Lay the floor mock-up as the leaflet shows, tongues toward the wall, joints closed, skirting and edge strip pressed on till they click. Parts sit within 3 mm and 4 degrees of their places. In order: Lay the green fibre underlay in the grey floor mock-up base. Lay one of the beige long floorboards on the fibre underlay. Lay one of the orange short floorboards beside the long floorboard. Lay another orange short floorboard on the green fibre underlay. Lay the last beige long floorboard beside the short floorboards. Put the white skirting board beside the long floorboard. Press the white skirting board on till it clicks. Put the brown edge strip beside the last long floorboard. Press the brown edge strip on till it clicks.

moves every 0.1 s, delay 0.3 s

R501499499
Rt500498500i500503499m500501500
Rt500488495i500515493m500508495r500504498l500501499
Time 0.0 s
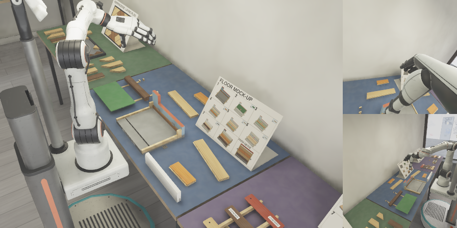C538 R459687642534590528594469486137t521485675i530648677m506649678r482650673l460647646e412642520

Rt499477488i500525484m500520487r500510494l499508495
Rt502469479i500529477m500529477r500522485l498519485
Rt502474479i500523477m500527477r500529476l496530474
Rt498487487m500516484r500521481
R500500498t498495493i500506492m500508492r500510490
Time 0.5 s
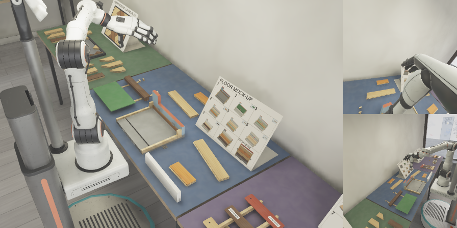C538 R459687642534590528594469486137t521468668i530666668m506663669r482656669l460650644e412642520

Rt499498497r500507493l499506493
Rt501500498i500498501m500500501r500502498l500503497
R496505501t500507504i500492508m500493507r500494507l503492509
R489514505t500510510i500488513m500487513r500488512l503489512
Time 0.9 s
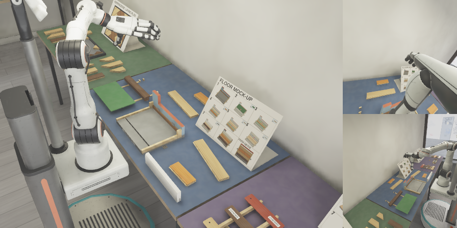C538 R459687642534590528594469486137t521448650i530684648m505685649r482682647l457676621e412642520

R480526509500499500500t500513512i500489512m500487512r500488512l503489511
R472536512499498501500t500512510i500489510m500488511r500494505
R469544514498497501500t500504503i500493505m500495504r500494505l500498502
R470548514498496502500t500500501i500496503m500496503
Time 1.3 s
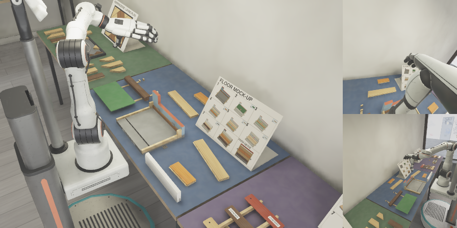C538 R454693644534590529594469486137t521458658i530674659m505674660r482674656l460666631e411642523

R471549514497495503500t500499500m500499501
R472549513496493503500
R473550513495491504500t500502500
R474550513494489505500t500503500
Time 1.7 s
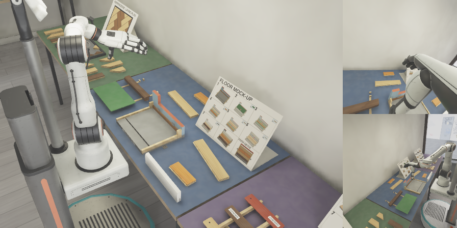C538 R441714651531591527595470492137t521463663i530667665m506667666r482668661l460664633e409642533

R474551513493487506500t500501500i500498501m500499500
R475551513492485506500t500501500i500499500m500499500
R476551513491484507500m501500500
R477552513490483507500i500501499m500501500
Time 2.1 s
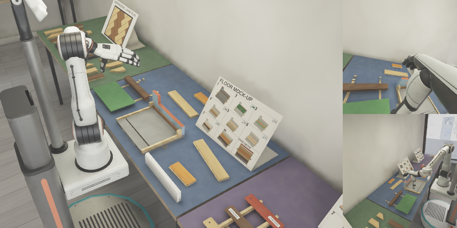C538 R428737657522595522597476510137t520466663i530667665m506667666r482668661l460664633e406644542

R479551512490483507500i500501500
R480550512490482508500
R484541510492484507500
R488530508494489505500t501500500
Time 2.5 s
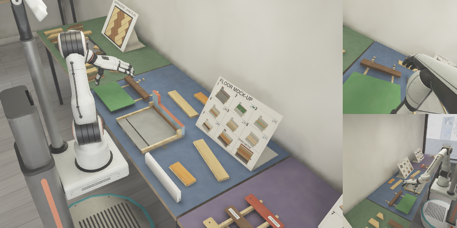C538 R417761662509599510593488536137t521467664i530666665m506667666r482667661l460664633e404648553

R493517505497493504500
hold
R501499499
hold
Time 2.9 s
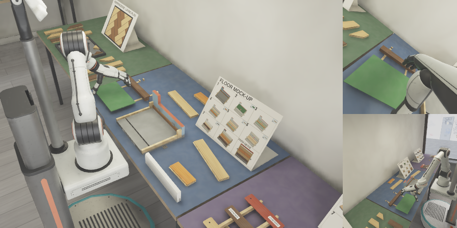C538 R411775665501600500586499552137t521466664i530667665m506668666r482667661l460664633e403651560

hold
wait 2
R501498499
hold
hold
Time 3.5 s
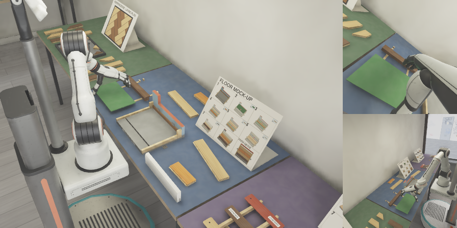C538 R411775666500600500585500553137t521466664i530667665m506668666r482667661l460664633e403651561

R501500500
R503507507
R506515513500501500500
R506524513
R504527509
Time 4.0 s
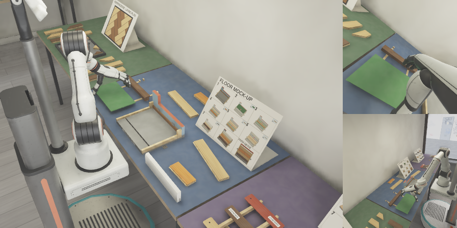C538 R411776666500600500585500553137t521466664i530667665m506668666r482667661l460664633e403652562

R502526504
R501520501
R501511499
hold
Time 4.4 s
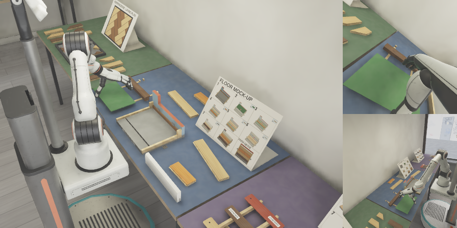C538 R413786671499600499585501552137t521466664i530667665m506668666r482667661l460664633e402657571

R500499499
hold
hold
hold
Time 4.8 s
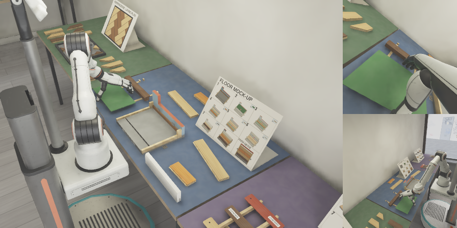C538 R414791671500600500585500552137t521466664i530667665m506668666r482667661l460664633e402658573

Rt500505504i500494505m500494505r500494504l500496504
Rt500511508i500488508m500488508r500489508l500491508
Rt500511508i500486509m500487509r500488508l500489508
Rt500506503i500488507m500487507r500488507l500488508
Rt500499499i500496502m500494503r500495503l500495503
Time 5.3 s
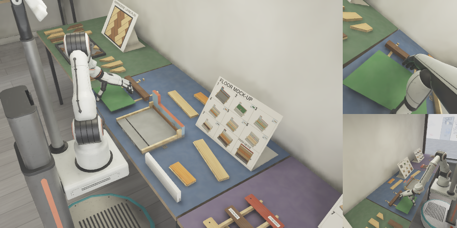C538 R414791671500600500585500552137t521471667i530662670m506662671r482662665l460660637e402658573

Rt500501500i500496501m500500499r500494503l500494504
Rt500515506i500494502m500502499
Rt501524508i500494502m500498500
Rt501526508i500493502m500496501
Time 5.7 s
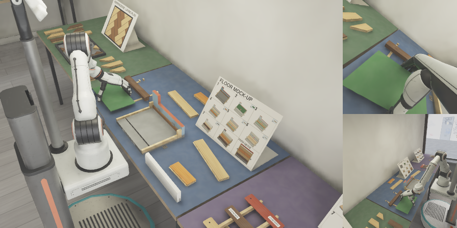C538 R414790671500600501585500552137t521472669i530653675m506652676r482652672l460649644e402658572

Rt501524506
hold
Rr500497501
hold
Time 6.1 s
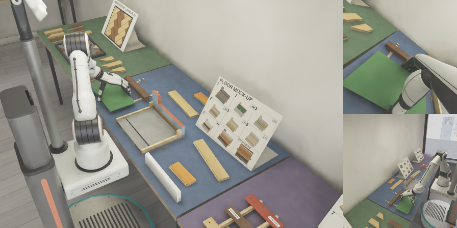C538 R413790671500600501585500552137t521476672i530654675m506652676r482651672l460646646e402658572

hold
Rt499520505i500490503m500496500r500495501
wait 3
R501489499
R501479499
R501482499t498520505i500494502r501496501
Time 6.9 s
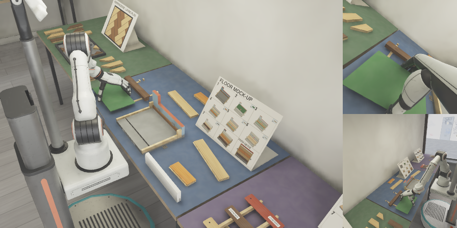C538 R413790671500600501585500552137t522476672i530655674m506652676r482651672l460646646e402658572

Rt500512503i500497501m500497502l500502499
Rt501493499i501506498r500500499l500500501
Rt501488498i501509497m500501501r499503499l501500500
R500499499l501500500
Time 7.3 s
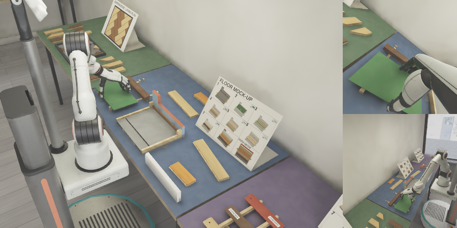C538 R414784671500600500585500552128t521496677i529640679m506649676r483647673l460646646e403656569

Rt500494499m500502500l500501499
Ri500506498r500501500
hold
R501499499t500497498i500509496m500503498r500503499l499509495
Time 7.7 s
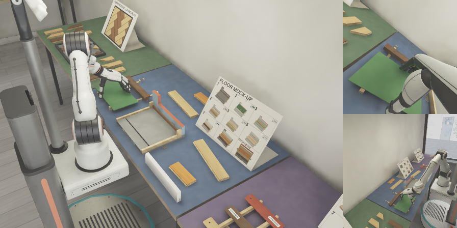C538 R414784671500600500585500552137t521484675i530644678m506649677r482650672l461645647e403656569

R502497500t500491495i500514493m500509495r500508495l500510494
R503496501t500485492i500517491m500514492r501510494l500515490
R503495502t501485490i500517490m500514490r500514490
R503496502t499491493i500513491m500509493l500507494
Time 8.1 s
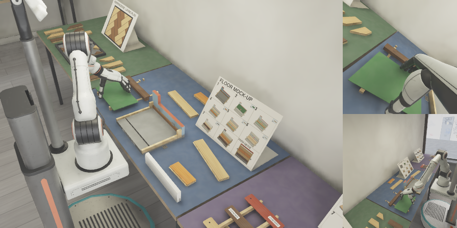C538 R414784671500600500585500552137t522481673i530648677m506653675r482654671l461649644e403656569

R504497502t499496496i500506494l499507494
R504499501r500502499
R503499501t500499500l499505496
R503499501l499503497
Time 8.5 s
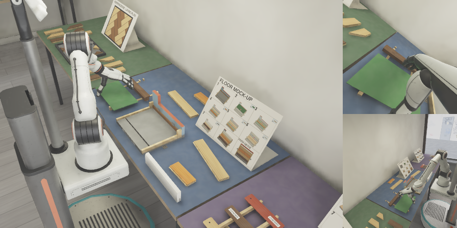C538 R415783673500600500585500552137t521467664i530667666m506667666r482667661l461658638e403656569

R502500501
R502500501
hold
hold
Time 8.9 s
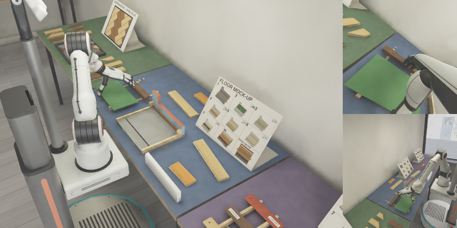C538 R417783673500600500585500552137t521466664i530667665m506667666r482668661l461662635e404656569

R500500499
R500507500
R501515501500501500500
R501519500
R501518499
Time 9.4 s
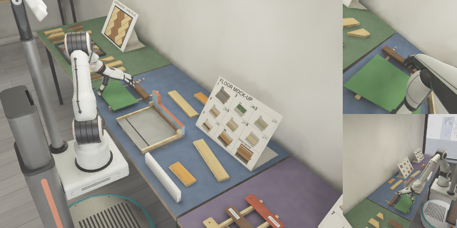C538 R417783674500600500585500552137t521466664i530667665m506667666r482668661l461660636e404657571

R500511499
hold
hold
hold
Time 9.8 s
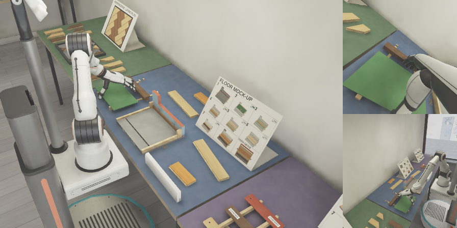C538 R417791674500600500586501551137t521466664i530667665m506667666r482668661l461660636e403660575

Rt500503502i500498502m500498502r500497502l499496504
Rt500509506i500492506m500492506r500492506l499490507
Rt500512508i500488509m500488509r500488508l500488509
Rt501511506i500488508m500488508r500488508l500495503
Rt501507504i500491506m500490506r500490506l500496503
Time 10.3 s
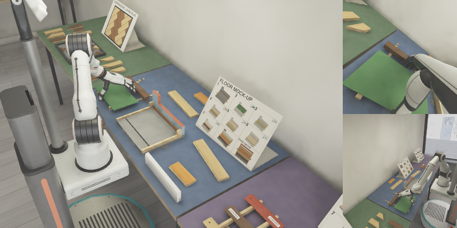C538 R417791674500600500586500551137t521469666i530664667m506665668r482665663l460656640e403659575

Rt501493495i500498501r500496503
Rt500501500i500495502m500500499r500499500l500497502
Rt499513503i500493502r500499500
Rt500520507i500490503m500499499r500497501
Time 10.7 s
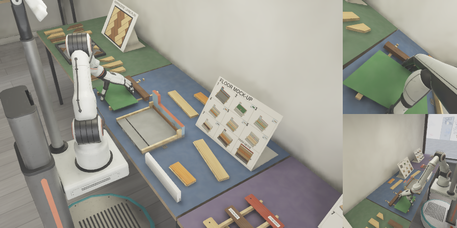C538 R417791674500600500586500552137t522474671i530656674m506652677r482653671l460648645e403659575

Rt500518505i500489503m500497500r500497501
Rt500514503i500485504m500495501r500494501
Rr500494502
Rt499512503i500486505r501494502
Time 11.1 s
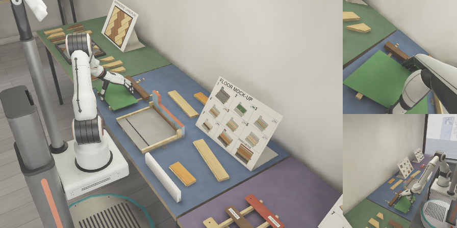C538 R417791674499600500586501552137t522478672i530656673m506653675r482654671l460647646e403659574

Ri500488504r501495501
Ri499485505r501494502
hold
hold
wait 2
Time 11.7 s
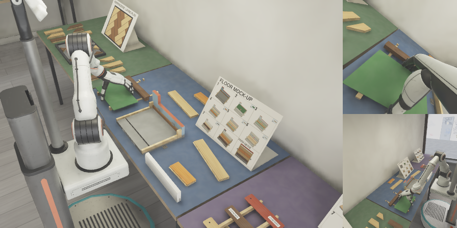C538 R417791674499600500586501552137t522478672i530656673m506653675r482654671l460647646e403659574

hold
R500490499
R500481499t499512503i500485505r500494502
R500484499
R501494499
Rt498512503r500494502
hold
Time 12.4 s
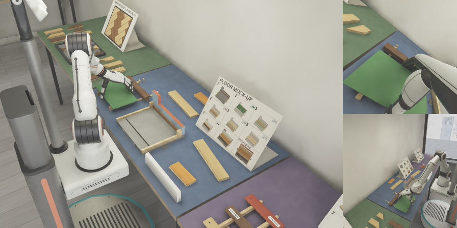C538 R417786674499600500586501551137t523478672i530655674m506652675r482653671l460647646e403657572

R501499498
R506499490
R512499482
R515499477499500500500
R515500477
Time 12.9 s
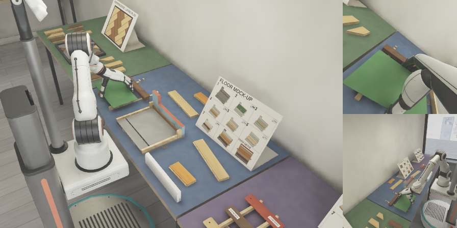C538 R417786673500600500586500552137t523477672i530655674m506652676r482653672l460647646e404657571

R514500477
R515500477499500499500
R515499477
R515499477
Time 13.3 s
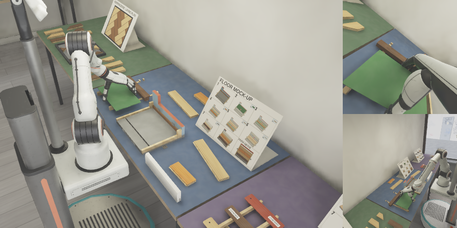C538 R424786664500600499586501552137t522477672i530655674m506652676r482653672l460647646e407653565

R515499477499500500500
R515500477
R515500477499500499500
R515500477
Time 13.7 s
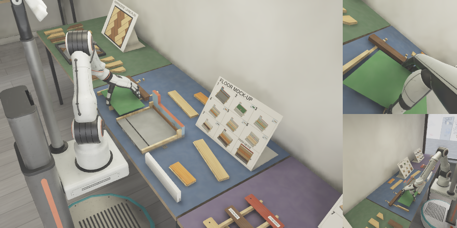C538 R429786655500600499585500552137t522477672i530655674m506652676r482653672l460647646e409650560

R515499477t497512503i500484505r501493502
R515499477499500500500
R515500478
R515500478
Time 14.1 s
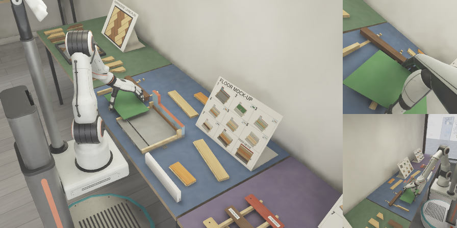C538 R436786646501600498585500552137t522477672i530655674m506652676r482653672l460647646e411647553

R515500477498500499500
R515499477
R515499477
R518500473
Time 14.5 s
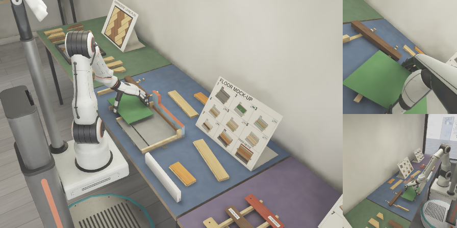C538 R443786635501600497585501552137t522476672i530654674m506651676r482652672l460647646e413645545

R521501471499505500500t500518504i498491503r499496501
R524502467
R527502464
R530502461497515497500
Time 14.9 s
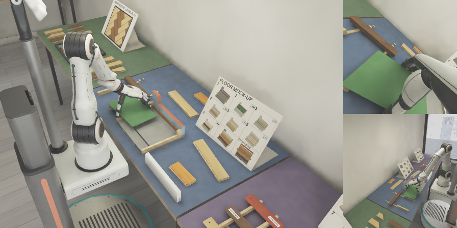C538 R446786628501600497580501560137t522476672i535653675m520651676r484652672l460647646e414643537

R533502460t498515503i486489504m476494502r499493502
R501499499500501500500 B500500500
R500499499500502500500
R501500500
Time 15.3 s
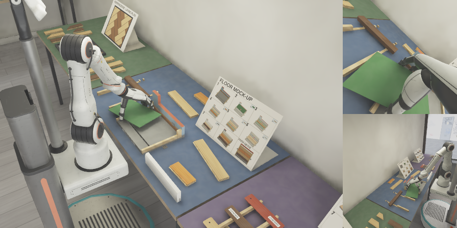C538 R449786622499600497572503570137t524481673i546657673m532657674r482657671l460647646e414642531

hold
hold
R506501494
R505501495
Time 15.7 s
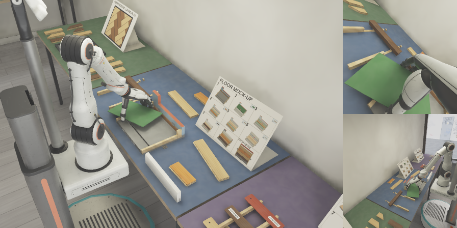C538 R448786623498600497564504577137t522480672i534657674m519658674r481655671l460647646e414642530

Ri496488504m487491502
R504501496i497488504m487491502
R504501496
R503501496
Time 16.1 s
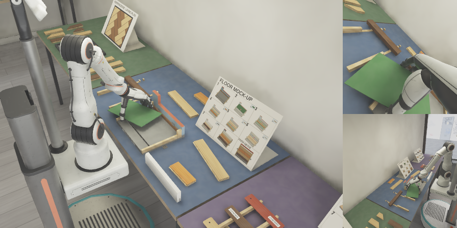C538 R448786623498600498566503575137t522480673i534657674m518658674r481655671l460647646e414642531

R503501496
R503501497
hold
R503501497m489493501
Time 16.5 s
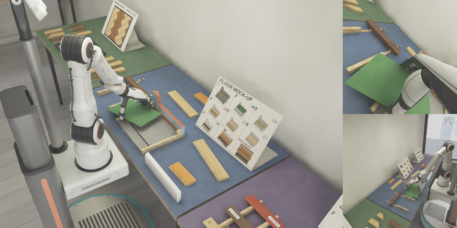C538 R447786624498600498568503574137t522480673i534657674m517657675r481655671l460647646e414642532

R502500497
R501496497m490493501
R501491497
R501484497i497487504m492493501
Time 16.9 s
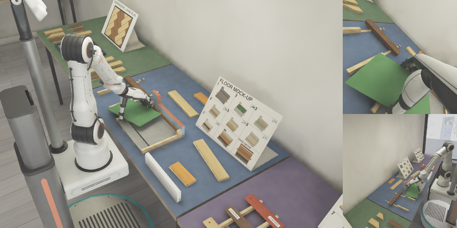C538 R447786625499600497568503573137t522480673i533657674m515657675r481654671l460647646e414642533

R499481497
R498483500t498514503m502495501
R498487500
Rt496515503m503495501r500495501
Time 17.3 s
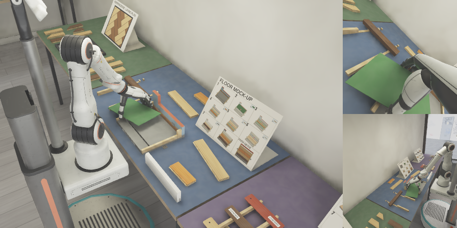C538 R447781624499600497571503570137t522480673i531656674m507655675r481654671l460647646e412642527

hold
R501500499
Rt496514503m502495501r499496501
B498499500
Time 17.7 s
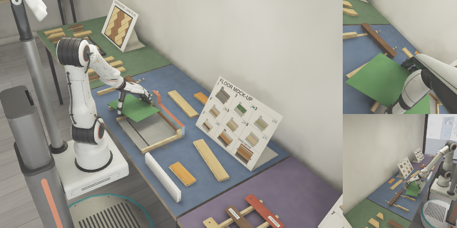C538 R446777624499600497572503569137t521480673i531656674m509655675r481654671l460647646e412642525

B490493500
B478484500
B466475500
R499498497501500500500 B459469500
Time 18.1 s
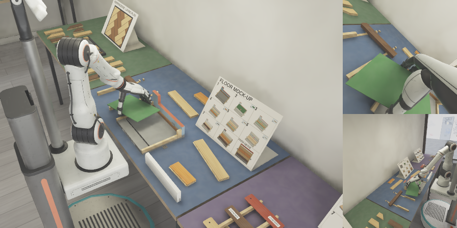C538 R446777623499600496572503569137t519480672i531656674m510656675r480654671l460647646e411642523

Rr498496501 B456468500
B459470500
B466475500
B476482500
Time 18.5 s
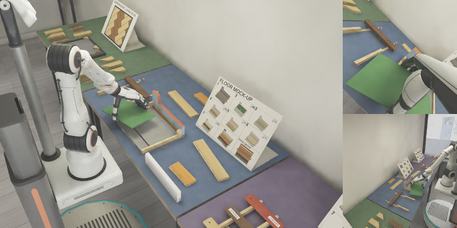C538 R440777609499600497572503569137t519480672i531656674m510655675r480654671l460647646e405642509

B488491500
hold
hold
hold
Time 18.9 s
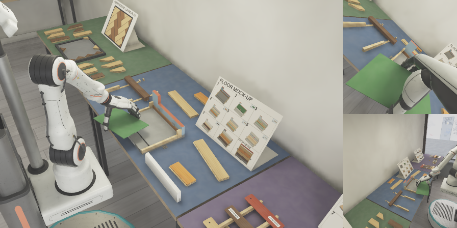C538 R432777591499600497572503569137t519480672i530656674m510655675r479654671l460647646e398642492

hold
R511496500501502500500
R524494503502504500500
R540494505503505501500
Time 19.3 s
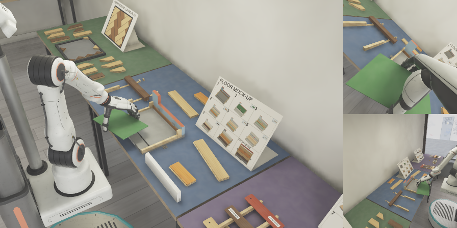C538 R432777591499600497572503569137t519480672i530656674m510655675r479654671l460647646e397642492

R550495507504507501500
R555499508505508501500
R554503507505507500500
R543505505503506499500t497515503r498496501
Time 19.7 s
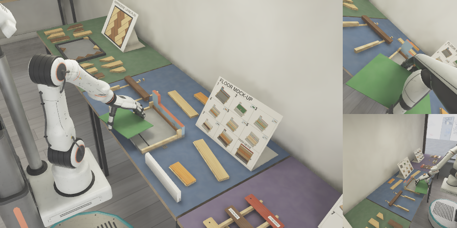C538 R445775593498600500576502565137t519480672i530656674m510655675r479654671l460647646e399642496

R529504503503505499500
R514501501
R504498500
hold
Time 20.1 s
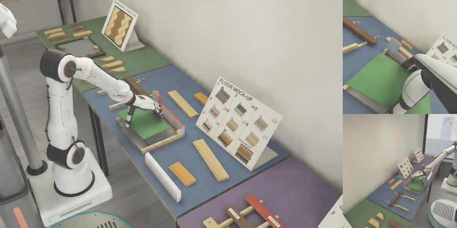C538 R465778596496600505582501557137t518480672i530656674m510656675r478655671l460647646e406643505

hold
R500498499500501499500
hold
R500504499
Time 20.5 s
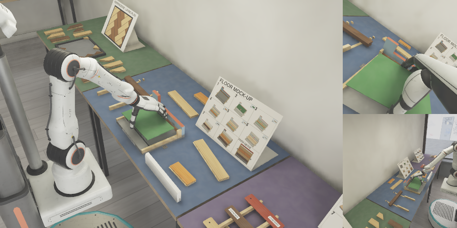C538 R467778596497600507583499556137t517480672i530656674m510656675r478655671l460647646e406644505

R500512499i498488504r500496501
R500519500501501500500
R500520500501502500500
R499515500
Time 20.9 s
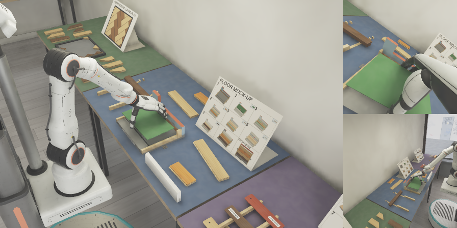C538 R467780596497600507583498555137t517480672i530656674m510656675r478655671l460647646e407644507

R498507502
R497501503
R498499502
hold
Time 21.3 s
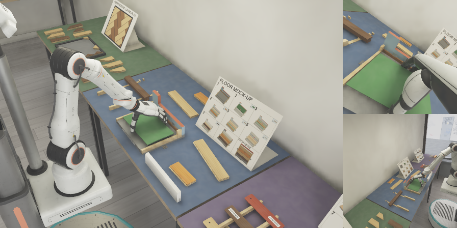C538 R467787597497600507584499554137t517480672i530656673m510656675r478655671l460647646e410646512

hold
Rt499511502i499491503m501496501r500497501
Rt500504501i500497501m500499500r500499500
Rt500499500i500501500m500501500r500501500
Rt500498499i500501499m500501499r500501499l500502499
Rt500498499i500501499m500502499r500502499l500503498
Rt500498498i500502498m500502498r500502498l500503498
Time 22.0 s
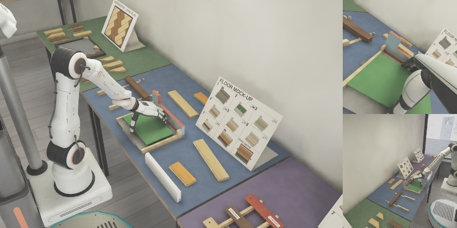C538 R466788598497600507584498554137t517480672i529658673m510657675r477656670l460647646e410646513

Rt501495496i500506496m499505496r501506496l501506496
Rt503494496i500505496m497504496r503506495
Ri500502498r504504497
Rt503498499m497501499l499507495
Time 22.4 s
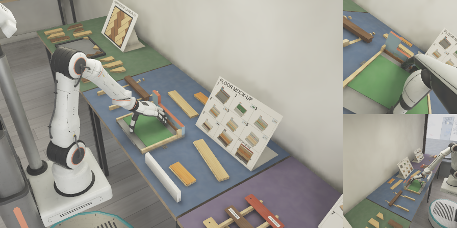C538 R466788598497600507584498554137t517477670i530659672m510659673r477658669l461647646e410646513

Rr502500500
hold
hold
hold
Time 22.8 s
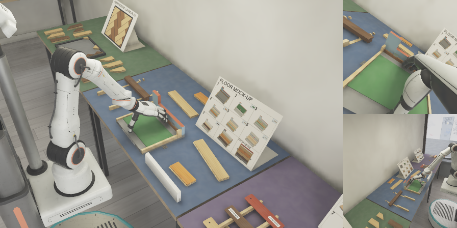C538 R466788598497600507584498554137t521472667i530662669m506663670r481663665l460657639e410646513

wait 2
R500499499500501500500
R499497499497502495500
R499495499493503489500
R498494500490503485500
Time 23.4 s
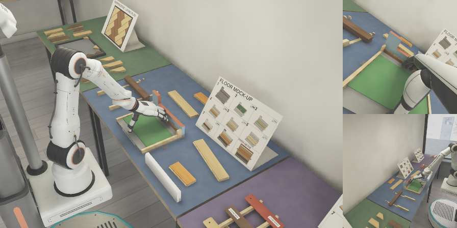C538 R466788598497600507584498554137t521472667i530662669m506663670r482663665l460659637e410646513

R497494500489504483500
R496494500488504482500
R497494500488504482500
R501494503488504482500
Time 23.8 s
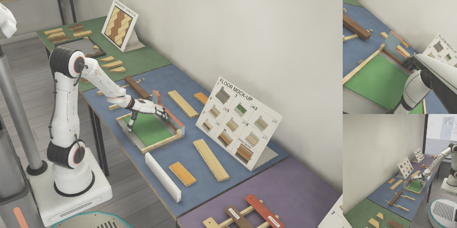C538 R467786597515599496586489550137t521472667i530662669m506663670r482663665l460659637e407647517

R505494507489504483500
R509495510489504483500
R512495511489504483500
R512496511490504485500
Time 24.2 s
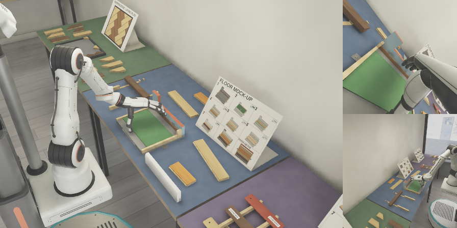C538 R468782597539589478584475548137t521472667i530662669m506663670r482663665l460659637e404652529

R511497511492503488500
R510498508495501493500
R509499505
R506499502
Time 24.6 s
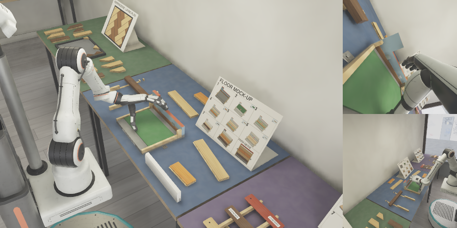C538 R473780601555576464581464547137t521471667i530662669m506663670r482663665l460659637e404659541

hold
hold
hold
hold
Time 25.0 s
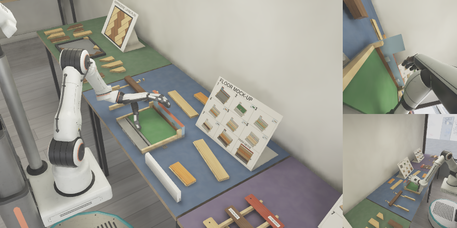C538 R477779604559571460579461548137t521471667i530662669m506663670r482663665l460659637e405662546

R495488496
R491480493
R492484495
hold
hold
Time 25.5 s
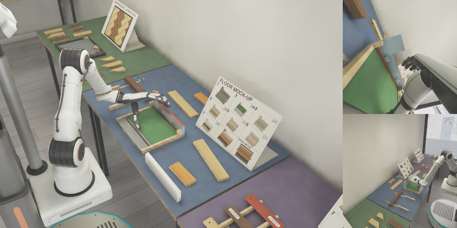C538 R476778603559570460579461548137t521471667i530662669m506663670r482663665l460659637e404661544

hold
Ri500499500
Rt500501502i501498502m500499501r500498501
Rt500505504i502494504m501496503r499473503l501489507
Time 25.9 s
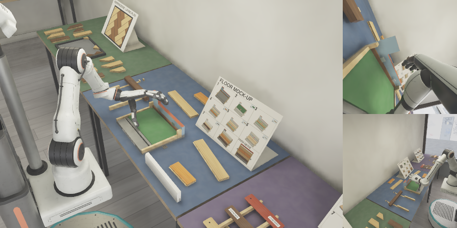C538 R474774602559571461579461548137t521471667i530662669m506663670r482663665l460659637e403659541

Rt501511507i503489507m502491506r501418486l504446515
Rt500511506i503488506m503489506r503401446l509405488
Rt500509504i502491504m502491505r504431432l509412447
Rt500504502i501497502r502475447l507454435
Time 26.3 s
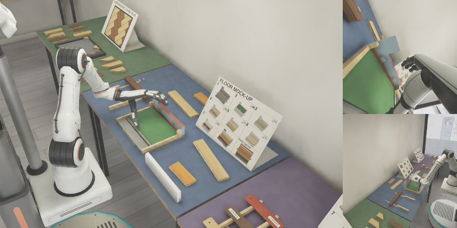C538 R474774602559571461579461548137t521476671i532657673m507659673r482627667l461641648e403659541

Rr501497478l501493461
Rl500501487
Rr501500497l500501496
R501497499t500504501i500493501m500497500l501500497
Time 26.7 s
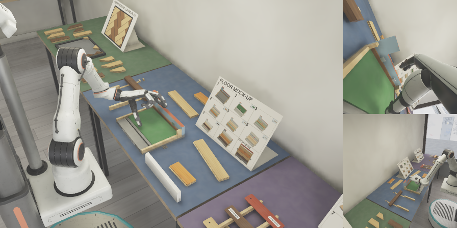C538 R474774602559570461579461548137t521484675i534649677m509650678r485557597l469555589e403659541

R506487505502500502500t500510501i500487501m500491500
R512475512504499505500t500514501i500485501m500487500r500500499
R519461521507498508500t500512501i500488500m500487500
R526455529509498510500i500488500m500487500
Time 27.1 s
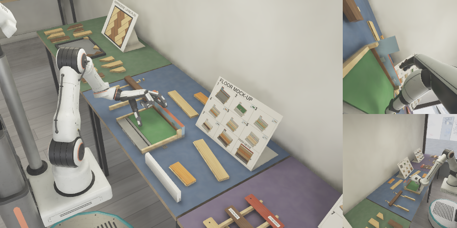C538 R475772603558571461579461548135t521487676i533641678m509646678r486557594l470556585e403658540

R534461538511497512500i500488500m500488500
R540474545512497514500t500502498i500488500m500488500
R543489549513497515500t500508499i500488500m500488500
R543503549514496514500t500510500i500488500m500488500
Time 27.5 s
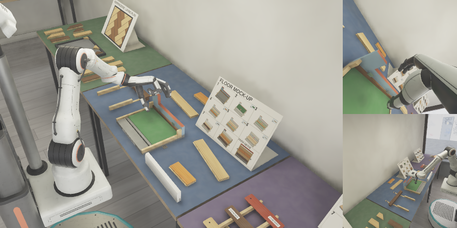C538 R486756616548583472583468546105t522500677i533624678m509629678r486557594l470556585e408653532

R541518546514496513500t500511500i500489500m500488500
R538530542514496512500t500512500i500495500m500489500
R532541536512497511500t500511500i500497500m500495500
R526547528511498509500t500511500m500496500
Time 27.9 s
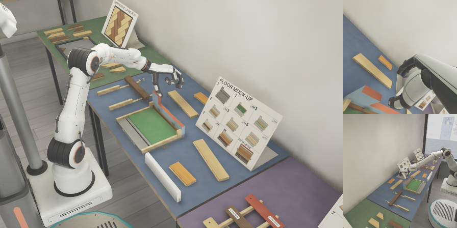C538 R504758639528595489587480545080t522510677i533609678m509614678r486557594l470556585e419661540

R520542520509498506500t499500500m500499500
R513531513507498504500t500504500i500496500m500495500r500500498l500500498
R506515506t500503500i500499500m500499500r499500500l500499500
R501505501503500500500t500506500
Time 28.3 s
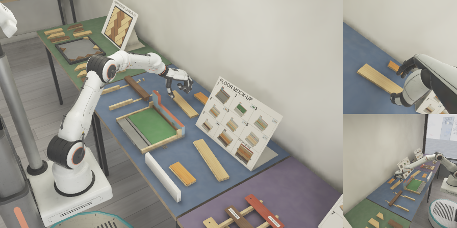C538 R515777653513599502588487545064t521522677i533607678m509607678r486557594l470556585e431675549

R499500499i500500499m501500500r500500501l500500501
Ri500501500m500501500
Rm500501500
hold
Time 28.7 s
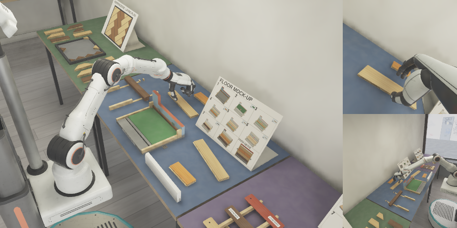C538 R517780655512599506588487546058t521526677i533605678m509605678r486557594l469555585e433678550

hold
R499500499
hold
R499499498
hold
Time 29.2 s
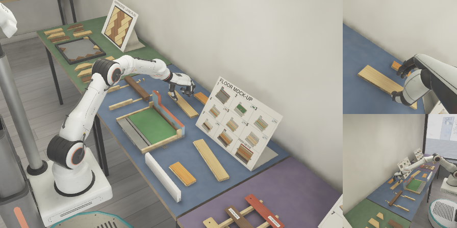C538 R516781655512599507588487545059t521526677i534606678m509606678r486557594l469556585e433678550

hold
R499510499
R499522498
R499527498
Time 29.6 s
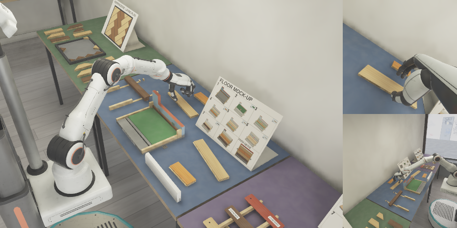C538 R516781655512599507588487545059t521526677i534606678m509606678r486557594l469556585e433678550

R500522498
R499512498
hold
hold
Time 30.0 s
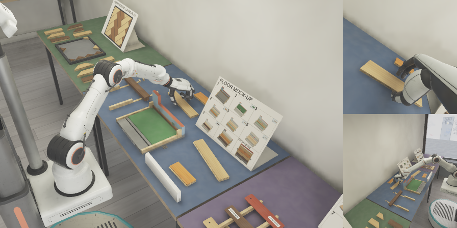C538 R516791655512599506588487546059t521526677i534606678m509606678r486557594l469556585e435682553

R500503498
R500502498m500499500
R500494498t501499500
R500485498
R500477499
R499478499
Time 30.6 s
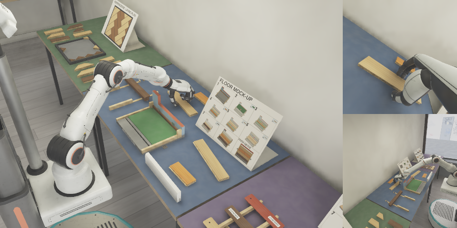C538 R516791655511599506588487546058t521527677i534606678m509607678r486557594l469556585e435681553

R499486499
hold
hold
hold
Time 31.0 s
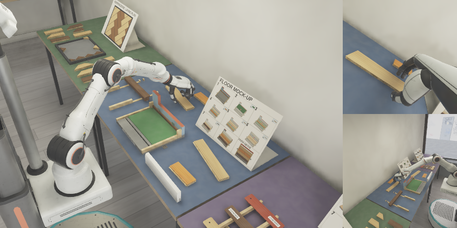C538 R516783654512599507588486545059t522526677i534606678m509606678r486557594l469556585e433678551

hold
hold
hold
R500498499
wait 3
R497499508
R495499519500501500500
R492499532
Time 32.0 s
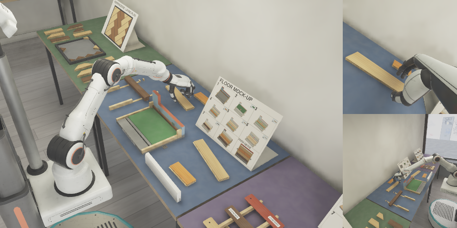C538 R516783654512599506588487545059t522526677i534606678m509606678r486557594l469556585e433678551

R490500538500502500500
R492508530
R495516519
R498519508501500499500
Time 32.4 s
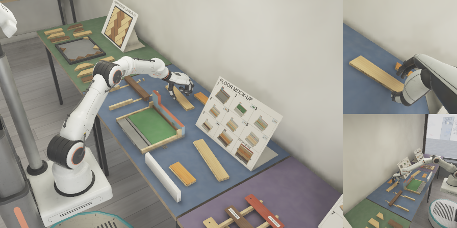C538 R514783663511599506589487545059t522526677i534606678m509606678r486557594l469556585e433684555

R499517502
R500509499
R500502499
Rt500501500
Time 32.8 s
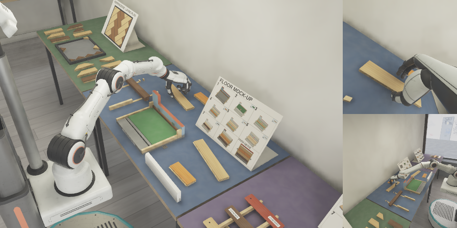C538 R512789672511599505589488543059t522526677i534606678m509606678r486557594l469556585e433696562

hold
Rt500503500i500497500m500497500
Rt500508500i500492500m500492500
R500501498t500512500i500488500m500488500
R500500498501500498500t500512500i500493500m500498500
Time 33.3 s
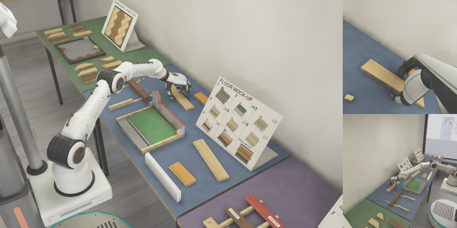C538 R512791673511599506589487543058t521527676i534606678m509606678r486557594l469556585e433697563

Rt501505499i500498499m500498499
Rr500500498l501500498
R500501498500500499500t501507498i500496499m500493499r500501497l501500497
R500500498500500498500r500501497
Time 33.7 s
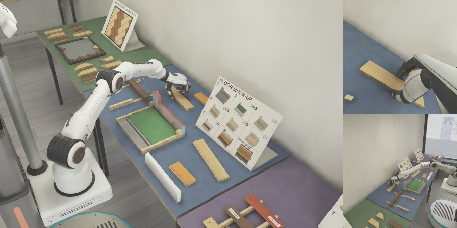C538 R512791673513599507589486543044t521533677i534598678m509600678r486557594l469556585e433696562

hold
R499501498501500499500
Rt500509499i499498500r500500498l500501499
hold
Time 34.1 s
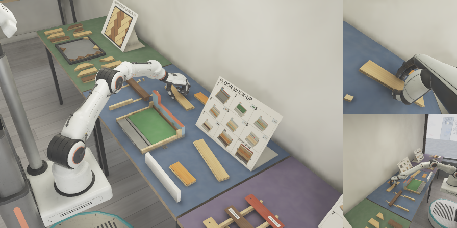C538 R512791673515599507589484543041t521533676i534594677m509597678r486558591l470556582e432695562

Rt501511498m500494498l500501498
Rt501512498i500498500m500493498r500500499
hold
R500499498t501514497i500496499m500492497r499501499
R499488496t501515497m500491497r499501498l501500499
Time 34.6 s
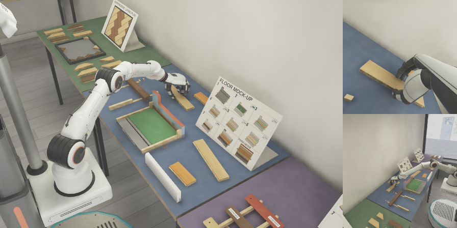C538 R512791673515598508588483543040t521534676i533593678m509597678r486558589l470557580e432695562

R497473493t501515497i500495499l501500498
R491457482t501516497m499489497r500501498
R483451470t501517496i499494498m499489496r500501498l500500498
R479448463i499493498m499488496r500501498
R478448461t502518496i499492498m499487495r500501498l500501498
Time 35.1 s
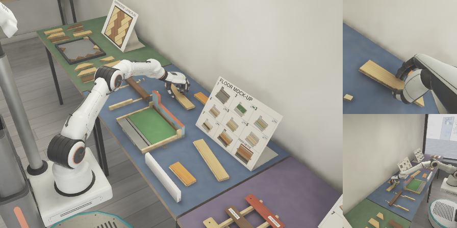C538 R512786672515599508589483543040t521535676i534594678m509598678r486558587l470557579e431691561

R477450457498500500500r500501498
R476454453498499500500t502519496i499491498m499486495r500501498l501501498
R475461448498498500500t502520495r500500498
R474468444498498500500t502521495i499490497m500485494r500500498
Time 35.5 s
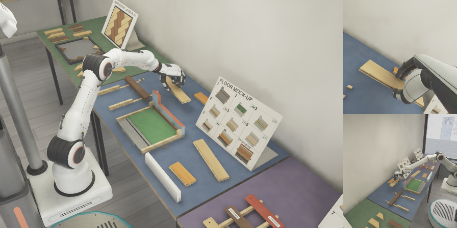C538 R502762656516598509588481543039t521536676i533594678m509598679r486559584l469558577e421663542

R472478442498498499500t502522494l500500499
R472487440499497499500t502523494i499489497m499484494r499501498
R474503440498497499500t503524494l500501499
R477518444498497499500t503525493m499483493l500501499
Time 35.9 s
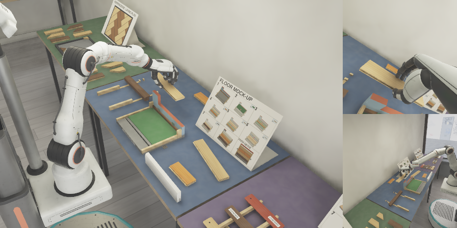C538 R491746633518598509586479546039t521536676i533594678m509598679r486560582l470558575e410648518

R485532459498498499500i499488496r500501498l500501499
R493540474498499500500
R498545486l501500499
R500544491
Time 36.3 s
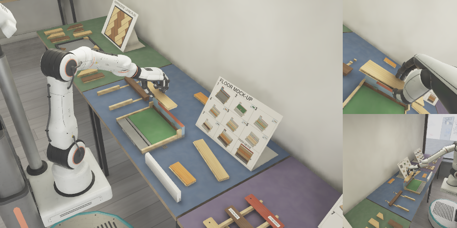C538 R480749609521597510583477550039t521536676i533594678m509598679r485560581l469559574e402643501

R500539493
R500531494
R500518496
hold
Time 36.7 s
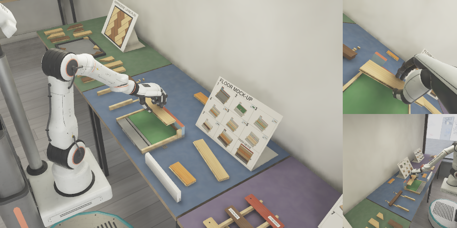C538 R479768604521597508583478551039t521536676i534594678m509598679r486561580l469559572e406644509

hold
hold
R500506499
R500514499499502500500
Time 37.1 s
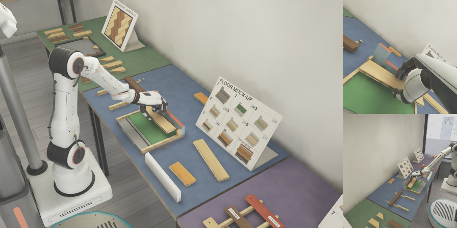C538 R479775603521597508583478551039t521536676i534594678m509598679r486561580l469559572e408645512

R500518499498503500500
R499515500
R498509501500501499500
R497503502
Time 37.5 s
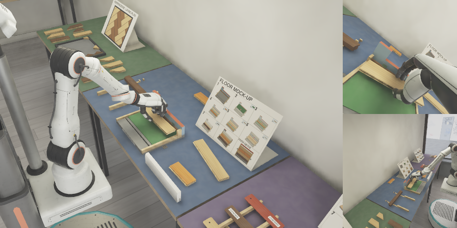C538 R479779603521598507584479550039t521536676i534594678m509598679r486561580l469559572e410647516

R498500501
R499500500
R500502499501500501500
R501503498502500502500
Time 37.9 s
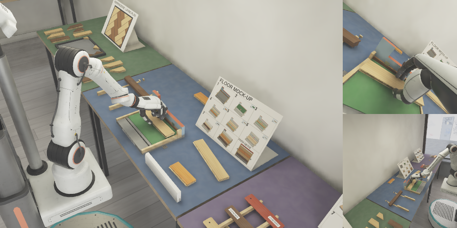C538 R478783604521597506585478549039t521536676i534594678m509598679r486561580l469559572e410648519

R501502498502500502500
R500501498
R500500498501500500500t504525494i498488497m499482493
hold
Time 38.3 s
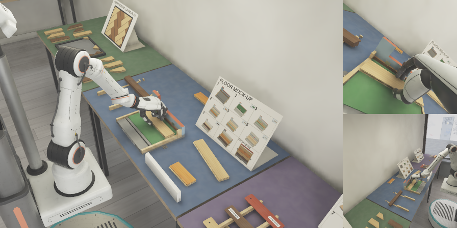C538 R478784604520598508585479548039t521536676i534594678m509598679r486561580l469559572e411648519

hold
hold
Rt502512497i499494498m500491496
Rt500499500i501500500m501500500
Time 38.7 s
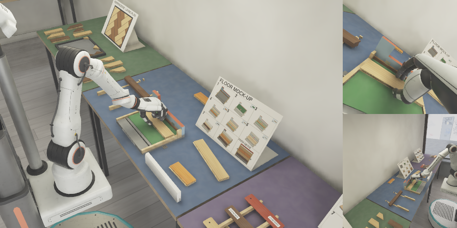C538 R478784603519598509585479548039t521536676i533594678m509598679r486561580l469559572e411648519

Ri500501500m500501500
Rt500498500i500502500m500502500
Rt500497500i499502500m499502500
Rt500496500i500503500m500503500
Rt500492501i500506500m500504500r500499502l501497503
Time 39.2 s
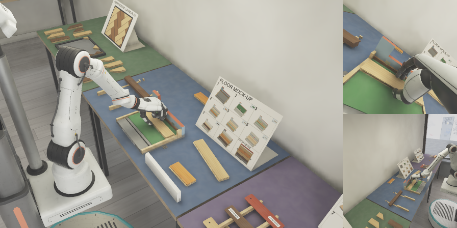C538 R478784603519598509585479548041t521536676i534596678m509600679r486561580l469559572e411648519

Rt500492501m500502499r500497509l501496505
Rt500491501r500499507l501497508
Rt500492501r500499504l501499506
Rt500492501r500500503l501499504
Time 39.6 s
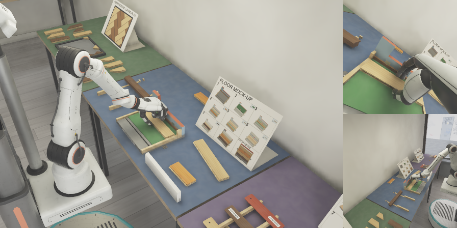C538 R478784603519598509585479548049t521533676i533602678m509604679r486559583l469557575e411648519

Rl500500503
Rt501493501r500500503
Rr500500503l500500502
R499501499499501496500r500500503l501500502
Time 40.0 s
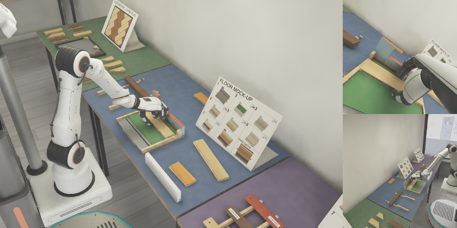C538 R479784603519598509585479548052t521530676i533603678m509603678r486558589l470555582e411648519

R497499499498502491500
R495498499498504486500r500499502
R494497499498505483500
R494497500497505481500t499496501
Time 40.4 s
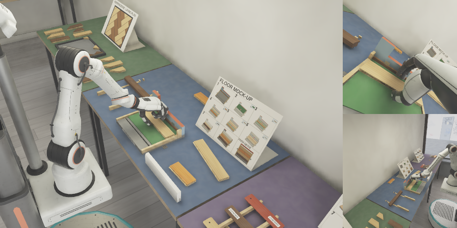C538 R478783603525597507585475547054t522528677i533603678m509603678r486558592l470555584e410648520

R495497500496505481500t499497500
R498498502496505480500t499499500
R503499505496505479500t499501500
R506500507497505481500t500503500
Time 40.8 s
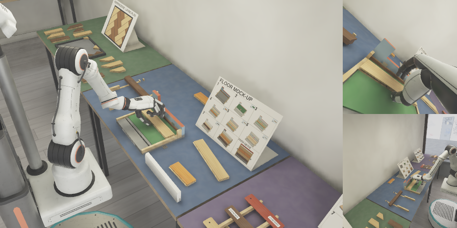C538 R477781603549587500579455542057t522525677i533603678m509603678r486557593l470555585e407652530

R506500507497505484500t500504500
R507500506498503488500t500504500
R507500505t500504499
R507500503
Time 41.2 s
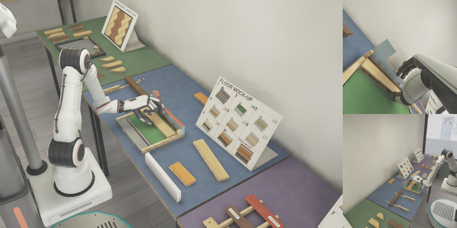C538 R480780606570571491567438540056t521526677i533603678m509603678r486557594l470555585e406662545

Rt500502499
Rt501503500
Rt502504500
Rt502505500
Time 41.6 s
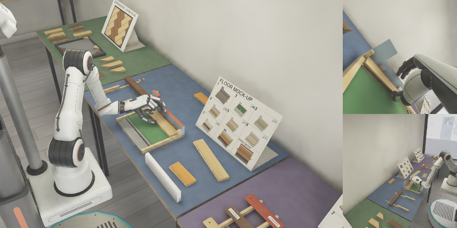C538 R483780607574567490565435540055t520527676i533603678m509603678r486557594l470555585e407665548

R499493497501502499500t502501500i500503500m500503500
R495484492502504499500
R497479485504510499500
R505483476508522499500t500499500i500501500
R512488468512533499500t499499500
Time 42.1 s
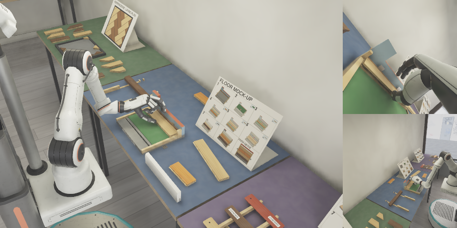C538 R482777606574567489565434537056t522529677i533605678m509606678r486557594l470555585e405663547

R517490459515541499500
R520492453517545499500t499499500
R523495449517546499500
R524497447516547499500
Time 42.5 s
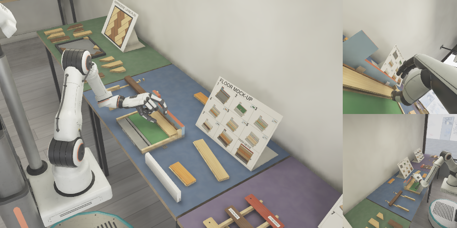C538 R486771592565569470571430494057t522528677i533606678m509606678r486557594l470555585e407665548

R525499444516547499500
R525501443516547498500
R525502442517547498500
R525503441517547499500
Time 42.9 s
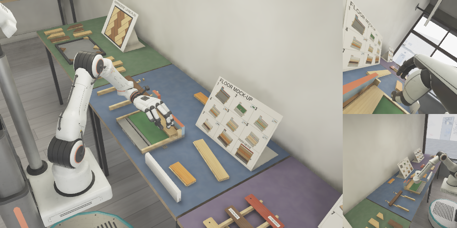C538 R493770571542578454549437440058t521527677i533606678m509606678r486557594l470555585e417668549

R525505441517546499500
R524508442517546499500
R522510443517546499500
R520511448516542499500
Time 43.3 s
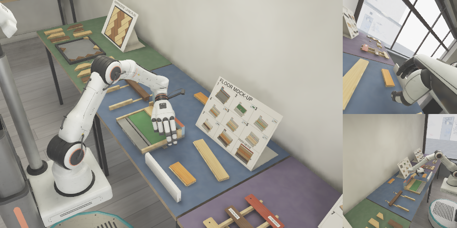C538 R503772544508591459484460410058t521527677i533606678m509606678r486557594l470555585e440670538

R516511456514536499500
R512509466511528499500
R508507475508519499500
R504503486505511499500
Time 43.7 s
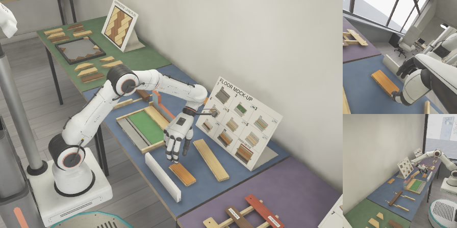C538 R511778523490598482430481431058t521527677i533606678m509606678r486557594l470555585e456672520

R501501494
hold
hold
hold
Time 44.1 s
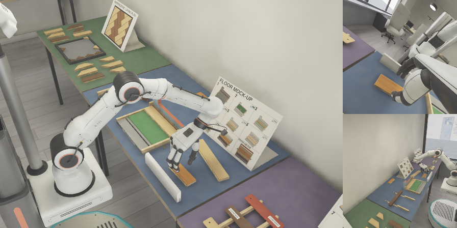C538 R513780516489599493417487445058t521527677i533606678m509606678r486557594l470555585e459672513

hold
hold
R499500500
hold
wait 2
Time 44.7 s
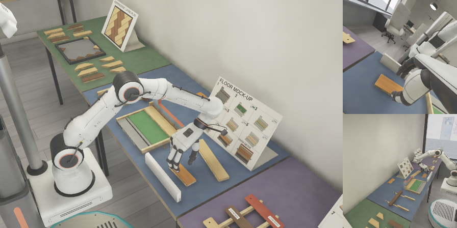C538 R513780516489599492418487445058t521527677i533606678m509606678r486557594l470555585e459672513

R499511500
R500522501
R500526501
R500521500
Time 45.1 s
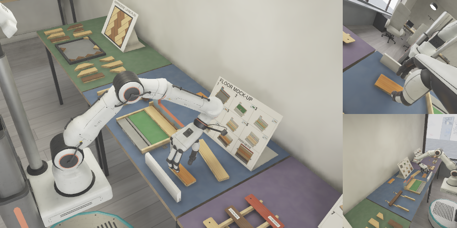C538 R513781517489599492418487445058t521527677i533606678m509606678r486557594l470555585e459672513

R499511500
R499503500
hold
Rt500498500
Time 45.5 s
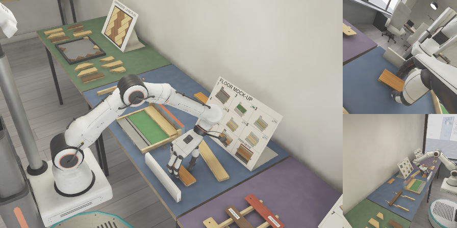C538 R513791517490599492418487445057t521528676i533606678m509606678r486557594l470555585e463677514

Rt500501500i500497500m500497500
R499501499t500507500i500492500m500491500
R499500499500500502500t500510501i500488500m500488500
Rt500511500i500489500m500489500
R498500499499500502500t500505499i500498499m500497498
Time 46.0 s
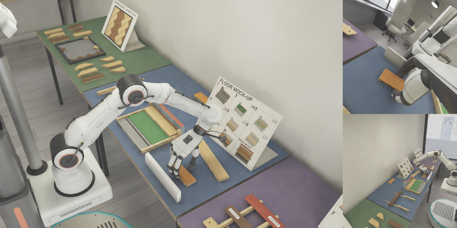C538 R514791517490599493418488445055t521529676i533604678m509605678r486557594l470555585e462676514

Rm500499498r500500498l500501498
R499501499499500501500t500506498r500500497
R499500499t500508499i500496500m500496500l500501497
R499500500499500501500
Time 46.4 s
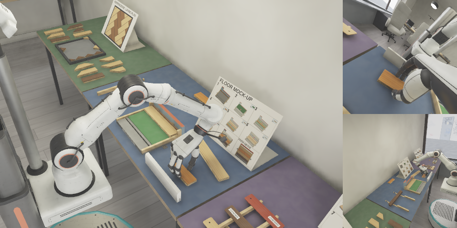C538 R513791517488599492418485445044t521532677i534597678m509597678r486557593l470555584e463677515

Rt501509498i499495499m500494499r500501498l501500498
R499501499500500501500t501510498i499496499m500494498r500501498
Rt501511498m500493498
R499500499t500512498i500497500m500492498r500500498l500500499
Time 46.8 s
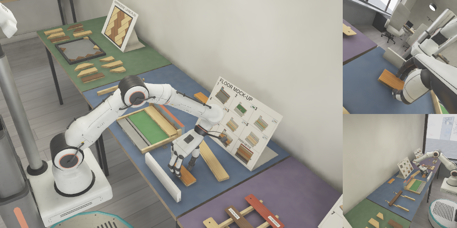C538 R513791517487599491418484445041t521534677i534595678m509597678r486557591l469556581e464678515

Rt501513498i500496500
Rt501514497i500496499m499491497l500501499
R499499500t501515497i499495499
R498489501500498500500t501516497m499490497r500501499l501501499
R496479505500494500500t501517496r499501498l501500498
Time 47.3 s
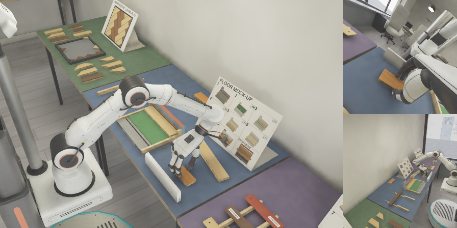C538 R513791517486599491418483445040t522535676i534594678m509597678r486558588l470556580e464679515

R490476516500484499500t501517496i500493498m500489496
R483480527499473499500t501517496m500487495r500501498l500500498
R477482538498463500500t501518496i499491498r500501498
R473483545497456500500t502519496m499486495r500501498l500501498
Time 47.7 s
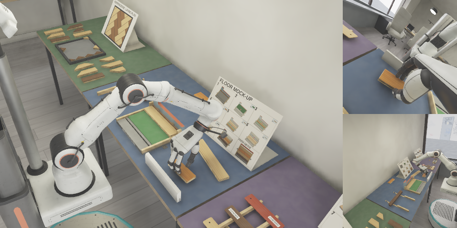C538 R512784520487599490425484436039t521536676i533595678m509598679r486559586l470557578e459674517

R470484550497453500500t502520495r500501498
R469486551498453500500t503521495i499491497m499485494r500501498l500501498
R468489551498453500500
R467491552499453500500t503523494i499490497m500484494r499501498
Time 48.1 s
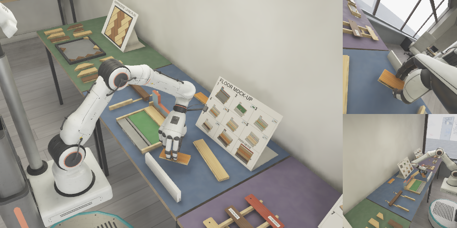C538 R503778536496598482470482406039t521536676i533595678m509598679r486559584l469558576e446666525

R467492552499453500500
R468493551499453500500t503525493i499489497m500483493r500501498l501501499
R468494551499453500500
R469496550500454500500
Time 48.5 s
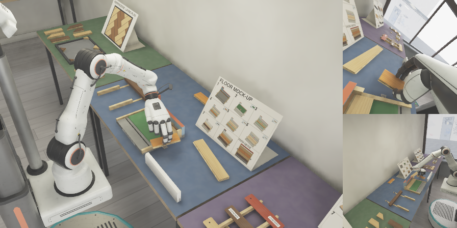C538 R489773562511598481547478415039t521536676i533595678m509598679r485561582l469559574e420655529

R470498549500454500500i498488497r499500498l500500499
R472499546500455501500t504525493m499482493
R474501543500456501500l500500499
R477503539501459501500
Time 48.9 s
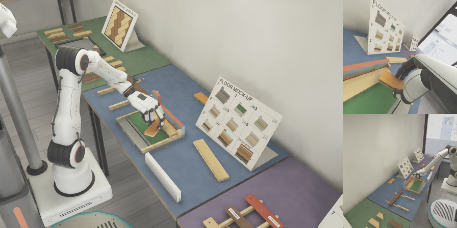C538 R476772586522597490591476467039t520537676i534595678m509598679r486561581l469559573e407649523

R481504534501464501500
R485504529501468501500
R489503521501476501500
R493502513502484501500
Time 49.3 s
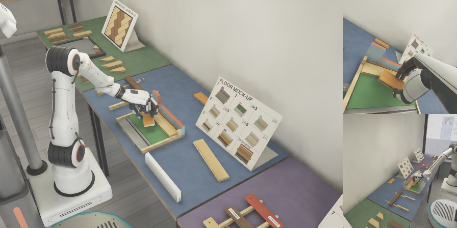C538 R465773604524597502593477528039t521537676i533595678m509598679r485561579l469559572e403646517

R497500506502492501500
hold
hold
hold
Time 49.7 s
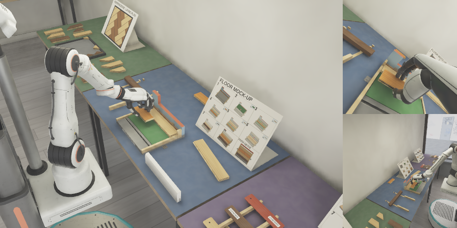C538 R461775612521597508582478552039t521537676i533595678m509598679r485561579l469559572e403646515

hold
R501499499501500500500
R501504499
R500512498
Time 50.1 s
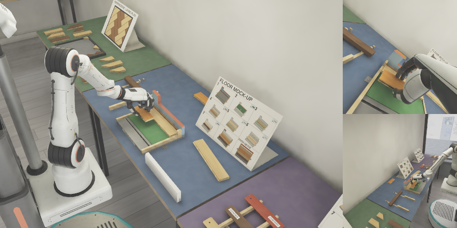C538 R461775612521597509583478551039t521537676i533595678m509598679r485561579l469559572e404646515

R499518498499501500500
R499519498
R498513500
R497506502
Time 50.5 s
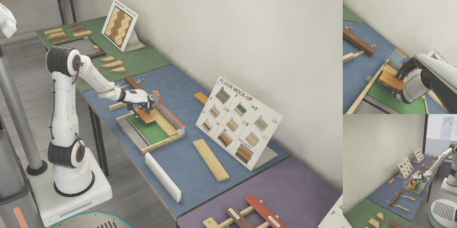C538 R461780611521597508583478551039t521537676i533595678m509598679r485561579l469559572e404647518

R497501503501500500500
R499499502
R500500500501500501500
R500501499502500501500
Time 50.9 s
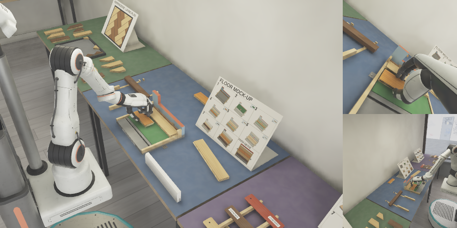C538 R460784612521597508583478551039t521537676i533595678m509598679r485561579l469559572e405648522

R500501498502500501500
Rt504524494m499481492
R500500499
hold
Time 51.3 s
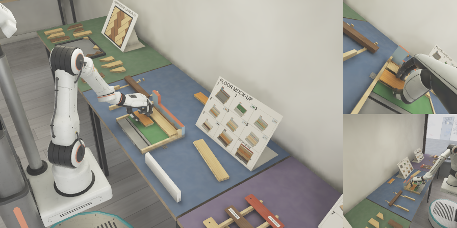C538 R460784612520597510583478550039t521537676i533595678m509598679r485561579l469559572e405648522

hold
Rt502512497i500494498m500490496
Rt500499500i501500500m501500500
Ri500501500m500501500
R500500499t500498500i500502500m500502500
Rt500497500i499502500m499502500
Rt500496500i500503500m500503500
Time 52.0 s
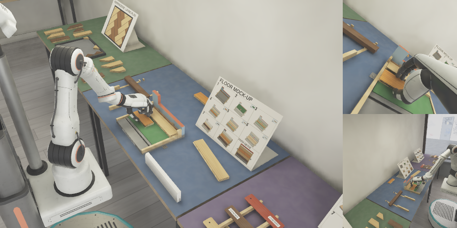C538 R460784612520598510584478550040t520536676i533596678m509599679r485561579l469559572e405648522

Rt501492501i500506500m500504499r500500504l501497503
Rt501491501m500503499r500499506l500498504
Rt501490501m500501499r501495507l501497508
Rt501491501r500497508l501500505
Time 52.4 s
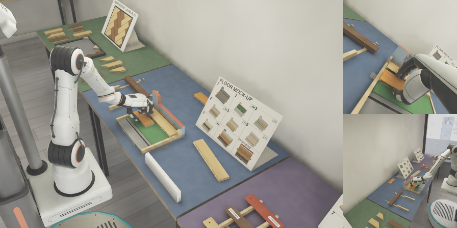C538 R460784612520598510584478550045t520535675i533600678m508603679r485561580l469559573e405648522

Rt501491501r500501505l501500503
Ri501500500r500501505l501500502
Rt501492502r500500503l500500502
Rr500499502l500500502
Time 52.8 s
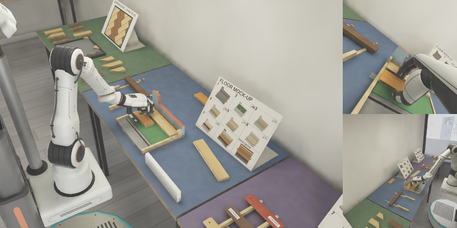C538 R460784613519598510584478550052t521531676i533603678m508604678r486557590l469557580e405648522

R499501499498501498500r500499502l500500502
R499500500494503494500
R498498502490504489500r500500501l501500502
R498498504486505486500l501499501
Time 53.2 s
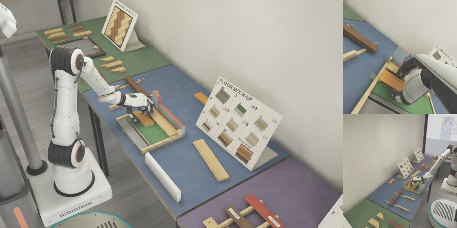C538 R460784612520598510584478550053t522529677i534603678m508604678r486557592l469557582e405648522

R500498505484507484500t499496500l501499501
R502500507483508483500t499499500
R502501508483507483500t499501499
R503502508483506484500t499504499
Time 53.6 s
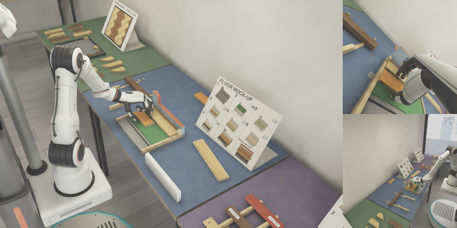C538 R461782613535593492583473549058t522524678i534603678m508604678r486557594l470556584e403651529

R504502507486505486500t500505499
R505502506489505489500
R503501503493503492500t500503500
R501500501496501496500
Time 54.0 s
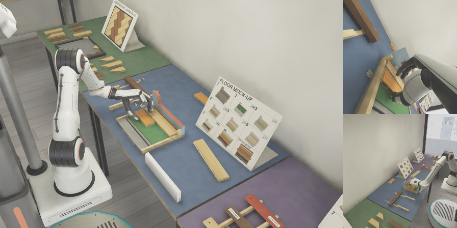C538 R463782616555576464580465548056t521526677i534603678m508604678r486557594l470555584e399665549

Rt500502500
R501499499t500503500
hold
R501499499
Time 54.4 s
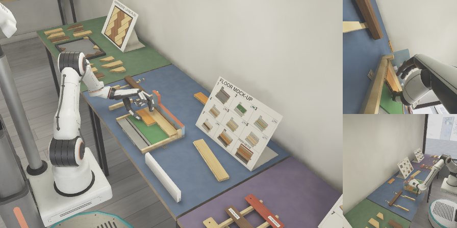C538 R464782617559569457579463549055t521527677i534603678m508604678r486557594l470555584e398670554

R502499500t501504500
R503499500t501504499
Rt501505499
Rt501506499
Rt501507499
hold
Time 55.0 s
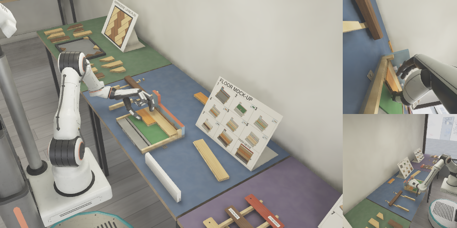C538 R465782617559569457579463549056t521526677i534603678m508604678r486557594l470555584e399670554

R500493498501500500500t501504499i500503500m500502500
R498480495
R508467495502499502500t501502500
R526459498504499505500t500498501
R541463504507498509500t500497501
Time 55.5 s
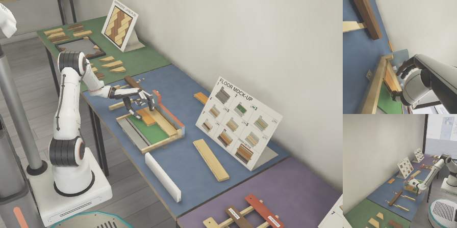C538 R465778616559569458579463549054t521530676i534605678m509605678r486557594l470555584e399668552

R547476512511496513500
R548488518513495515500
R548494521514495515500t500499500
R549497523514495515500
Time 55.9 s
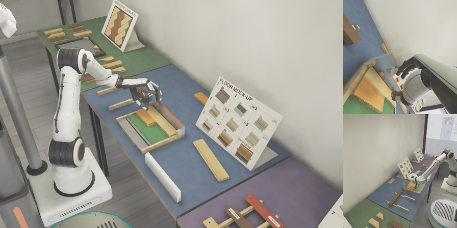C538 R479765619550580467582468548057t521528677i534606678m508606678r486557594l470555584e406658539

R553501525515494515500
R554504527515494514500
R550506527513495513500
R548509529511496510500
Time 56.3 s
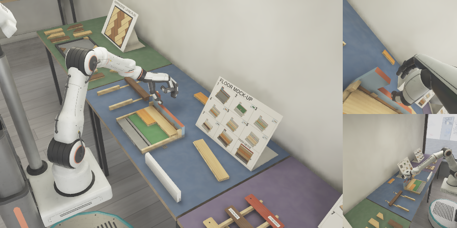C538 R500765630531594486585479549058t521527677i534606678m508606678r486557594l470555584e418658536

R548513531510497507500
R546517532508498505500
R543519531505499503500
R539520530504499501500
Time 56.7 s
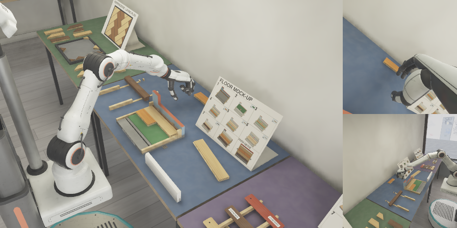C538 R521770644515599501585487551058t521527677i534606678m508606678r486557594l470555584e433669543

R532518525
R524514518503500499500
R512506510
R503502503
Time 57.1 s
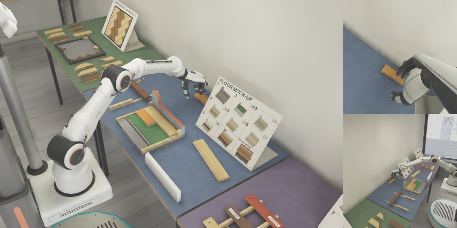C538 R538779656510599505584489552058t521527677i534606678m508606678r486557594l470555584e445690552

hold
hold
B502500500
B510500500
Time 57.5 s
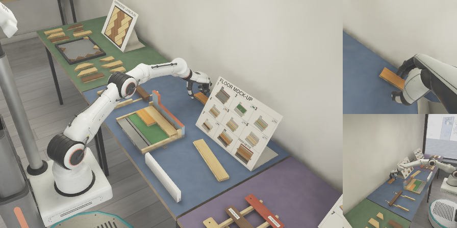C538 R541780659511599507585487552058t521527677i534606678m508606678r486557594l470555584e447696554

B522501500
B529501500
B523500500
hold
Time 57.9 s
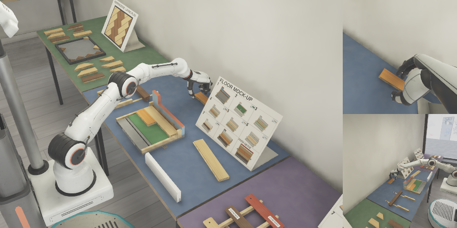C538 R543780660511599507584486552058t521527677i534606678m508606678r486557594l470555584e448696555

hold
hold
hold
hold
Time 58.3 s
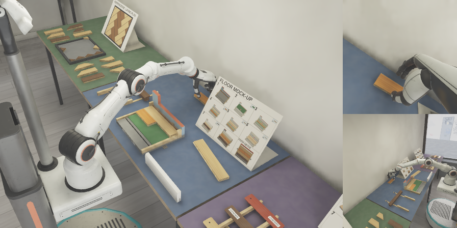C538 R550781665511599507585487552058t521527677i534606678m508606678r486557594l470555584e456696559

hold
hold
R499510499
R499522500
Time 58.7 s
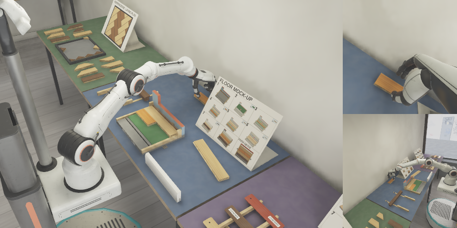C538 R550781664511599507584487552058t521527677i534606678m508606678r486557594l470555584e455696559

R499527500
R500521500
R500511499
hold
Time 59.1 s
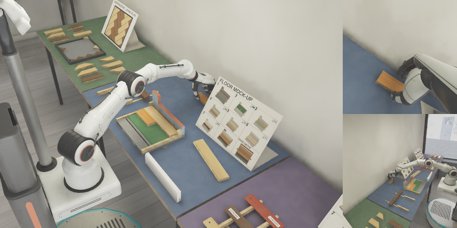C538 R550789665511599507584487552058t521527677i534606678m508606678r486557594l470555584e456699560

R499503498
hold
hold
R500502499t500502500i500497500m500497500
R500501499501500499500t500508500i500491500m500491500
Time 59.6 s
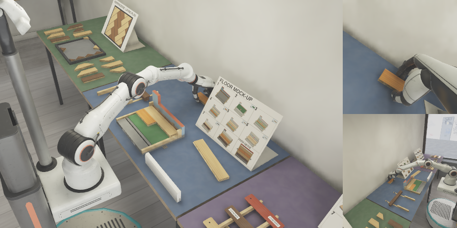C538 R550791665511599507584487552057t521528676i534606678m508606678r486557594l470555584e456701561

R500501498501500498500t500512500i500488500m500488500
R500501498t500512500i500489500m500498500
Rt500506499i499497499m500497499
R499502498500500499500i499500499m500497498r500500498l500500499
R499502498501500499500t501506498i499500499r500500497l500501498
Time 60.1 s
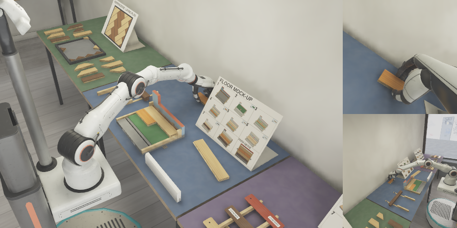C538 R550791665512599508584486552044t521533677i534597679m509598679r486557594l470555584e456700560

R499501498t501507499i500497500m500495499r500501496l500501497
R500501498500500499500
Rt501508498i500496499m500495499r500501498l501500498
R499501499500500500500t501511498i499496499m500495499r500500498
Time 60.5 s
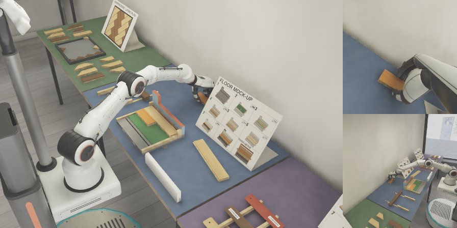C538 R550791665513599509584484552042t521534676i534597678m509598677r486557591l469556582e456699560

Rt501512498m500494499
Rt501512498m500493498l500500499
Rt501513498i500496500m500492498r500501499
R499500498
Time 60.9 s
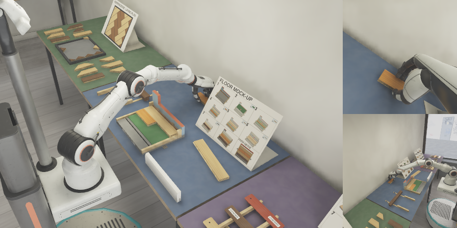C538 R550791665514599509584483552040t522535676i533594677m509598678r486558589l470556580e456698560

R499490498t501514497i500495499m500491497r500501498l501500499
R499479498t501515496i499494498m500490496l501501498
R500471499t501517496i499492498m499487496r499500498
R499474499t501518496r499500498l500501498
R499485499i499491498m499486495r500501498
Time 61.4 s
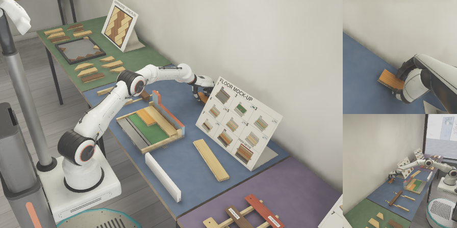C538 R550787665514599509584483552039t521536676i534595678m509598679r486559587l470557579e455696559

Rt502519496r500501498l500500498
R500498498t502520495i499490497m500485494r500501498
Rt503522495r500501498l501500498
hold
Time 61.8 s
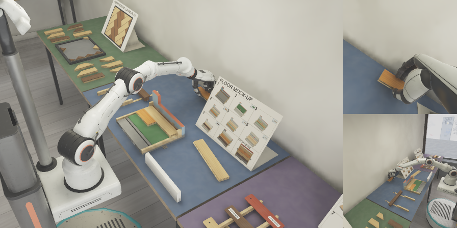C538 R549780665514599509584484552039t521536676i533594678m509598679r486559585l469558577e454694559

Rt503524494i499489497m499484494r500501498l500501499
hold
R500498498t503525494i498488497m499483494r499501498l500501499
Rt503526493m499482493l500501499
Rt504527493r500501498l501501498
hold
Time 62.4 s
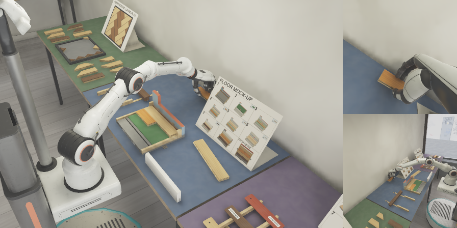C538 R550780665514599509584484552039t521536676i534594678m509598679r486560582l469558574e454693558

Ri499487496
Rm499481492 B496501500
Rr499500499 B486503500
B472507500
B459511500
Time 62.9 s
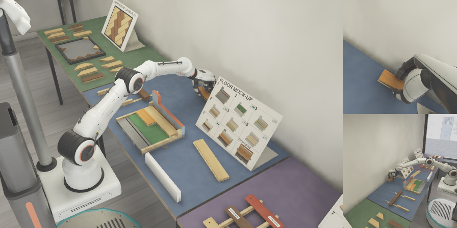C538 R550780664514599509584484552039t521536676i534594678m509598679r486561580l469559572e454693558

B450513501
B445514501
B445514500
B449513500
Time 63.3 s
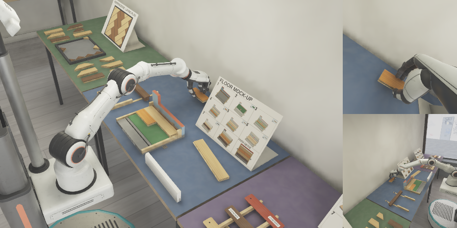C538 R536780661514599509584484552039t521536676i534594678m509598679r485561580l469559572e437693554

B457511501
B467508501
R500499499 B481504500
hold
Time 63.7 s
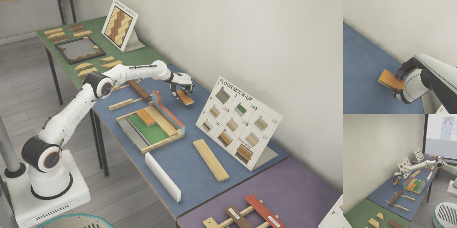C538 R513780655514599509584483552039t521536676i534594678m509598679r485561580l469559572e416693548

hold
hold
hold
hold
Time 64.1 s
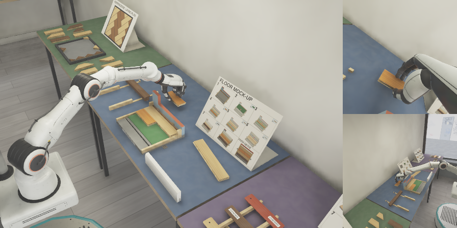C538 R506780652514599509584483552039t521536676i534594678m509598679r485561580l469559572e411693546

hold
hold
R501486495501501498500
R502473491502502495500
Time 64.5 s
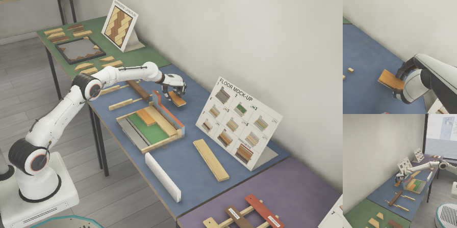C538 R506780653514599509584484552039t521536676i534594678m509598679r485561580l469559572e411693546

R503458486503503492500
R502455481502503491500
R498458473502502491500
R493468465501502493500
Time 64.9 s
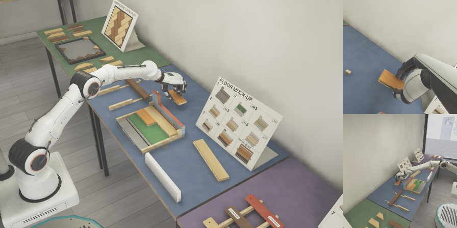C538 R507772650519598511584478550039t521536676i534594678m509598679r485561580l469559572e408685543

R489479458500501494500
R486486455499500496500
R483494451499500498500
R481500448499500499500t505526493m499480491l500500499
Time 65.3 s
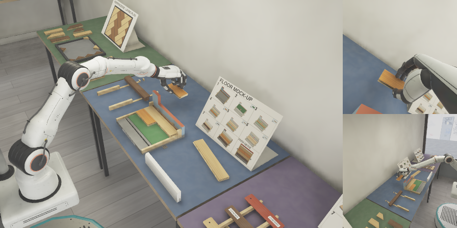C538 R506756638532594513582466547039t521536676i534594678m509598679r485561580l469559572e400667532

R478508446498499501500
R477514445498499502500
R476522445497499504500
R475529448496499506500
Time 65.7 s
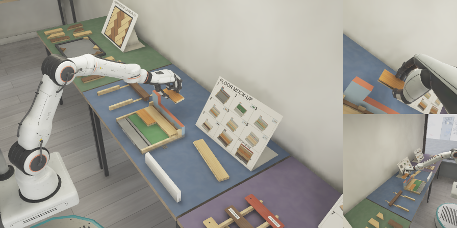C538 R498754618536592514580462548039t521536676i534594678m509598679r485561579l469560572e392655518

R476533452496499507500
R477535456496500507500
R481529465496500506500
R487521475496500505500
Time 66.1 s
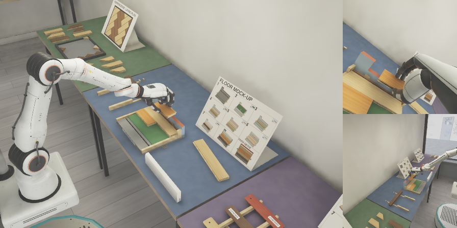C538 R487764596530595511580468551039t522536676i534594678m509597679r485561579l468559571e387649507

R494511485
hold
hold
hold
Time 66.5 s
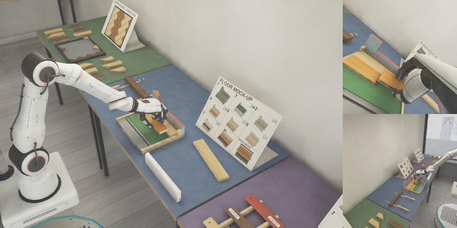C538 R479775583523597507582477552039t522536676i534594678m509597679r485561579l468559571e386648505

R500499499500500501500t502527493l501500501
R500500499
R500507498
R500513498499500500500
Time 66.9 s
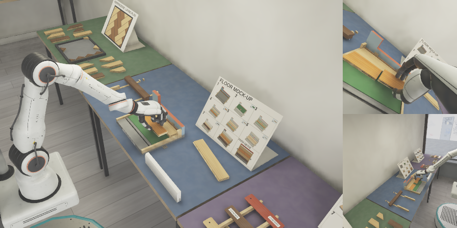C538 R479775582523597507582477552039t522536676i534594678m509597679r485561579l468559572e386648505

R501516498
R501515498499500501500
R498509501
R496503504
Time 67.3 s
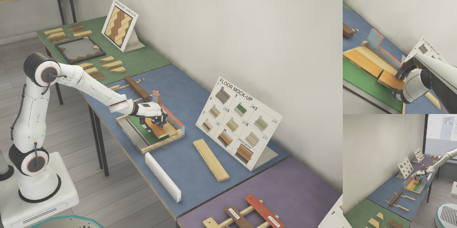C538 R479779582522597506583479552039t521536676i534594678m509597679r485561579l469559572e389650507

R497500503
R498499501
R500500499503499501500
R500502498505499502500
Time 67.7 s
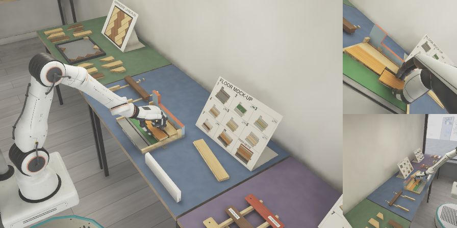C538 R478783583521598505583480552039t521536676i534594678m509597679r485561579l469559572e390651509

R500503497504500502500
R500501498
R500500499501500501500
hold
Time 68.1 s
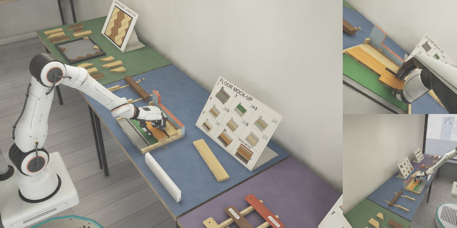C538 R479784583519598509583479552039t521536676i534594678m508597679r485561579l469559572e391651509

hold
R499500499
Rt503520496i499491498m500484494
Rt501507499i500497499m500495498
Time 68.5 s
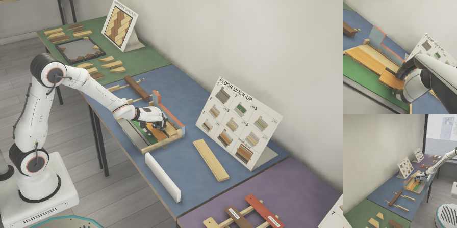C538 R479784582517598510583480552039t521536676i534594678m508597679r485561579l469559572e391651508

Rt500499500i500501500m500501500l500500501
Rt500498500i500501500m500501500l500500501
Rt500497500i500502500m500502500l501500500
Rt500496500i500502500m500502500l501500500
Rt500493500i500508499m500505499r500499502l501499501
Rt500492501i500507500r500500505l500499502
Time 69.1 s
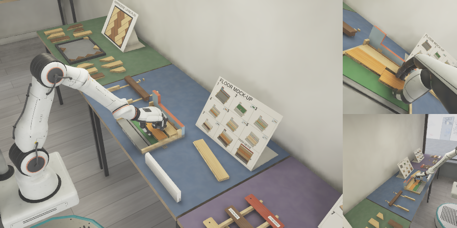C538 R479784582518598510583480552041t521535676i534596678m509599679r485561579l468559573e391651508

Rt501492501i500505500m500502499r500498505l501497508
Rt501492501r500497509l501498505
Rl502497505
Rt501492501r500501505l501498504
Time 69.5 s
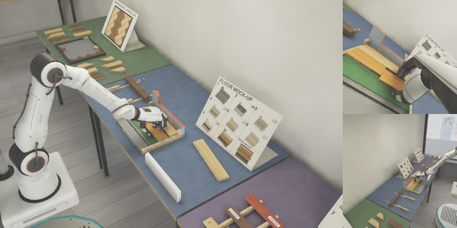C538 R479784582518598510583480552050t521532676i534603678m509604678r485560583l468558574e391651508

Rr500500503
Rr500500503
R499501499499500499500l501501502
R499500500498501497500r500499502
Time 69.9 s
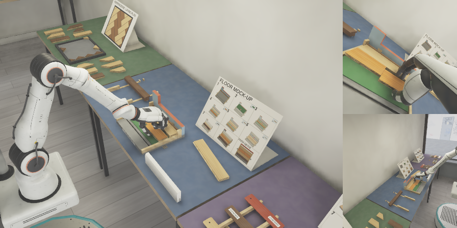C538 R479784582518598510583480552052t521530676i534603678m509604678r486558590l470555581e391651508

R498499501496502495500l501501502
R498499501494503493500t499495500
R498498501492504491500
R498497502489505489500t499497500
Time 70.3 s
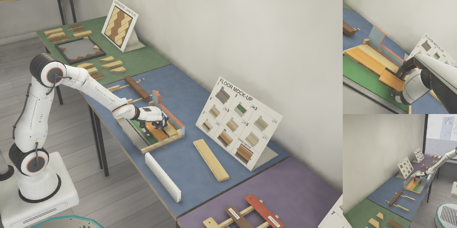C538 R479784583520598508583479551055t522528677i534603678m509604678r486557594l470555584e391651509

R499498504487505487500t499499500
R501499506485506486500t500504500
R502500507484507485500t500505500
R502500508484507484500t500505500
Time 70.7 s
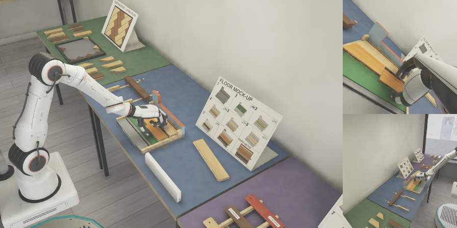C538 R479783583533594494583474549058t521524677i534603678m509604678r486557594l470555585e389653515

R502501507485506485500
R503501507487505487500t500502500
R504500506490504489500
R502500505494503493500
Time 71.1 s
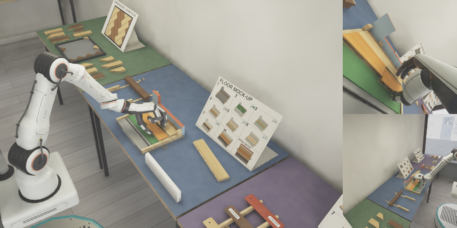C538 R481782585551581470581467548054t521528677i534603678m509604678r486557594l470555585e389660529

R500499503
R500499501
Rt502503499
Rt503504499
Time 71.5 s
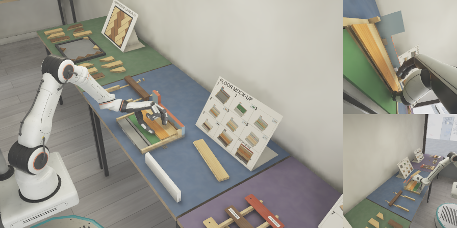C538 R482782587558569457579463548055t520528677i534603678m509604678r486557594l470555585e390666537

hold
R499497498t503503500i500502500m500502500
R497489494500501501500
R495480488499503503500t503502500
R500478478497507508500t500499500
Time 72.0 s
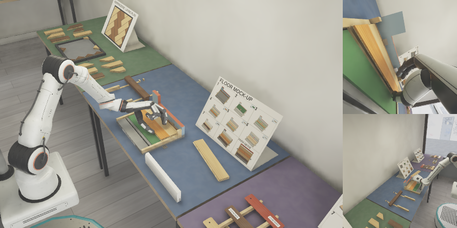C538 R482782587558569457579463548055t521528676i534604678m509604678r486557594l470555585e390666537

R508482469495511514500t499498500
R516487466496513518500
R520490468499512519500
R527492469502511519500
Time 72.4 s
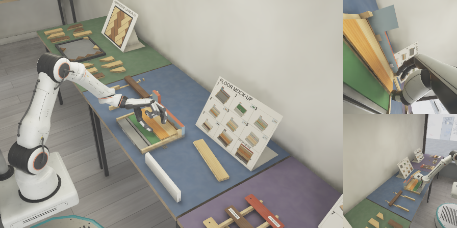C538 R482775578546573449587475542055t522529676i534605678m509606678r486557594l470555585e388660529

R533494469505510519500
R537496470507508518500
R539497470509507516500
R541499471511505514500
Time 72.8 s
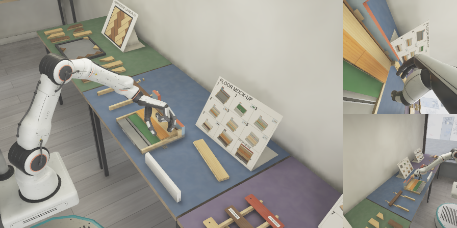C538 R492772564513582445597501526056t522528676i534605678m509606678r486557594l470555585e396659522

R543500471513503512500
R545502472515501510500
R547503474516500507500
R549505476516499504500
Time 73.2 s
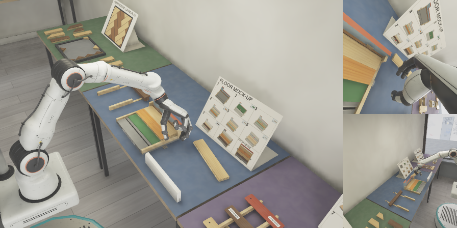C538 R506773554492589455596519520056t522528676i534605678m509606678r486557594l470555585e405661517

R550507479516498501500
R551510483515497498500
R550511487514496496500
R541510491512496495500
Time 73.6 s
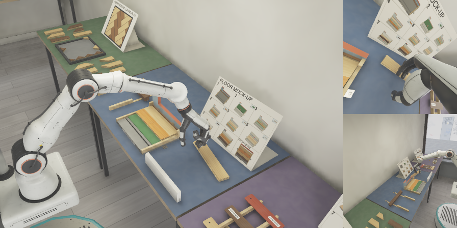C538 R529776544481596479593524527056t522528676i534605678m509606678r486557594l470555585e422670507

R529507494509498495500
R514504497
R503502499502500498500
hold
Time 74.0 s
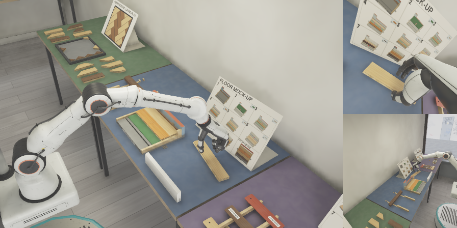C538 R548780540486599494592515535056t522528676i534605678m509606678r486557594l470555585e433680502

hold
hold
hold
R498499501
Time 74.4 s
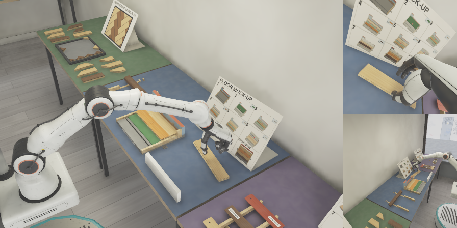C538 R549781540488599496593513535056t522528676i534605678m509606678r486557594l470555585e433680501

R498499502
R498499502
hold
hold
R500511500
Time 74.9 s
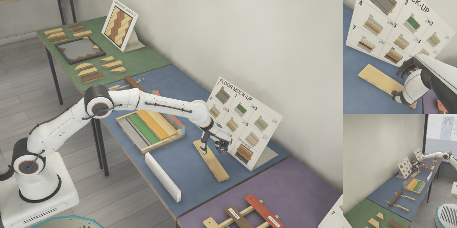C538 R549781541488599496593513535056t522528676i534605678m509606678r486557594l470555585e433680501

R501522501
R500527501
R500521500
R499512499
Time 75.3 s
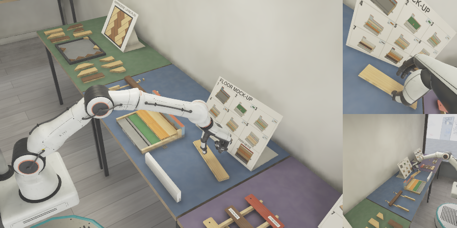C538 R549784541488599496593513535056t522528676i534605678m509606678r486557594l470555585e434682502

hold
hold
Ri500498500m500498500
R499501500499500501500i500492500m500492500
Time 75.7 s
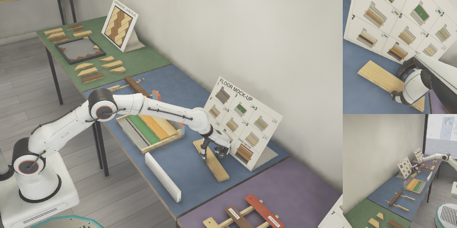C538 R549791541488599496593513535056t522528676i534605678m509606678r486557594l470555585e435684502

Ri500488500m500488500
Ri500488500m500488500
R499500499500500501500i500489500m500489500
Rt500507499i499501499m500501499r500500499l500500499
R499500499500500501500t500509499i499503499r500501497l500500498
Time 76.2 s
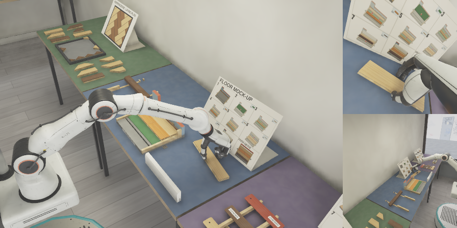C538 R549791541487599495593514535047t522527676i534596678m509596678r486557594l470555585e436685502

R499500500499500501500t500513499i499499499m500499499l500500497
R500499500499500501500t500511499r500501497l501501497
Rt501510499i500495499m500495499r500500497
Rt501508499i500495499m500495499l501501498
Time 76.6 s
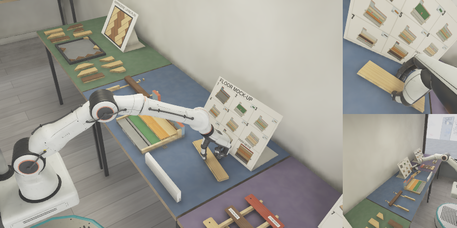C538 R549791541485599495592515535044t521530676i533595677m509595677r486557592l470556583e436686503

Rt501509498i500494499r500500498
Rt501510498i499494499m500495498l500500499
Rt501512498i499493499m500494498r500501498l500500499
Rt501513498m500493498
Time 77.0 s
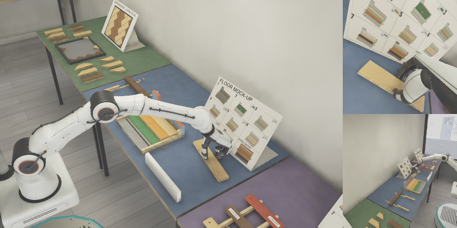C538 R549791541484599494592517535036t521535676i534592677m509592678r486557589l470557580e437687503

Rt501515497i499493498
hold
Rt501517496i499492498m499492497r500500499l501500499
hold
Rt501519496i499491498
hold
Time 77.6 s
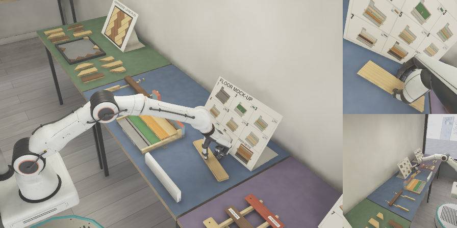C538 R550791541484599494592517535035t521535676i534591678m509592678r486558587l470557578e437687503

R499499500t502521495i499490497m500491497r500501499l500501499
R497489500500502500500t502522494r499501498
R495478501500504500500t502523494i498489497m500490496l500501498
R491474504501509499500t503524494r500501497
R486479507501513500500t503525493i498489497m499489496l501500498
R484484508500515500500t504526493r500501497l501500498
R484485508499516500500t504527492i498488496m499489496l500501498
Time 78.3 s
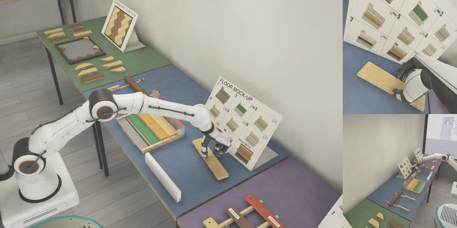C538 R548786542484599495594516530035t520535677i534591678m509591677r486559585l469558577e433682503

R482486508499517500500t504528492m499488496r499501498l500501498
R481485509500518500500t504529492r499501498
R481486509500519500500
R479486510499519501500
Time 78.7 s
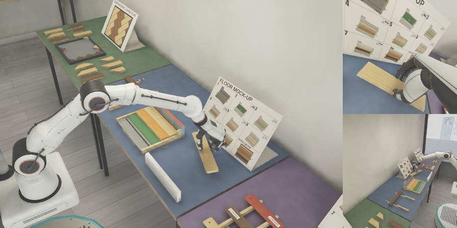C538 R542779545484599500598516507034t520535677i533590678m509591677r486560582l469559574e426674506

R477487511499521501500
R475486512500523501500
R471488514500525501500
R468489516499527501500t505529492i499489497m500489496r500501499l500500499
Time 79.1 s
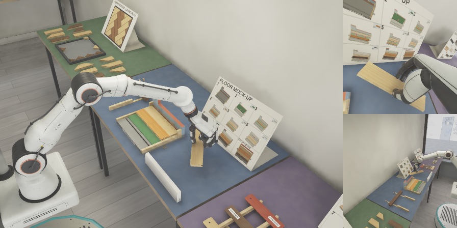C538 R533773550485599506597516479034t520535677i533590677m509591677r485560580l469559573e420668509

R464490518499530501500
R460490519500532501500
R456491522500536501500
R454493523500538501500
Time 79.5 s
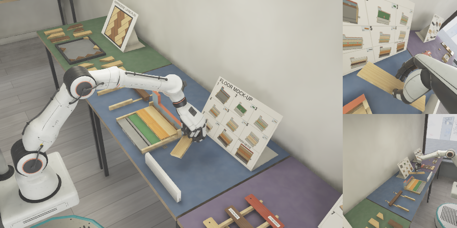C538 R521769557489599512581516443034t521535677i533590677m509591677r485561580l469559573e413665514

R452495525500540502500
R450497525501541502500
R449499526501541502500
R451501525501540502500
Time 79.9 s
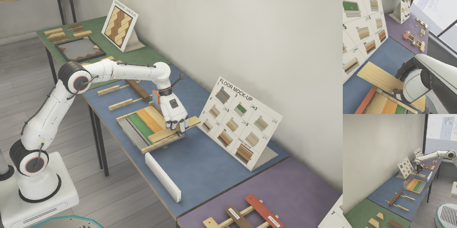C538 R502765567499598517539516409034t521535677i534590678m510591677r485561580l468559572e409666522

R455505523501538503500
R459508521501536503500
R463510519502533502500
R467511517502530501500
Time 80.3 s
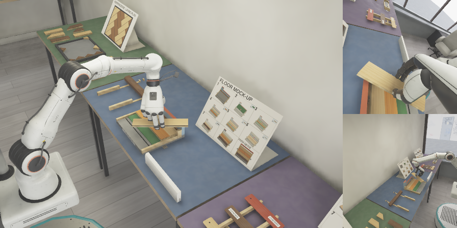C538 R482765578510598516479518404034t521535677i534590678m510591677r485561580l468559572e407671530

R469512515502529502500
R472512514502527502500
R477510511502521501500
R483508508502516501500
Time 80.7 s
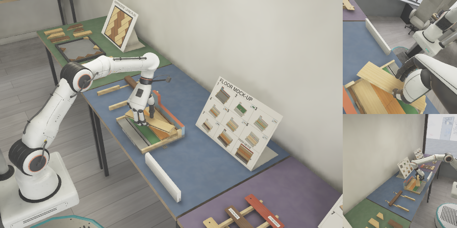C538 R467770586517598511436519426034t521535677i534590678m510591677r485561580l468559572e407673533

R491503504502509501500
hold
Rt505529492m499490497
R500499499501499501500
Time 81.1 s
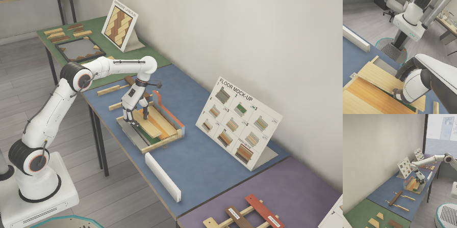C538 R459775590520598506417520448034t521535677i534590678m510591677r485561580l468559572e406673534

hold
hold
hold
hold
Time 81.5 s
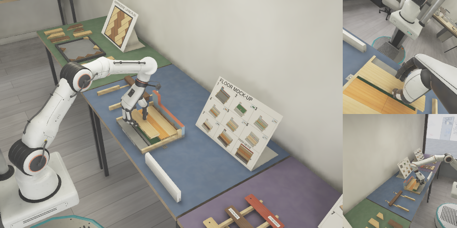C538 R458775591519598507417520448034t521535677i534591678m509591677r485561580l468559572e407673534

R500499498
R500498497
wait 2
R500499499
hold
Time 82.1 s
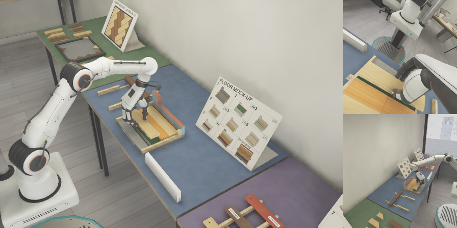C538 R459774590519598507417520448034t521535677i534591678m509591678r485561580l468559572e407673533

R500502498
R500509498499501500500
R500516498498501500500
R499519498497501500500
R499514498
R498508500
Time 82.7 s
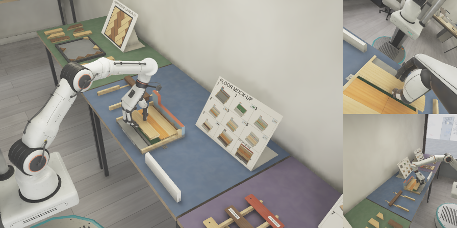C538 R459776590519598507416519449034t522535677i534591678m509591678r485561580l468559572e407674534

R497501502
R497499502
R499500500501500501500
R499502499502500502500
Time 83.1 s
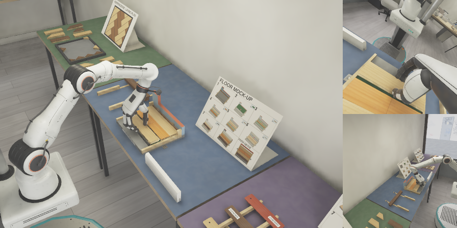C538 R458783590518598503416518449034t522535677i534591678m509591678r485561580l468559572e408678536

R500503498502500502500
R499502498502500501500
hold
R499500499
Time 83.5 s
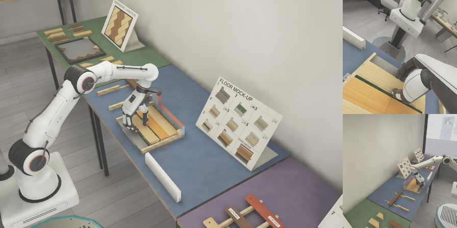C538 R458784590517598505416517449034t522535677i534591678m509591678r485561580l468559572e409678536

hold
hold
R500499499
hold
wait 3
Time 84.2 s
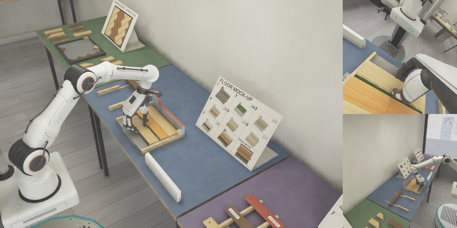C538 R458785590517598506416517449034t522535677i534591678m509591678r485561580l468559572e409678536

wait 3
Rt502523494i498491498m499492498
Rt501509498i499496499m500497499
Rt500499500i500501500m500501500
hold
Rt500498500i500502500m500502500
Rt500497500i500502500m500502500
Rt500495500i500504500m500504500
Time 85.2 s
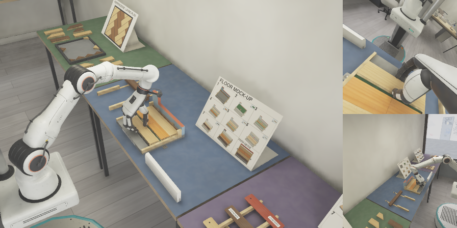C538 R458785590517598506415517449036t522535677i534592678m509592678r485561580l468559572e409678536

Rt500495500
Rt500496500
Rt500497500
Rt500499500r501500500l499500500
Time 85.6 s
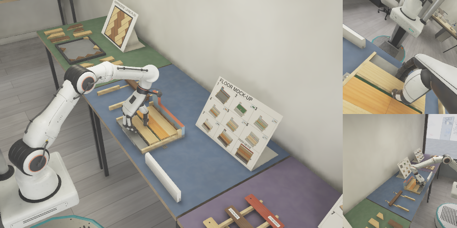C538 R458785590517598506415517449043t522531677i534595678m509596678r485561580l468559572e409678536

Rt500501500
R499500499t500502500i500501500m500501500r500499501l500499501
hold
R499499499501500500500
R500496498505499500500
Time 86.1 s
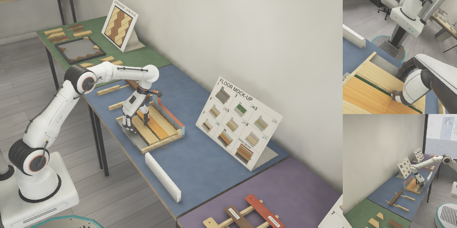C538 R458785590517598506415517449047t522529677i534597678m509597678r486561580l467559573e409678536

R501493497509497501500t500501500
R504492497515496501500t500502500r500500502l501500502
R507494498519495501500t499503500i500501500m500501500r500499503l502497504
R509495499518496501500t499503500r500498509l502498507
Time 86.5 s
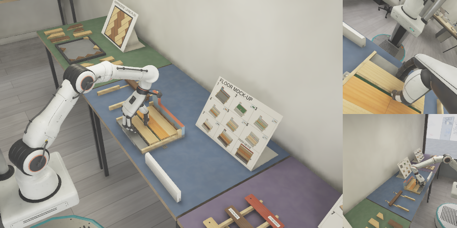C538 R458784590516598513416521449046t522530677i534597678m509598678r486560581l468558573e408674533

R508497500513497500500r500498507
R507498501510497500500r500498504
R505498500508498500500r500500502l500500502
R504498500r500500501
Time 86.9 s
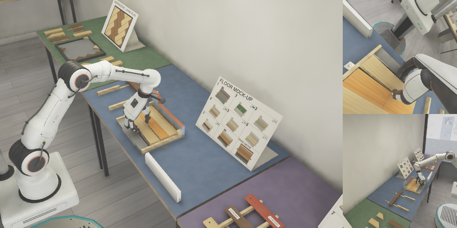C538 R462782592514592537419532451045t522533677i534599678m509599678r486558588l469556580e408667525

Ri500495499
Ri499494499
Ri499493499
R502498500501499499500i499497500r500499504l501500503
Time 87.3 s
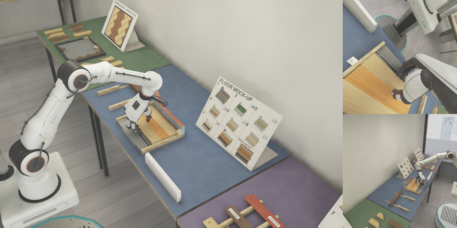C538 R463782592513589543420535452047t522533677i534602678m509599678r486558590l469556582e408666523

R498490496500497498500t500505499i500496499m499497499r500500503l501500502
R495480490500495496500t500509498i499494498m499495498r500500499l501501499
R497478482498485491500t500507499i500496499m500496499r500500496l501501496
R503483474495474485500t500505499i500498500r500500496
R508485468492465482500t500494501i500501501m500503501r500500503l500500502
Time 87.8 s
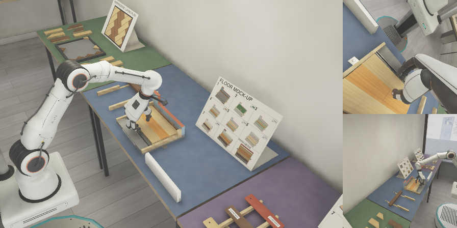C538 R462779591513589544422537449042t522536676i534600678m509598678r486557593l470556584e407665522

R512485464490459480500i500501501r500500503l500500502
R514485460487456481500l500500503
R514487459484456483500r500500502l500499502
R515489458481456485500
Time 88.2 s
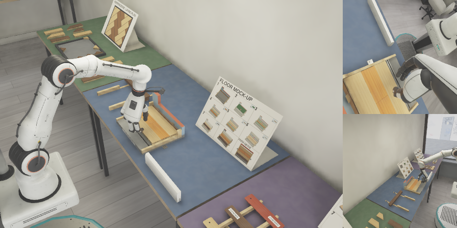C538 R465771577514589544469546417040t522537676i533598678m509597677r486557592l470556583e394654514

R516491457478455487500
R516492456476456489500
R516493457474457491500
R515494458472458493500
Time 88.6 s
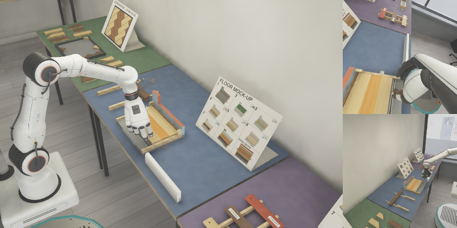C538 R471766559508596528540523411043t522535676i533598678m509598678r486557594l469555584e384647504

R515496458471459494500
R514499459469460496500
R513501459468461498500
R513504460467462500500
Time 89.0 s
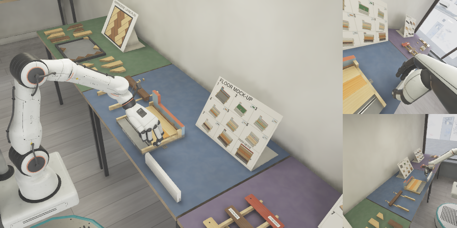C538 R478764538509599494588489453043t522535676i533598678m509598678r486557594l469555585e378644496

R512507462467464501500
R510508467469467502500
R507508471473472503500
R505507478480480502500
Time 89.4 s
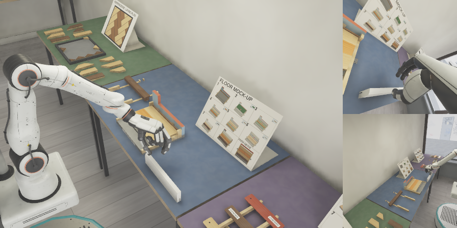C538 R484765519522587457597484517043t522535676i533598678m509598678r486557594l469555585e376643492

R504505485486487501500
R502502492493493501500
hold
R500499499
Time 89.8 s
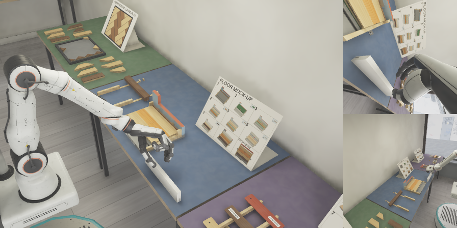C538 R488768509536572440586499550043t522535676i533598678m509598678r486557594l469555585e377643491

R500500500500500500500
hold
R500500500
R500509501
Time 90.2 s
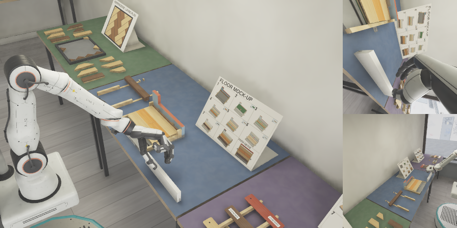C538 R488768508537571440585500552043t522535676i533598678m509598678r486557594l469555585e377643491

R500519502
R500525501
R500525500
R499523500
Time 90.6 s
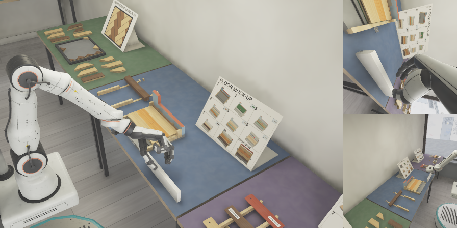C538 R488772509536571440585500552043t522535676i533598678m509598678r486557594l469555585e380644493

R499520500
R499512500
hold
hold
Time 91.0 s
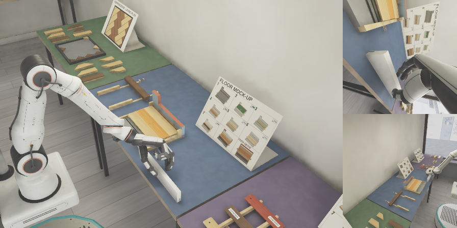C538 R488783509536571440585500552043t522535676i533598678m509598678r486557594l469555585e389647498

Rt500501500i500497500m500498500
Rt500504500i500494500m500496500
Rm500496500
Rt500504500i500494499m500496500
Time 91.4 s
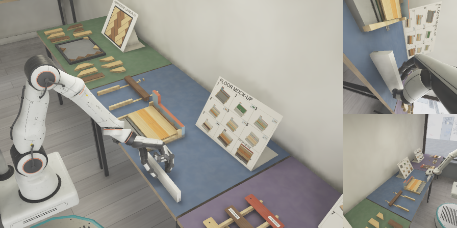C538 R488784509537571440585500552042t522535676i533598678m509598678r486557594l469555585e390648498

Rt500503500i500494499m500496500
Rt500503500i500495500m500496500
Rt499503500m500496500
Rt499503500i500497500m500496500
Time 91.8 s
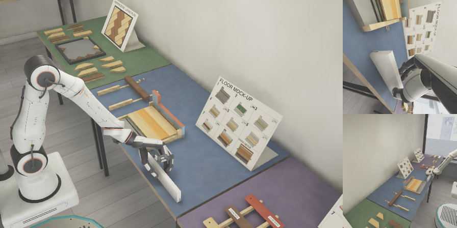C538 R488784509537571440585500552031t522539676i533590678m509593678r486557594l469555585e390648498

Rt500504500i500495500m500496500
Rt500504500m500496500
Rt500504500i500501500m500496500
Rt500504500i500502500m500496500
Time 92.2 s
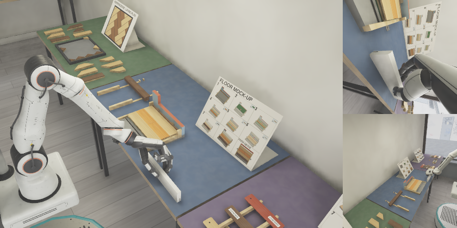C538 R488784509537571440585500552022t521543676i534586678m509587678r486557594l469555585e390648498

Rt500499500m500495500
Rt500505499i500496499m500497499r500500499
R500500499t502522493i498488496m500491495r500500496l501501497
Rt504538485i497481493m499485492l501501496
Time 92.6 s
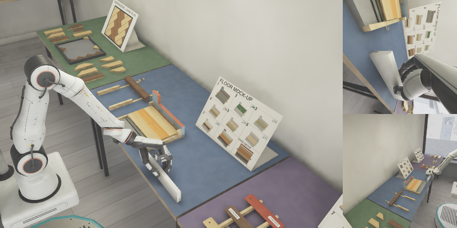C538 R488784509537571440585500552018t521546677i534586678m509584678r486557594l469555585e390648498

Rt505541482i496480492m499482490r500500496
Rt505540483m499481491r500500496l501501496
Rm499481490r500500496
Ri497479492r500500496l501501497
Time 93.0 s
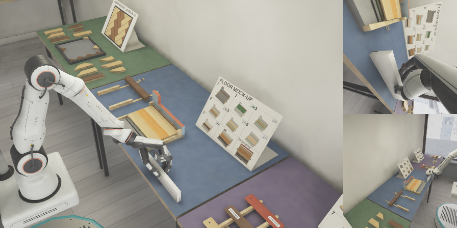C538 R488784509537571440585500552013t521549676i533583677m509583677r486557590l470556581e390648498

Rr500501496l500501497
hold
Rt505539483r499501496l500501497
hold
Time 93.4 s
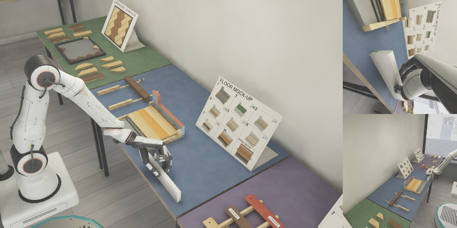C538 R488784509537571440585500552013t521549676i534583677m509583677r486557585l470558577e390648498

Ri496480492r499501497l500501497
hold
Rr500502498
hold
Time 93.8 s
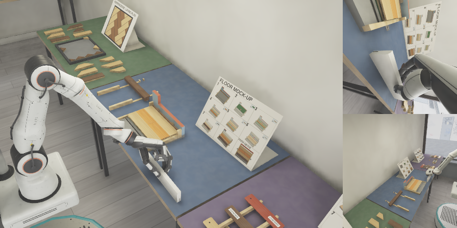C538 R488784509537571440585500552013t521549676i533583678m509583677r486559580l469559573e390648498

hold
R499486500r499502499
R499473503
R499465520500500499500
R499465539
R499470553
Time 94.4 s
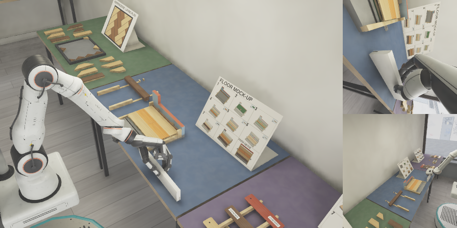C538 R488778510537571440585500552013t521549676i533583678m509583677r485561579l469559572e385646496

R500476560499500500500
R500481564
R499485565499500500500
R498488565
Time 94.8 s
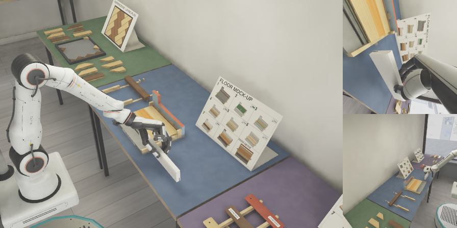C538 R488765530537570439585500552013t521549676i533583678m509583677r485561579l469559572e381645499

R499489564
R499490564500500499500
R499492564
R499495563
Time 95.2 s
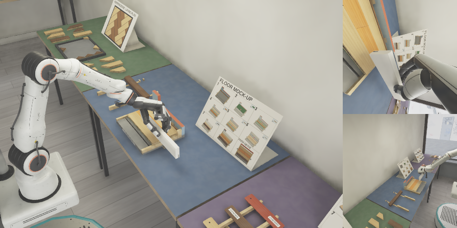C538 R488760559537569438586500552013t521549676i533583678m509583677r485561579l469559572e386650513

R499497563500499499500
R499501563
R499504559500499499500
R500504547
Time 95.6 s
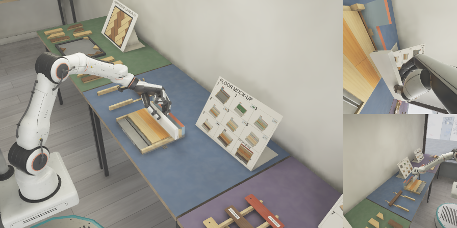C538 R488758584537569437586500551013t521549676i533583678m509583677r485561579l469559572e389658525

R500503533
R501500516
hold
hold
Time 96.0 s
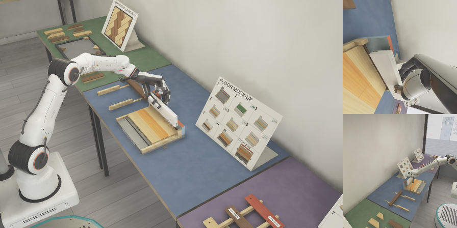C538 R487760609537568436586501551013t521549676i533583678m509583677r485561579l469559572e393675544

hold
hold
hold
R500498499500500500500
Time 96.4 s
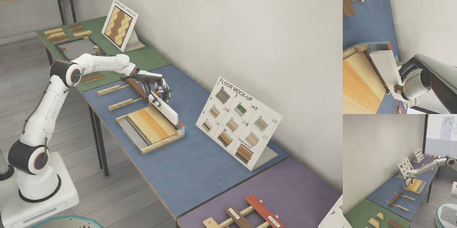C538 R488760610538568437586500552013t521549676i533583678m509583677r485561579l469559572e393675544

hold
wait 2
R504504501
R508511504500499501500
R508514504500499502500
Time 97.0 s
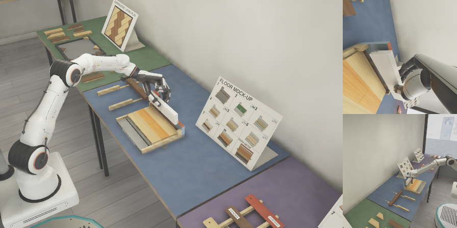C538 R488760610538568437585500552013t521549676i533583678m509583677r485561579l469559572e393675544

R506512503
R503509501
R501506500
R499502501
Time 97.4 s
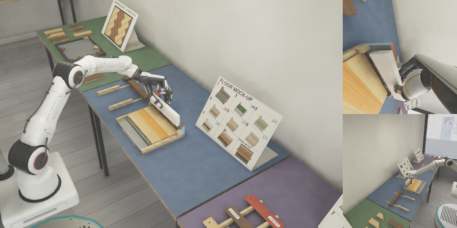C538 R491765612537568437585502552013t521549676i533583678m509583677r485561579l469559572e396680547

R498501502
R498500502
R499499501
R500500500502500500500
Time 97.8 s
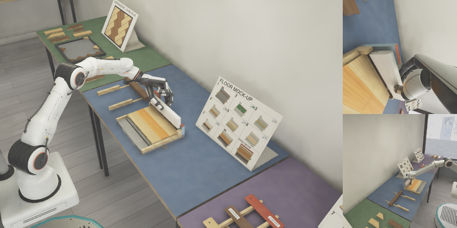C538 R491768613537569437585502553013t521549676i533583677m509583677r485561579l469559572e396681548

R500502499502500501500
R501504498502499501500
R501504498502499501500
R501502498502500501500
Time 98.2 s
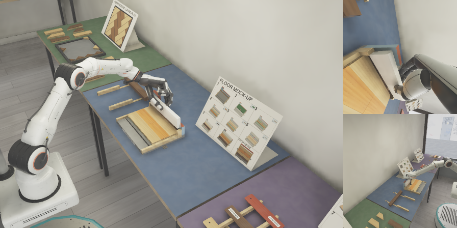C538 R491769613537569438585501552013t521549676i533583677m509583677r485561579l469559572e396681547

hold
hold
hold
hold
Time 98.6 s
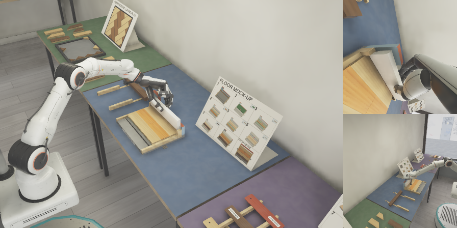C538 R491771613536571440585502553013t521549676i533583677m509583677r485561579l469559572e396680547

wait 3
R500499499t503524492i498488496m499488495
Rt501504499i500498499m500498499
Rt500499500i500501500m500501500l500500501
Rt500499500i500502500m500502500l500500501
Rt500499500i500502500m500502500l501500500
Rt500499500i500502500m500502500l501500500
Rt500496500i500504500m500505500r501497504l501498503
Ri500504500r501496505l500499505
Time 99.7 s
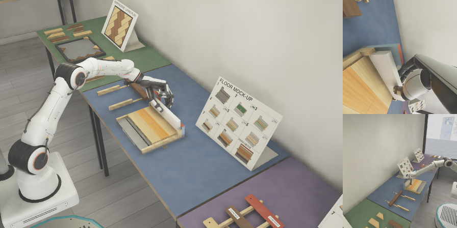C538 R491771613536571440585501553018t522546676i533585678m509585677r485561579l468559573e396680547

Rm500504500r501497509l501496506
Ri500502500r500499505l500498507
Rr500500503l500500504
Rr500500503l501501504
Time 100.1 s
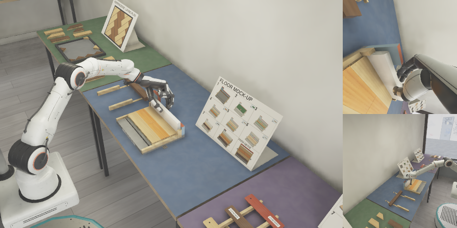C538 R491771613536572440585501553026t521542676i533589678m509590677r486557585l469557577e396680547

hold
R500499499r500500503l501500502
R500496499r499500503l500499501
R500487498r499500503l500499501
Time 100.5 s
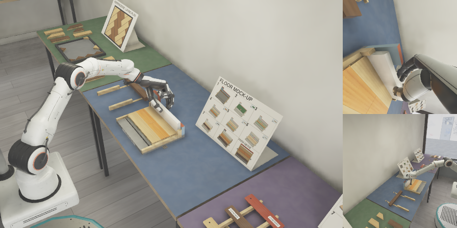C538 R491771613536572440585501553027t521542676i533590678m509591677r486557590l470556583e396680547

R498480498
R494480496500501499500r500500501
R490486493
R488495492500501499500
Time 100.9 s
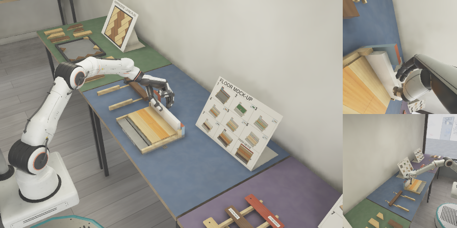C538 R491766613536572440585501553027t521542676i533590678m509591677r486557593l469555584e396678545

R490502493
R495507496
R499507498
R499508498
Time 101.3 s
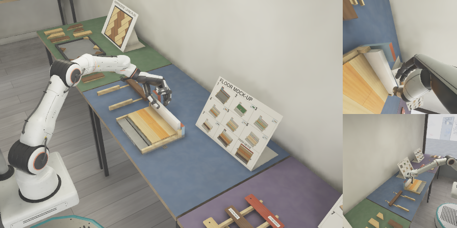C538 R486764610537571440585500552027t521542676i533590678m509591677r486557593l469555584e393674543

R499508498i501501501
hold
R499507497499500501500i502503501
hold
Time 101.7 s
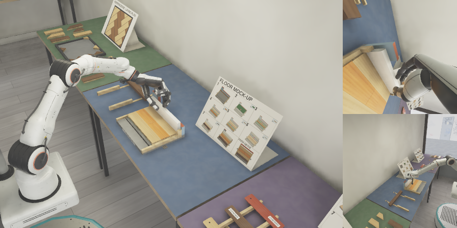C538 R487766611537571440585499552026t521542676i532589677m509591677r486557593l469555584e393675544

Ri503505502
hold
R498509497i504505502
R499510497i504506502
hold
R498511497i504507502
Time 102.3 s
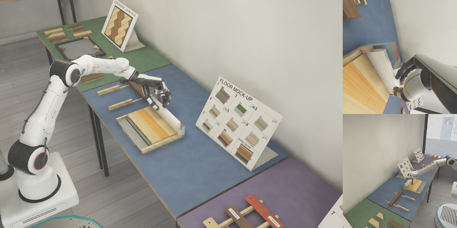C538 R487766611538571440585498552026t521542676i533588677m509591677r486557593l469555584e393675544

Ri504508502
Ri504509502
R498506498t500495500i504515502m499505500
R497496499t500489501i505523502m499511501
R494483507501498502500t500486500i505529501m500514500
R487472523503496500500t500490500i503524500
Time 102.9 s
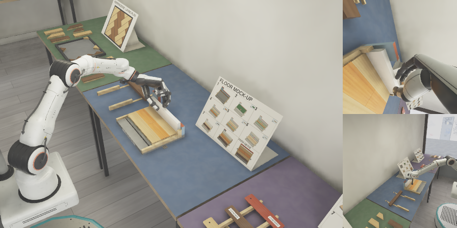C538 R487766610538570440586498552028t521541676i533589677m509592677r486557593l469555584e393675544

R479468537506495498500i497500499
R474475546508494498500i496490499m500501500
R473484549509494498500
R473493551510494499500i499495500
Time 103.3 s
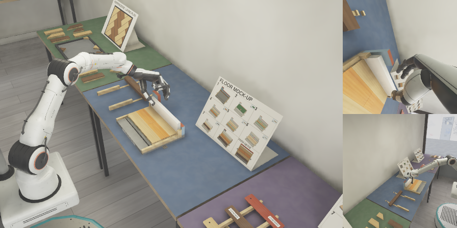C538 R481756621541573445583495556062t521528676i537617678m509605677r486557593l469555584e389674544

R473499551511494501500
R473503550513495502500
R473506550515496503500
R474509549517496504500
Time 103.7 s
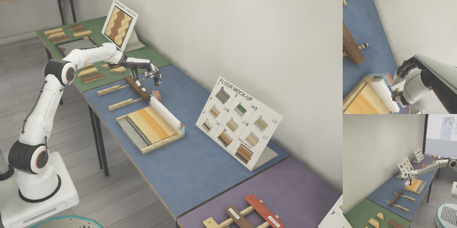C538 R472753641546578458578487561057t521528676i534606678m509605678r486557593l469555584e386677549

R476513548519497506500
R477518547520498508500
R478524545520499509500
R480529542520500510500
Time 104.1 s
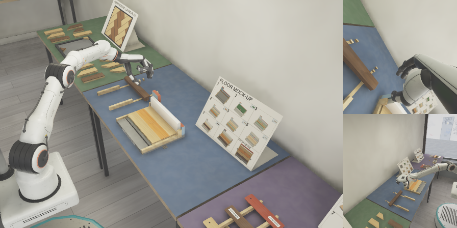C538 R459757667542589481576477560057t521528676i534606678m509605678r486557593l469555584e382687557

R484528535518501510500
R489523525514501509500
R493515516510500506500
R497506507506500503500
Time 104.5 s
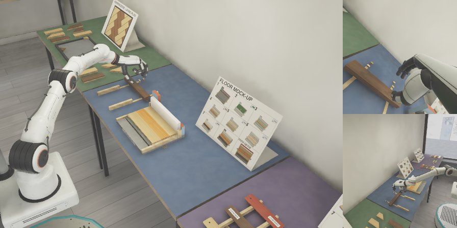C538 R450768685531595503580473554057t521528676i534606678m509605678r486557593l469555584e382695561

hold
hold
hold
hold
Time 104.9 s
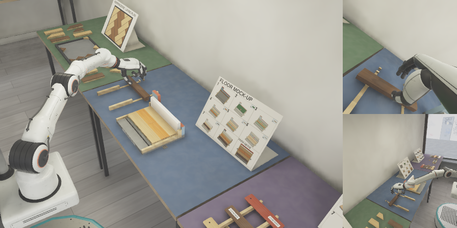C538 R447774692524596514582473550057t521528676i534606678m509605678r486557593l469555584e382701563

hold
hold
R499500498
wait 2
R500498499
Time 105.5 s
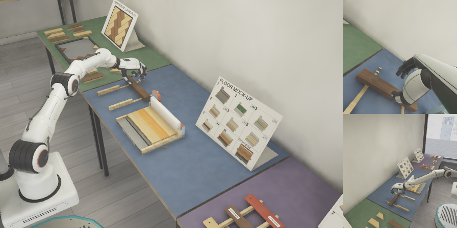C538 R447774692523596514582473550057t521528676i534606678m509605678r486557593l469555584e382701563

hold
R499506498
R498514497
R498521497
R499521498
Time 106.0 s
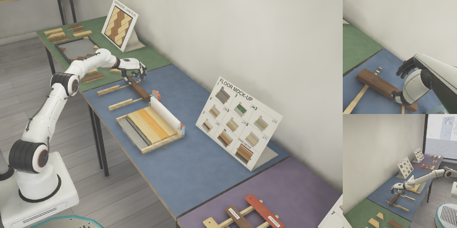C538 R447774692523596515582472550057t521528676i534606678m509605678r486557593l469555584e382701563

R499520498
R500517498
R500509499
hold
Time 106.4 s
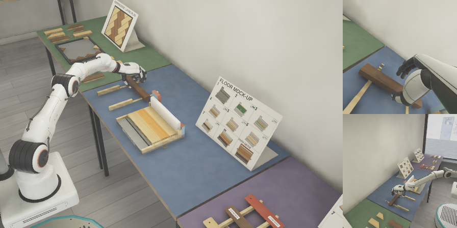C538 R447784692523596514582473550057t521528676i534606678m509605678r486557593l469555584e382704564

hold
hold
Rt500501500i500498500m500499500
Rt500506500i500492500m500493500
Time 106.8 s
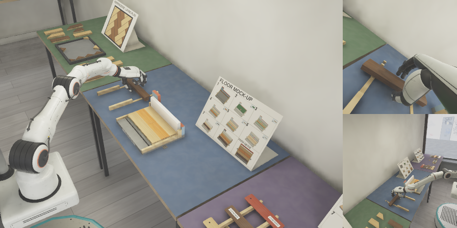C538 R447787692523596514582472550057t521528676i534606678m509605678r486557593l469555584e382706565

Rt500511500i500488500m500489500
Rt500511500i500488500m500489500
Rt500510500i500494500m500490500
Rt500498500i499499500m500501500
R499499498t501513496i498492497m499494497r500500498l501500498
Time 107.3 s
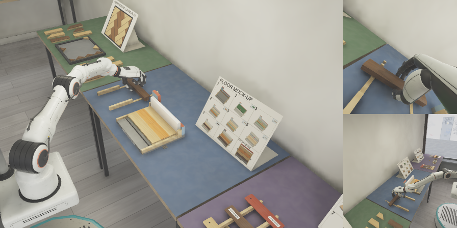C538 R447787692523596514582473550037t521537676i534595678m509596678r486557593l469555584e382706565

Rt503529490i498485495m499487494r500500496l501501496
Rt504540485i497479493m499481492r500500496
Rr500500496l501501496
Rt504540486i497479494m499481493r500500496l501501497
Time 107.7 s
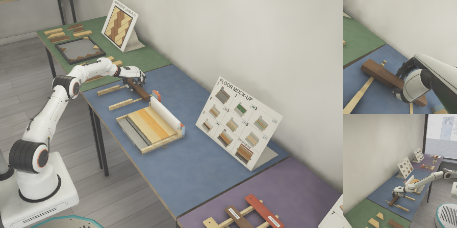C538 R446788692523596514582473550034t521538676i533593678m509594677r486557592l470555583e382706565

Rr500501496l501501497
Rr500501496l500501497
Rt504538486i498480494m500483493r500501496l500501497
R500493497t503535488i498482495m500485494r500501496l500501497
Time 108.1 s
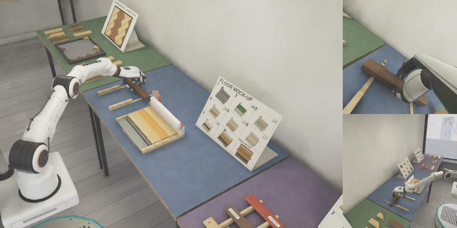C538 R446787692523596514582473550032t521539676i533592678m508592677r486557586l470557578e382705565

R499483495t503533489i498483495r500501496l500501497
R498474487t503532489i498484495m499486495l500501497
R496473473t503531490i498485495m499487495r499502498
R495476463t502529491
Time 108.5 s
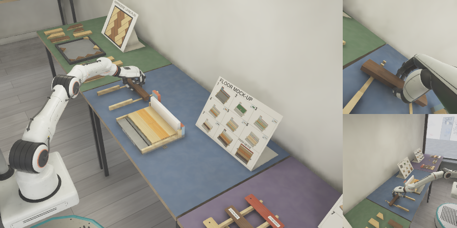C538 R447785691523596514582473550032t521539676i534592678m509592677r486558582l469559574e382703564

R494477456499501500500i498486496m499488496r499502499
R493478451
R494478446498500500500
R496480441t503530490m500487495
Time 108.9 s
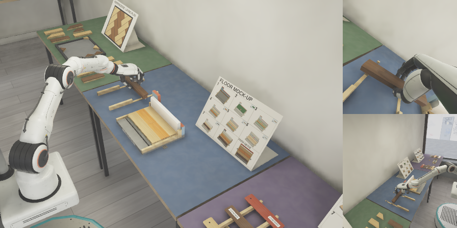C538 R445776680524596515582472550032t521539676i534591678m509592677r486560580l469559572e381687557

R498483440498501500500
R499485438t503531490i498485495
R501488438497500500500t504533489i498484495m499486494
R503490437
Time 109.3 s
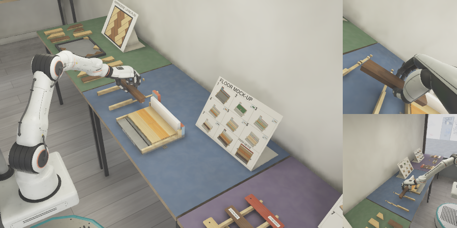C538 R442767653525596515582471550032t521539676i534592678m509593677r486560579l469559572e377662536

R504493438t504535488m499485494
R506495437498501500500
R508499439497501500500
R511504438
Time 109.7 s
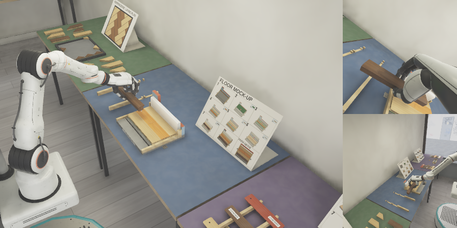C538 R442762626525596514581471551032t521539676i534591678m509592677r486560579l469559572e374650517

R515511444498501500500
R519518449498501500500
R518521460t504534489m499486495
R515519471498501499500
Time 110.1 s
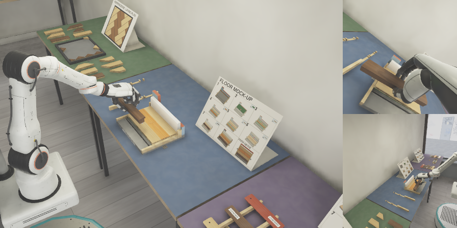C538 R447764600526596512581472551032t521539676i534591678m509592677r486560579l469559572e371644501

R510512485
R504504494t503533489m500487495
hold
hold
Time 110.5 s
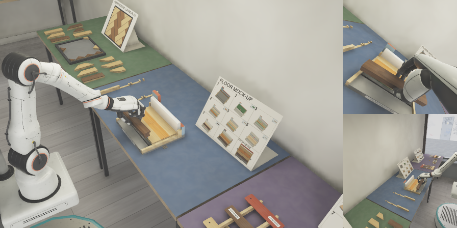C538 R453772587526596510581472551032t521539676i534591678m509592677r486560579l469559572e374644500

R501500499t503532490i498485496
R503508499499501502500
R504517500498501504500
R505521500497501505500
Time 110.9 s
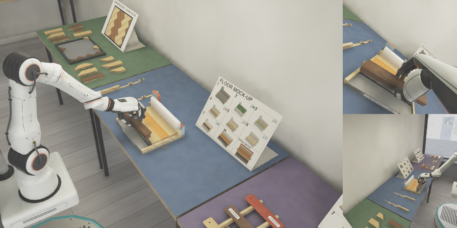C538 R453773587527596510581472551032t521539676i534591678m509592677r486560579l469559572e374644500

R504518500498501504500t504531490i497486496m499488496
R501510502499501502500
R498503503
hold
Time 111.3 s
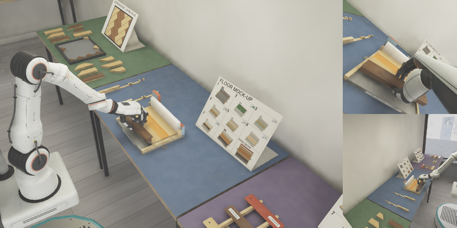C538 R455781587520598506584480550032t521539676i534591678m509592677r486560579l469559572e379647506

R499498501
R501501499503499501500
R501504497505499502500
R501503496504500502500
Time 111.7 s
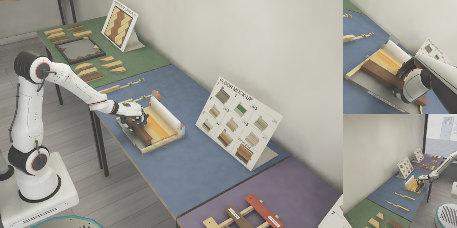C538 R454782589520598505584480550032t521539676i533592678m509592677r486560579l469559572e379647508

R500501497
R500500498501500501500
hold
hold
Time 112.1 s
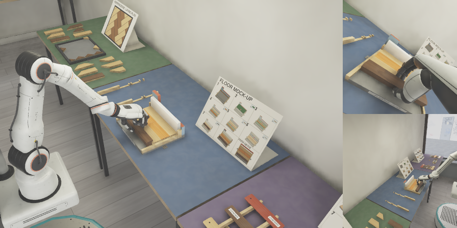C538 R455784588518598510584480549032t521539676i533592678m509592677r486560579l469559572e380647508

Rt502523494i499489497m499491497
Rt501508498i500496499m500497499
Rt500499500i500501500m500501500
Rt500499500i500502500
Rt500499500i500502500m500502500
Rt500498500i500502500m500502500
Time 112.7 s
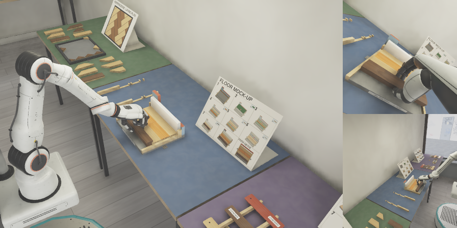C538 R455784588517598511585480549034t521537676i534592678m509593677r486560579l469559572e380647508

Rt500496500i500505500m500504500r500499502l500499502
Rt500497500i500506500m500504500r501496504
Rt500499500i500504500r500498509l501497507
Ri500501500m500501500r500499506l501499504
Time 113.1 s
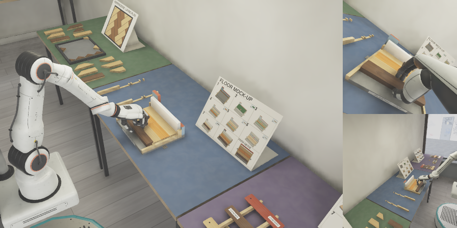C538 R455784588517598510585480550038t521536676i534595678m509595677r486560580l469559572e380647508

Ri500499500r500500504l501498508
Rr500500503l501499506
hold
Rr500500503
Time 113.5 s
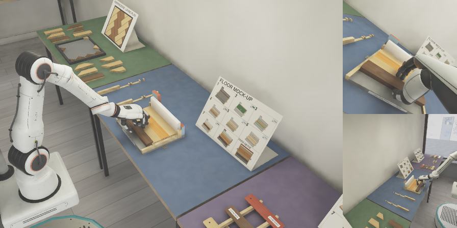C538 R455784588517598510585480550044t521534676i534599678m509599678r486558587l469557578e380647508

Rr500500503l500500501
R500494500497501499500r500500503
R499490501494501498500
R499487501493500497500
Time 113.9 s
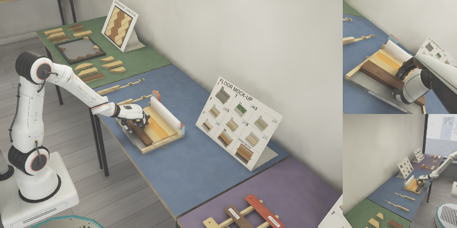C538 R455784588517598510585480550044t521534676i534599678m509599678r486557591l470556584e380647508

R499488500493500498500r500500501
R497490500491501498500
R495494499488501496500
R494496498485501495500
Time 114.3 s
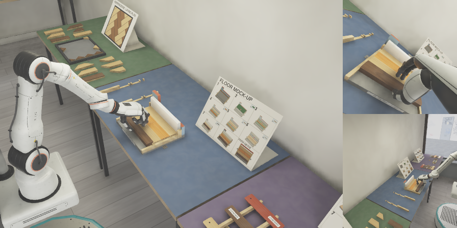C538 R455781588520598504584481550044t521534676i534599678m509599678r486557593l469556584e379647507

R493497497483501495500
R492498497479502494500
R491498497476502493500
R490499497475502493500
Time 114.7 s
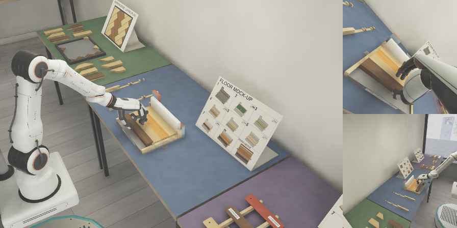C538 R453777587526595484584486552044t521534676i534599678m509599678r486557594l469556584e377648511

R490499497476502493500
R492502498481501494500
R495506499488500496500
R498509498494500498500
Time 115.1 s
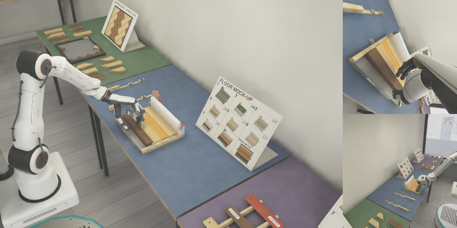C538 R450776584533581452585496552044t521534676i534599678m509599678r486557594l469556584e376653524

R500509498
R501509499
R500511498
R500511498
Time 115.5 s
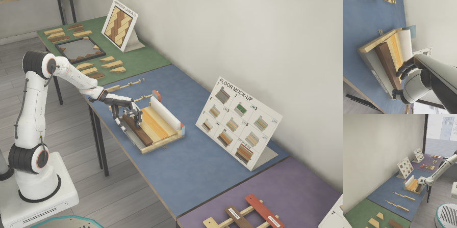C538 R448778583537571439585500552044t521534676i533598678m509599678r486557594l469556584e376657530

Ri503504501
hold
Ri504505501
R500506496t500497500i505510502m500504500
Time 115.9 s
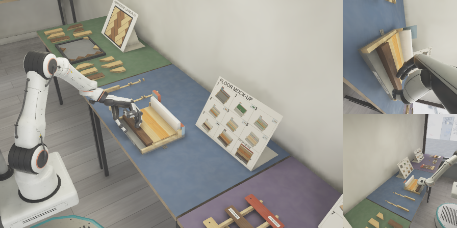C538 R448780584538570440585498552042t521534676i531596677m509599678r486557594l469556584e376658532

R499497496t500491500i506517502m500509500
R498485496t500486500i507525501m500514500
R493467494t501483500i506531499m500517500
R486453490i499513499
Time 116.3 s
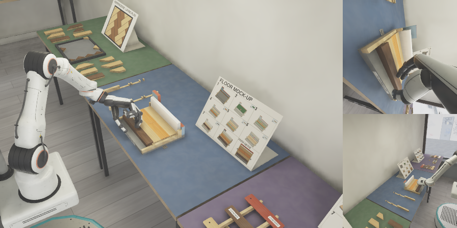C538 R448779583538570440585498552050t521531676i533600678m509603678r486557594l469556584e376658531

R482449487t500493500i496500500
R481452487i496493501
R484461489
R488472492
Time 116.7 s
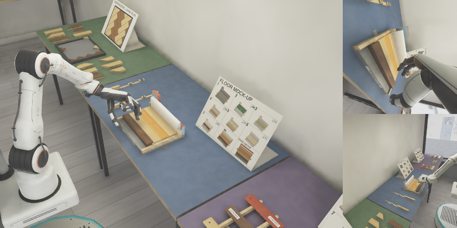C538 R443762580538571440585499553087t521514676i536625678m509619678r486557594l469556584e371650518

R494486495
R499495498
hold
hold
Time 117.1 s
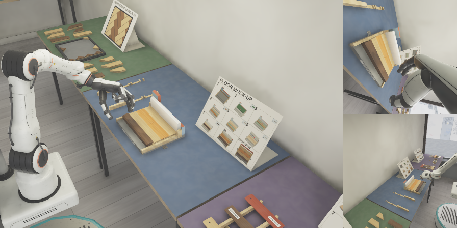C538 R437749577537571440585499553085t521513676i534620678m509620678r486557594l469556584e368646508

hold
hold
hold
hold
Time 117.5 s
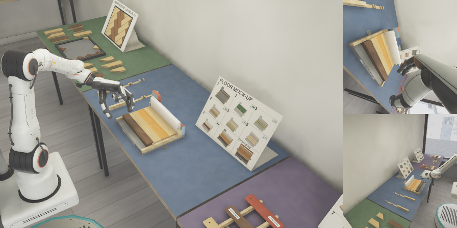C538 R437749577537571440585500552085t521513676i534620678m509620678r486557594l469556584e368646509

hold
hold
hold
hold
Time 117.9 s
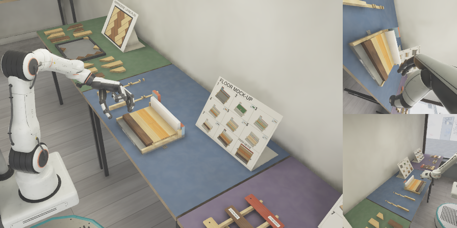C538 R437749577537571440585500552085t521513676i534620678m509620678r486557594l469556584e368646509

hold
hold
hold
hold
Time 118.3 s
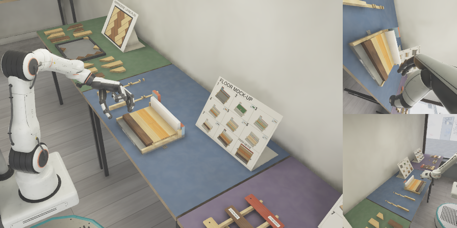C538 R437749577537571440585500552085t521513676i534620678m509620678r486557594l469556584e368646509

done
